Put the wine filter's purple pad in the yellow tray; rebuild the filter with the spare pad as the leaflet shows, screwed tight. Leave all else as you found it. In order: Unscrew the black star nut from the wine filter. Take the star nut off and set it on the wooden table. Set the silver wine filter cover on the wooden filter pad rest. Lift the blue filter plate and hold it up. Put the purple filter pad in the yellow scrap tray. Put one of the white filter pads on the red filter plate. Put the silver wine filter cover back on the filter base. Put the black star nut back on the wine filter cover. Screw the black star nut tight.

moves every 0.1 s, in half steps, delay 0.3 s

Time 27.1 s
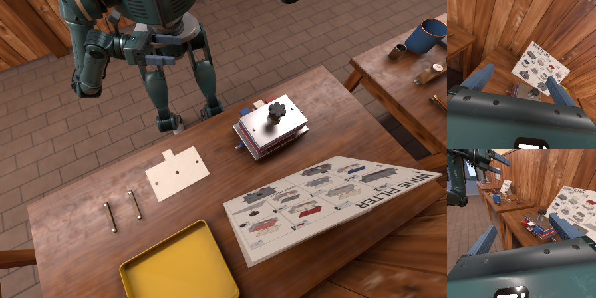C566 R467609375600506495497472404110e365663390 L566584396544529415421467448110e567629477

hold
B502499506
B508497520
B516495537
B523494551
B526493558
B525493557
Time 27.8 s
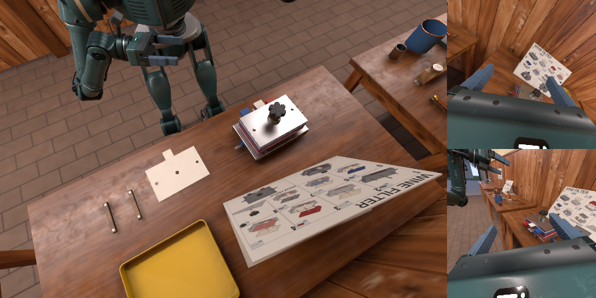C566 R471609373600506501503472404110e369663382 L569584400549529418425467443110e565629481

B522494549
B515496535
B507498517
hold
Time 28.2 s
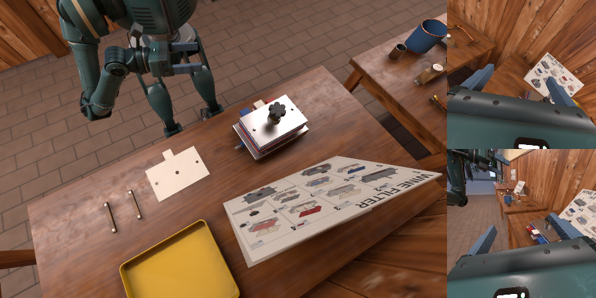C566 R485609368598506518519472406110e383663361 L577584411562529427435467431110e560629490

hold
hold
hold
R502504492502502506460 L501500488502506496460
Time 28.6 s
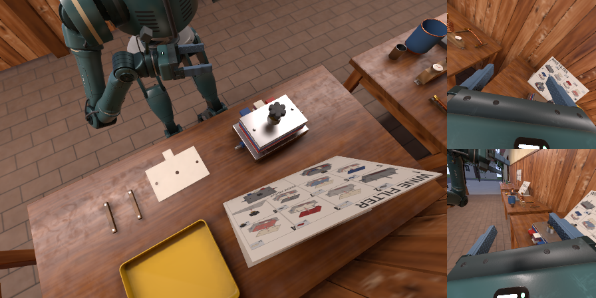C566 R488609368598506521522472407110e386663357 L578584414564529429437467429110e559629492

R503508482505504512460 L503502472504516492460
R507514468507508522460 L504506448505528484460
R510520458509512530462 L501508426505540474500
R508526452511516534500 L496510412502546462500
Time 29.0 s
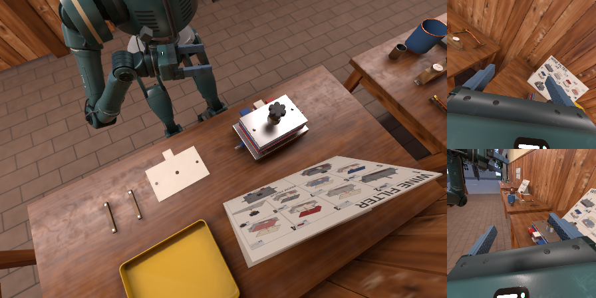C566 R488610366598510519521475406100e387662356 L578584411561528426432470433097e558629492

R504526450514520535500 L488514408500546454500
R502526450514524535500 L482516409496544448500
R502526450514526535500 L476518409493540442500e498502502
R500526452514526535500 L470520413491534436500e504490502
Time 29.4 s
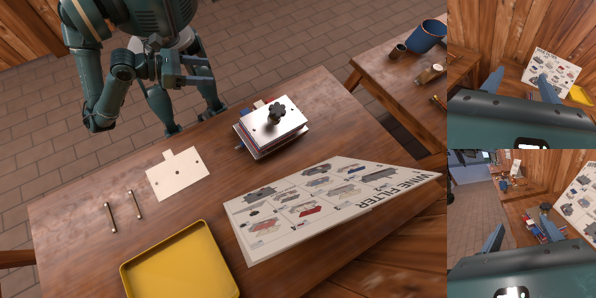C566 R490615356594532510515488402064e391656347 L578586393541517411410493457066e557633491

R498524452511526534500 L466520419489530434500
R498524454511528532500 L465522423491526434500
R496522454511530532500 L461524428493522432500
R496520456509528530500 L459526434497518430500
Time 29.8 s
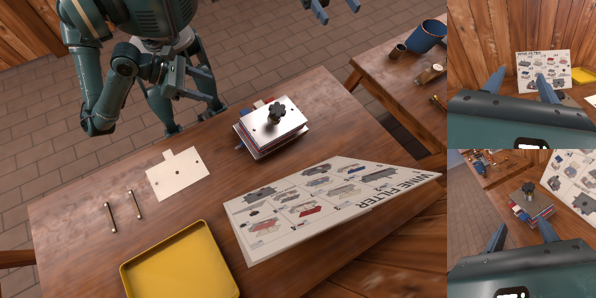C566 R490620345583555497497499400062e396648339 L572591374520499402408535481066e558631491

R496520460509528526500 L461526440499514432500
R496520462509528526500e517464479 L461526444503514432500e526470459
R494518462507528526500e505450472 L462526448509514432500e524468457
R492518462507530524500e497442470 L462526454513514433500e522468457
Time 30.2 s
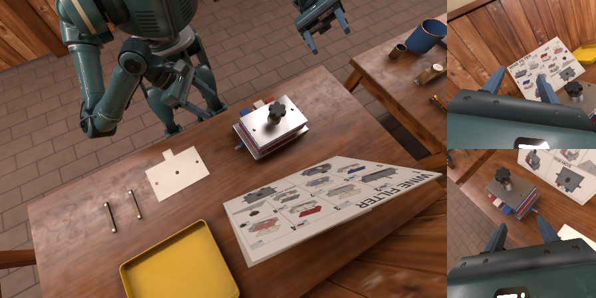C566 R489625336567573486475505403062e402641335 L563597359502491400436576491066e564622485

R492518464507530522500e497440472 L462528458519514435500e520470453
R495514468505526520500e499446478 L462528462525518435500e518472449
R495512476503520516500e503456484 L464528466529522437500e514480443
R495508482503516512500e502468490 L467528471533526438500e511486437
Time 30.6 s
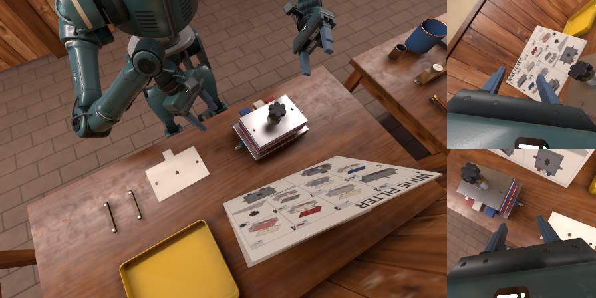C566 R488629328548585478453504412062e403629329 L554602347490503401481598505066e569617475

R495506488502510506500e500478494 L469526477535528442500e509486430
R498502494500504502500e496488496 L473522483538532446500
L475522487540534450500
L480522491542538452500
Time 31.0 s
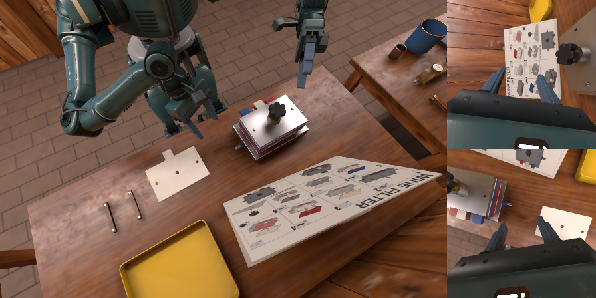C566 R487631323538589474442501418062e403621326 L547608341480534408529592527066e572613462

L482524493544540454500
L484522497544542458500
L486520499544544460500
L488520501542542464500
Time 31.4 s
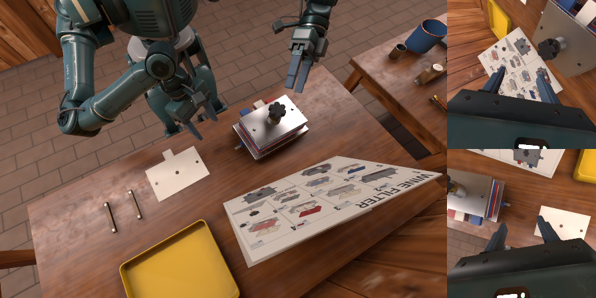C566 R487631323537589474442500418062e403621326 L542613338476568431567563538066e571607443

L490518500541540468500
L494516502537538472500
L496514502533534475500
L496514500529530477500
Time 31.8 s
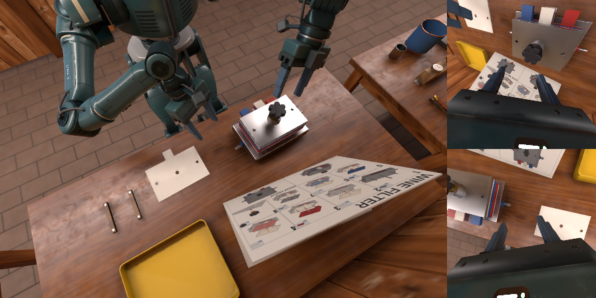C566 R487631323537589474442500418062e403621326 L539618338481591464591530527066e566598425

L496514498525526479500e468470455
L496514498521522483500e473466467
L498514500517518485500e479468481
L500518500512510489500e488478491
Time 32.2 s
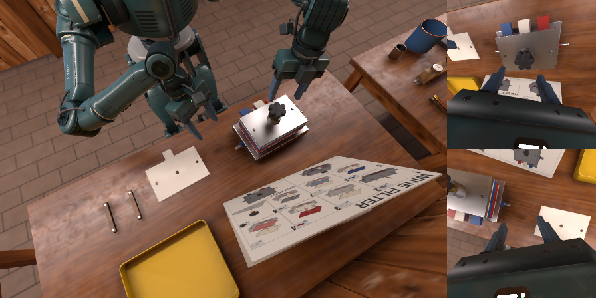C566 R487631323537589474442500418062e403621326 L538621338492599490599509509066e558592413

L500524500506506494500e496492498
L500520500
L500512498
L500506498
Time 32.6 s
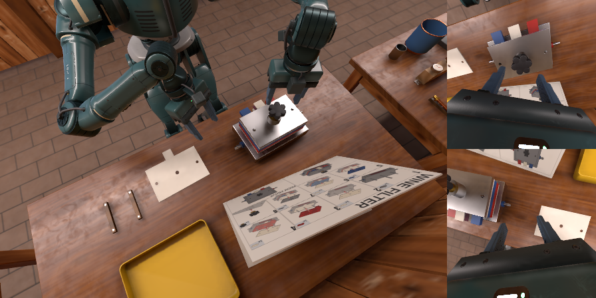C566 R487631323537589474442500418062e403621326 L538625338500600500600500499066e555587410

hold
hold
hold
hold
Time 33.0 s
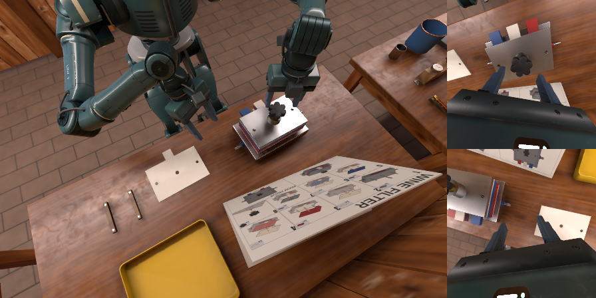C566 R487631323537589474442500418062e403621326 L538627338500600500600500499066e555588410

L500508502
L498516504
L498526504
L500534504500502502500
L500540502
L500540502
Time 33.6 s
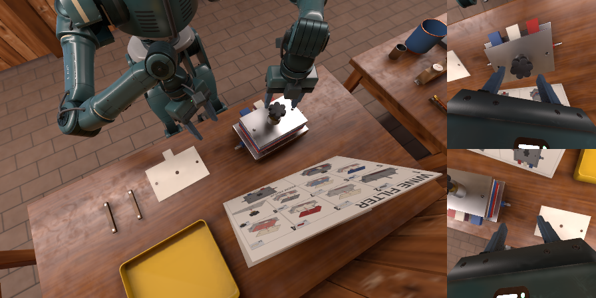C566 R487631323537589474442500418062e403621326 L538630338500600500600500499066e556589411

L500534500
L500526500
L500514500
L500506500500500500460
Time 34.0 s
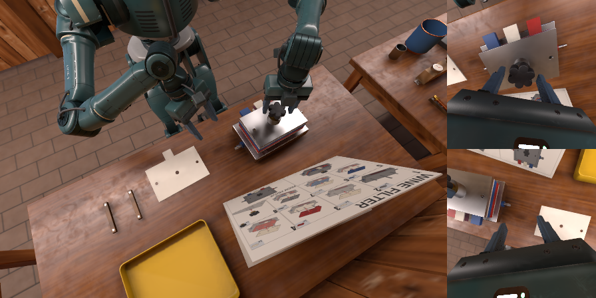C566 R487631323537589474442500418062e403621326 L538638339499600500600501498066e558594412

L500500500500500500460
L500500500500500500460
L500500500500500500460
L502500500500498500490
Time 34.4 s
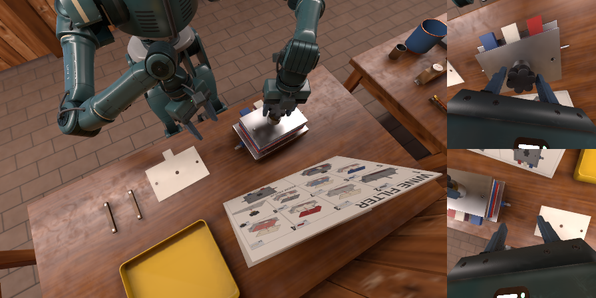C566 R487631323537589474442500418062e403621326 L538640339499600500600501498052e558595412

L502500500500498500490
L502500500500492500490
L502500500502450500500
L502500500502406500500
L502500500502386500500
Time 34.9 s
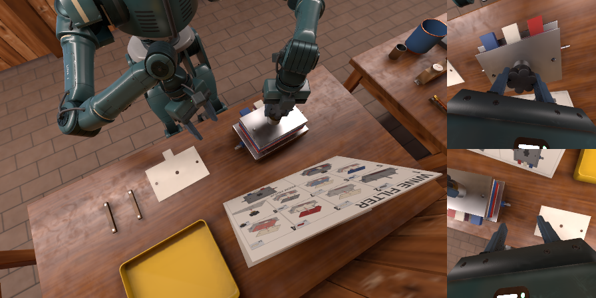C566 R487631323537589474442500418062e403621326 L538640339499600500600501499048e558595412

L502500500504382500500
L502500500504382500500
L502500500504382500500
L502500500504382500500
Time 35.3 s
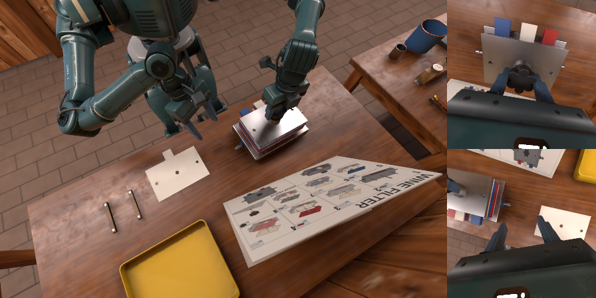C566 R487631323537589474442500418062e403621326 L538640339499600499578501562048e558595412

L502500500504382500500
L502500500504380500500
L502500500504380500500
L502500502506382502500
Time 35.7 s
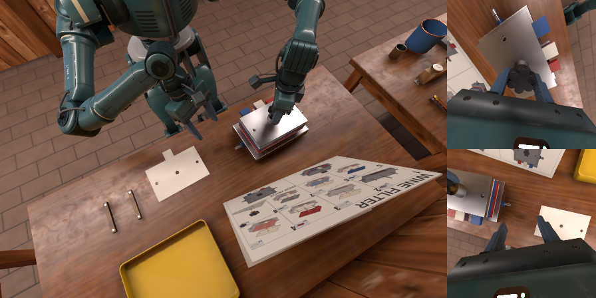C566 R487631323537589474442500418062e403621326 L538640339499600499502501600048e558595412

L502500502506382502500
L502500502506382502500
L500500502504382504500
L500500502504382504500
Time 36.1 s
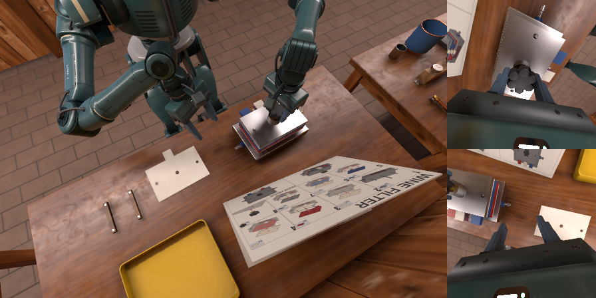C566 R487631323537589474442500418062e403621326 L538640339501600498423502564048e558594412

L500500500504382504500e498494500
L500500500502382504500
L500500500502382504500
L500500500502382504500
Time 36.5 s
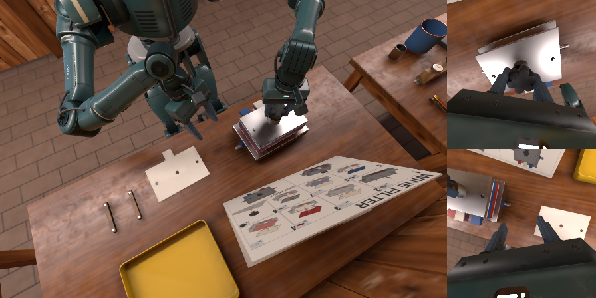C566 R487631323537589474442500418062e403621326 L538640339501600499402501481048e558593412

L500500500502382502500
L500500500500384502500
L500500500502384502500
L500500500502382502500
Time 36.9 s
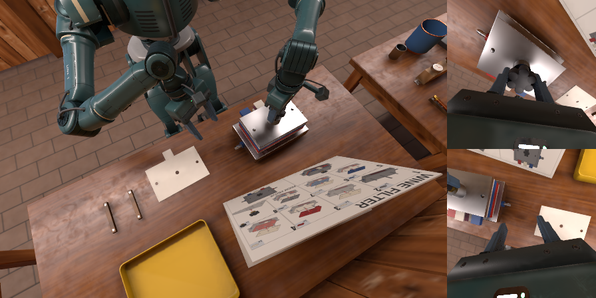C566 R487631323537589474442500418062e403621326 L538640339501600500453500412048e557593411

L500500500502390502500
L500500500502432502500
L500500500500476502500
hold
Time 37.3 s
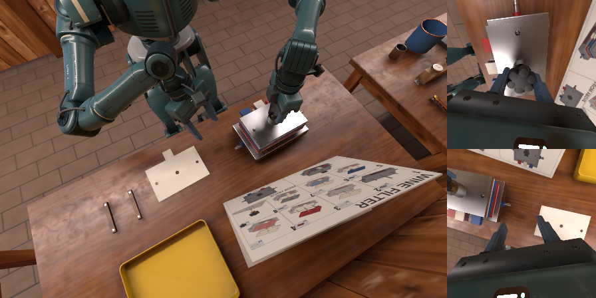C566 R487631323537589474442500418062e403621326 L538640339501600500538500408048e558593412

hold
L500500500500500502516
hold
hold
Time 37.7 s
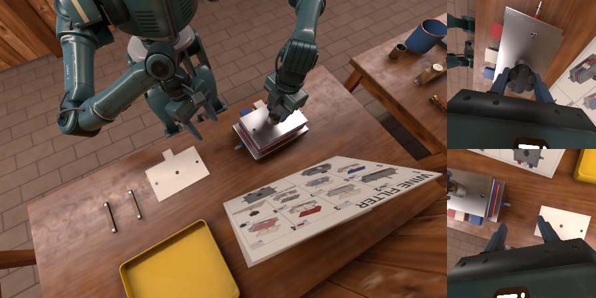C566 R487631323537589474442500418062e403621326 L538640339501600500556499417048e558593412

hold
L500500500500510500500
L500500500500550500500
L500500500500592500500
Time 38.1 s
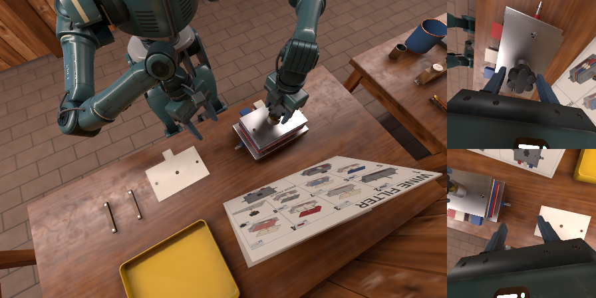C566 R487631323537589474442500418062e403621326 L538640339500600500556500417064e558593412

L500500500500610500500
L500500500498614500500
L500500500498616500500
L500500500498616500500
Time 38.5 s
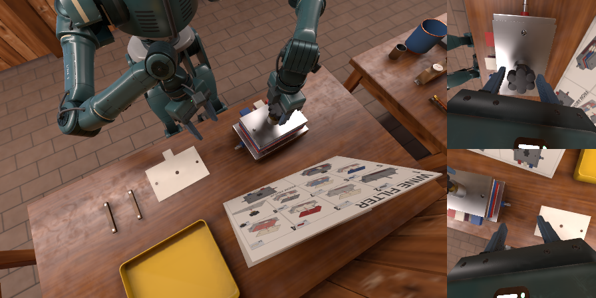C566 R487631323537589474442500418062e403621326 L538640339500600500513500401064e558593412

L500500500498614500500e500494500
L500500500500614500500
L500498500500614500500
L498500500498614502500
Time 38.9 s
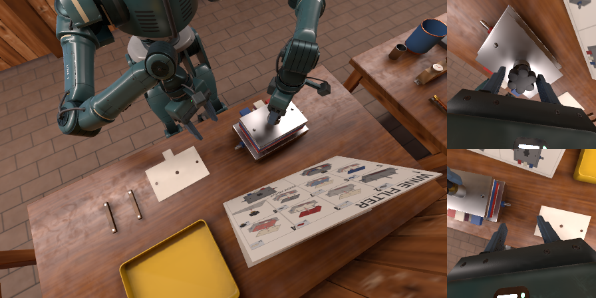C566 R487631323537589474442500418062e403621326 L538640339500600500432500427064e558593412

L500500500498614502500
L500500500498616500500
L500500500498616500500
L500500500498616500500
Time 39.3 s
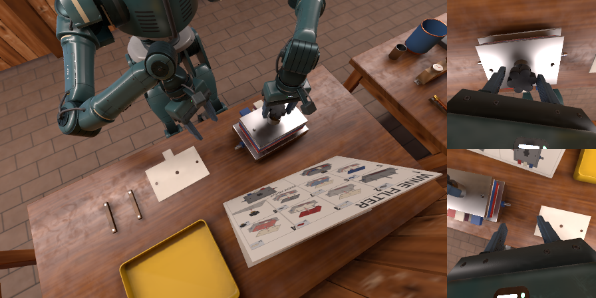C566 R487631323537589474442500418062e403621326 L538640339499600500400499504064e558594412

L502500500498614500500
L500500500498614500500
L500500500498616500500
L500502500500614500500
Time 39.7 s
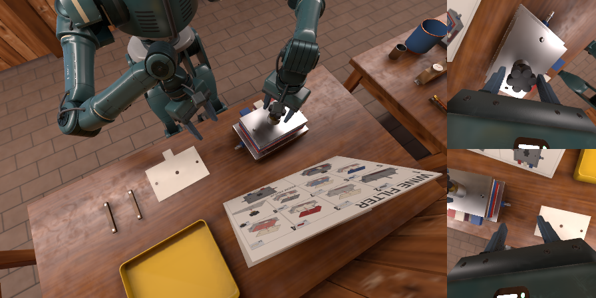C566 R487631323537589474442500418062e403621326 L538640339500600500440500580064e558594412

L500502500500614500500
L500500500498614500500e500496498
L500498500498616500500
L500498500498616500500
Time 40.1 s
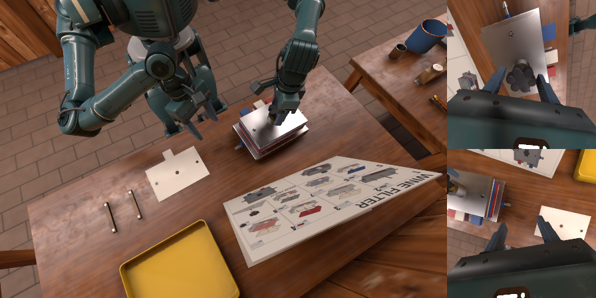C566 R487631323537589474442500418062e403621326 L538640339500600500522500598064e558595411

L500502500500614500500
L500502500500606500460
L498500500500566500460
L500498500500524500460
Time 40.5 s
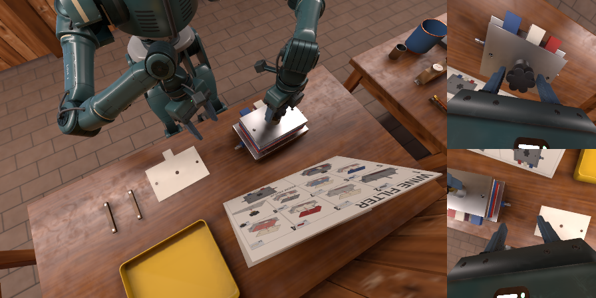C566 R487631323537589474442500418062e403621326 L538640339500600500589500546064e558595412

L500498500500504500460
L502498500500498500490
L502498500500498500490
L502498500500492500490
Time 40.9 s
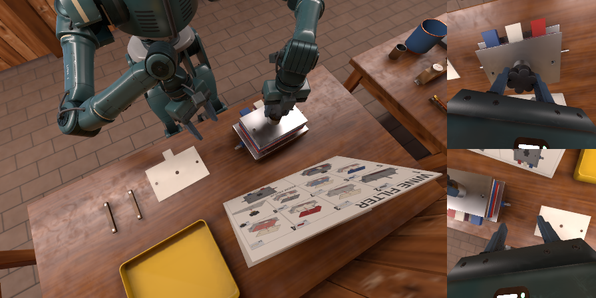C566 R487631323537589474442500418062e403621326 L538640339500600500600500506048e558595411

L502498500500452500500
L502498500500408500500
L502498500502386500500
L502498500502384500500
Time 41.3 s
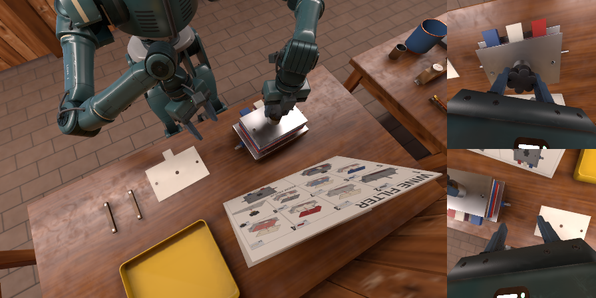C566 R487631323537589474442500418062e403621326 L538640339500600500598500521048e558595411

L502498500502384500500
L502498500502382500500
L502498500504382500500e498492500
L502498500504384502500
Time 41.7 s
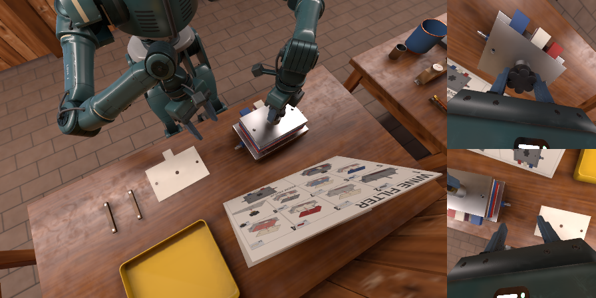C566 R487631323537589474442500418062e403621326 L538640339500600499548501588048e558595412

L502498500504384502500
L502498500504382502500
L502498500504384502500
L502498502504384502500
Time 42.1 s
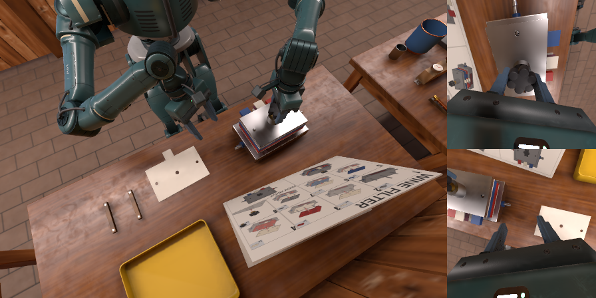C566 R487631323537589474442500418062e403621326 L538640339500600499464501593048e558594412

L502498502504382504500
L500498502504382504500
L500498500504384504500
L500498500504384504500
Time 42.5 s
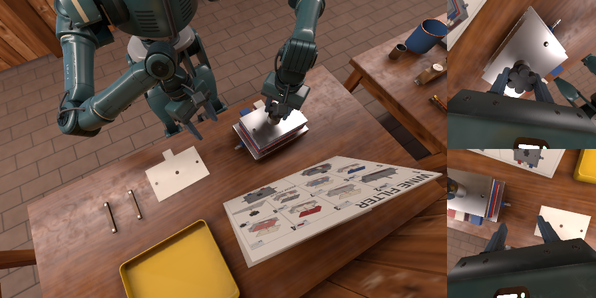C566 R487631323537589474442500418062e403621326 L538640339501600499405501532048e558594412

L500498500502384504500
L500498500502384504500
L500498500502384504500
L500498500500384502500
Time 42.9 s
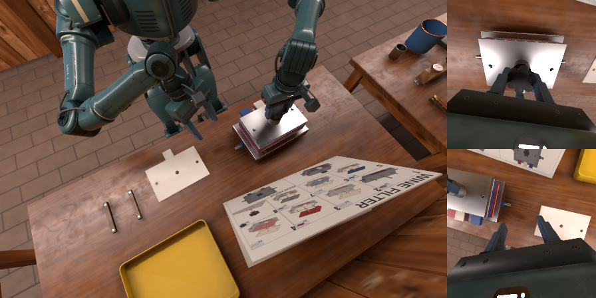C566 R487631323537589474442500418062e403621326 L538640339501600500415501447048e557593411

L500498500502384502500
L500498500502386502500e500492502
L500498500502386502500
L500498500502392502500
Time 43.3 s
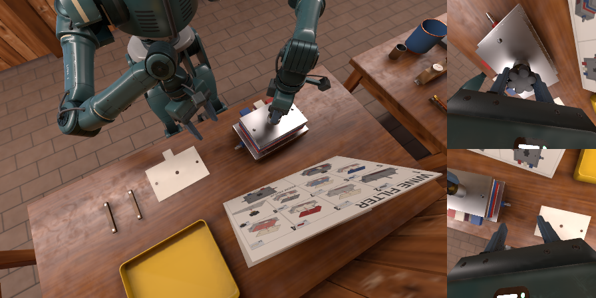C566 R487631323537589474442500418062e403621326 L538640339500600500486500401048e558593412

L500498500502432502500
hold
hold
hold
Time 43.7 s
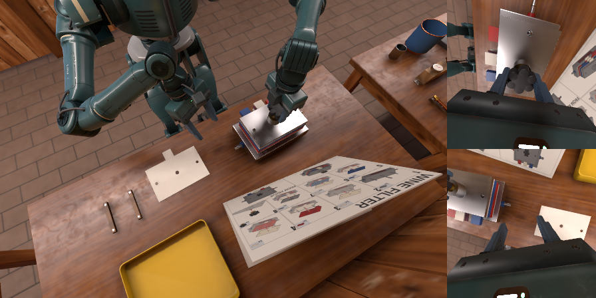C566 R487631323537589474442500418062e403621326 L538640339500600499555499416048e558592412

L500498500502500502516
hold
hold
hold
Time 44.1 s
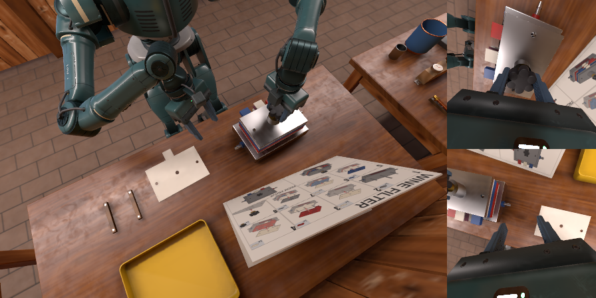C566 R487631323537589474442500418062e403621326 L538640339500600499556499417053e558592412

L500502500500528500500
L500502500500574500500
L500500500498604500500
L500500500498612500500
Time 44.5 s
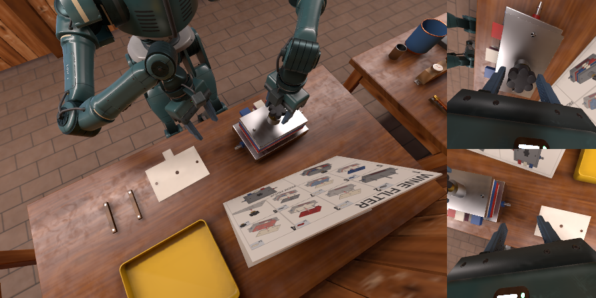C566 R487631323537589474442500418062e403621326 L538640339500600500549500413064e558592412

L500500500498614500500
L498500500498616500500
L500500500498616500500
L500500500500614500500
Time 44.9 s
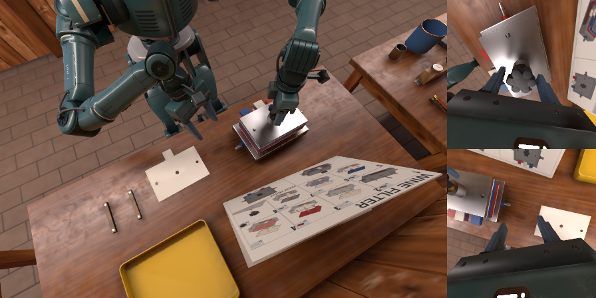C566 R487631323537589474442500418062e403621326 L538640339500600500470500405064e558593412

L500500500500614500500
L500500500498616500500
L500500500498616500500
L500500500498614500500
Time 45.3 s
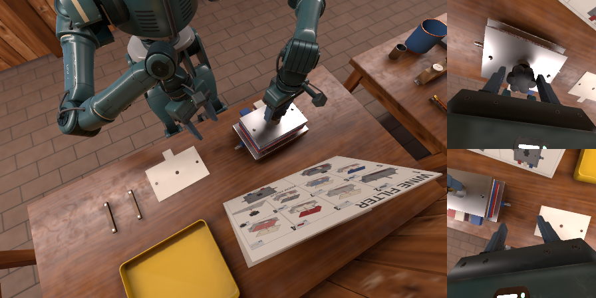C566 R487631323537589474442500418062e403621326 L538640339500600501408500462064e557594411

L500500500498614502500
L500500500498614502500e500494500
L500500500498614500500
L500500500498616500500
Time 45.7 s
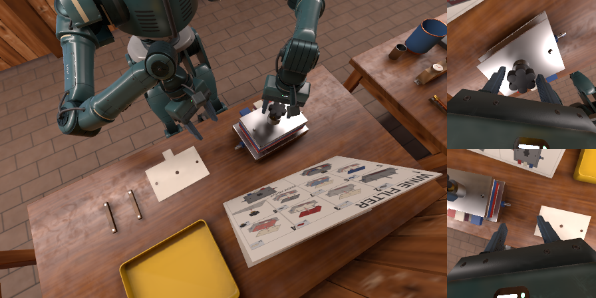C566 R487631323537589474442500418062e403621326 L538640339500600500412500547064e558594411

L500500500500616500500
L502500500498614500500
L500500500498614500500
L500500500498614500500
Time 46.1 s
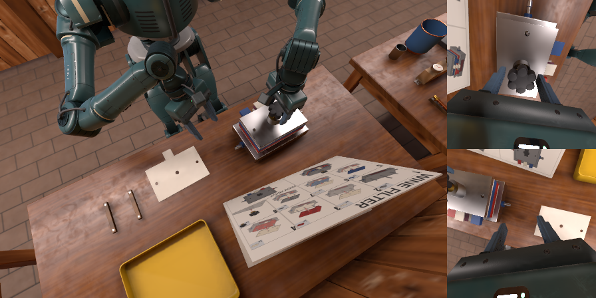C566 R487631323537589474442500418062e403621326 L538640339500600500479500598064e557594411

L500500500498616500500
L500500500500616500500
L500500500500614500500
L500500500498614500500
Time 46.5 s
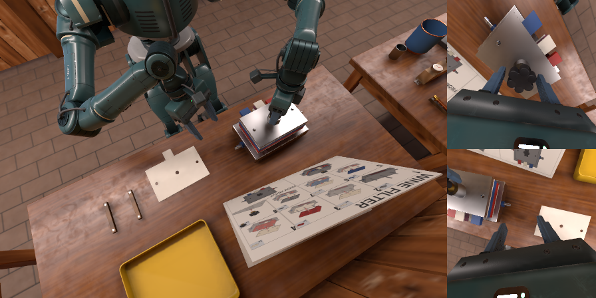C566 R487631323537589474442500418062e403621326 L538640339500600500562501579064e558594412

L500500500498588500460
L500500500500544500460
L500500500500512500460
L500500500500500500460
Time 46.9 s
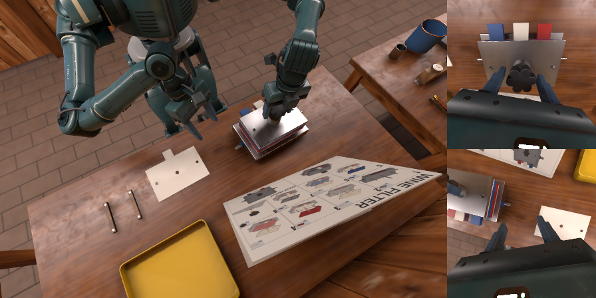C566 R487631323537589474442500418062e403621326 L538640339500600500599500512062e558595411

L500500500500498500490
L500500500500498500490
L502500500500474500490
L502500500502428500500
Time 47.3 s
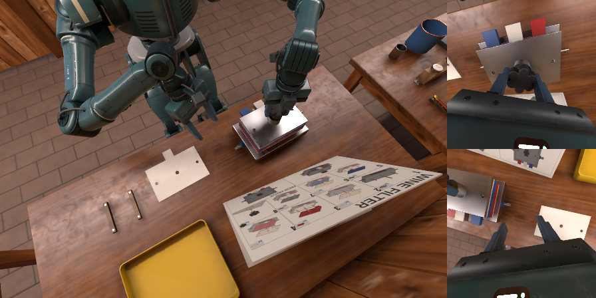C566 R487631323537589474442500418062e403621326 L538640339500600500600500507048e557595411

L502500500502394500500e500494500
L500500500502384500500
L500500502504386500500
L500500500504386500500
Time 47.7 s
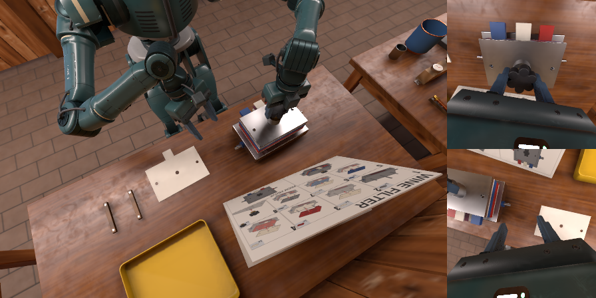C566 R487631323537589474442500418062e403621326 L538640339500600499586501551048e558595412

L500500500504384500500
L500500500504384500500
L500500500504384500500
L500500500504384502500
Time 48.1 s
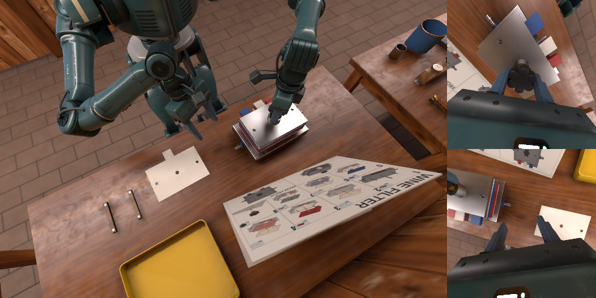C566 R487631323537589474442500418062e403621326 L538640339500600499516501599048e558594412

L500500500504386502500
L500500500504386502500
L500500500504384502500
L500500500504384504500
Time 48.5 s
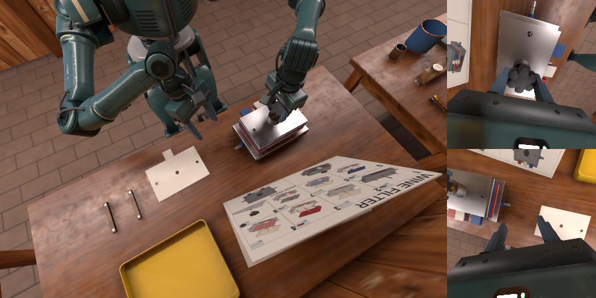C566 R487631323537589474442500418062e403621326 L538640339500600498435501576048e558594412

L500500500504386504500e496490494
L500500500504386504500
L500500500502384504500
R502500500 L500500500502384504500
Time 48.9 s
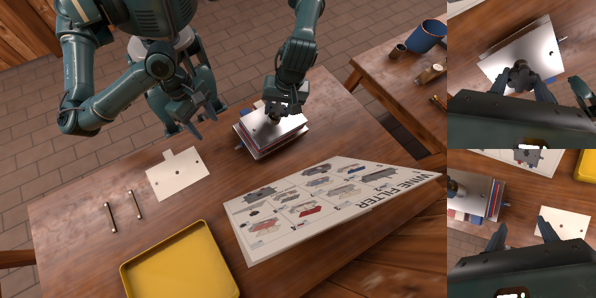C566 R487631323537589474442500418062e403621326 L538639339501600499400501499048e558593412

L500500500502384504500
L500500500502384504500
L500500500500384504500
L502500500500384502500
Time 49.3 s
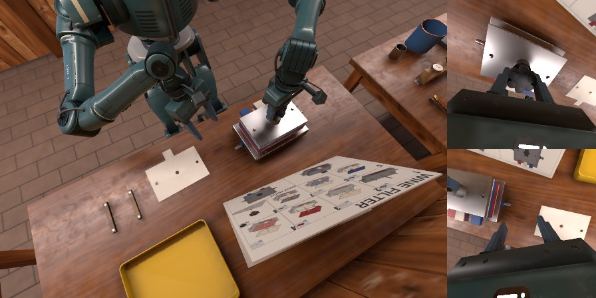C566 R487631323537589474442500418062e403621326 L538639339501600500436501423048e557592412

L502500500500386502500
L502500500500386502500
L502500500500410502500
L502500500500456502500
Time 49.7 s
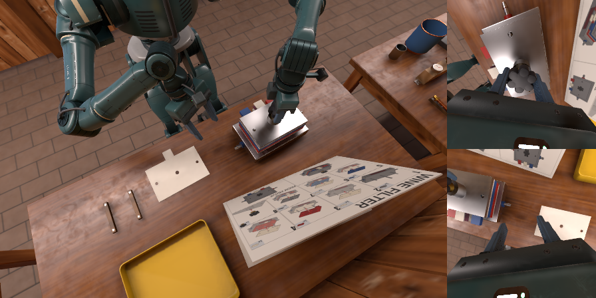C566 R487631323537589474442500418062e403621326 L538639339501600500518500402048e557592412

hold
hold
L502500500500500502516
hold
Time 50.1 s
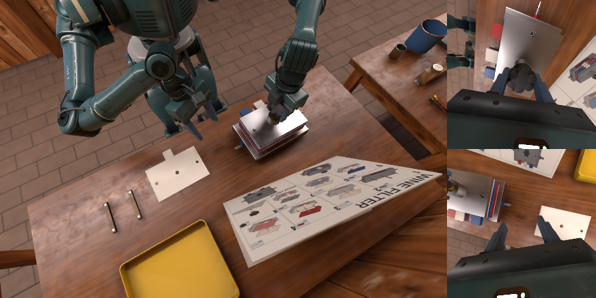C566 R487631323537589474442500418062e403621326 L538639339501600500556500417048e557592412

L500500500
hold
L498500500500508500500
L500500500500550500500
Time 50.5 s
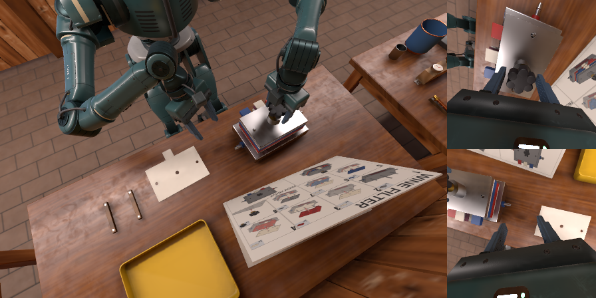C566 R487631323537589474442500418062e403621326 L538639339500600500556500417064e557592412

L500500500498592500500
L500500500498610502500
L500500500498614500500
L500500500498616500500
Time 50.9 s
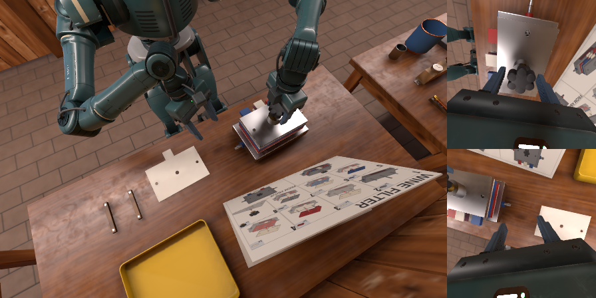C566 R487631323537589474442500418062e403621326 L538639339500600500523500403064e558592412

L500500500500616500500
L500500500500614500500
L498500500498616500500
L500500500498616500500
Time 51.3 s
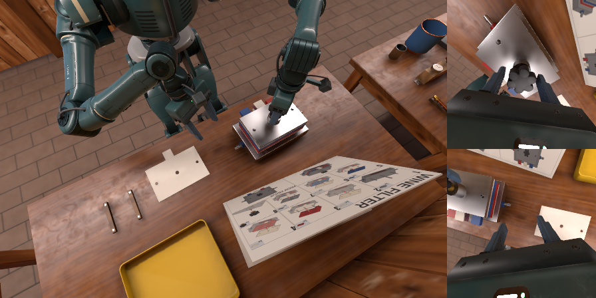C566 R487631323537589474442500418062e403621326 L538639339500600500441500420064e557593411

L502500500498614500500
L500500500498614500500
L500500500498614500500e500494500
L500500500498614502500
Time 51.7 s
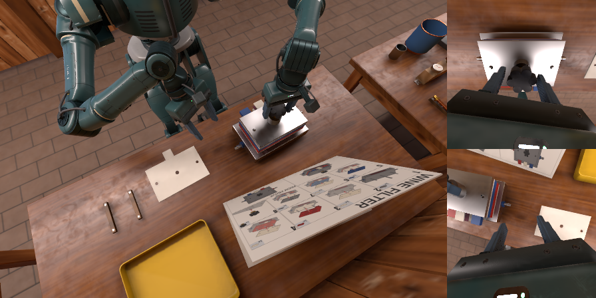C566 R487631323537589474442500418062e403621326 L538639339500600500400500494064e557594411

L500500500498614502500
L500500500498616500500
L500500500498616500500
L500500500500614500500
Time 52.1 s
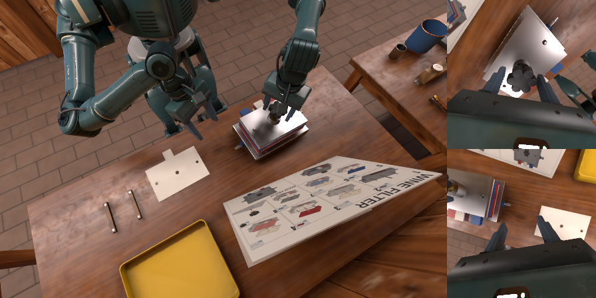C566 R487631323537589474442500418062e403621326 L538639339499600500431500572064e558593412

L500500500500614500500
L500500500498616500500
L500500500498616500500
L500500500498614500500
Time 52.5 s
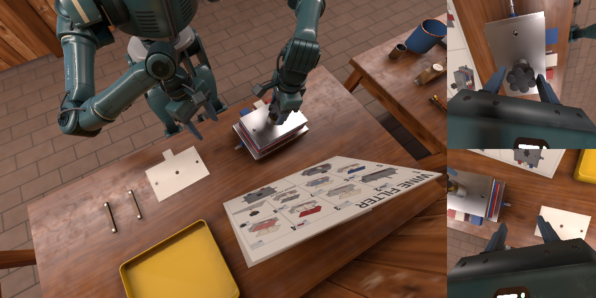C566 R487631323537589474442500418062e403621326 L538639339500600500511500599064e557594411

L500500500498614500500
L500500500500616500500
L500500500500608500460e500496502
L500502500500566500460
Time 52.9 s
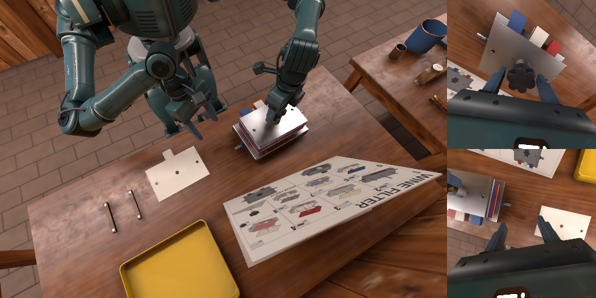C566 R487631323537589474442500418062e403621326 L538639339500600500583500556064e558595411

L500500500500522500460
L500500500500504500460
L500500500500500500490
L502500500500498500490
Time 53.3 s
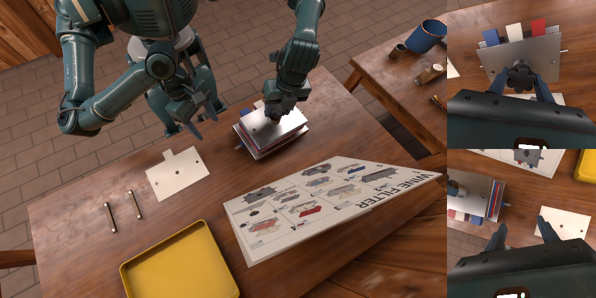C566 R487631323537589474442500418062e403621326 L538639339500600500600500507049e557594411

L502500500500492500490
L502500500500452500500
L502500500502408500500
L500500500502388500500
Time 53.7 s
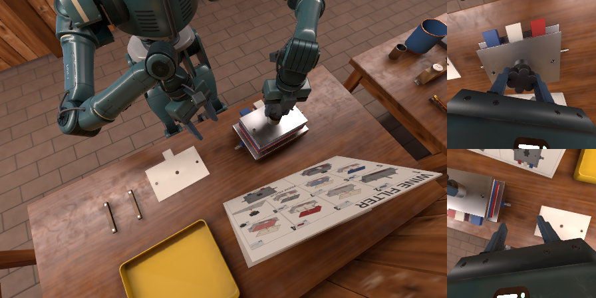C566 R487631323537589474442500418062e403621326 L538639339500600500600500509048e557594411

L500500500502384500500
L500500500502384500500
L502500500504384500500
L500500500504384500500
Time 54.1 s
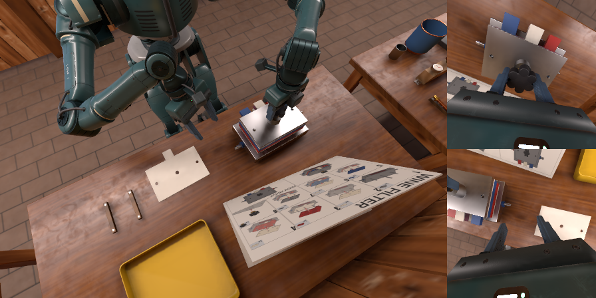C566 R487631323537589474442500418062e403621326 L538639339500600499565501576048e558594412

L500500500504386500500
L500500500504386500500
L500500500504384502500
L500500500504384502500
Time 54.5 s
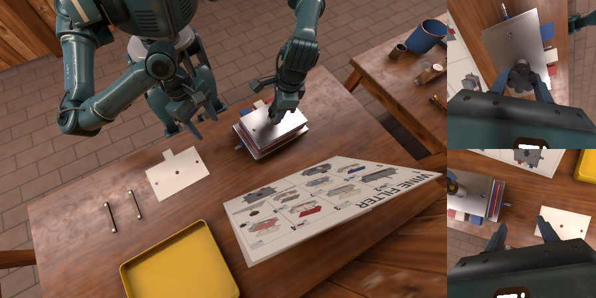C566 R487631323537589474442500418062e403621326 L538639339500600499484501599048e558594412

L500500500504386502500
L500500500504384504500e498490500
L500500500504384504500
R500500500 L500500500504386504500
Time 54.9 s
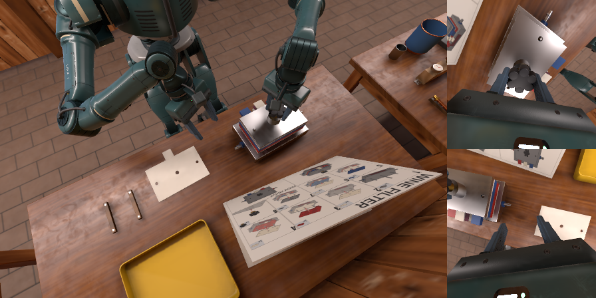C566 R487631323537589474442500418062e403621326 L538639339501600498414502551048e558594412

L500500500504386504500
L500500500502384504500
L500500500502384504500
L500500500502384504500
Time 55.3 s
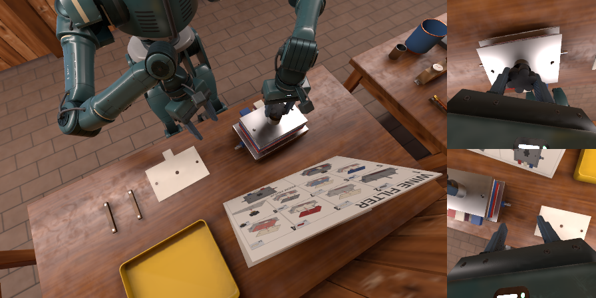C566 R487631323537589474442500418062e403621326 L538639339501600500405501467048e557592412

L500500500500384502500
L500500500500386502500
L500500500502386502500
L500500500502384502500
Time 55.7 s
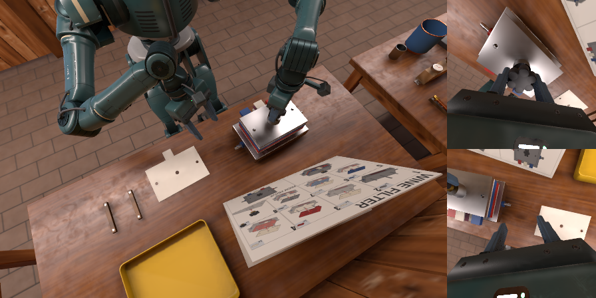C566 R487631323537589474442500418062e403621326 L538639339501600500465500406048e557592412

L500500500502392502500
L500500500502434502500
L500500500500478502500
L500500500500496502500
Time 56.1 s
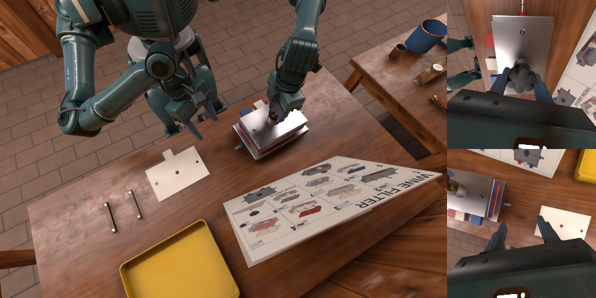C566 R487631323537589474442500418062e403621326 L538639339500600500547500412048e557591412

hold
L500500500500500502516
hold
hold
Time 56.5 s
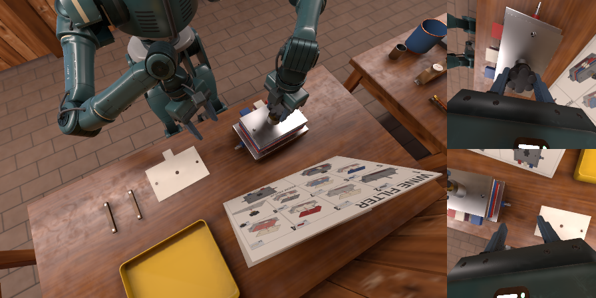C566 R487631323537589474442500418062e403621326 L538639339500600500556500417048e558591412

hold
L500500500500508500500
L500500500500548500500
L500500500500592500500
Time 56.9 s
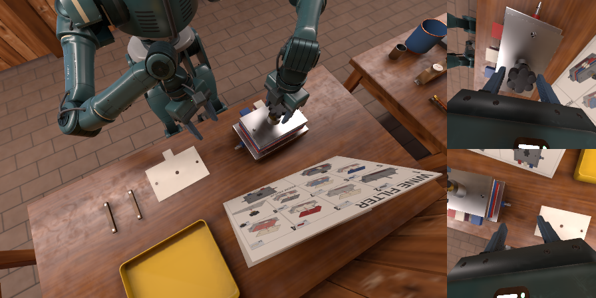C566 R487631323537589474442500418062e403621326 L538639339500600500556500417064e558591412

L500500500500612500500
L500500500498614500500
L500500500498614500500
L500502500498616500500
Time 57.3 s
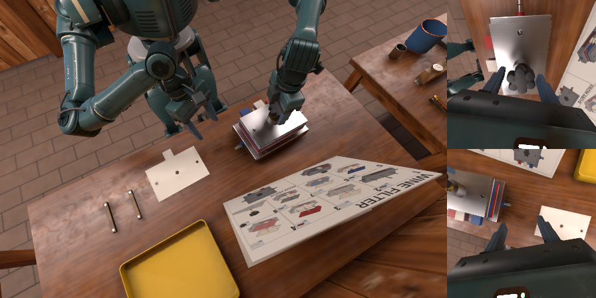C566 R487631323537589474442500418062e403621326 L538639339500600500502500400064e557592411

L500502500498616500500
L500500500500616500500
L500498500500614500500
L500500500498614502500
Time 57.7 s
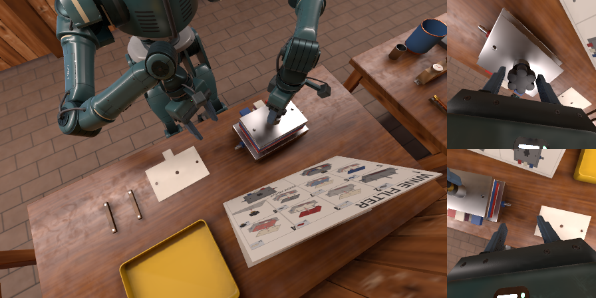C566 R487631323537589474442500418062e403621326 L538639339500600500424500434064e558593412

L500500500498616502500
L500500500498614500500
L500500500498614500500e500494500
L500500500498616500500
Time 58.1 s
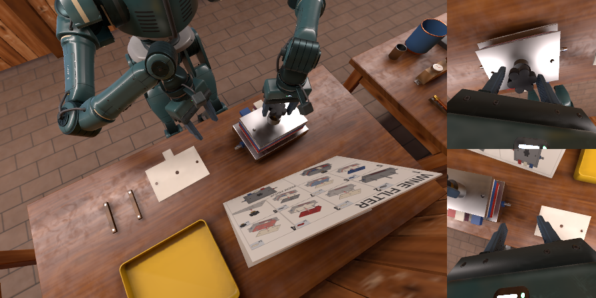C566 R487631323537589474442500418062e403621326 L538639339499600500401499516064e557594411

L500500500498616500500
L500500500498614500500
L500500500498614500500
L500500500500616500500
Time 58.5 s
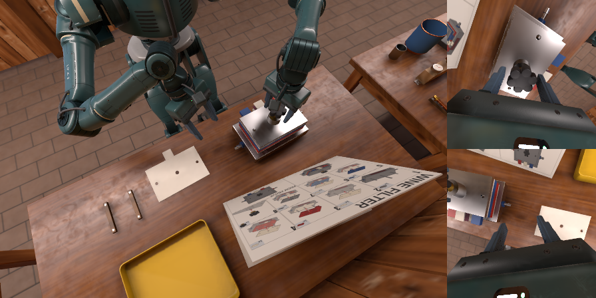C566 R487631323537589474442500418062e403621326 L538639339500600500449500586064e557593411

L500500500500614500500
L500500500498614502500
L500500500498616502500
L500500500498616500500
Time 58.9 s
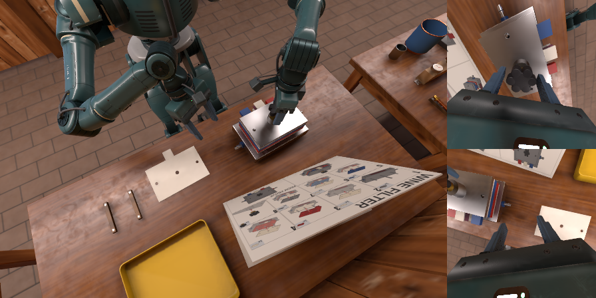C566 R487631323537589474442500418062e403621326 L538639339500600500532500595064e557594411

L500500500498614500500
L500500500500606500460
L500500500500566500460
L500500500500524500460
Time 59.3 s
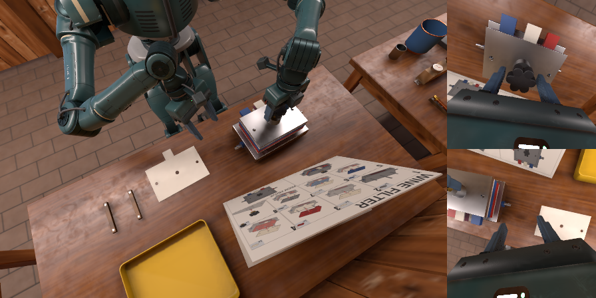C566 R487631323537589474442500418062e403621326 L538639339499600500593501536064e558595411

L500500500500504500460
L502500500500498498490
L502500500500498498490
L502500500500492500490
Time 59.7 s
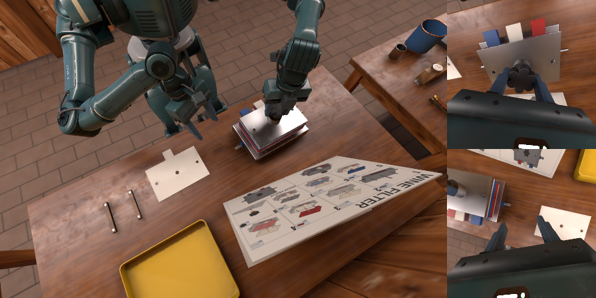C566 R487631323537589474442500418062e403621326 L538639339499600500600501506048e557595411

L502500500500452498500
L502500500502408498500
L502500500502388498500e500490502
L500498502502384498500
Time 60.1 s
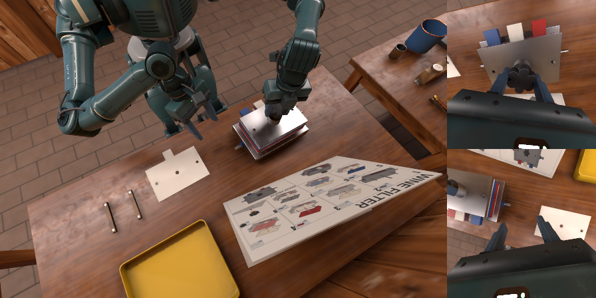C566 R487631323537589474442500418062e403621326 L538639339499600500598501522048e557595411

L500498502504384500500
L500498502504386500500
L500498500504386500500
L500498500504384500500
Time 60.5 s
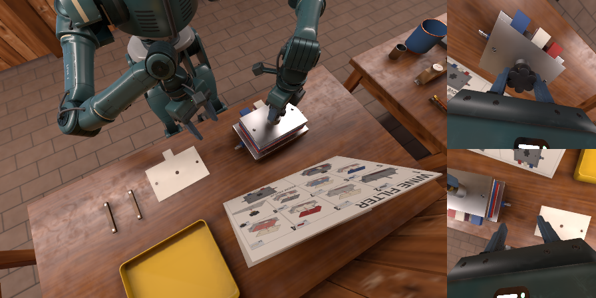C566 R487631323537589474442500418062e403621326 L538639339499600499547501588048e558594412

L500498500504384500500
L500498500506386500500
L500496500506384502500
L500496500504384502500
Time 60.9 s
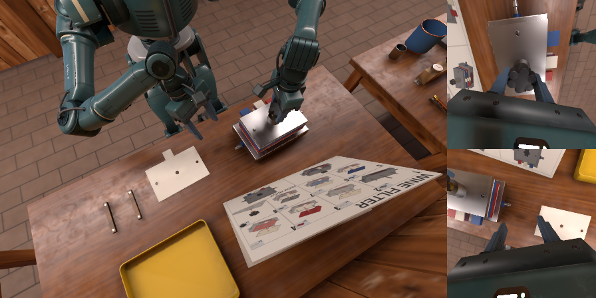C566 R487631323537589474442500418062e403621326 L538639339500600498463502593048e558593412

L500496500504384502500
L500496500504384504500
L500496500504386504500
L500496500502386504500
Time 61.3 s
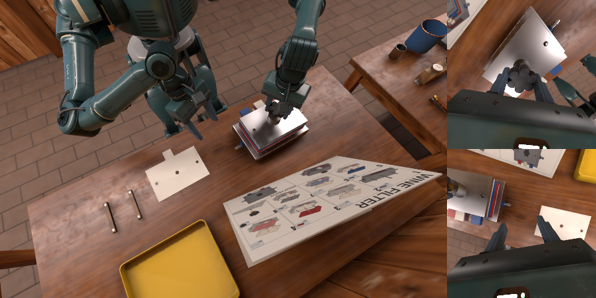C566 R487631323537589474442500418062e403621326 L538639339501600499405501531048e558593412

L500494500502384504500
L500494500502384504500
L500494500500384502500
L500494500500384502500
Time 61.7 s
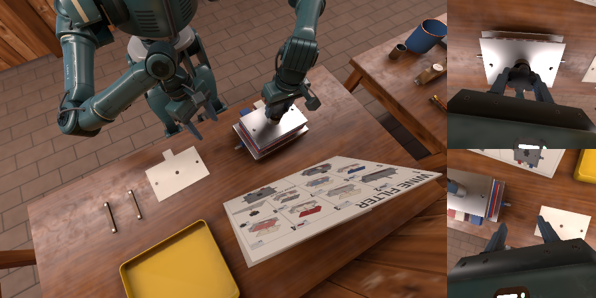C566 R487631323537589474442500418062e403621326 L538639339501600500415501447048e558593411

L502494500502384502500
L500496500502384502500
L500498500502386500500
L500498500502394498500
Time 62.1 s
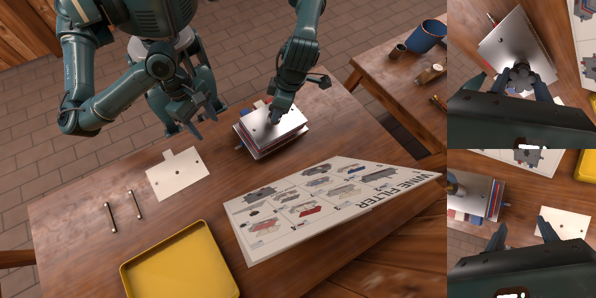C566 R487631323537589474442500418062e403621326 L538638339499600500486500401048e557592412

L500498500502434500500
L500500500500476500500e500492502
hold
hold
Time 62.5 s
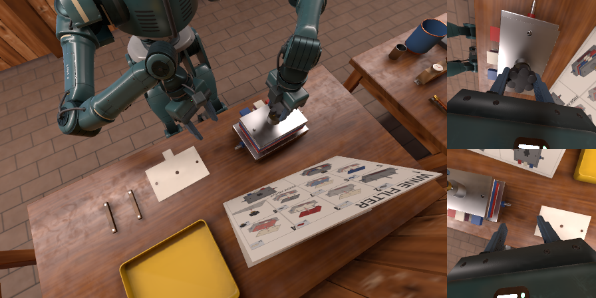C566 R487631323537589474442500418062e403621326 L538638339500600500554501416048e557592411

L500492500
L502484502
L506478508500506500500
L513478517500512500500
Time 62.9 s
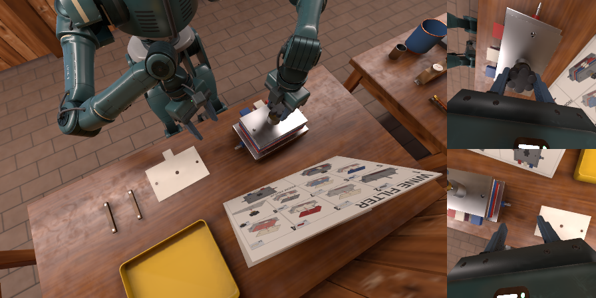C566 R487631323537589474442500418062e403621326 L538637339500600500556500417048e557591412

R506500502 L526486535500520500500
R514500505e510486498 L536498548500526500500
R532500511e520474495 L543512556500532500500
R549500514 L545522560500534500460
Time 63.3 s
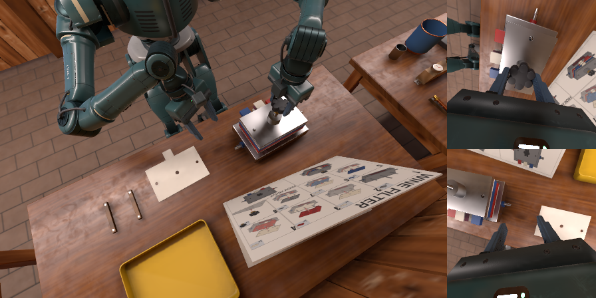C566 R488631323537589474442500418062e403621326 L541633343500600500548500412050e560589416

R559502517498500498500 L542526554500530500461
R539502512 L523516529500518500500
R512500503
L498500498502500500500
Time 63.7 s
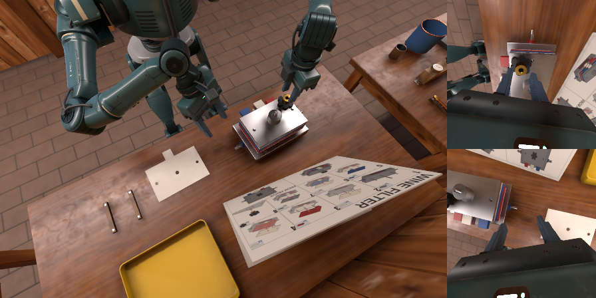C566 R497632327538589473442500418062e411617326 L550637355500600499526499404025e567592429

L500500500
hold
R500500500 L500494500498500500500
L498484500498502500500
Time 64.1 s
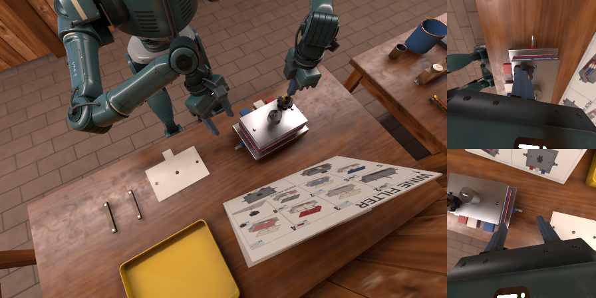C566 R499632327538588473442500418062e412617327 L551638356500600500524500403000e567592429

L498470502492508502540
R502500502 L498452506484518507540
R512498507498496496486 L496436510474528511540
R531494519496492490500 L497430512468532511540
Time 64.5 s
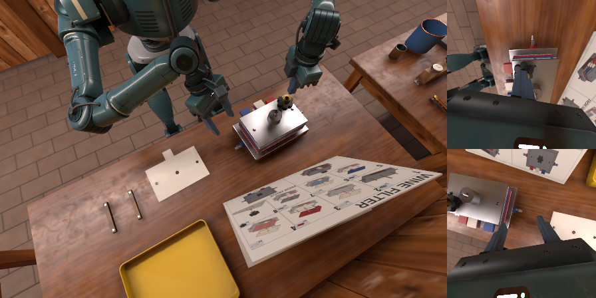C566 R499632327538588473442500418062e412617327 L551634356499600497521498402001e568591431

R549494530495488482500 L497432512464534510540
R564492539493484476500 L495438512464536508538
R570494543491482474500 L495444514462534506500
R572496545489482474500 L495450514460532506500
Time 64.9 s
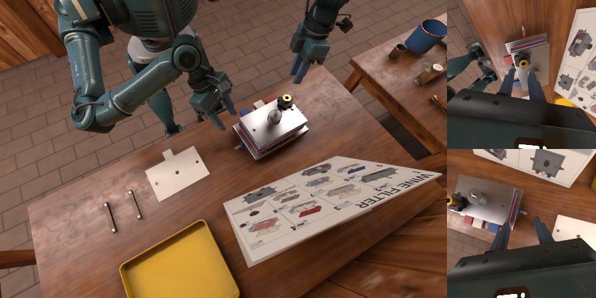C566 R505631331546585473447502415048e415618327 L550620358489597476499476403037e571590442

R572500545489482474500 L497460512460532504500
R574502545489482474500 L497470512462530500500
R572508545489482472500 L496478510466526500500
R570512545489484472500 L496486508474518499500
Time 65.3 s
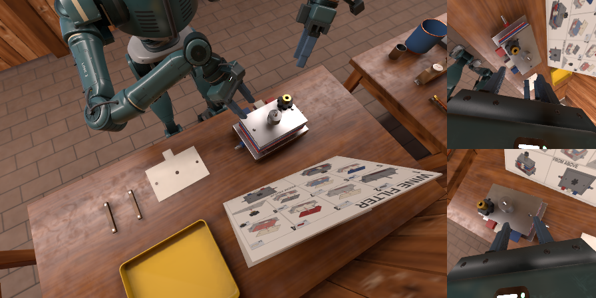C566 R521630341564572475460504409048e421622330 L549608361477586454477449417066e573593455

R566516541489486474500 L498494506484510499500
R562514537489486476500
R547512530489490482500 L500500500498502500500
R527508517494494490500
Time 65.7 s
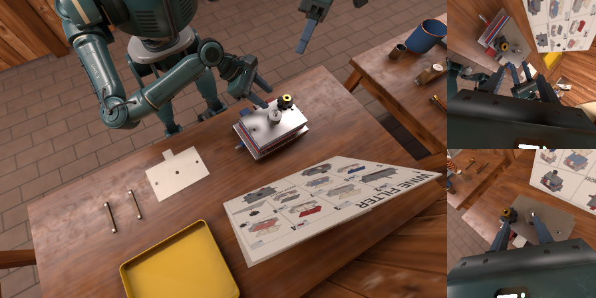C566 R537632350580556478472502404048e427628335 L548605363470575442465434433066e573596463

R510502508498498494500
R502502502
hold
hold
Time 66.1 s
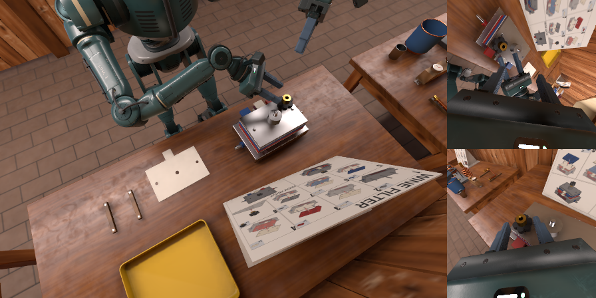C566 R543634355586547479477500403048e430631338 L548605363469575441464434434066e573596464

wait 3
R504502498
R508506498500500500494
R516510497
R522514495
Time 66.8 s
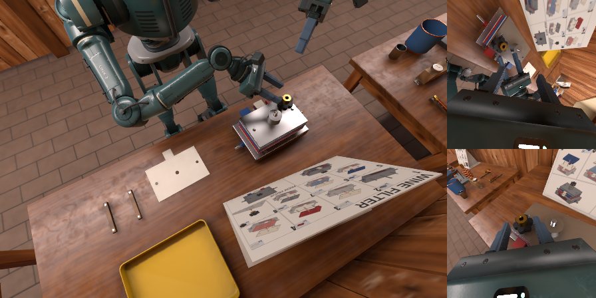C566 R544634355586547479477500403048e430632339 L548605363469575441465434434066e573596464

R524516495
R524516495
R520512495
R514508497
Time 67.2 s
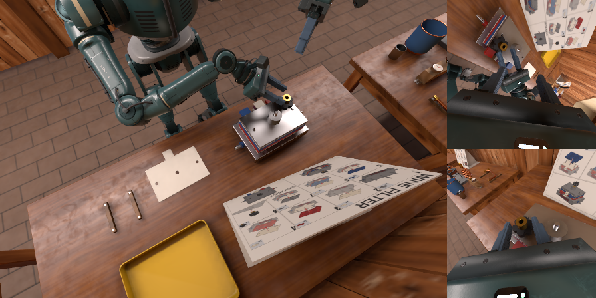C566 R548637354586547479477500403042e433632340 L548605363469575441465434434066e573596464

hold
hold
R500500500500500500460
R500500500500500500460
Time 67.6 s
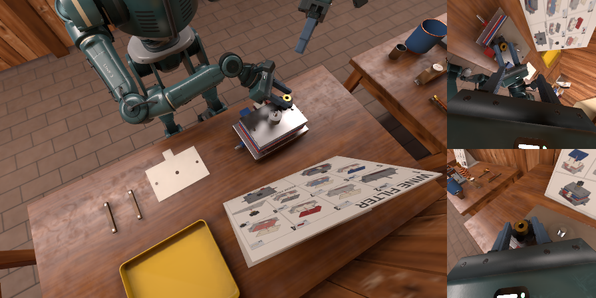C566 R551639353586547479477500403042e435632342 L548605363469575441465434434066e573596464

R500500500500500500460
hold
hold
hold
hold
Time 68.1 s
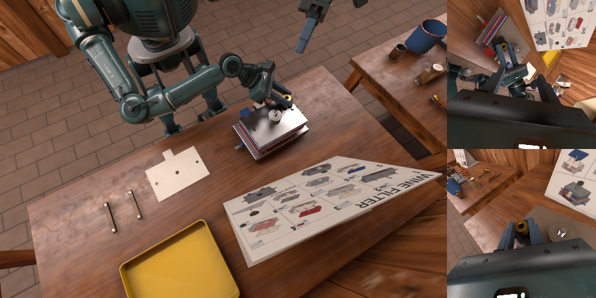C566 R551639353586547479477500403024e435632342 L548605363469575441465434434066e573596464

hold
R500492500502500500500
R500484500506500498500
R502470502524506491500
R500462502545512482500
R500458504569516475500
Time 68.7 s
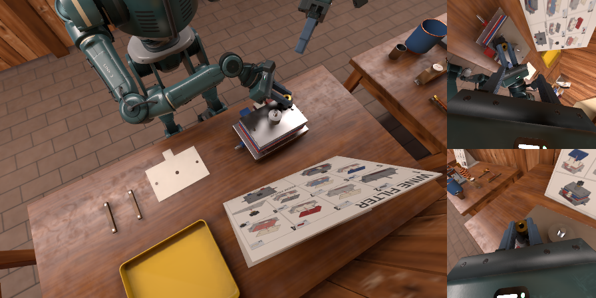C566 R551637353586547480477502403023e435632341 L548605363469575441465434434066e573596464

R498458504585520472500
R496458504593518472500
R494460504595516476500e496546534
R494464502595512482500e500538534
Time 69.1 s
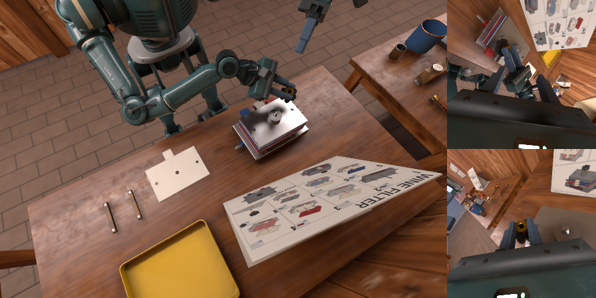C566 R551629354592539491471551419023e434639345 L548605363469575441465434434066e573596464

R494466502595508484500e506536538
R492470502596506488500
R492472502598502492500
R492476502596498494500 L500498500
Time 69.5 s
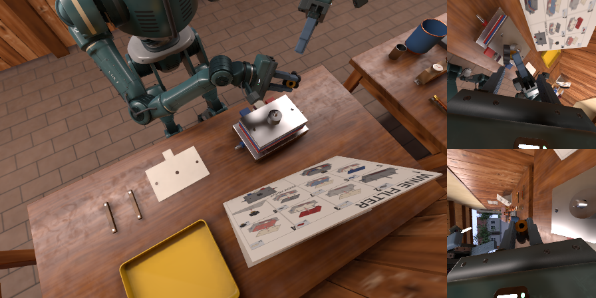C566 R550621354597525507477595478023e434649353 L548605363469575441465434434066e573596464

R494480502594494498500
R494484504592492502500e507508518
R496488504584490504500e500504508
R498492500558492503500e502504508
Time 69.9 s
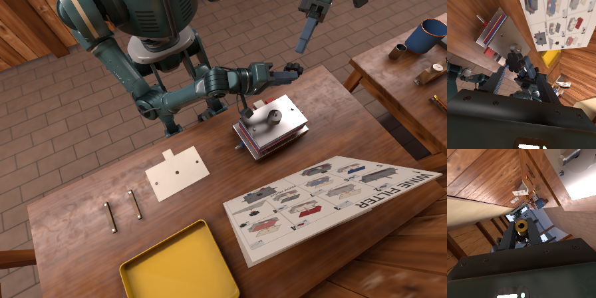C566 R548615355597510522480585548023e436654362 L549605363469575441465434434066e573596464

R500496502532494501500
R500498502514498499500
hold
hold
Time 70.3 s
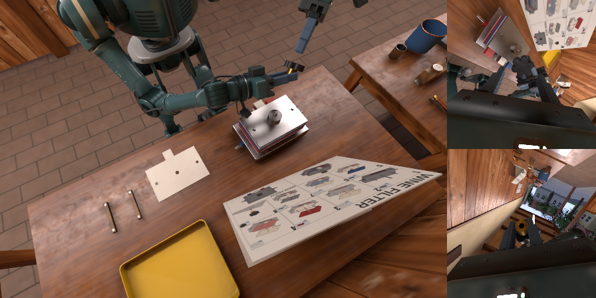C566 R547614355595500530474554580023e437655364 L549605363469575441465434434066e573596464

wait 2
L500504496500500500496
L498508490
L495514482
L493518478502498500500
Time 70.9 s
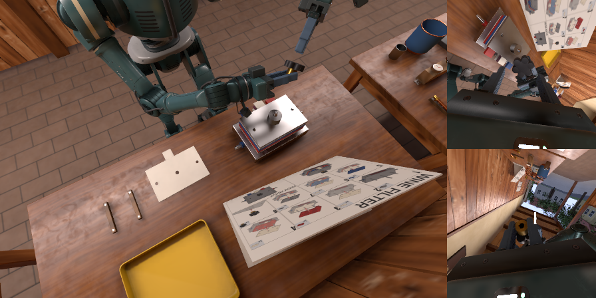C566 R547614356595500530474553581023e437655365 L549605363469575441465434434065e573596463

L491522478
L491522480
L493520484
L495514488
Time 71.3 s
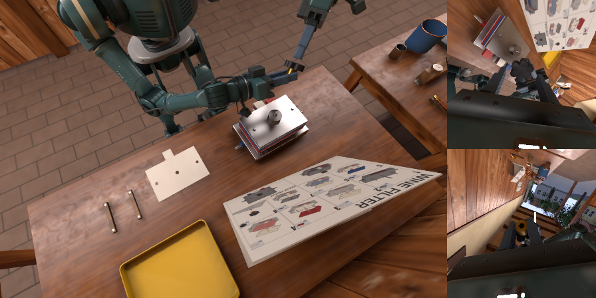C566 R547614355595500530474553581023e437655365 L547608359470575442465434433062e573597460

L498508494
hold
hold
L500498500500500500460
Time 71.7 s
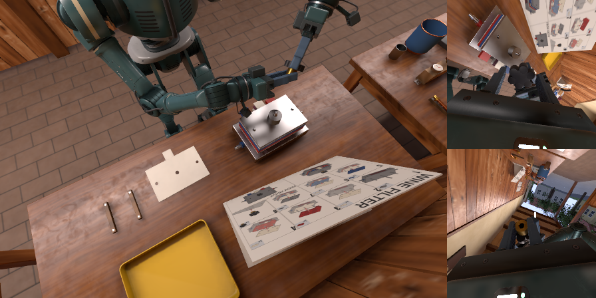C566 R547614355595500530474553581023e437655365 L546612356470575442465434433062e573598458

L500498500500500500460
L500500500500500500460
L500500500500500500460
L500500500500500500490
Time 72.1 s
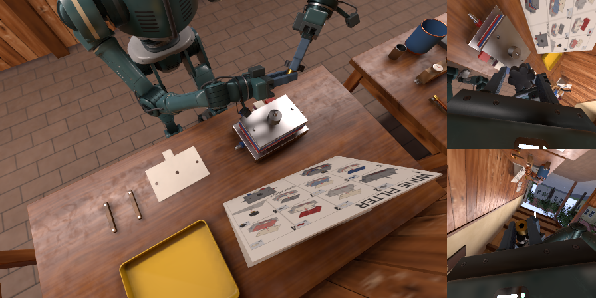C566 R547614355595500530474553581023e437655365 L546612356470575442465434433053e573598458

L500500500500500500490
L498500500500500500490
hold
hold
R500500500 L500500500
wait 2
R500500500500500502517
hold
R500500500500500500500
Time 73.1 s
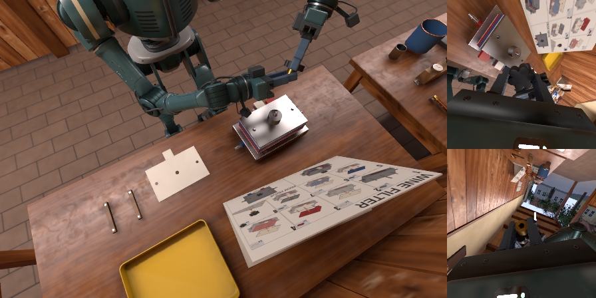C566 R547614355595500530474553581023e437655365 L546612356470575442465434433048e573598458

hold
R496500498 L500496502
R488500497 L502492506
R476500493 L509490514502500500500
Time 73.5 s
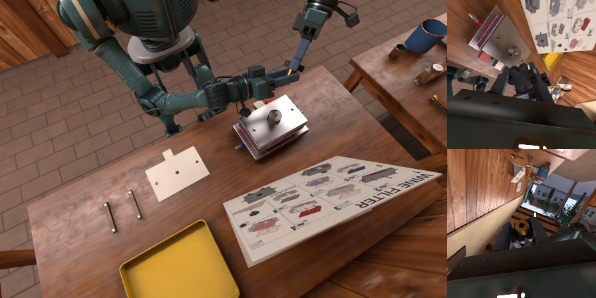C566 R547614355595500530474553581040e437655364 L546613356470576442465434433048e573598458

R464500490498500500500 L517492521506500498500
R461502488488502503522 L531500533514500493500
R469504487468504507500 L544514544524500489500e499484514
R484508491447506514500 L552532550529498487500e499486514
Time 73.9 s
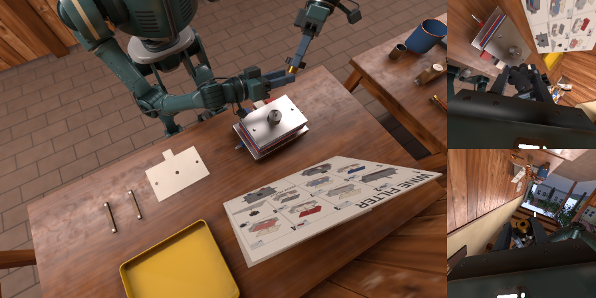C566 R542614354595500530474553581040e434657363 L548611359470577443465436432048e573597460

R496510490429506519500 L552546552529498485500e500500508
R500512490419502524500 L550560548529498485500e500508506
R500514490415498528500 L544572542529498485500e500508502
R499518486417492532500 L538580536529498487500e500510500
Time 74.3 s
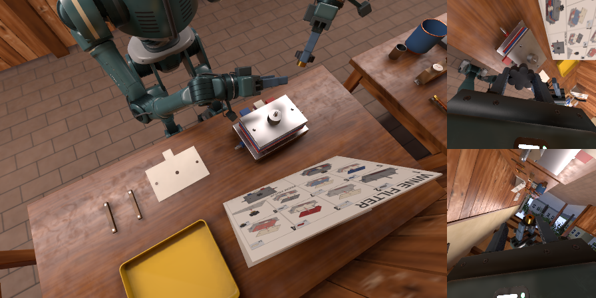C566 R538615352596519522471577557062e429653355 L559617369479589460460454421048e573596462

R501518484419486534500 L531584531527498487500e500512496
R501520484422482538500 L525590525525498487500e498516492
R499524482426478541500 L519592519523498487500e501516488
R499524482430472545500 L515590513522498489500
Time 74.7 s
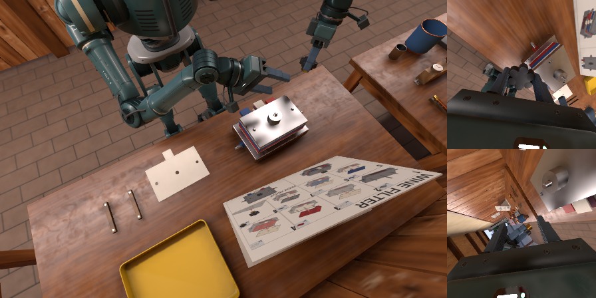C566 R538619349587549505451587500062e431638343 L567634378489597480458477412048e573598463

R499528482434466549500 L508588510518500491500
R501532480438462551500 L504578506514500493500
R501538478444460553500 L502560504508500496500
R499536480456466548500 L502542502
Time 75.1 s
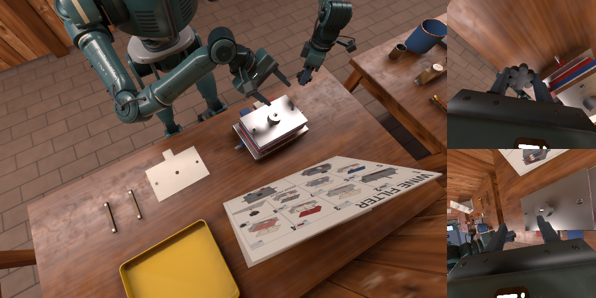C566 R538624345567573487432552447062e437620338 L570655381497600496457495410048e573602459

R499530486470474535500 L502532500500498498500
R500522492483484521500 L500524500
R500512496492494508500 L498514498500500500500
L500506498
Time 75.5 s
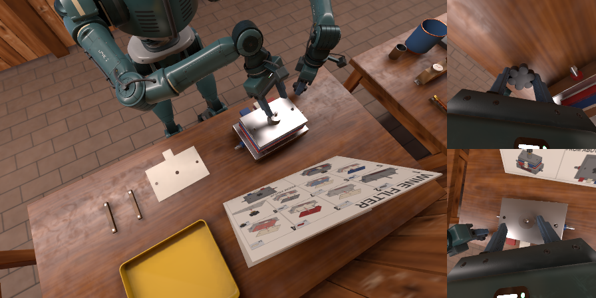C566 R539632341544586473440505420062e444609340 L571666382500600500457500410048e573605458

L500506500
R500502500
R500502500
hold
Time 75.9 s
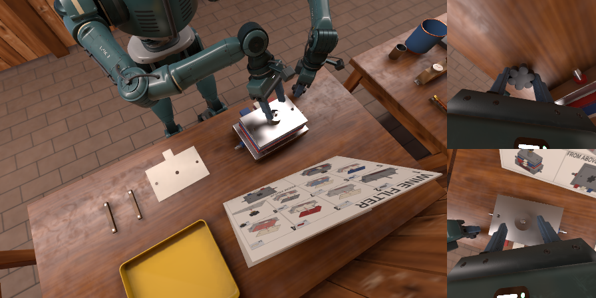C566 R538633340541586471442500419062e445608341 L571667382500600500458500409048e573606457

hold
R502506500
R504516498
R506526496
R508534496
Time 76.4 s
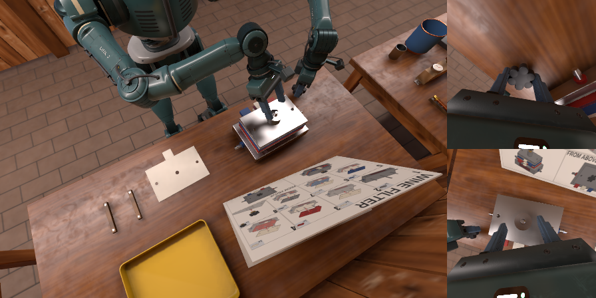C566 R538634340541586471442500419062e445609341 L571667382500600500457500409048e573606457

R506534496
R504530496
R502524496
R502520496
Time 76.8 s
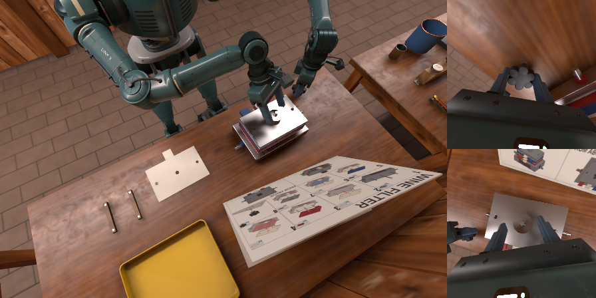C566 R540640340541586471442500419062e445612341 L571667382500600500457500409048e573606457

hold
hold
R500500500500500500460
R500500500500500500460
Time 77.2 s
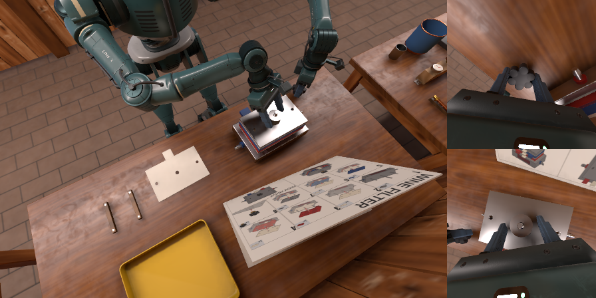C566 R540644339541586471442500419062e445614342 L571667382500600500457500409048e573606457

R502502500500500500460
R502502500500500500460
R502502500500500500490
R502502500500500500490
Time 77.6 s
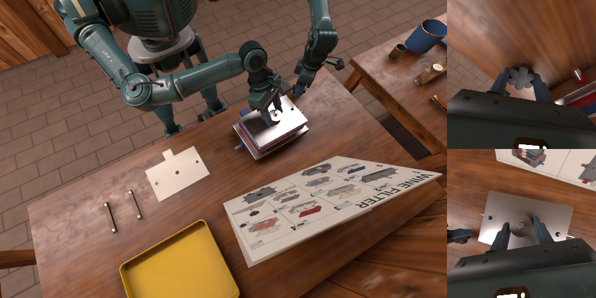C566 R540644339541586471442500419042e445614342 L571667382500600500457500409048e573606457

R502502500500500500490
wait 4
R502498500
R502494500 L500506500500500500516
R502484500
R500472500
R500460500500500498500
R498450502
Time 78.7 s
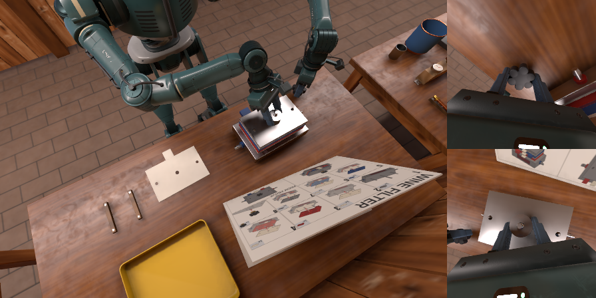C566 R540644339541586471442500419041e445613342 L571668382500600500458500409054e573606457

R498448500
R496448498
R484458493 L498490502
R469464483e477500483 L498478500
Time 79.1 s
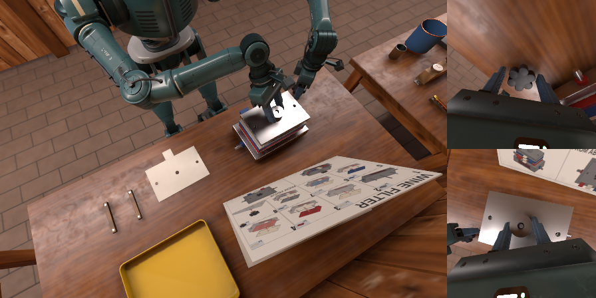C566 R540636339541586471442501419041e446609341 L571668382500600500458500409064e573606457

R442478467e459510470 L496462498500502500500
R426492459e438512459 L490452494498506498500
R416504454 L471450485494512492500
R410508452 L455452474489516488479
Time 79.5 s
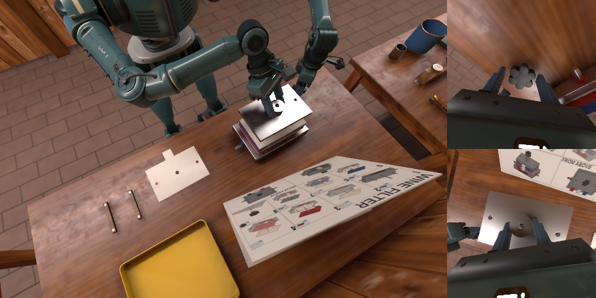C566 R535628336542586471442501419041e441608337 L571665382500600500457500410064e573605458

R406512450 L438458465487520487500
R406512450 L428466459485524485500e498484464
R408514450 L424474455485524485500
R410514452 L424478455485522485500
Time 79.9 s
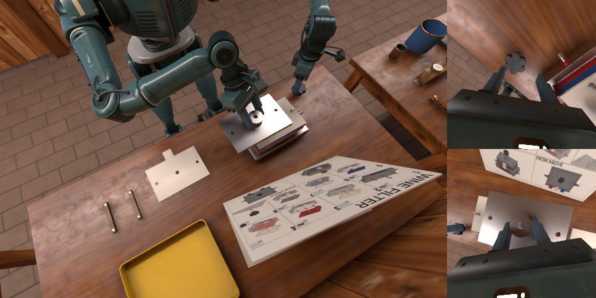C566 R517630326542586471442501419041e422612328 L563654377506600494449498414059e573602455

R410516452 L422482455485524485500
R410516452 L420484453485524485500
R410518452 L418486454485524483500
R412518452500502502500 L418490454485524483500
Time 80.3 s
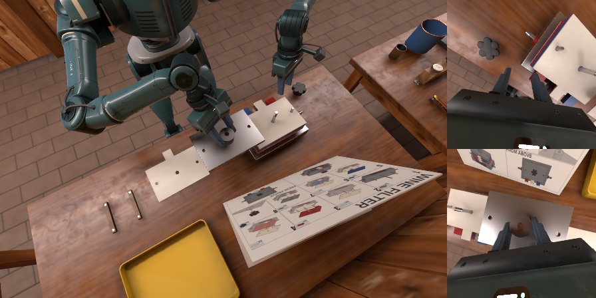C566 R497634314542586471442501419041e402616325 L546648367515597481434496425043e572600444

R412518452 L422494453485524485500
R414516454 L428498457487522487500e473494435
R410518452 L440502467490518490500e476492449
R410520452 L457504476492512492500e482500463
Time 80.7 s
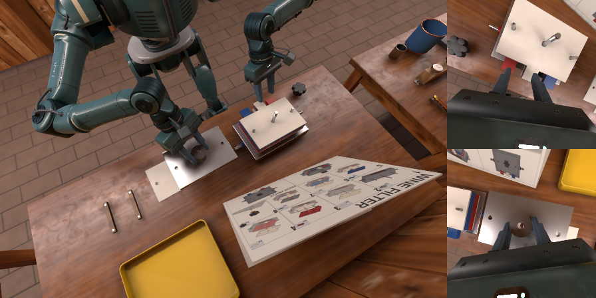C566 R477639303541587471441501419041e382619327 L528645357523592467420498440043e567600428

R410520452 L475504487494506494500
R412518452 L490502494498504498500
R414520454 L496502500
R416520456
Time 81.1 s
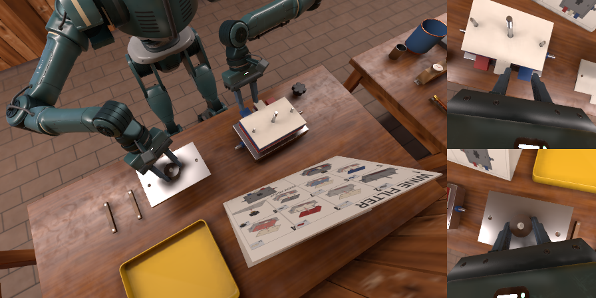C566 R458644292541587471441501419041e365618332 L516646350525587457414500449043e563599419

R414520454500502500500
R414520454
R422520457
R432518463
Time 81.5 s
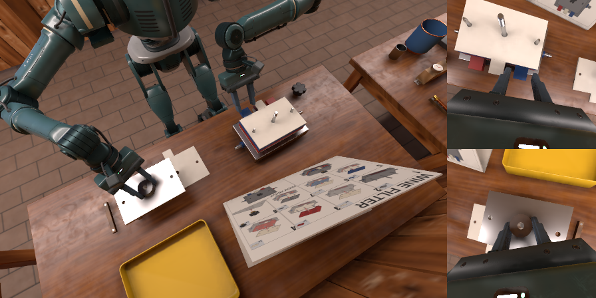C566 R439650281541587471441501419041e353616338 L515646349524587457413500451043e563600419

R451520476
R471520485
R486520495
R496518500
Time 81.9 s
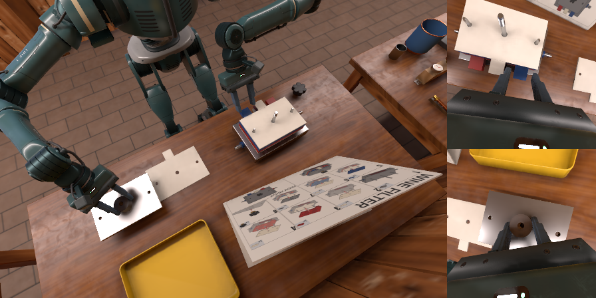C566 R423656272541587471441501419041e347615342 L515646349524587457413500451043e563600419

R498514502
R500506502
R500500502
hold
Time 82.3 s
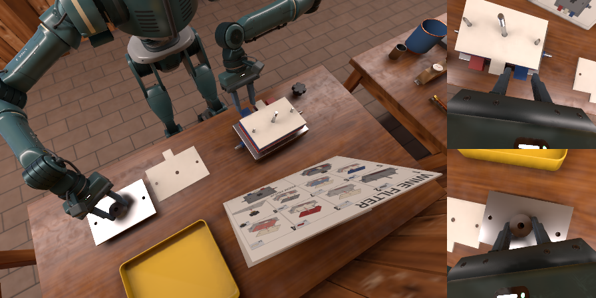C566 R420661271540587471441500420042e347616343 L516646349524587457413500450043e563600419

hold
L502506498
L502514496498502500500
L502522496
L504528494498502500500
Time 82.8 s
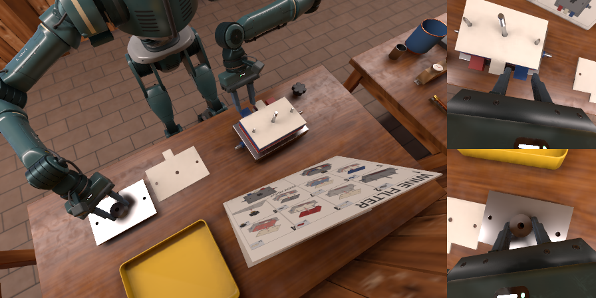C566 R420661271541586470441500420042e347616343 L516646349524587457413500450043e563600419

L504530494
L502528496
L502522498
L502516500
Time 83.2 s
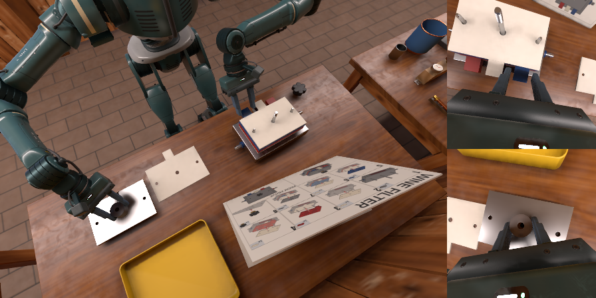C566 R420661271541586470441500420042e347616343 L516651348524586455412499452043e563603420

L500508500
hold
L500500500
L500500500500500500460
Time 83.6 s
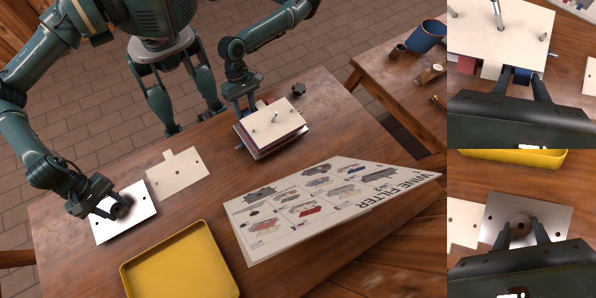C566 R420661271541586470441500420041e347616343 L517656348524586455412499452043e563605420

L500500500500500500460
L500500500500500500460
hold
hold
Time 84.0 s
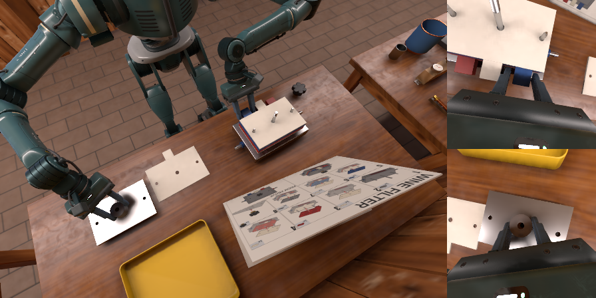C566 R420661271541586470441500420041e347616343 L516656348524586455412499452036e563605420

hold
R500504500502500500516 L500496500
L500492500
L502484498
R500500500 L502474498
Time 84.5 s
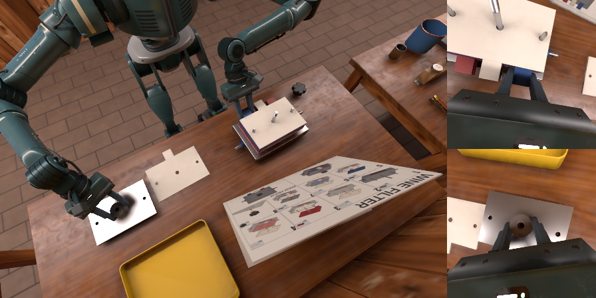C566 R420662271541586470441500420044e347616343 L516656348524586455412499452032e563605420

L500468500
R500498500 L500466500498500496500
R496488502 L500464500
R494476506 L500462500
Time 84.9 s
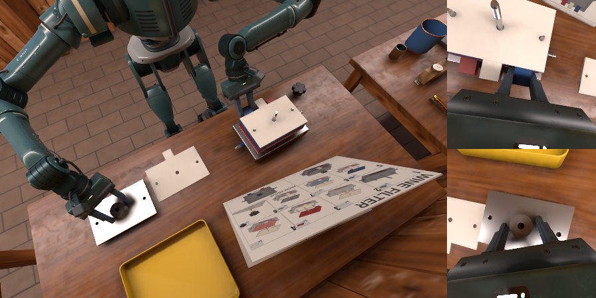C566 R420662271541586471441501420057e347616343 L517652348523587456412499452032e563603420

R499466512e494492502 L500456502498500498500e500472500
R507462518e494490502 L500454502
R527468529500504500500e500492498 L506456502
R550478540500506500500e510500492 L516462505
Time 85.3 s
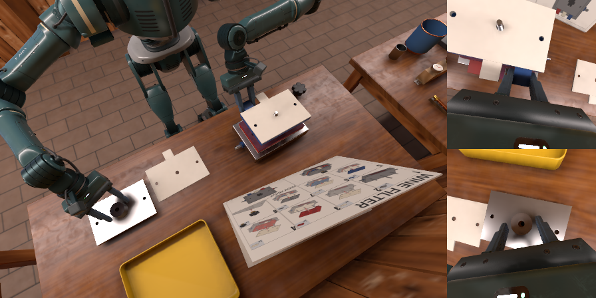C566 R420658272541586471441501420057e346615343 L517643348524586455413499452032e563599419

R566486549500506500500e515506487 L541474512
R574488555498508500500 L561484519
R581488560498510500500 L575490525
R585488562500510500486 L585494528
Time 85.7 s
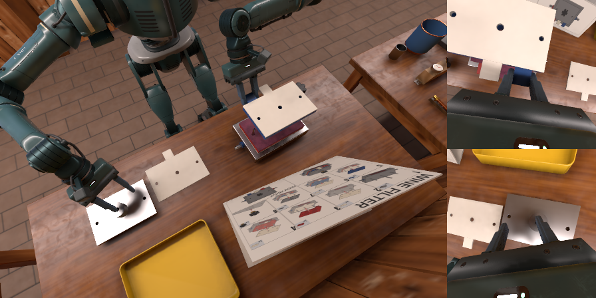C566 R429652281540586469438501422057e347614342 L521636349524586455413499451032e565595423

R583488562500508498500 L591496528500498498500
R581490560498508498500 L593496530
R581490558498510500500 L594496532e513502577
R581490558500510500500 L595498530498498498500e509498578
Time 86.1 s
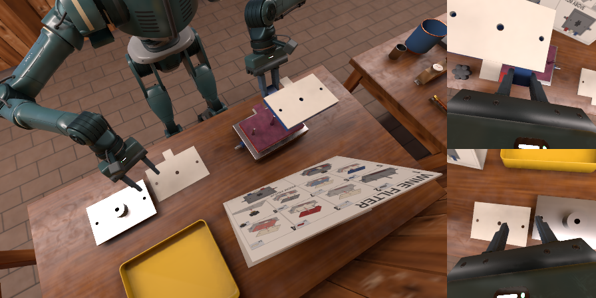C566 R448649294538586465432500426047e357618336 L539635355524586455413499451032e571596440

R579492559500508498500 L593498528
R581492560500508498500 L585498528500498498500
R581490560498508500500 L573498525500498498500
R581492560498508500500 L559498519
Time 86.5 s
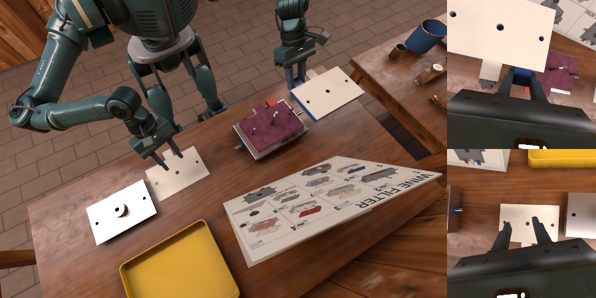C566 R465647307536585462427500431043e373623330 L560635361524586456413499451032e573597456

R581494558500508500500 L539498512
R581494558500508498500 L522498507
R581492560498510498500e600484502
R583492564498510500500e602456501
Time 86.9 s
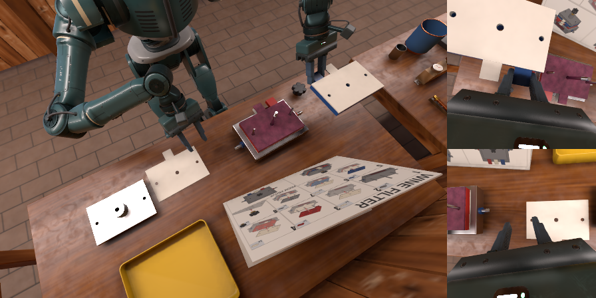C566 R483646321533585459423500436043e396625327 L573635366525587456413499450032e573598464

R583492562500508500500e598450508
R581494560500508498500e593458518
R579496559500508498500e593460528 L500496500
R579496559498508498500
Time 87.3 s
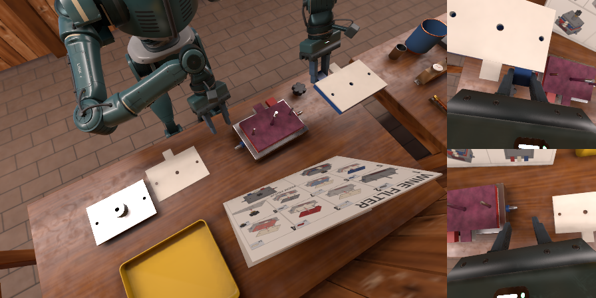C566 R502644335531584456419500442043e418618328 L574635366525586456413500450032e573598464

R577498559500508498500e584474542
R570500555500508498500e576470545
R558500543498506498500e564478543
R546502534500504500500e546490536
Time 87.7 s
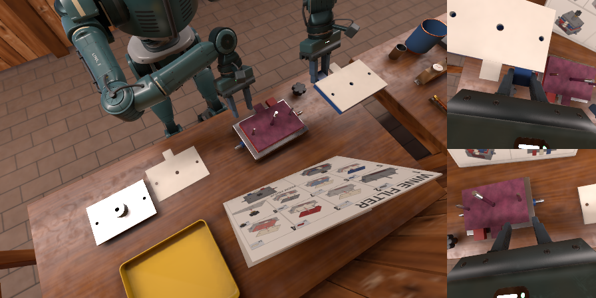C566 R519644348529584454415500448043e438611336 L575635366525586456413500450032e573598464

R527502521
R512502509500500498500
hold
R500500500
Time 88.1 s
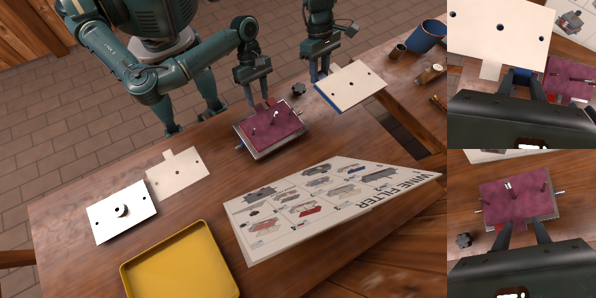C566 R529644355527584453413500451043e449608344 L575635366525586456413500450032e573598464

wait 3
R502506498
R504514496
R504522496
R506528494
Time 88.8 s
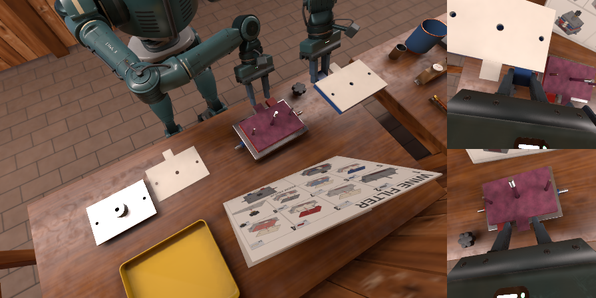C566 R530644356528583452413501451043e449608345 L574635366525586456413500450032e573598464

R506532494502502500500
R504530496
R502522498500500500500
R500514498
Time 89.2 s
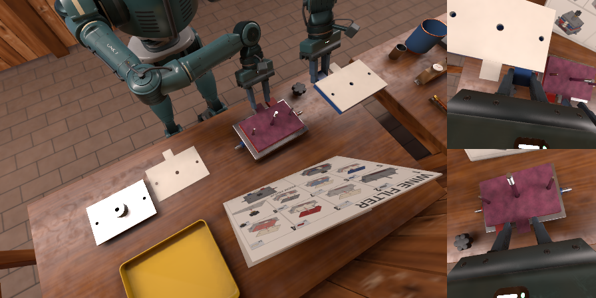C566 R531650354527584452413501451043e449611345 L574635366525586456413500450032e573598464

R500508500
hold
hold
R500500500500500500460
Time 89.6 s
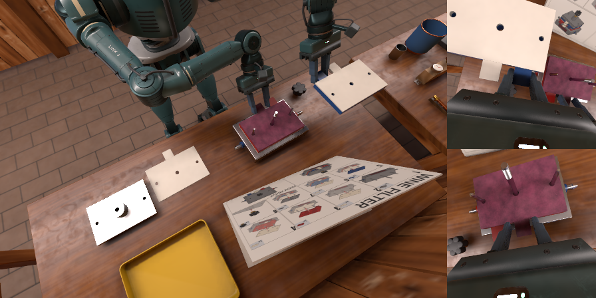C566 R531654354527584453413501451043e449613345 L575635366525586456413500450032e573598464

R500500500500500500460
R500500500500500500460
R498498500500500500466
hold
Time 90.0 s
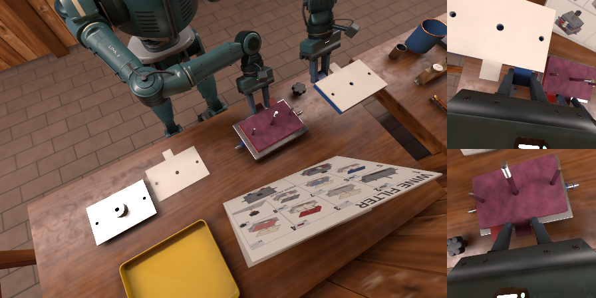C566 R531654354527584453413501451034e449613345 L575635366525586456413500450032e573598464

R500500500
hold
hold
R500496500
R500492500
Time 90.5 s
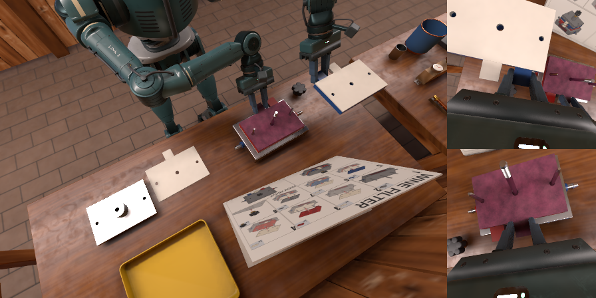C566 R531654354527584453413500451031e449613345 L575635366525586456413500450032e573598464

R500484500
R500476500500498500500
R500470500
R500468500
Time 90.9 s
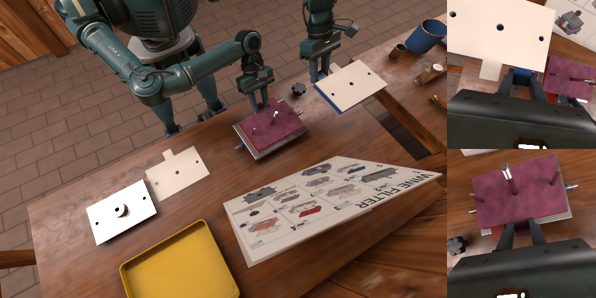C566 R531653354527584453413501451031e449612345 L575635366525586456413500450032e573598464

R500468500
R500466500
R500462500
R500458500
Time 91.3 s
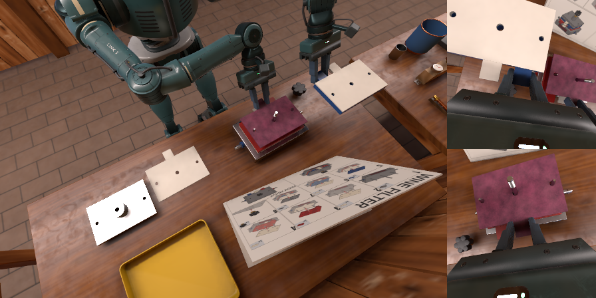C566 R531646354527584453413500451031e450609345 L575635366525586456413500450032e573598464

R496458498
R486462495e492472490
R463472488e471466471
R439482477
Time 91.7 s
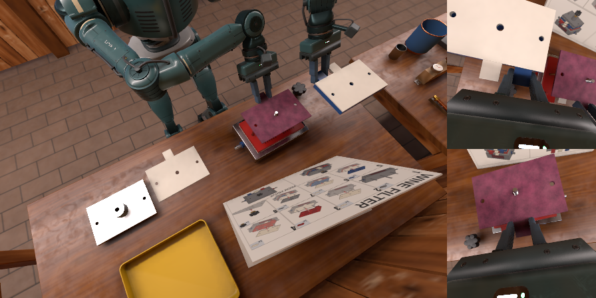C566 R531637354527584453413501451031e450604345 L575635366525586456413500450032e573598464

R422490467
R416494458e422490449 Le500498500
R412498448e414480452
R413500442e404488454
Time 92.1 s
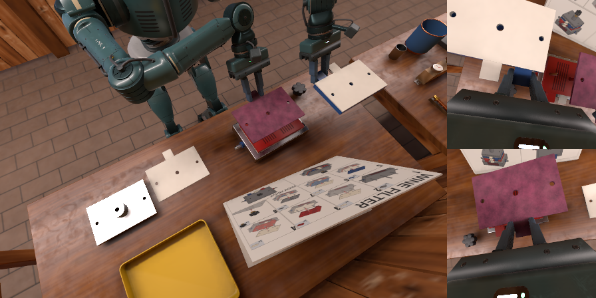C566 R519633349528584453413501450031e440600337 L575635366525586456413500450032e573598464

R417502438502502502500
R421502433
R425504429
R429504425
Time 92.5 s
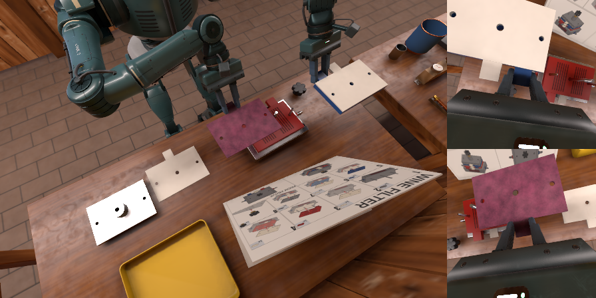C566 R501632337527584453413501451031e420598327 L574634366525586456413500450032e573597464

R428504421
R430506421
R436508419
R440508419
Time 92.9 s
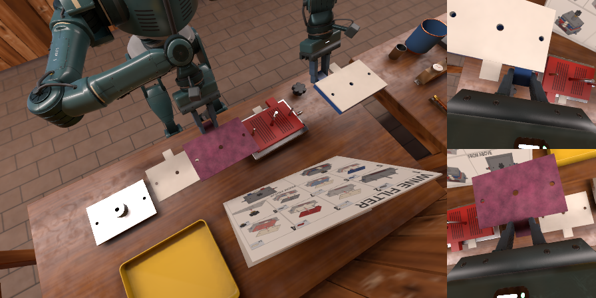C566 R485633320527584453413501451031e399600323 L574635366525586456413500450032e573597464

R442508418
R446510416
R448514412500502500500
R452516412
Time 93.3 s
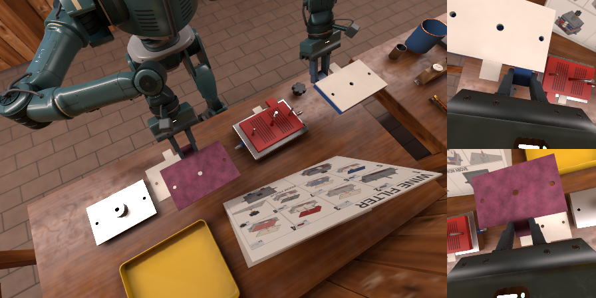C566 R471635302527584453413500451031e382602324 L575635366525586456413500450032e573597464

R454518410500500500500
R458520408
R464524404
R470528403
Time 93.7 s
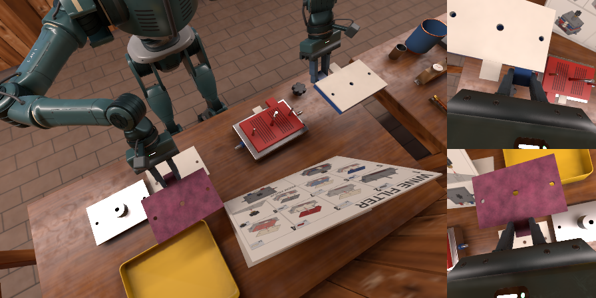C566 R461639282526585454413500451031e374604326 L575635366525586456413500450032e573597464

R480534405500500500500
R490536408
R504542414
R516548419498502500500
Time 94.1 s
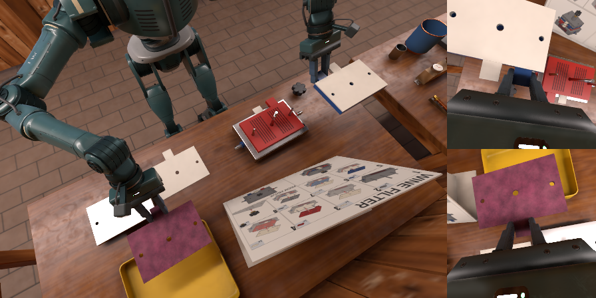C566 R454645260526585454413501451031e376606326 L574635366525586456413500450032e573597464

R531550435
R540550450
R537546470 L500498500498500500500
R529540485
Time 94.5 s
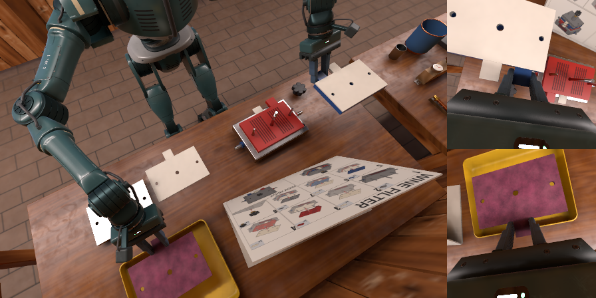C566 R456656243525585455412501452031e392610324 L574635366525586456413500450032e573597464

R518530493
R508524500
R502518502
R500512502
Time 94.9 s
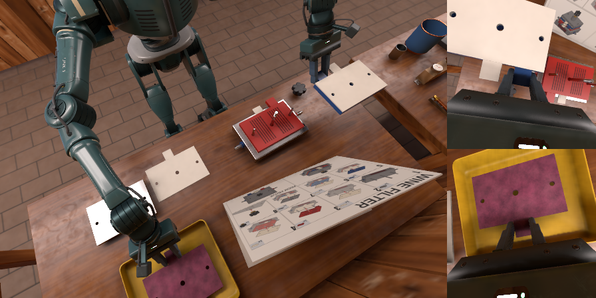C566 R462665238525585454412500452031e404613325 L575635366524586456413499450032e573597464

hold
hold
R500506500502500500512
hold
hold
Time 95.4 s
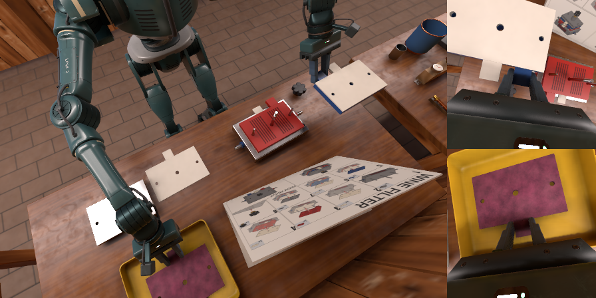C566 R462667238525585454412500452031e404614325 L574635366524586456413499450032e573597464

hold
R498504500
R496496504
R494486506
R495468512
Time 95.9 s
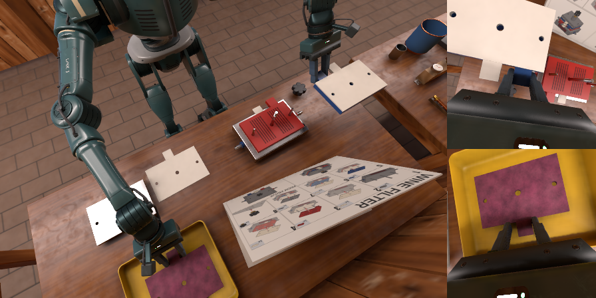C566 R463667238525585454412500452043e405614325 L574635366524586456413499450032e573597465

R493458522
R492460540
R491466558
R487474577502498500500
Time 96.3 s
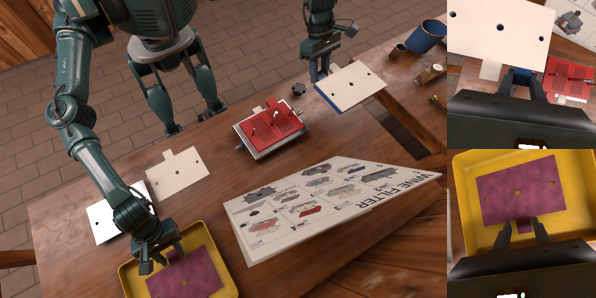C566 R462662241525585454412500452043e398612324 L575635366524586456413499450032e573597464

R486480591502498502507
R486486599
R486490599
R486494601
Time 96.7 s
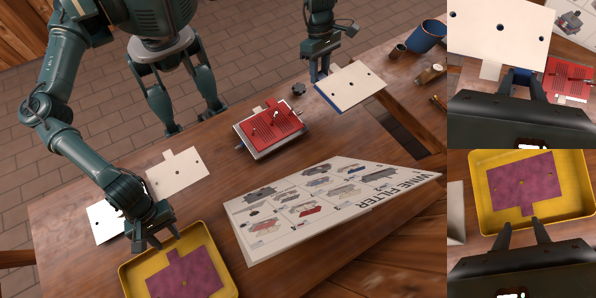C566 R459655254526585454413500452043e382610325 L574635366524586456413499450032e573597464

R486496601504500502500
R486498601
R486500601
R486504599502498500500e470494511
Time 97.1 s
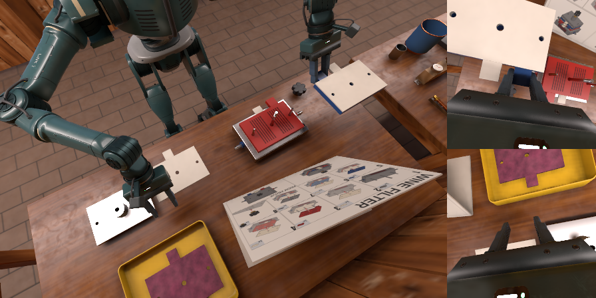C566 R456653276525585454413500451050e370609328 L574635366524586456413499450032e573597464

R486506599
R486508595502500502500
R488512587
R491516568
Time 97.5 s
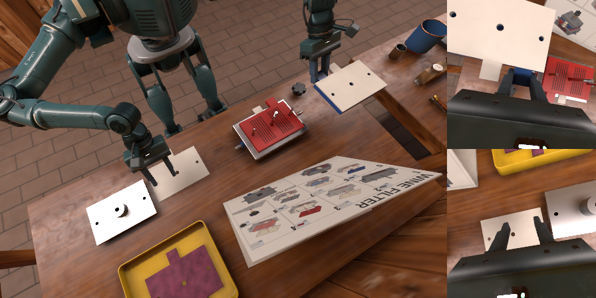C566 R453653298525586455413500451050e363609331 L574635366524587456413499450032e573598464

R494516548502498500500
R497512530
R499508514
hold
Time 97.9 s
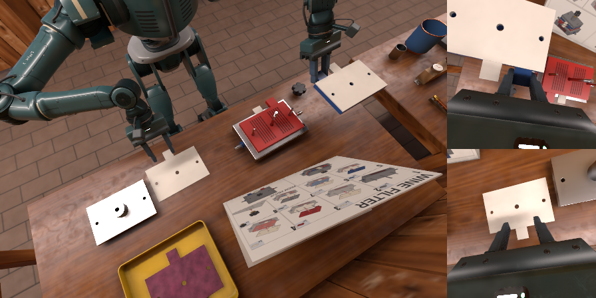C566 R451656315525586456413500451050e362611332 L575635366524586456413499450032e573598464

hold
hold
hold
hold
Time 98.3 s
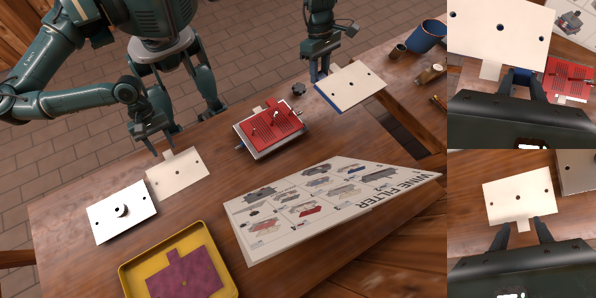C566 R450657318525586457413500450050e362611332 L574635366524586456413499450032e573598464

R500506500
R502514498
R504526496500502500500
R504532494
R504532496
R502528496
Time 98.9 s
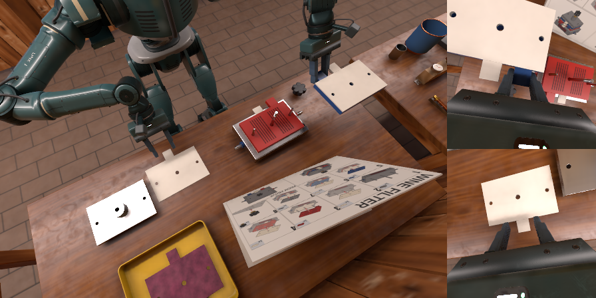C566 R451660317525587457413500450050e362613332 L574635366524586456413499450032e573598464

R502524496
R500518498
R500508500
hold
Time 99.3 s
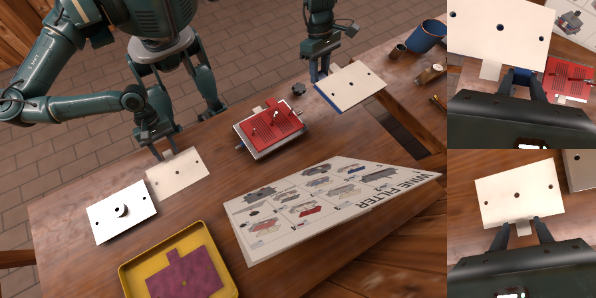C566 R451666316525587456413500451050e363615332 L574635366524586456413499450032e573598464

hold
R500502500500500500460
R500502500500500500460
R498500500500500500460
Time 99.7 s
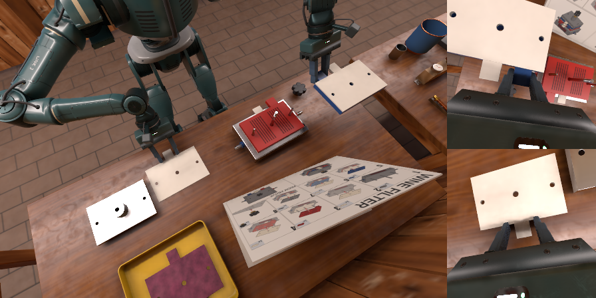C566 R451668316525586456413500451050e363616332 L574635366524586456413499450032e573598464

R498502498500500500464
hold
hold
hold
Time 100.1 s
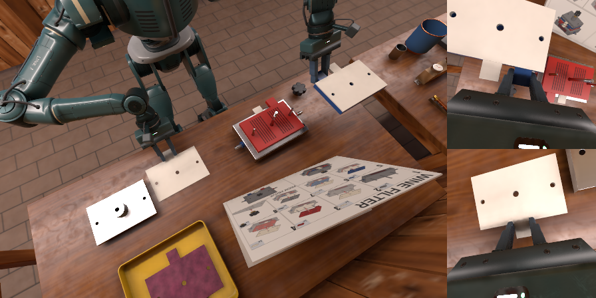C566 R451668316525586456413500451031e363616332 L574635366524586456413499450032e573598464

hold
R500492500
R500482502
R508470504e510482492
R518464507
R541460516
R561458527
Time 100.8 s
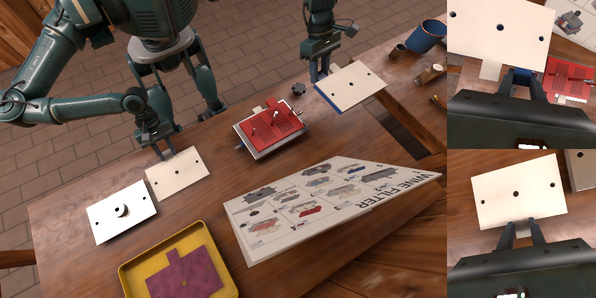C566 R452666316525586456413500451031e364614332 L574635366524586456413499450032e573598464

R576454533
R584452536
R588450538
R590450540
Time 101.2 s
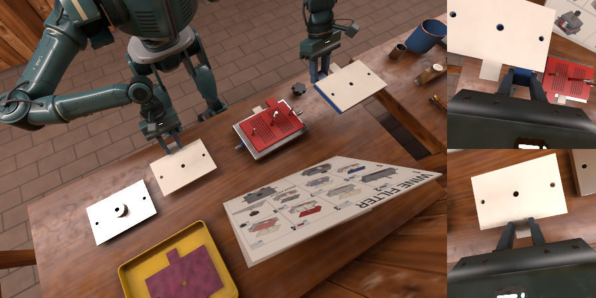C566 R462657321525587456413500451031e378613326 L574635366524586456413499450032e573598464

R588452540e608474497
R588456540
R588456540
R590458540
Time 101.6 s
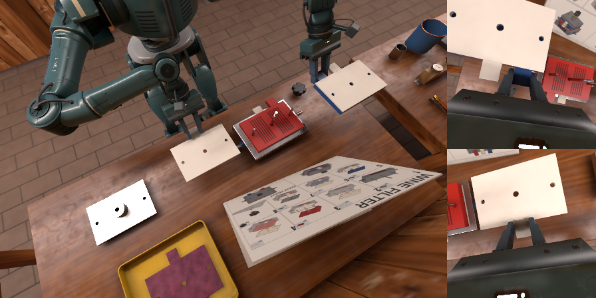C566 R481646330525587457413500451031e402609324 L574635366524586456413499450032e573598464

R592458540
R592462542e590448534 Le500502502
R592466542e586442542
R592472540e582464548 Le498498498
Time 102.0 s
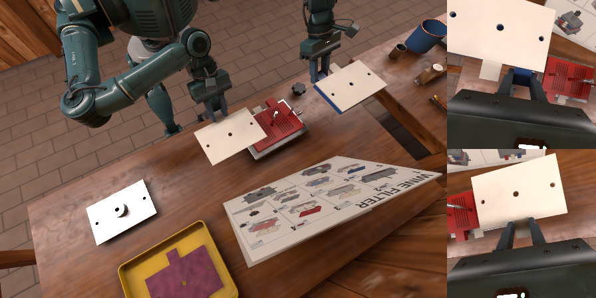C566 R501636339524587457413500451031e425603329 L574635366524586456413499450032e573598464

R586486538
R576496533
R553510524
R531518513
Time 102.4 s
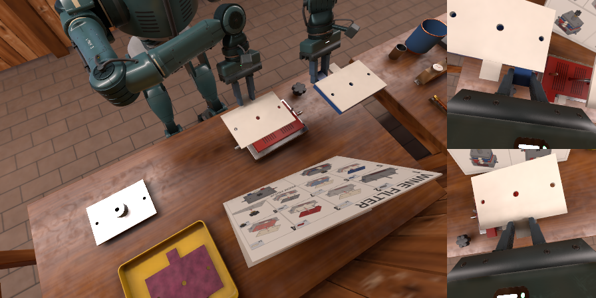C566 R521630348524587457413500451031e444594339 L575635366524587456413499450032e573598464

R514516503
R504508500
hold
hold
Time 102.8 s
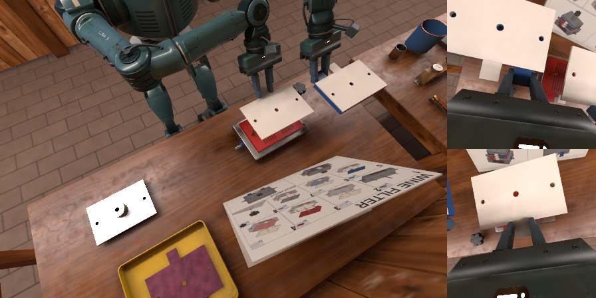C566 R531632353525587457413500451031e450595345 L574635366524586456413499450032e573598464

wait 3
R500502500
R498504502
R498506502
R498510502500498500500
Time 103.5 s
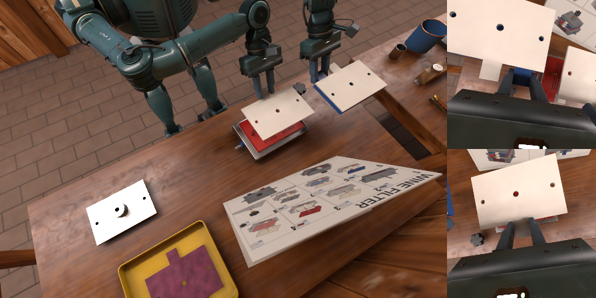C566 R532633353525587457413500451031e450596345 L574635366524586456413499450032e573598464

R498516502
R500520500
R500526500
R500528500
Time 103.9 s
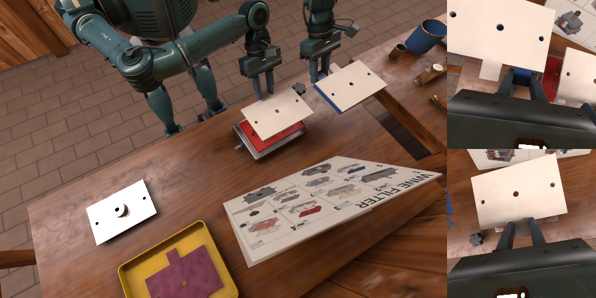C566 R531635353525587457413501450031e450597344 L575635366524586456413499450032e573598464

R500524500
R498518500
R498510500
hold
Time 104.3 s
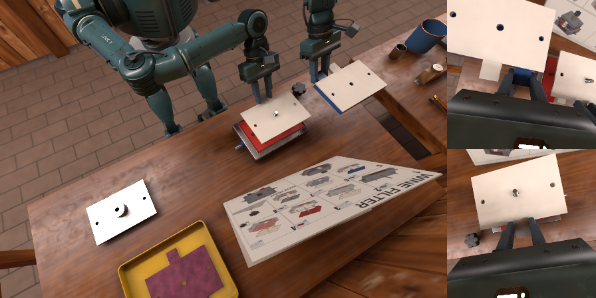C566 R531640353525587457413500450031e450600344 L575635366524586456413499450032e573598464

hold
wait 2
R500502502
R500506502
R500512500
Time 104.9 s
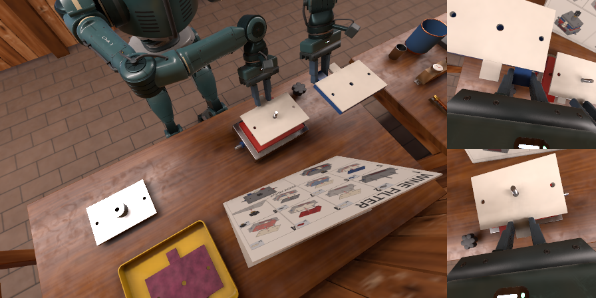C566 R531642353525587457413501450031e449600344 L574635366524586456413499450032e573598464

R500516500
R500520500500502500500
R498524500
R498528500
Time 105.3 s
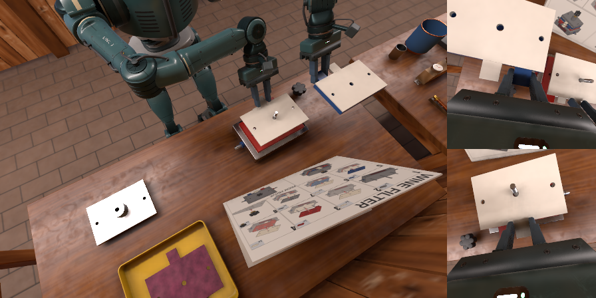C566 R531645353525587457413500450031e450602344 L574635366524586456413499450032e573598464

R500526500
R500524500
R500520502
R500514500
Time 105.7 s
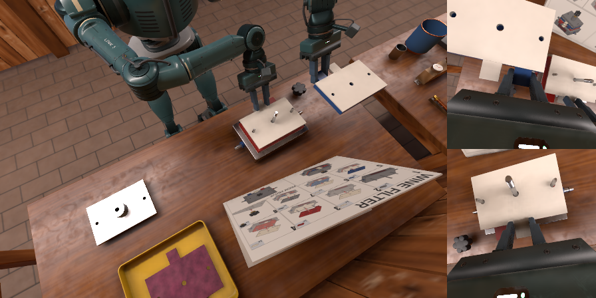C566 R531650353525587457413500451031e450604344 L574635366524586456413499450032e573598464

R500506500
hold
hold
R500502502500500500512
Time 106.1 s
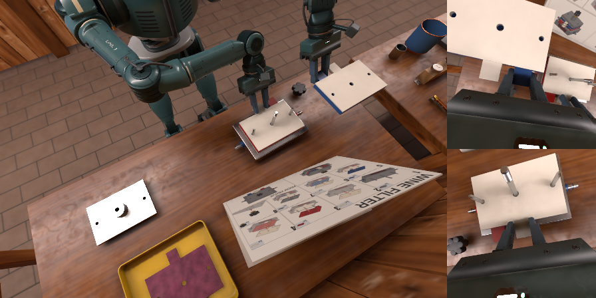C566 R531653353525587456413500451031e450606344 L574635366524586456413499450032e573598464

hold
hold
hold
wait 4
R498494500
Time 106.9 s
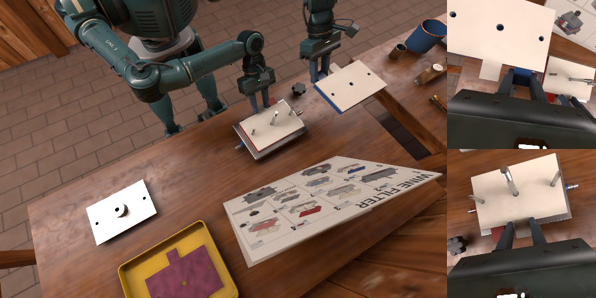C566 R531654353525587457413500451041e450606345 L574635366524586456413499450032e573598464

R496486502
R492474506
R486464509
R470464499500498500500 L496498500
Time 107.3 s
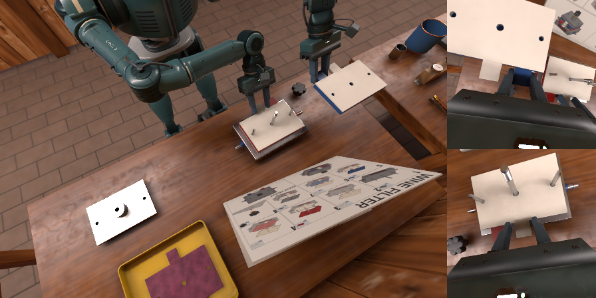C566 R531652354525587457413500451043e449606344 L575635366524586456413499450032e573598464

R447476486500494500500 L492498498
R427486471500492500500 L478496493
R414494460500492500500 L459496486
R412498452500492502500 L439496481
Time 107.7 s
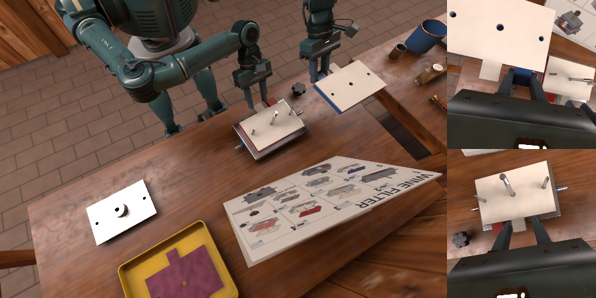C566 R524646353526587457414501449043e444602340 L574635366524586456414499450032e573598464

R412500448500492502500 L423498475500502496500
R414500446500492500519 L413498472
R414502446502492500500 L407496470
R415502444502492502500 L407496470e493488432
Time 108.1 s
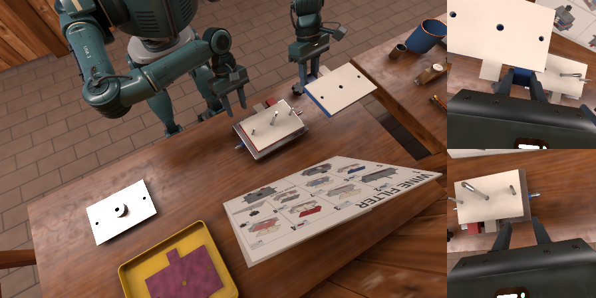C566 R505645343529586459417500444043e424603328 L561635362525586456413499450032e573598457

R413504442500490502500 L409498470498502498500e487488427
R413504442500490500500 L411498472e481490423
R415504442500492500500 L409500472e476494421
R417504440500492502500 L417498474498502498500e473494425
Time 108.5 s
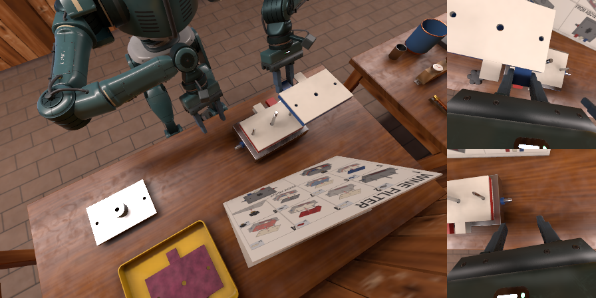C566 R487645330531587461422500438062e400603323 L541634355525586455413499451032e571596441

R417504440500492502500 L425500475e471492433
R419504442500492500500 L441504481500502500500
R421504441500492500500 L463506488
R421504439500492500500 L482504495
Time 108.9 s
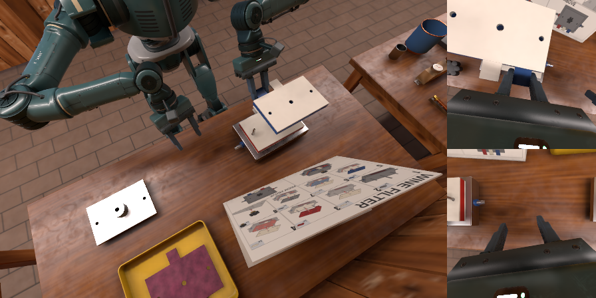C566 R468646317533587463426500433062e375604326 L522635349524586455413499451032e565594424

R421506437500492500500 L494504498498500498500
R421504435500490500500 L498502500
R421506435500490500500e444492539
R423508435500492500500e453490534
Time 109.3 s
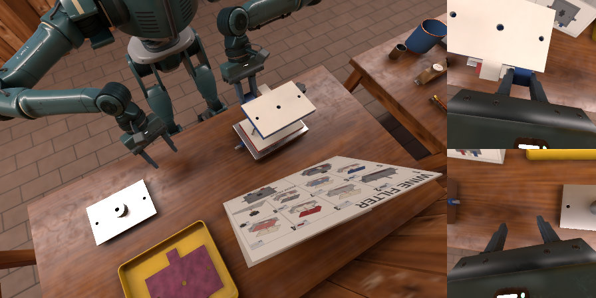C566 R451647303536587465430500428062e356604334 L516636347524586455412499452032e563595419

R425508433500492500500
R429508433500492500500
R433508435500492500500
R441508441500492500500
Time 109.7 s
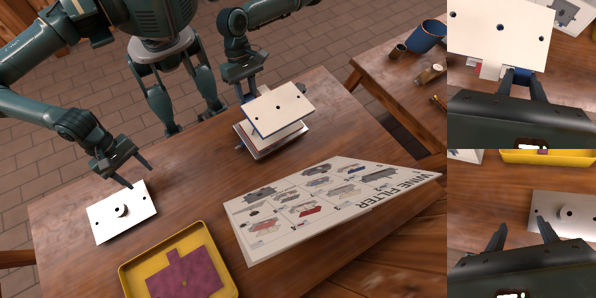C566 R434648289538587468435500424062e346603342 L516636348523586455412499452032e563595420

R456508448500494500500
R472506463498496500500
R487504481
R496502492
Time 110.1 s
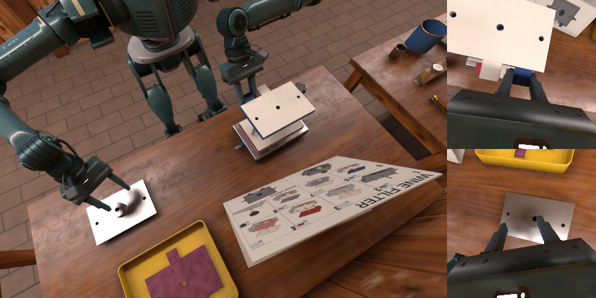C566 R421650275540587471440501420062e344603343 L516636348523586455412499452032e563595420

R500500496500500500500
hold
hold
hold
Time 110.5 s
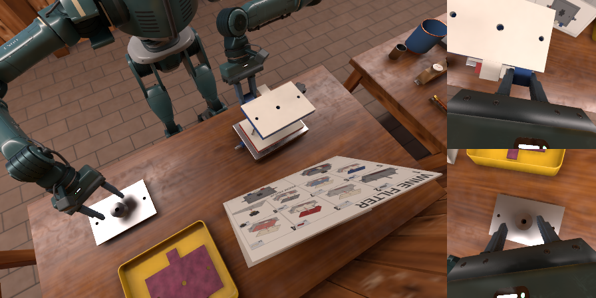C566 R419651273540587470441500420062e344603343 L516636348523586455412499452032e563595420

hold
R500506500 L500500500
R502514498 L500502500
R504524496498500500500 L500504500500500496500
R504530494 L500506500
R502532496 L500510500
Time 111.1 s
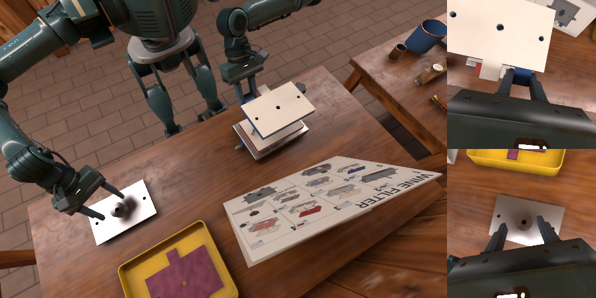C566 R419652272540587470441500420062e345604343 L516636348523586455412499452032e563595419

R502530496 L500514500
R502524498 L500520502
R500516498 L500522502
L502522500
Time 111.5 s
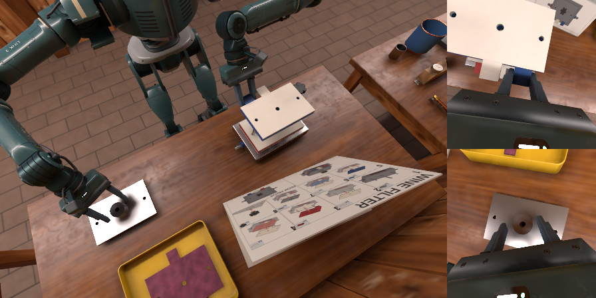C566 R420658271540586470441500420062e346605342 L516639347524586455412500452032e563596419

R500502500 L500520500
L500514500
L500506500
L500502500
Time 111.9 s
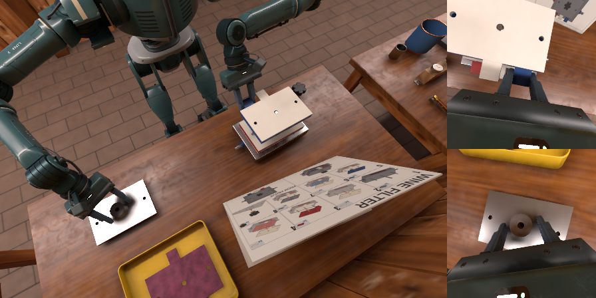C566 R420661271540586470441499419062e346606342 L517644348524586455412500452032e563599419

hold
hold
R500500500500500500460
R500500500500500500460
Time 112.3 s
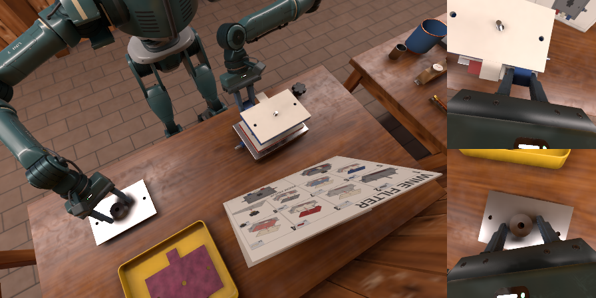C566 R420661271540586470441499420062e346606342 L516646348524586455412500452032e563600419

R500500500500500500460
R500500500500500500460
R500500500500500500460
R500500500500500500490
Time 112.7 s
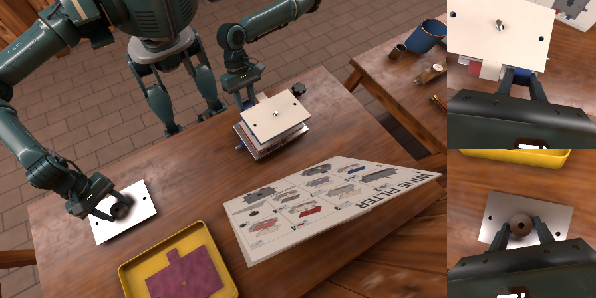C566 R420661271540586470441499420042e346606342 L516646348524586455412500452032e563600419

R500500500500500500490
R500500500500500500490
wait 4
L500500500
L500504500
L500510500
L500514500498498498500
L500516500
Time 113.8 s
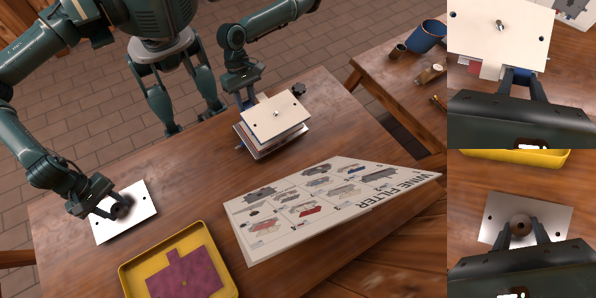C566 R420661271540586470441499420041e346606342 L516646348524586455412500452032e563600419

L500520500
L500524500
L500524500
L500520500
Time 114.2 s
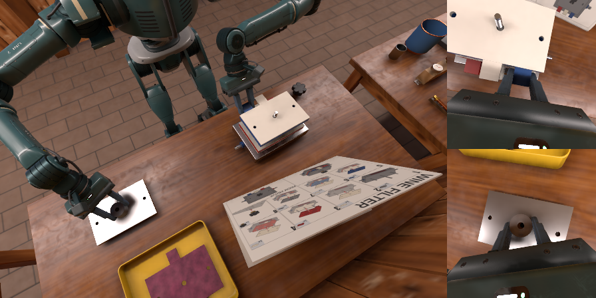C566 R420661271540586470441499420041e346606342 L516650347525586455413499451032e563602419

L500516500
L502510500
hold
L500500502
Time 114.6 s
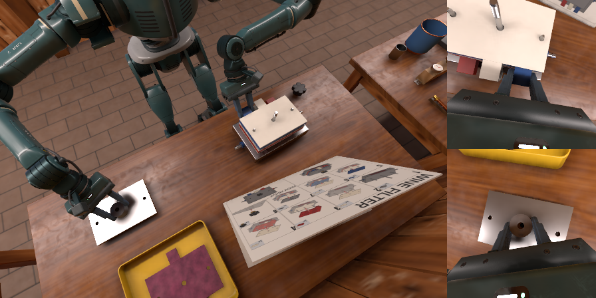C566 R420661271540586470441499420041e346606342 L516655347524586455413499451032e563605419

hold
hold
hold
L500500500500500500511
hold
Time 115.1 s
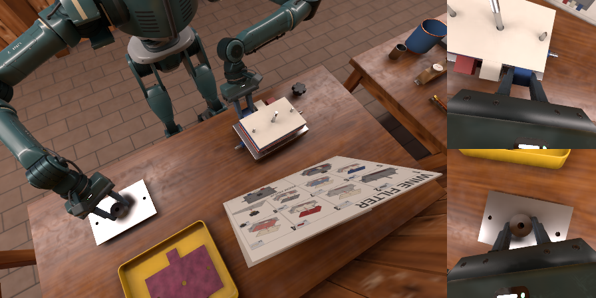C566 R420661271540586470441499420041e346606342 L516656348525586454413499451032e563605419

L500500500500500500500
L500502500
R500494500 L500496502
R500486500 L498488504
R504474502 L496474510
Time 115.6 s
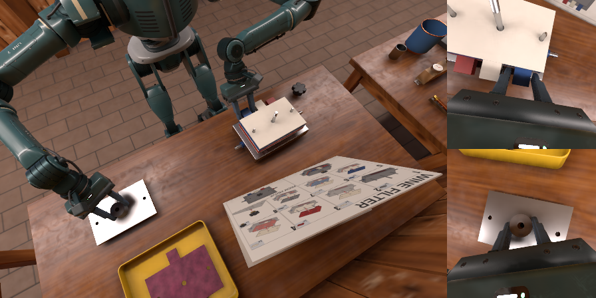C566 R420661271540586470441499420041e346606342 L516656348524586455413499451043e563605419

R514462505 L495464518500498502500
R531460517 L499464532504494504500
R551460530e502496498 L506470552508490506500e513478525
R570462541e519490483 L523476567508484510500e522480549
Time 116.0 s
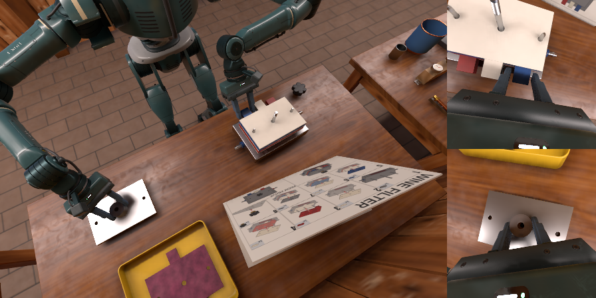C566 R421659271540587470441500420041e346605341 L516652349524586455413499451043e563603420

R582464546e529488477 L541480576511480514500
R588468550e537490472 L557482574515480515523
R590470552 L565486569515480515500
R590468552500498498500 L573490563515478513500
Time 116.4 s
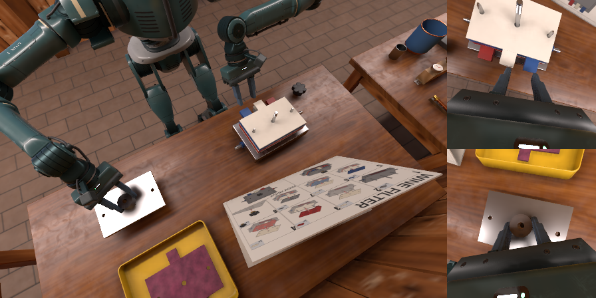C566 R433652278540587470440499420041e351604338 L519646361523589462418497443043e568599430

R588468550 L583492556515476513500
R586470550 L588500548515476515500
R588470550 L590508542515478515500
R590470550 L590518532515478515500
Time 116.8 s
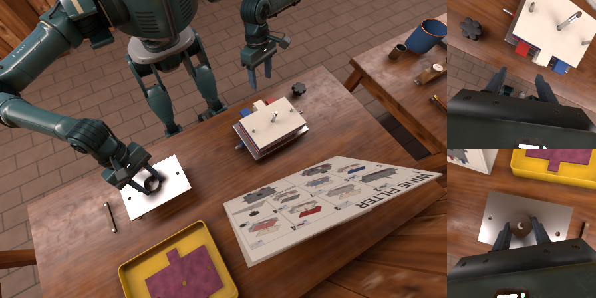C566 R453646289540586470441500419041e362603331 L534643375518595475429495430066e573599450

R590472552 L587528520513478513500
R590470550 L579536511513480513500e501502514
R590470552498498498500 L568544499513480511500
R588472550 L554544492510482510500
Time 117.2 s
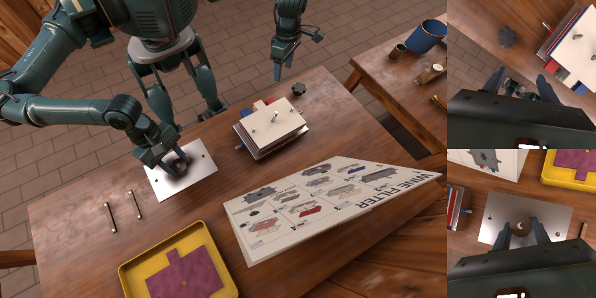C566 R473641301540586470441500419041e378601325 L554646383510599488442496418066e573601462

R588474550e594476498 L536542488508486508500
R586472550 L522530489504492506500
R586472550 L510516494502496502500
R590472552 L504506496500498500500
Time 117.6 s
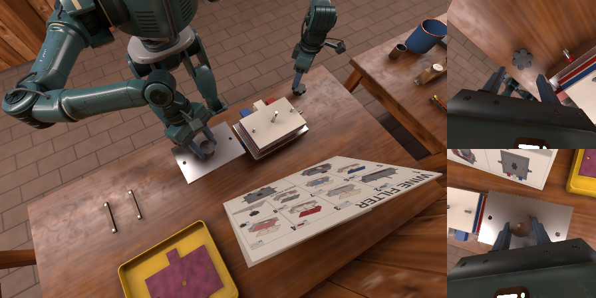C566 R493635312541586470441500419041e398598323 L568655383502600498455499411066e573603459

R592476552
R590478552
R586478550
R582482548
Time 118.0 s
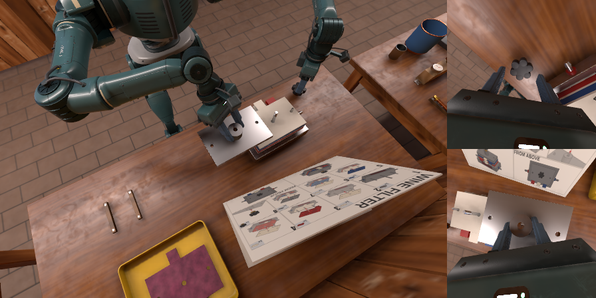C566 R513631323541586470441500419041e419594327 L570659382500600500458500409066e573604458

R576486543500498498500
R560494533
R539500522
R521502511
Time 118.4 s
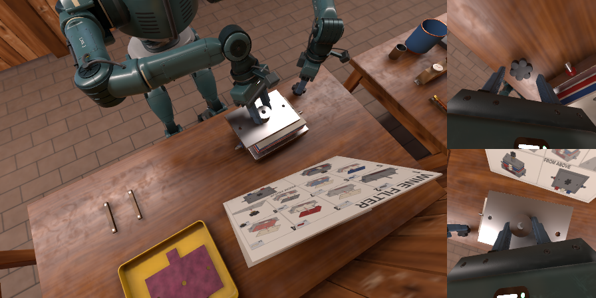C566 R532628334541586471442500419041e438592336 L571659382500600500458500409066e573604458

R506502504
hold
hold
hold
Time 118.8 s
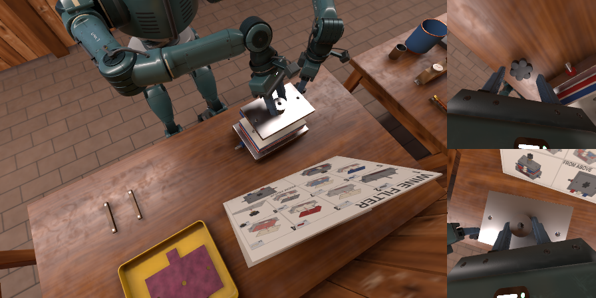C566 R540629338542586471442500418041e444592340 L571659382500600500458500409066e573604458

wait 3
R500496502 L500504502
R500498502498502500500 L500510502
R498502504 L500520502
R498504504 L500528502
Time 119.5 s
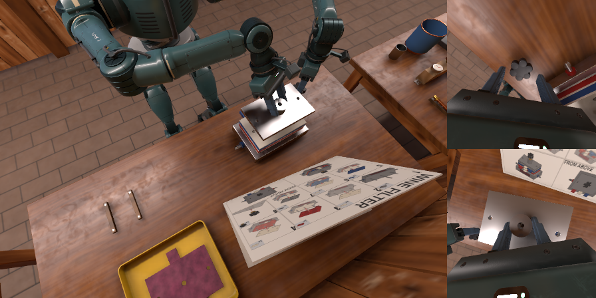C566 R540629338542586471442500418041e443592340 L571659382500600500458500409066e573604458

R498510502500500500500 L500532502
R498514500 L500534500
R498514500 L500528500
R498512500 L498518500
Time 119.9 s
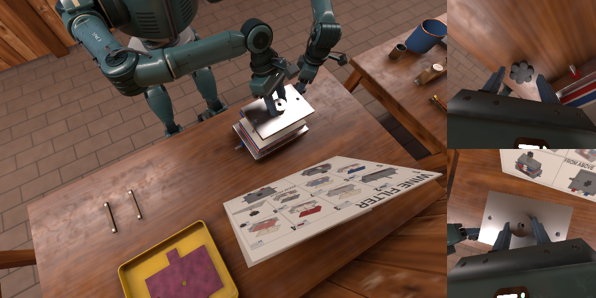C566 R540631339541586470441500419041e444593340 L571664382500600500457500409066e573606458

R498514502 L498508500
R500514502 L500502500
R500514502
R498514502
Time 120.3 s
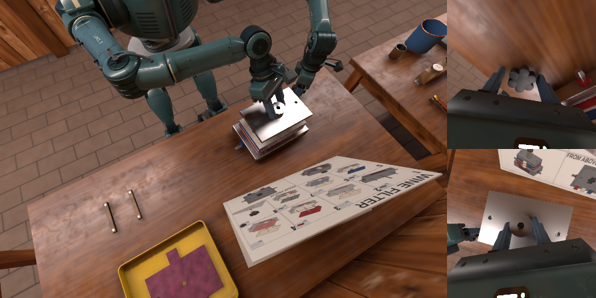C566 R540635339541586470441500419041e444595339 L570669382500600500457500410066e573607458

R498514502
R498516500 L500498500502500500500
R498516502
R498514502 L498500500
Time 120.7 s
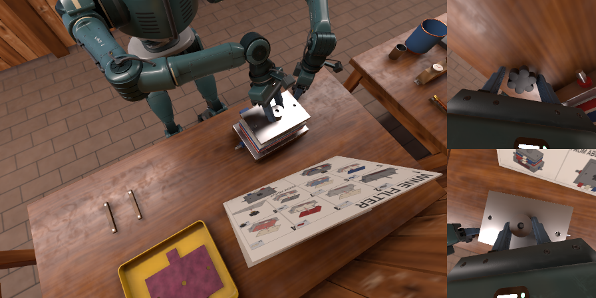C566 R540640339541586470441500419041e444598339 L571670382500600500457500410066e573607458

R500508502
R500502500
R498500500
hold
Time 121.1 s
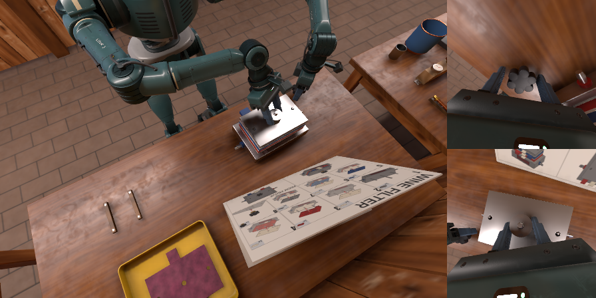C566 R540644339541586470441500419041e443600339 L571670382500600501457501410066e573607457

L500498500500500500460
L500498500500500500460
L500500500498500500460
L500500500500500500460
L500500500500500500490
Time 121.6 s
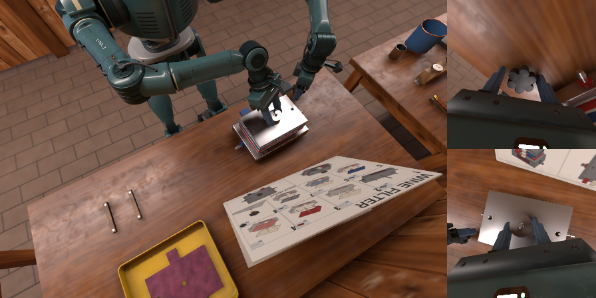C566 R540644339541586470442500419041e443600339 L571670382500600501457501410056e573607457

L500500500500500500490
L500500500500500500490
hold
hold
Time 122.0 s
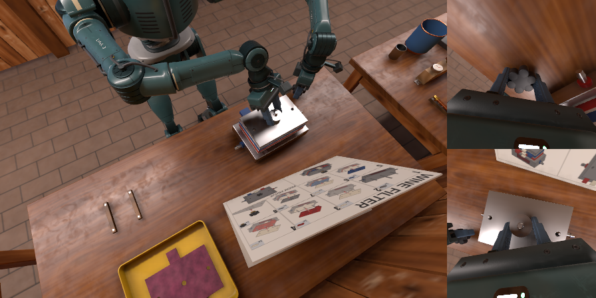C566 R540644339541586470441500419041e443600339 L571670382500600501457500410048e573607457

hold
hold
hold
R500504500500502500516
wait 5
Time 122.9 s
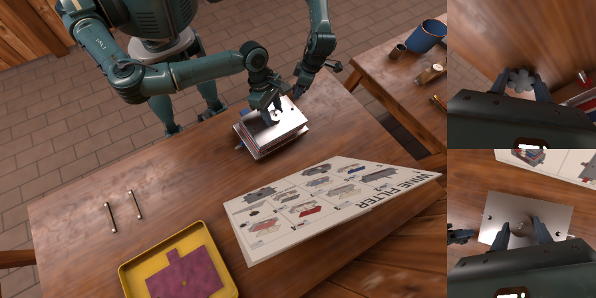C566 R540645339541586470441500419056e444600339 L571670382500600501457500410048e573607457

R498496500 L500496500
R496488502 L500488500
R492476504 L498474500500498500500
R488464505 L496460498500494500500e500484502
R476462499 L492452490500484500500e502478492
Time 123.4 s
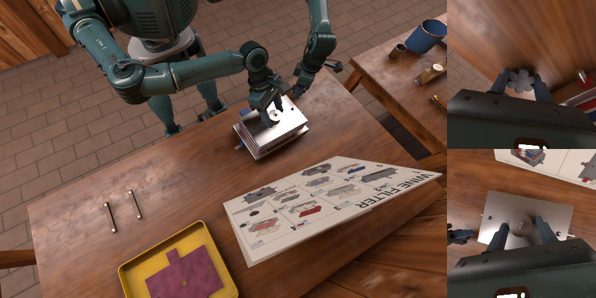C566 R539644339541586470441500419057e443599339 L571669382500600501457500410048e573607457

R460470494500498502500 L485448483500474500500
R441480485 L481448475500468500500
R429482477502500502500 L477450469500466500500
R419490474 L472456465502466500500
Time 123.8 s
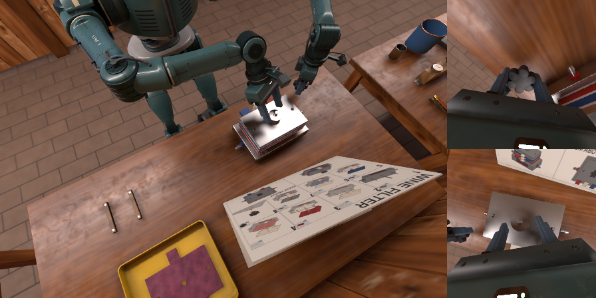C566 R535637340541586470441500419057e439596336 L569661381500600500466500406048e573603456

R415494472502500504500 L472458461502466500500
R411496472 L470460459500466500500
R411496472504498504500 L470464459500466500500
R415496472e419498482 L468466457500466500500
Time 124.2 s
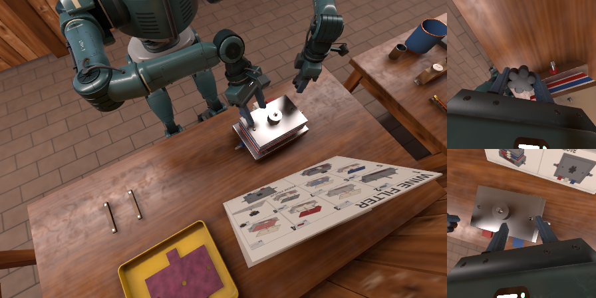C566 R519634334540587471441500419057e423595328 L564650373500600500491500400048e572600447

R419498474502500504500e421496487 L466468455500466500500e488488450
R427500477502500504500e432498493 L466470455500464500500
R439502483 L466474457500466500500
R459498488 L466474453500466500500
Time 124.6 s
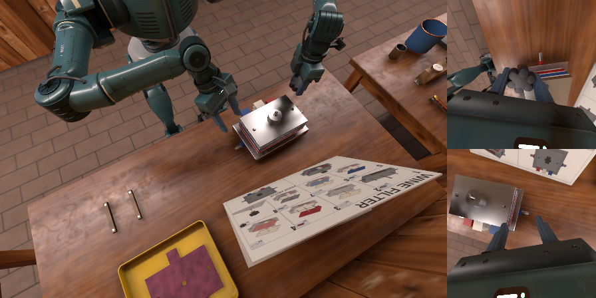C566 R500633328539588473442500418057e405595324 L557642364500600500517500401048e570597437

R476500493 L466476453500466500500
R488500495 L466478453500466500500
L466480453500466500500
L466484453500466500500
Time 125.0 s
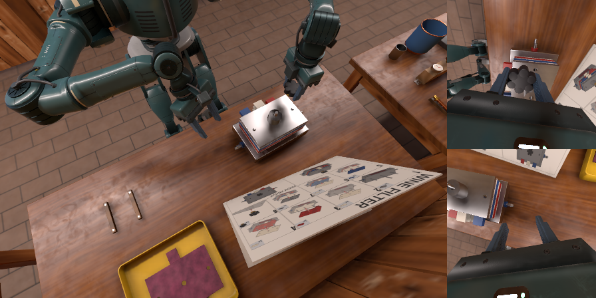C566 R489633324538589474442500418057e395595323 L549636354499600500543501410048e566594425

L466490455500468500500
L470498461500474498500
L479506473500480498500
L489508484498488500500
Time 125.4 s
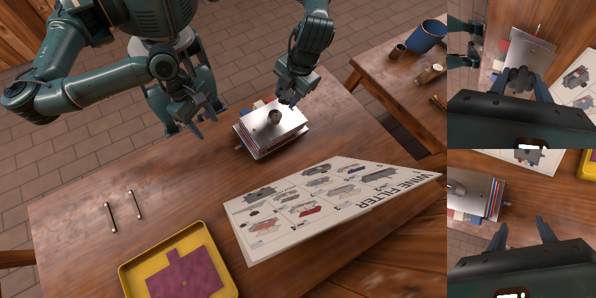C566 R488633324537589474442500418057e394595323 L542632344499600500565501424048e560592415

L496508494
hold
hold
L500500500
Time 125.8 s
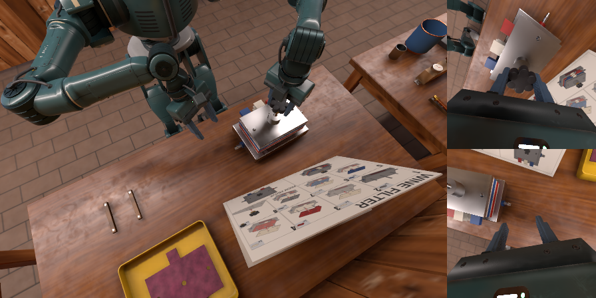C566 R488633324537589474442500418057e394595323 L538634339500600500574500433048e557592411

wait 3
L500500500
L500502500
L502506502502500500500
L502508502
L500510502
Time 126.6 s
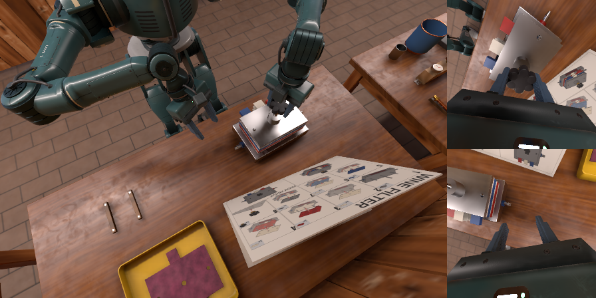C566 R488633324537589474442500418057e394595323 L538634338500600500574500432048e557592411

L500512502
L502512500
L500512500
L500510500
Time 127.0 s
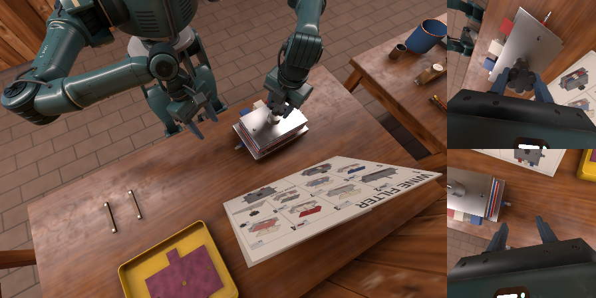C566 R488633324537589474442500418057e394595323 L538637339500600500574500432048e557594411

L500506500500508500500
L500504500500548500500
L502502500500590500500
L502502500498612500500
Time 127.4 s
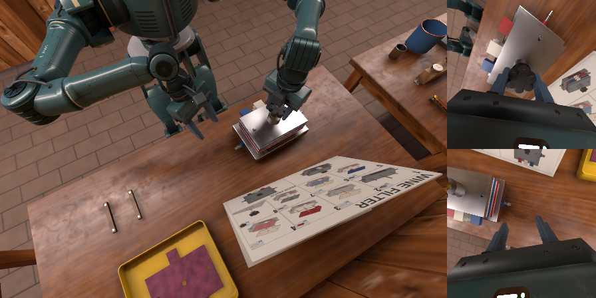C566 R488633324537589474442500418057e394595323 L538639339500600500572500431048e557595411

L502502500498614502500
L502502502498614502500
L500502502498616502500
L500502502498616502500
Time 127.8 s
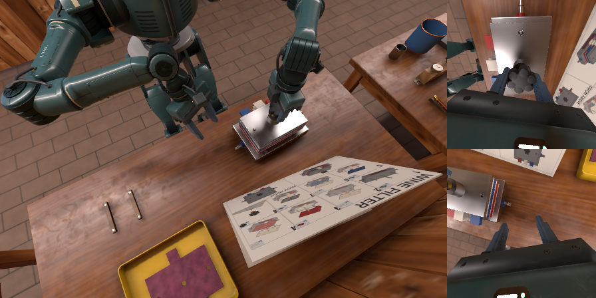C566 R488633324537589474442500418057e394595323 L538639339500600501504501400048e557595411

L500502502498614502500
L500502502498614504500
L502502502498616504500
L502502504498616504500
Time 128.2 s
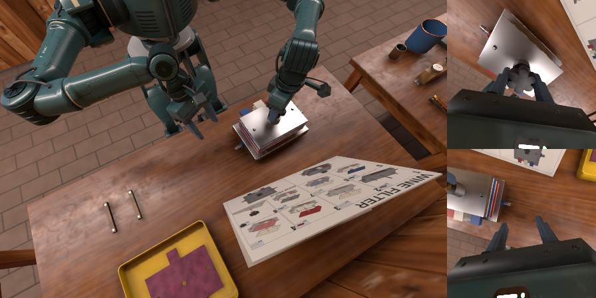C566 R488633324537589474442500418057e394595323 L538639339501600501426501433048e557595411

L502502504498614504500
L502502504500614506500
L502502504500614506500
L502502504500614504500e504496506
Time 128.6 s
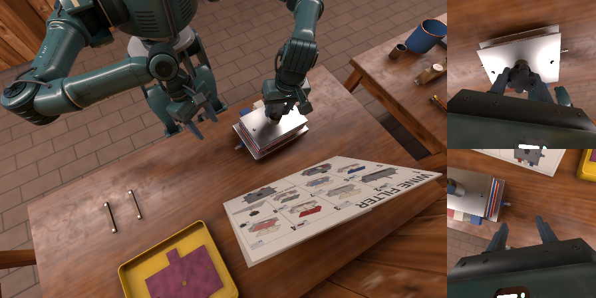C566 R488633324537589474442500418057e394595323 L538639338502600500401502514048e557595411

L504502504502614504500
L504502504502614504500
L504502504502616504500
L504502504502616502500
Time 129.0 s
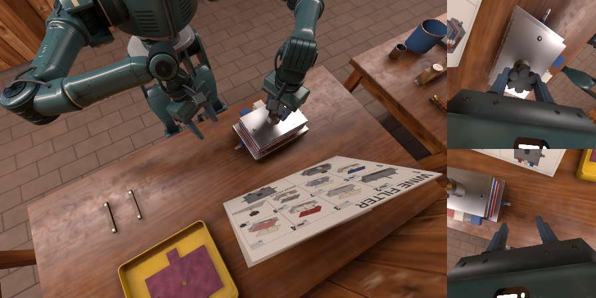C566 R488633324537589474442500418057e394595323 L538639339501600499447501585048e558595411

L504502502502614502500
L504502502502614502500
L504502502502614502500
L504502502500614502500
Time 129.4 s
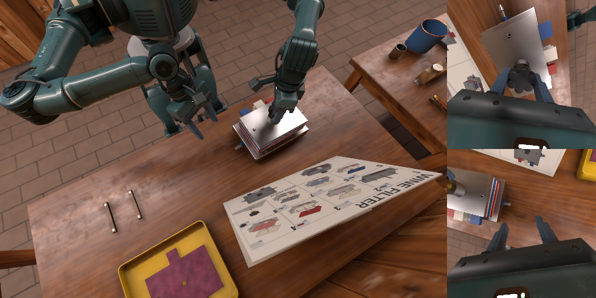C566 R488633324537589474442500418057e394595323 L537639339500600499531500595048e558595411

L504502502500606500500
L504502500500566500500
L504502500500524500500
hold
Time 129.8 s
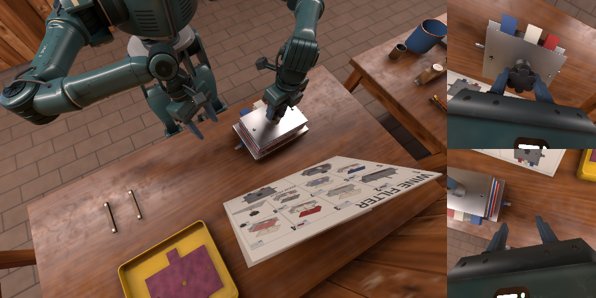C566 R488633324537589474442500418057e394595323 L538639339500600500592500540048e558595411

hold
L504502500500498500516
hold
hold
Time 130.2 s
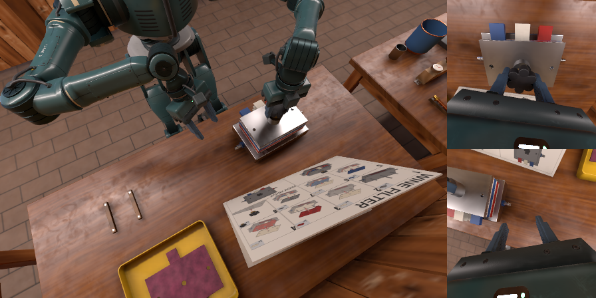C566 R488633324537589474442500418057e394595323 L538639339500600500596500529048e558595411

hold
L498500500500492500500
L500500500502452500500
L500500500502408500500
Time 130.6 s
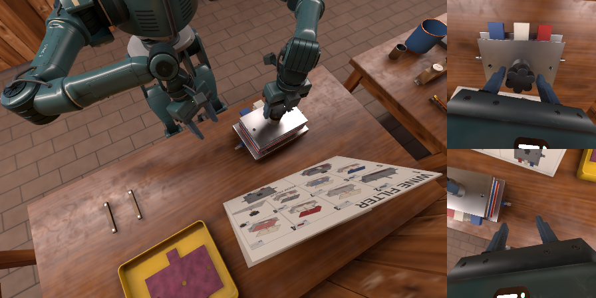C566 R488633324537589474442500418057e394595323 L538639339500600500595500530064e558596411

L498500500500388500500
L498500500500386500500
L500500500502386500500
L500500500502384500500
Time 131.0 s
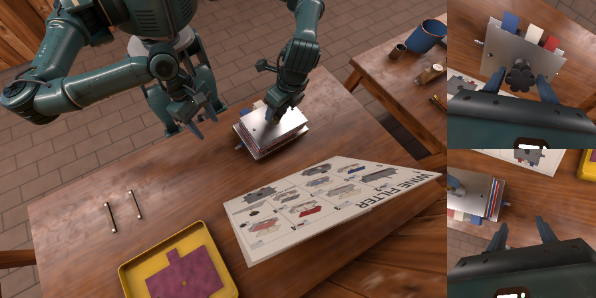C566 R488633324537589474442500418057e394595323 L538639339500600500563500577064e557596411

L500500500500384498500
L500500500500386498500
L500500500502384500500
L500500500502384500500
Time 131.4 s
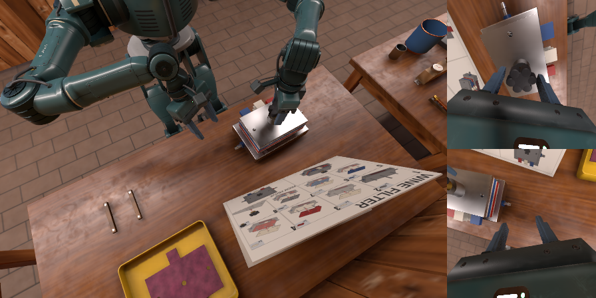C566 R488633324537589474442500418057e394595323 L538639339500600500482500598064e557596411

L500500500500386500500e502492504
L500500500500386498500
L502498500502384498500
L500500500502384500500
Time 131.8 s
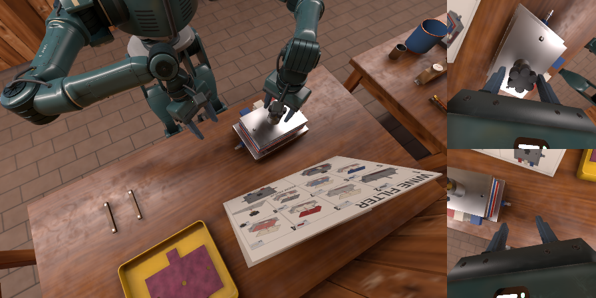C566 R488633324537589474442500418057e394595323 L538639339500600500413499549064e558595411

L500500500500386500500
L500500500500386500500
L500500500502386498500
L500500500502386500500
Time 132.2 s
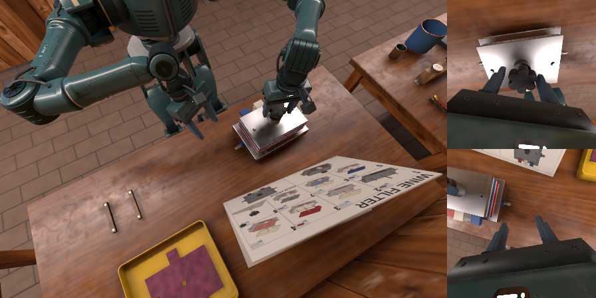C566 R488633324537589474442500418057e394595323 L538639339500600500406500465064e558595411

L500500500502384500500
L500500500502384500500
L500500500502386498500
L500500500502386498500
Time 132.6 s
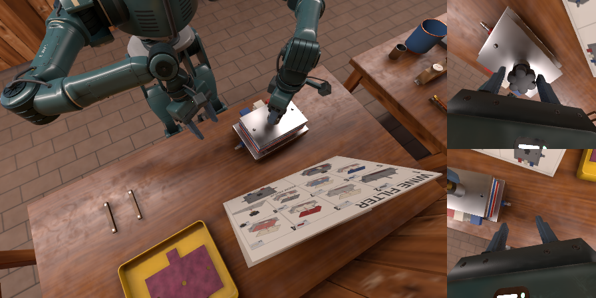C566 R488633324537589474442500418057e394595323 L538639339500600500467500406064e558595411

L500500500500386500500
L500500500500392500460
L500500500502432500460
L500500500502478500460
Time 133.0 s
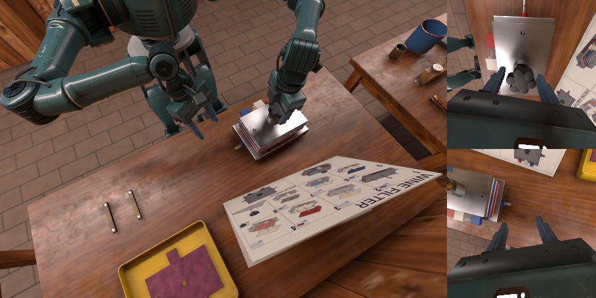C566 R488633324537589474442500418057e394595323 L538639339500600500551500414064e558595411

L500500500500498500460
L502500500500500500490
L502500500500500500490
L502500500498508500490
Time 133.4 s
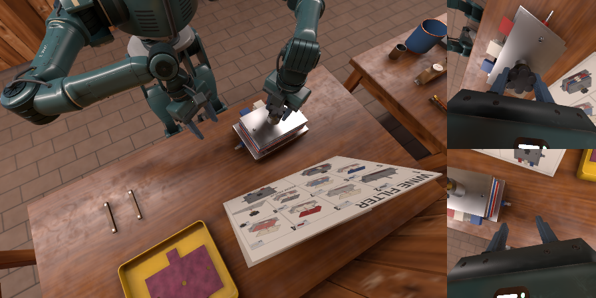C566 R488633324537589474442500418057e394595323 L538639339500600501574501433048e557595411

L502500500498548500500
L502500500498592500500
L500500500498612500500
L500500500498616502500
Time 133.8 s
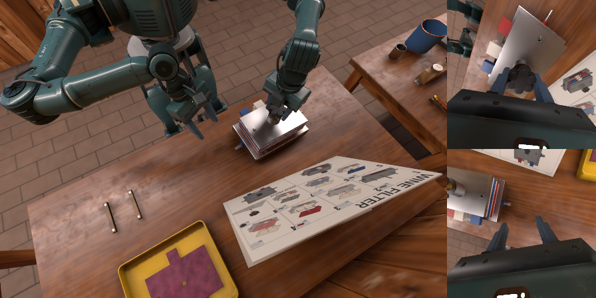C566 R488633324537589474442500418057e394595323 L538639339500600501563501422048e557595411

L500500500498616502500
L500500502498616502500
L500500502498616502500
L500500502498616504500
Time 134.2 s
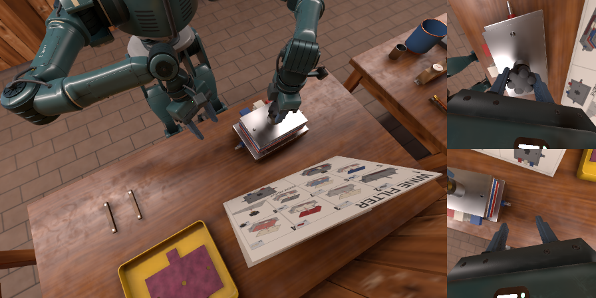C566 R488633324537589474442500418057e394595323 L538639339501600501483501402048e557595411

L500500502498616504500
L500500504498616504500
L500500504498616504500
L502500504498616504500
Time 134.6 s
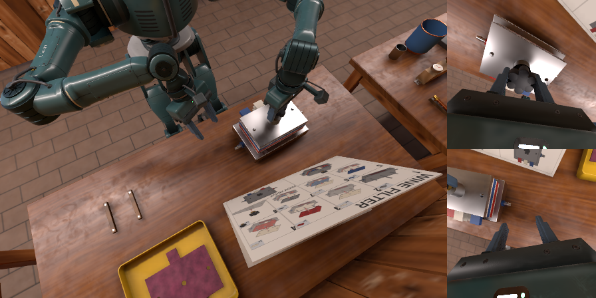C566 R488633324537589474442500418057e394595323 L538639338501600501413502450048e557595410

L502500504498614506500
L502500504500614506500
L502500504500616506500
L504500504500616506500
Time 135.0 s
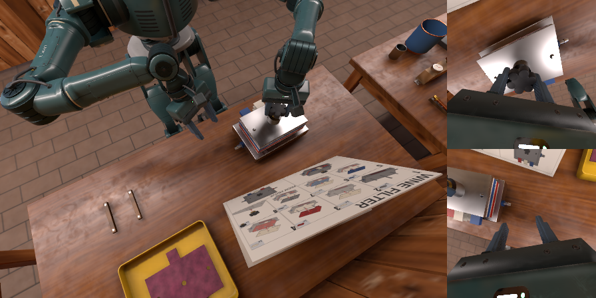C566 R488633324537589474442500418057e394595323 L538639338502600500406502535048e557595411

L504500504502616504500
L504500504502614504500
L504500504502614502500
L506500504502614502500
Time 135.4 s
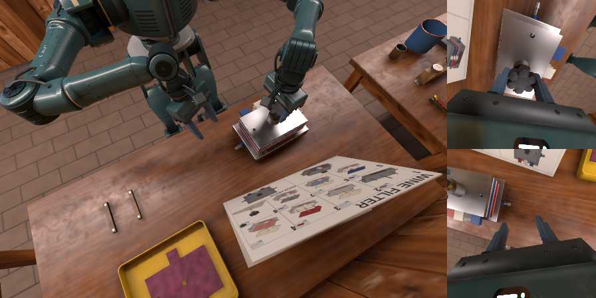C566 R488633324537589474442500418057e394595323 L537639339501600499466501594048e558596411

L506500502502616502500
L506500502502616502500
L506500502500616500500
L504500500500606500500
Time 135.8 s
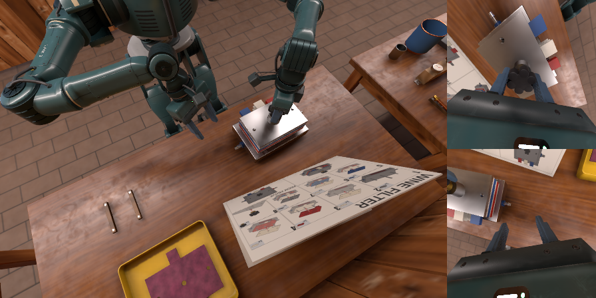C566 R488633324537589474442500418057e394595323 L537639339500600500550500586048e558596411

L504500500500566500500
L504500500500524500500
hold
hold
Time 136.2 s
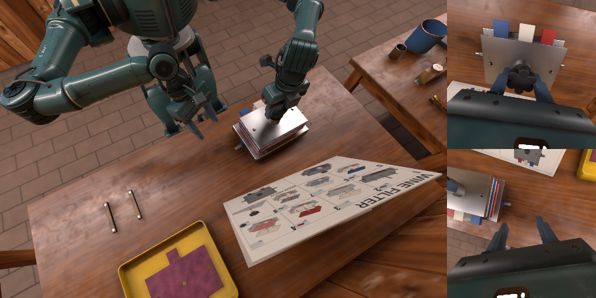C566 R488633324537589474442500418057e394595323 L538640339500600500595500532048e558596411

L504500500500500500516
hold
R500500500
hold
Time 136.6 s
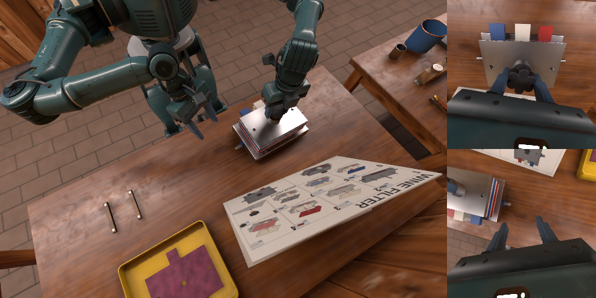C566 R488633324537589474442500418057e394595323 L538640339500600500595500530053e558596411

L500500500500474500500e500492500
L500500500502428500500
L500500500502396500500
L498500500500386500500
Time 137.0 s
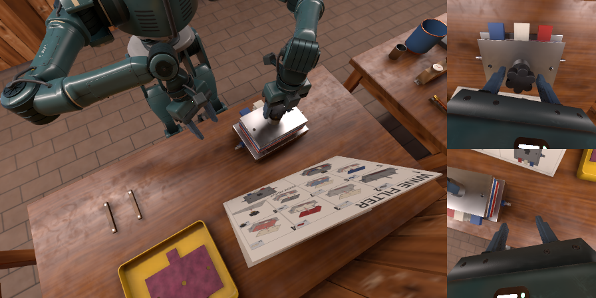C566 R488633324537589474442500418057e394595323 L538640339500600500593500537064e558596411

L500500500500384500500
L500500500502386500500
L500500500502386500500
L500500500502384498500
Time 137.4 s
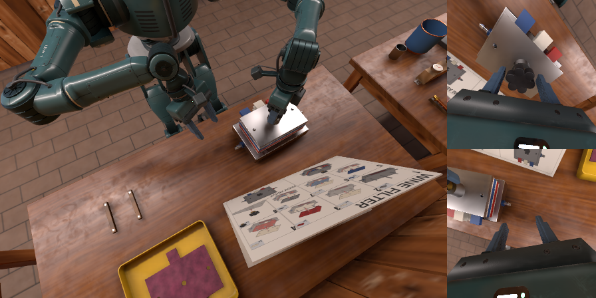C566 R488633324537589474442500418057e394595323 L538640339500600500535500594064e558595411

L500500500500384498500
L500500500500386498500
L500500500500386500500
L500500500502384500500
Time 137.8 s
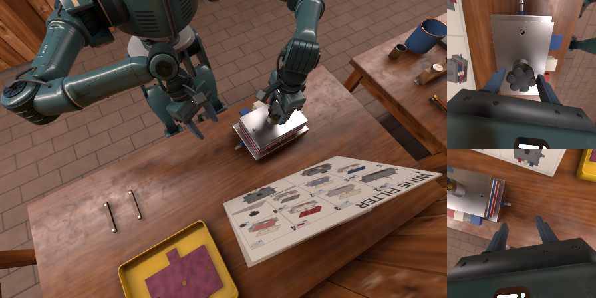C566 R488633324537589474442500418057e394595323 L538640339500600500451500587064e558595411

L500500500502384500500
L500500500500386500500
L500500500500386500500
L500500500502386500500
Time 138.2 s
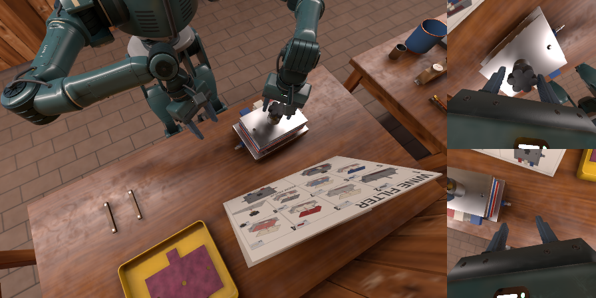C566 R488633324537589474442500418057e394595323 L538640339500600501402500518064e557595411

L500500500502386498500
L500500500502384498500
L500498500502384500500
L500500500502384500500
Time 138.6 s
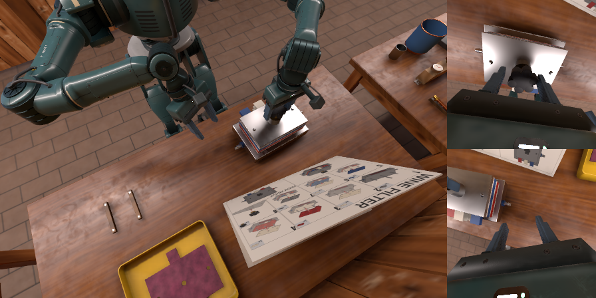C566 R488633324537589474442500418057e394595323 L538640339500600500422500437064e558595411

L500500500502386498500
L500500500500386498500
L500500500500386500500
L500500500502384500500
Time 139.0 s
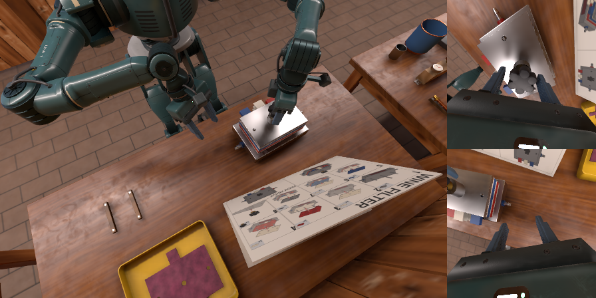C566 R488633324537589474442500418057e394595323 L538640339500600501499501400064e557595411

L500500500502410500460
L500500500500458500460
L500500500500490500460
L500500500500500500460
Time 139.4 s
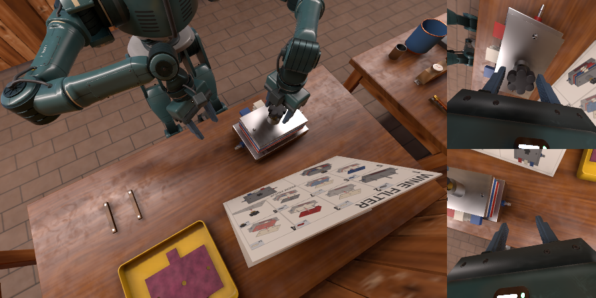C566 R488633324537589474442500418057e394595323 L538640339500600501571501429064e557595411

L500500498500500500460
L500500498500500500490
L500500498500526500490
L500500498498574500490
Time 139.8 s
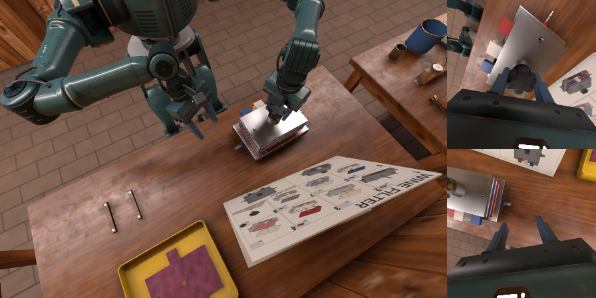C566 R488633324537589474442500418057e394595323 L538640339500600501574501433048e558595411

L500500498498606500500
L500500500498614500500
L498500500498616502500
L498500500498616502500
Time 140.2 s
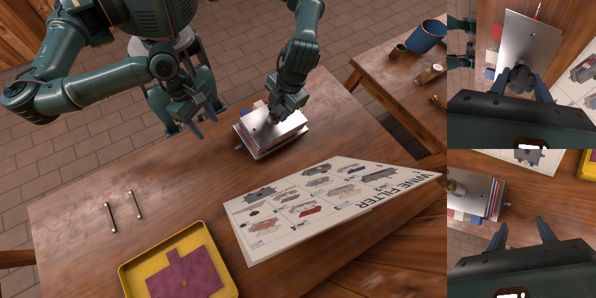C566 R488633324537589474442500418057e394595323 L538640339500600501536501407048e557595411

L498500502498614502500
L498500502498614504500
L498500504498616504500
L498500504498616504500
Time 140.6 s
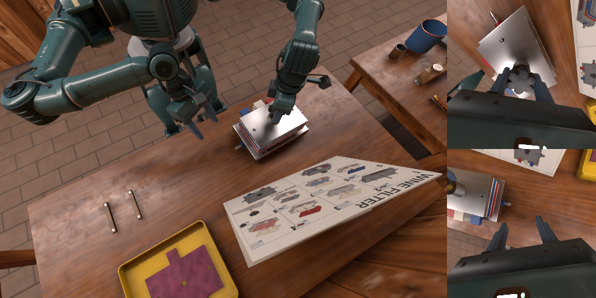C566 R488633324537589474442500418057e394595323 L538640338501600501452501412048e557596411

L500500504498616504500e504496506
L500500506498616504500
L502500506500614504500
L502500506500614506500
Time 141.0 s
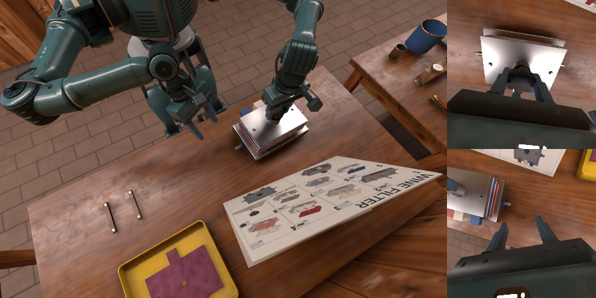C566 R488633324537589474442500418057e394595323 L538640338502600501402502481048e557595410

L502500506500614506500
L504500506500616504500
L504500506502616504500
L506500506502614504500
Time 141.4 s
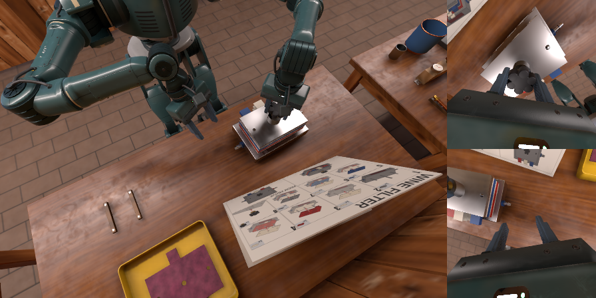C566 R488633324537589474442500418057e394595323 L537640338502600499422502563048e557595411

L506500504502614504500
L506500504502612502500
L508500502502614502500
L508500502502614502500
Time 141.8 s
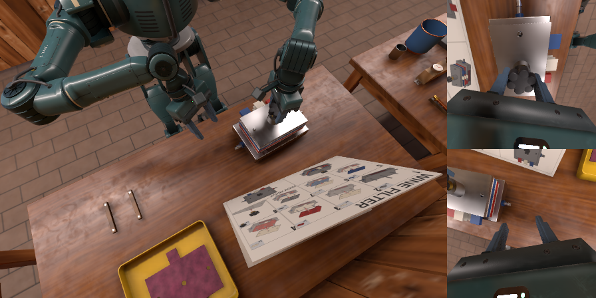C566 R488633324537589474442500418057e394595323 L537640339500600499499501600048e558596411

L508500500500614500500
L506500500500614500500
L506500498500588500500
L506500498500542500500
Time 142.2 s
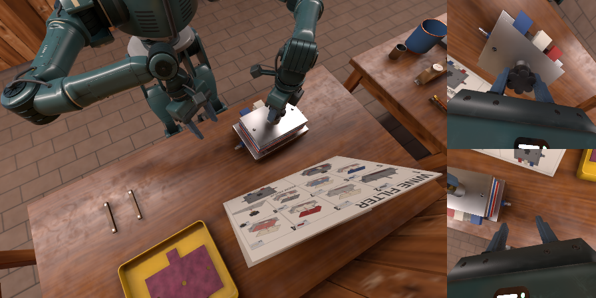C566 R488633324537589474442500418057e394595323 L537640339500600500576500565048e558596411

hold
hold
L504500498500498500516
hold
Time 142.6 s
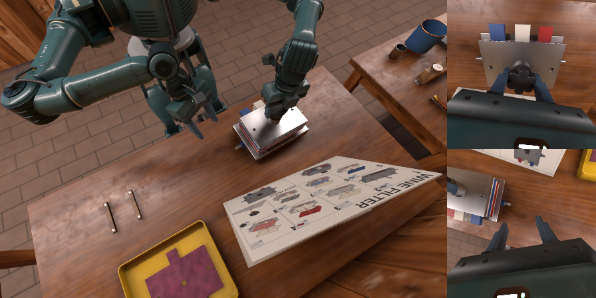C566 R488633324537589474442500418057e394595323 L537640339500600500595500530048e558596411

hold
hold
L500500500500492500500
L500500500500452500500
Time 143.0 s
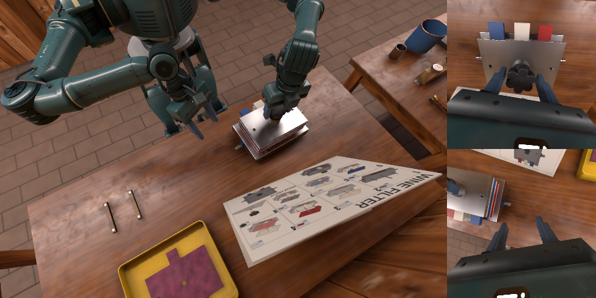C566 R488633324537589474442500418057e394595323 L538640339500600500595500530064e558596411

L500500500502408500500
L500500500502390500500e500492502
L500500500500386500500
L500500500500384498500
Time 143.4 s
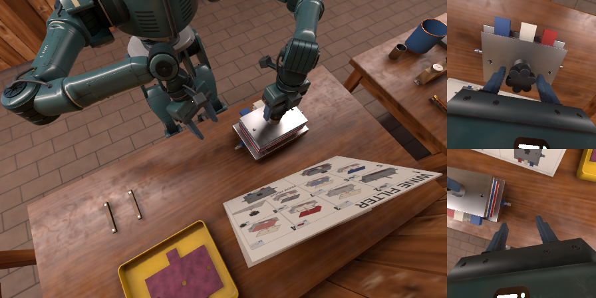C566 R488633324537589474442500418057e394595323 L538640339500600501578500562064e557596411

L500500500502384500500
L500500500502386500500
L500500500502386500500
L500500500500384498500
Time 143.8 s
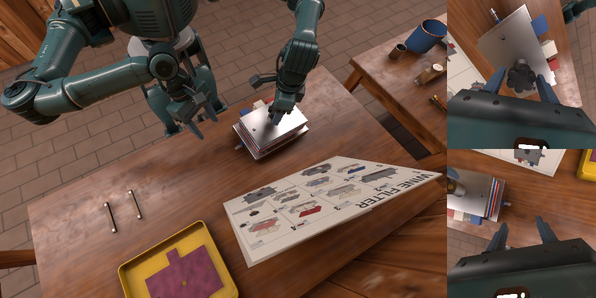C566 R488633324537589474442500418057e394595323 L538640339500600500503500600064e557595411

L500500500500384498500
L500500502502386500500
L500500500502384500500
L500500500502384500500
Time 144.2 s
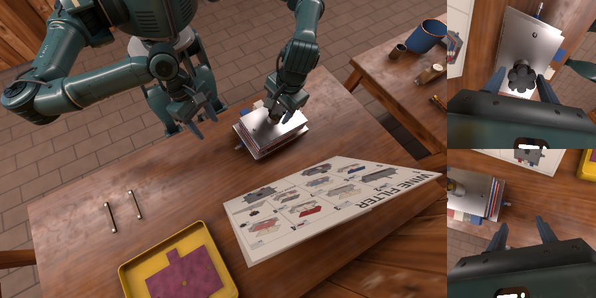C566 R488633324537589474442500418057e394595323 L538640339500600500426500567064e558595411

L500500500500386498500
L502500500500386498500
L500500500502386500500
L500500500502386500500
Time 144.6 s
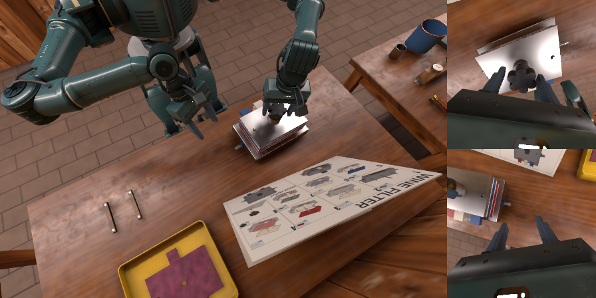C566 R488633324537589474442500418057e394595323 L538640339500600500401500486064e558595411

L500500500502386500500
L500500500502384498500
L500500500502386498500
L500500500500386500500
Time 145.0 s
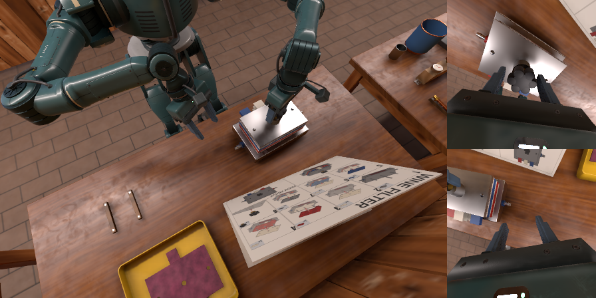C566 R488633324537589474442500418057e394595323 L538640339500600501447500415064e558595411

L500500500500386500500
L500500500502384500500
L500500500502392500460
L500500500502434500460
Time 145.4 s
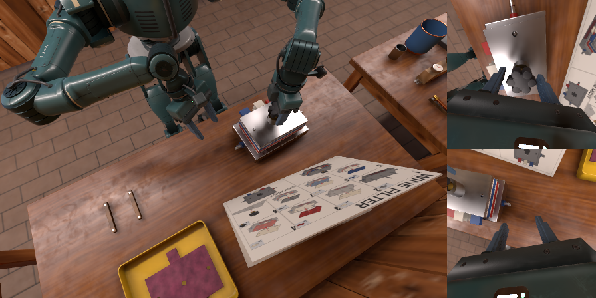C566 R488633324537589474442500418057e394595323 L538640339500600500531500405064e558595412

L500500500500478500460
L500500500500498500460
L500500498500500500490
L500500498500500498490
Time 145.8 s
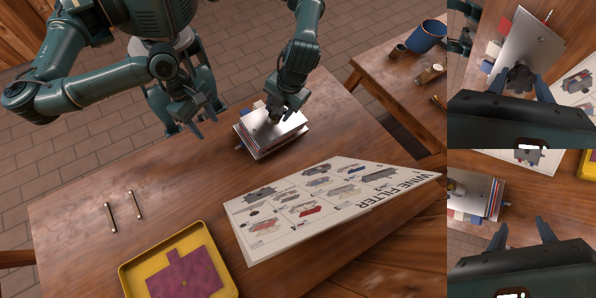C566 R488633324537589474442500418057e394595323 L538640339499600501574501433049e558595411

L500500498500508500490
L500500498500550500500
L500500498498594500500
L500500500498612500500
L500500500498614502500
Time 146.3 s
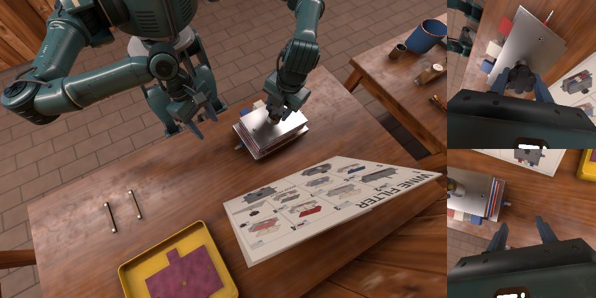C566 R488633324537589474442500418057e394595323 L538640339500600501569501428048e557595411

L500500500498614502500
L498500500498616502500
L498500502498616502500
L498500502498616504500
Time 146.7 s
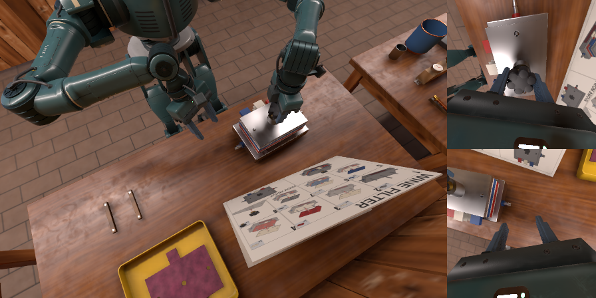C566 R488633324537589474442500418057e394595323 L538640339500600501493501400048e557595411

L500500504498616504500
L500500504498614504500
L500500504498614504500
L500500504498614506500
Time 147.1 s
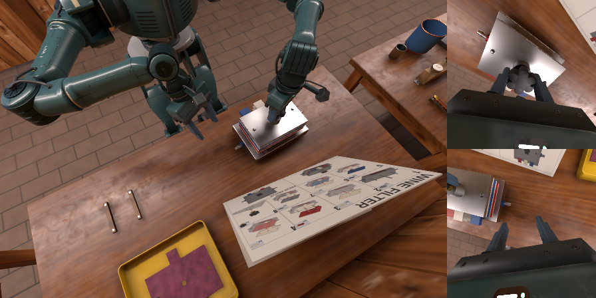C566 R488633324537589474442500418057e394595323 L538640338501600501419502442048e557596410

L502500506498614506500
L502500506500616506500
L504500506500614504500
L504500506502614504500e502492504
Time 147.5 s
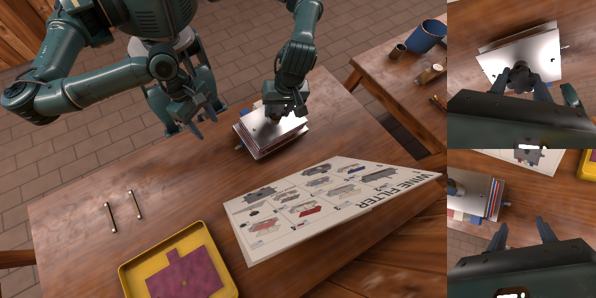C566 R488633324537589474442500418057e394595323 L538640338502600500403502524048e557596411

L504500504502614504500
L506500504502614504500
L506500504502614502500
L506500504502614502500
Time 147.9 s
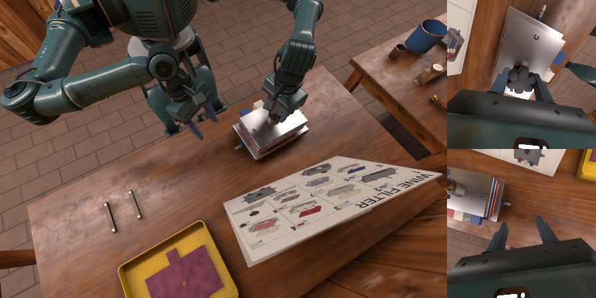C566 R488633324537589474442500418057e394596323 L537640338501600499456501590048e558595411

L506500502502614502500
L506500502502614502500
L506500500500614500500
L506500500500606500500
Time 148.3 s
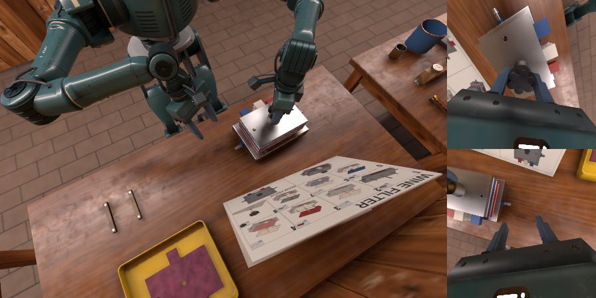C566 R488633324537589474442500418057e394595323 L537640339500600500541500591048e558596411

L506500500500566500500
L504500498500524500500
hold
L504500498
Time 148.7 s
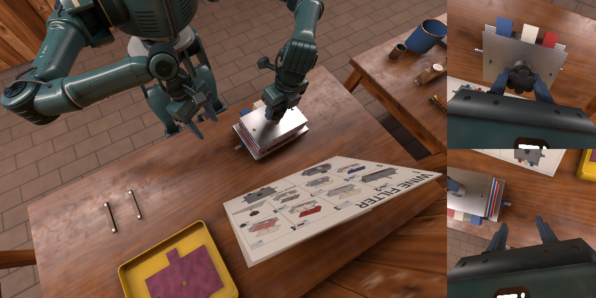C566 R488633324537589474442500418057e394595323 L538640339500600500594500534048e558596411

L504500498500498500516
hold
hold
hold
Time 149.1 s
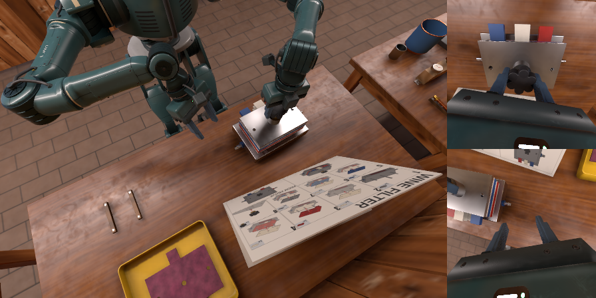C566 R488633324537589474442500418057e394595323 L538640339500600500595500530048e558596411

L500500500500492500500
L500500500500452500500
L500500500500408500500
L500500500502388500500
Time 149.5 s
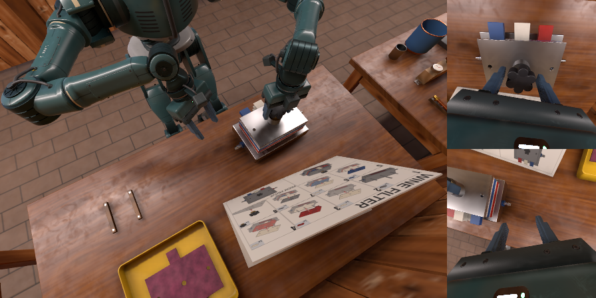C566 R488633324537589474442500418057e394595323 L538640339500600500595500531064e558596411

L500500500502386500500
L500500500500386500500
L500500502500384500500
L500500502502384500500
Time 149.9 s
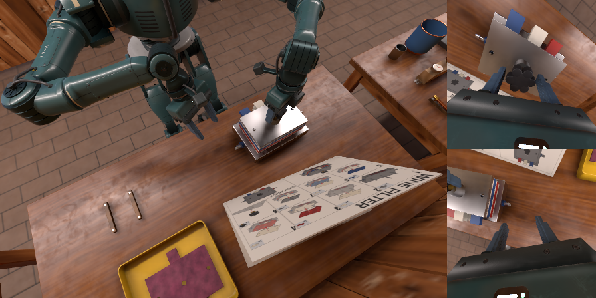C566 R488633324537589474442500418057e394595323 L538640339500600501555499584064e557596411

L500500500502386500500
L500500498502386498500
L500500500502384498500
L500500500500386500500
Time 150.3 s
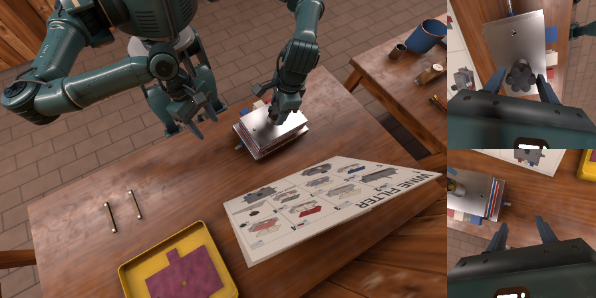C566 R488633324537589474442500418057e394595323 L538640339500600501471499596064e558596411

L500500500500386500500
L500500500502384500500
L500500500502384498500
L500500500502384498500
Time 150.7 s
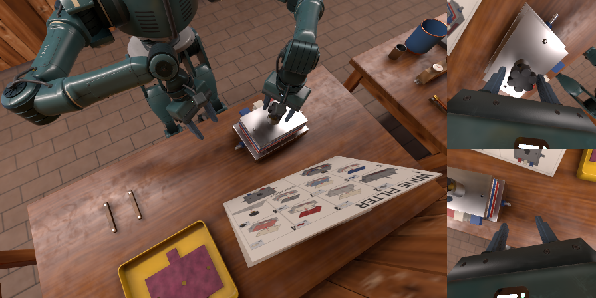C566 R488633324537589474442500418057e394595323 L538640339500600500408500540064e558596411

L500500500500386500500
L500500500500386500500
L500500500502386500500
L500500500502384500500
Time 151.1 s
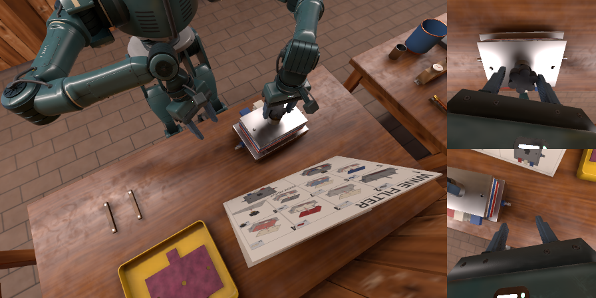C566 R488633324537589474442500418057e394595323 L538640339500600501411500455064e558596411

L500500500502384498500
L500500500502386498500e500492502
L500500500502386500500
L500500500502384500500
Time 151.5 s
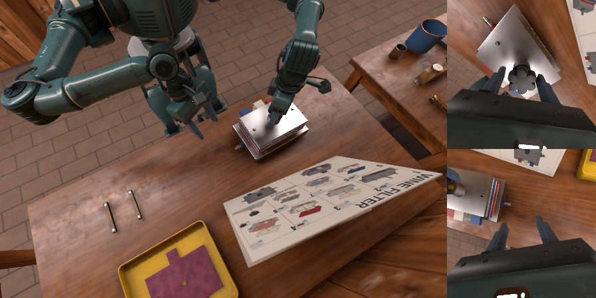C566 R488633324537589474442500418057e394595323 L538640339500600500478500403064e558596411

L500500500502392500460
L500500500500434500460
L500500500500478500460
L500500500500498500460
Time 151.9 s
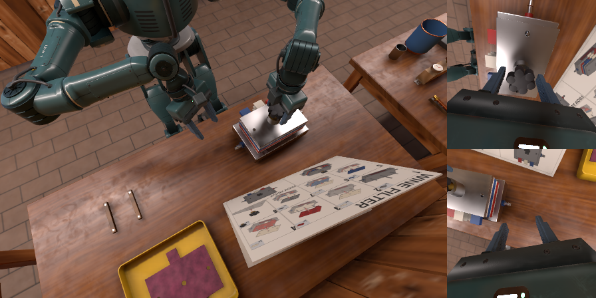C566 R488633324537589474442500418057e394595323 L538640339500600501560501420064e558595411

L502500500500500498490
L502500500500500498490
L502500500500508500490
L502500500500546500500
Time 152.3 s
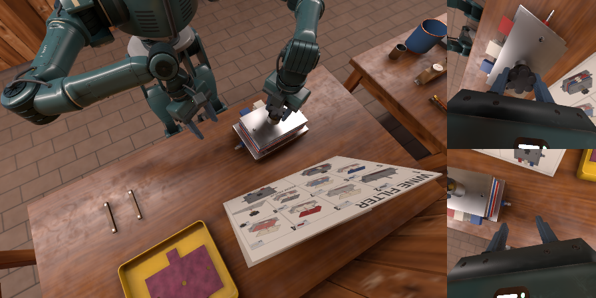C566 R488633324537589474442500418057e394595323 L538640339499600500574501433048e558595411

L502500500498588500500
L500500500498606500500
L500500500498608500500
L500500500498610502500
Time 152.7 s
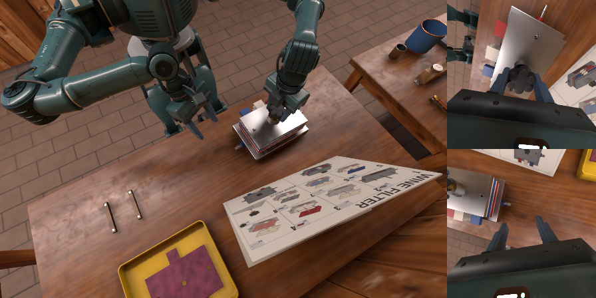C566 R488633324537589474442500418057e394595323 L538640339500600501547501412048e558595411

L500500500498610502500
L500500502498610502500
L500500502498610502500
L500500502498610504500
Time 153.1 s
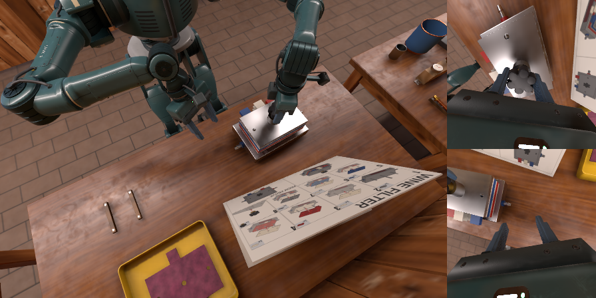C566 R488633324537589474442500418057e394595323 L538640339501600501467501406048e557596411

L500500504498608504500
L500500504498610504500
L500500504498610504500
L502500504498608506500
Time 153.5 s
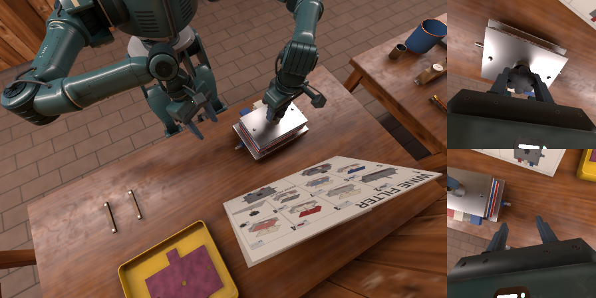C566 R488633324537589474442500418057e394595323 L538640338502600501408502460048e557596410

L502500504498610506500
L502500504500610506500
L504500504500608504500
L504500504502608504500
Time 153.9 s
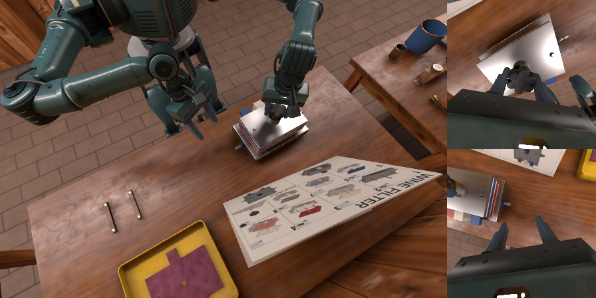C566 R488633324537589474442500418057e394595323 L538640338502600500409502541048e557596411

L504500504502610504500
L504500504502608504500
L506500504502608504500e502494504
L506500502502610502500
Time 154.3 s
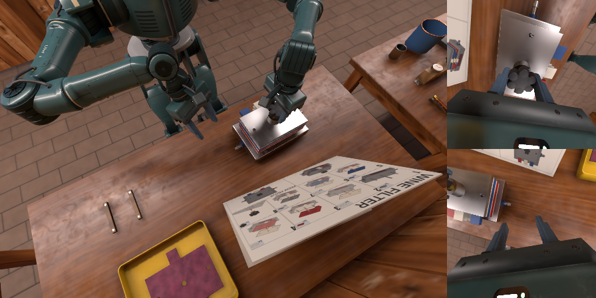C566 R488633324537589474442500418057e394595323 L537640339501600499469501595048e558596411

L506500502502608502500
L506500502502608502500
L506500500500602500500
L506500500500566500500
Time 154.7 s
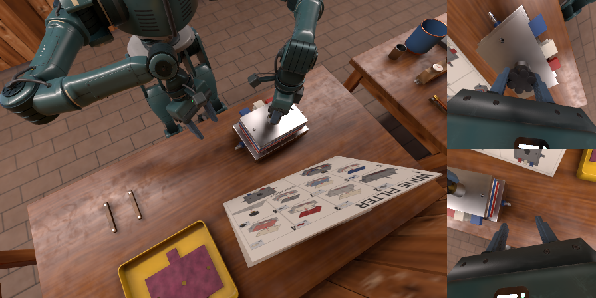C566 R488633324537589474442500418057e394595323 L537640339500600500549500587048e558596411

hold
hold
hold
L504500500500506500516
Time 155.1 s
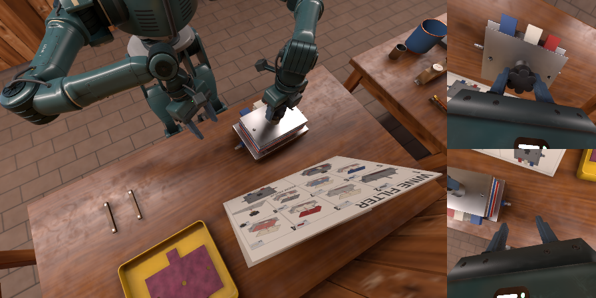C566 R488633324537589474442500418057e394595323 L537640339500600500583500556048e558596411

hold
hold
L500500500
L500496500
L500488500
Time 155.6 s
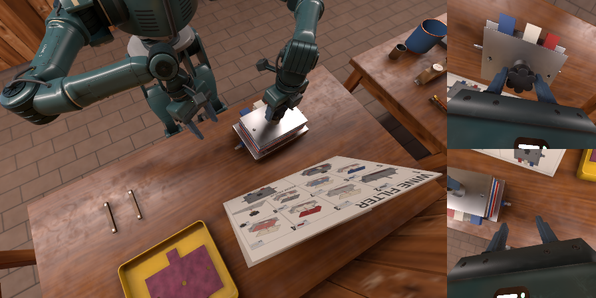C566 R488633324537589474442500418057e394595323 L538640339500600500584500554064e558596411

L498474500
L498460500
L502454510500500498516
L509458524498500492500
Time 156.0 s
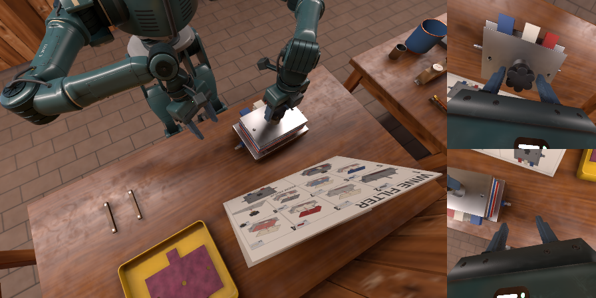C566 R488633324537589474442500418057e394595323 L538639339500600500584500554064e557594411

L516464541495500486500e522468539
L521470557495500482500e528464555
L523472567495500480500e529466561
L525474571495498478500e527466567
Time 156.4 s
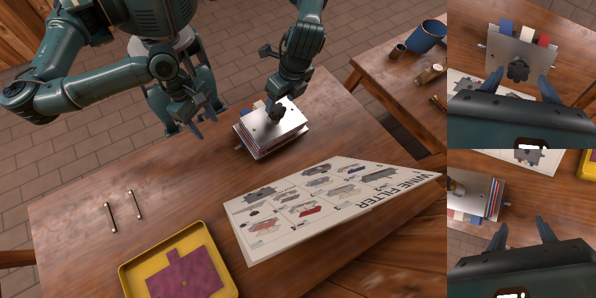C566 R488633324537589474442500418057e394595323 L539629342504600499584497554080e560589415

L525474571495498478500e523468567
L525474571495500478500e519470567
L523478559497500480500e513470559
L516484543497500486500e506478542
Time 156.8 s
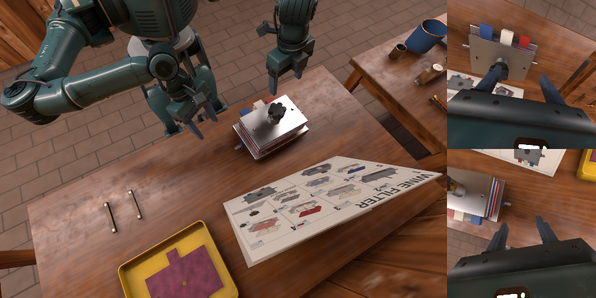C566 R488633324537589474442500418057e394595323 L545623357520598494583486555080e566581430

L509490524500500492500e503488524
hold
hold
L498500500
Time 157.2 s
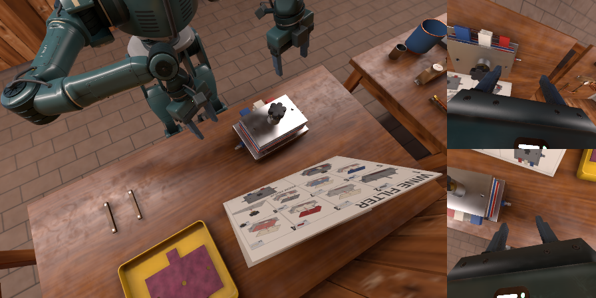C566 R488633324537589474442500418057e394595323 L549618368532594491581478555080e567577440

hold
hold
hold
hold
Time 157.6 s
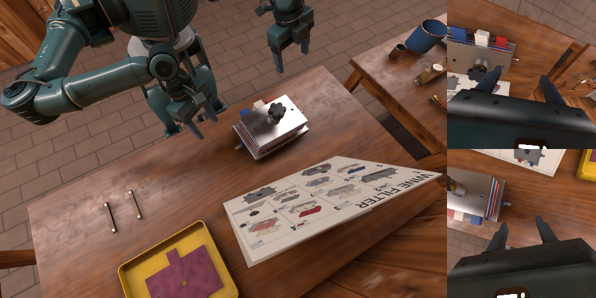C566 R488633324537589474442500418057e394595323 L549618369533594492580477555080e567577440

hold
hold
hold
hold
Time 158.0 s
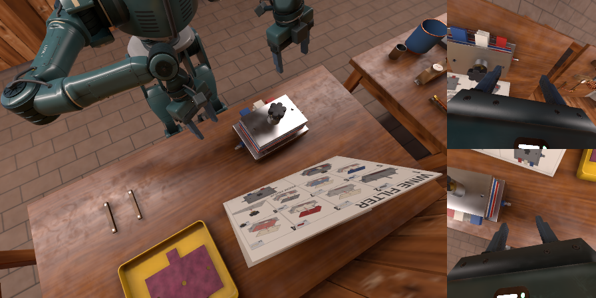C566 R488633324537589474442500418057e394595323 L549618369533594492580477555080e567577440

hold
hold
hold
hold
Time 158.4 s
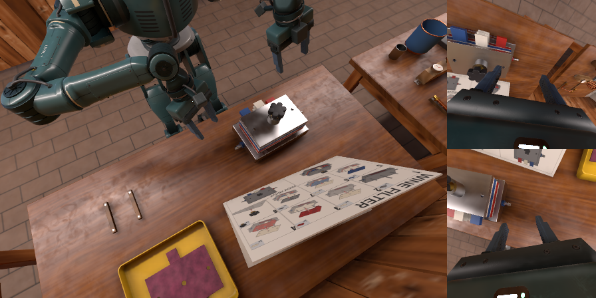C566 R488633324537589474442500418057e394595323 L549618369533594492580477555080e567577440

done
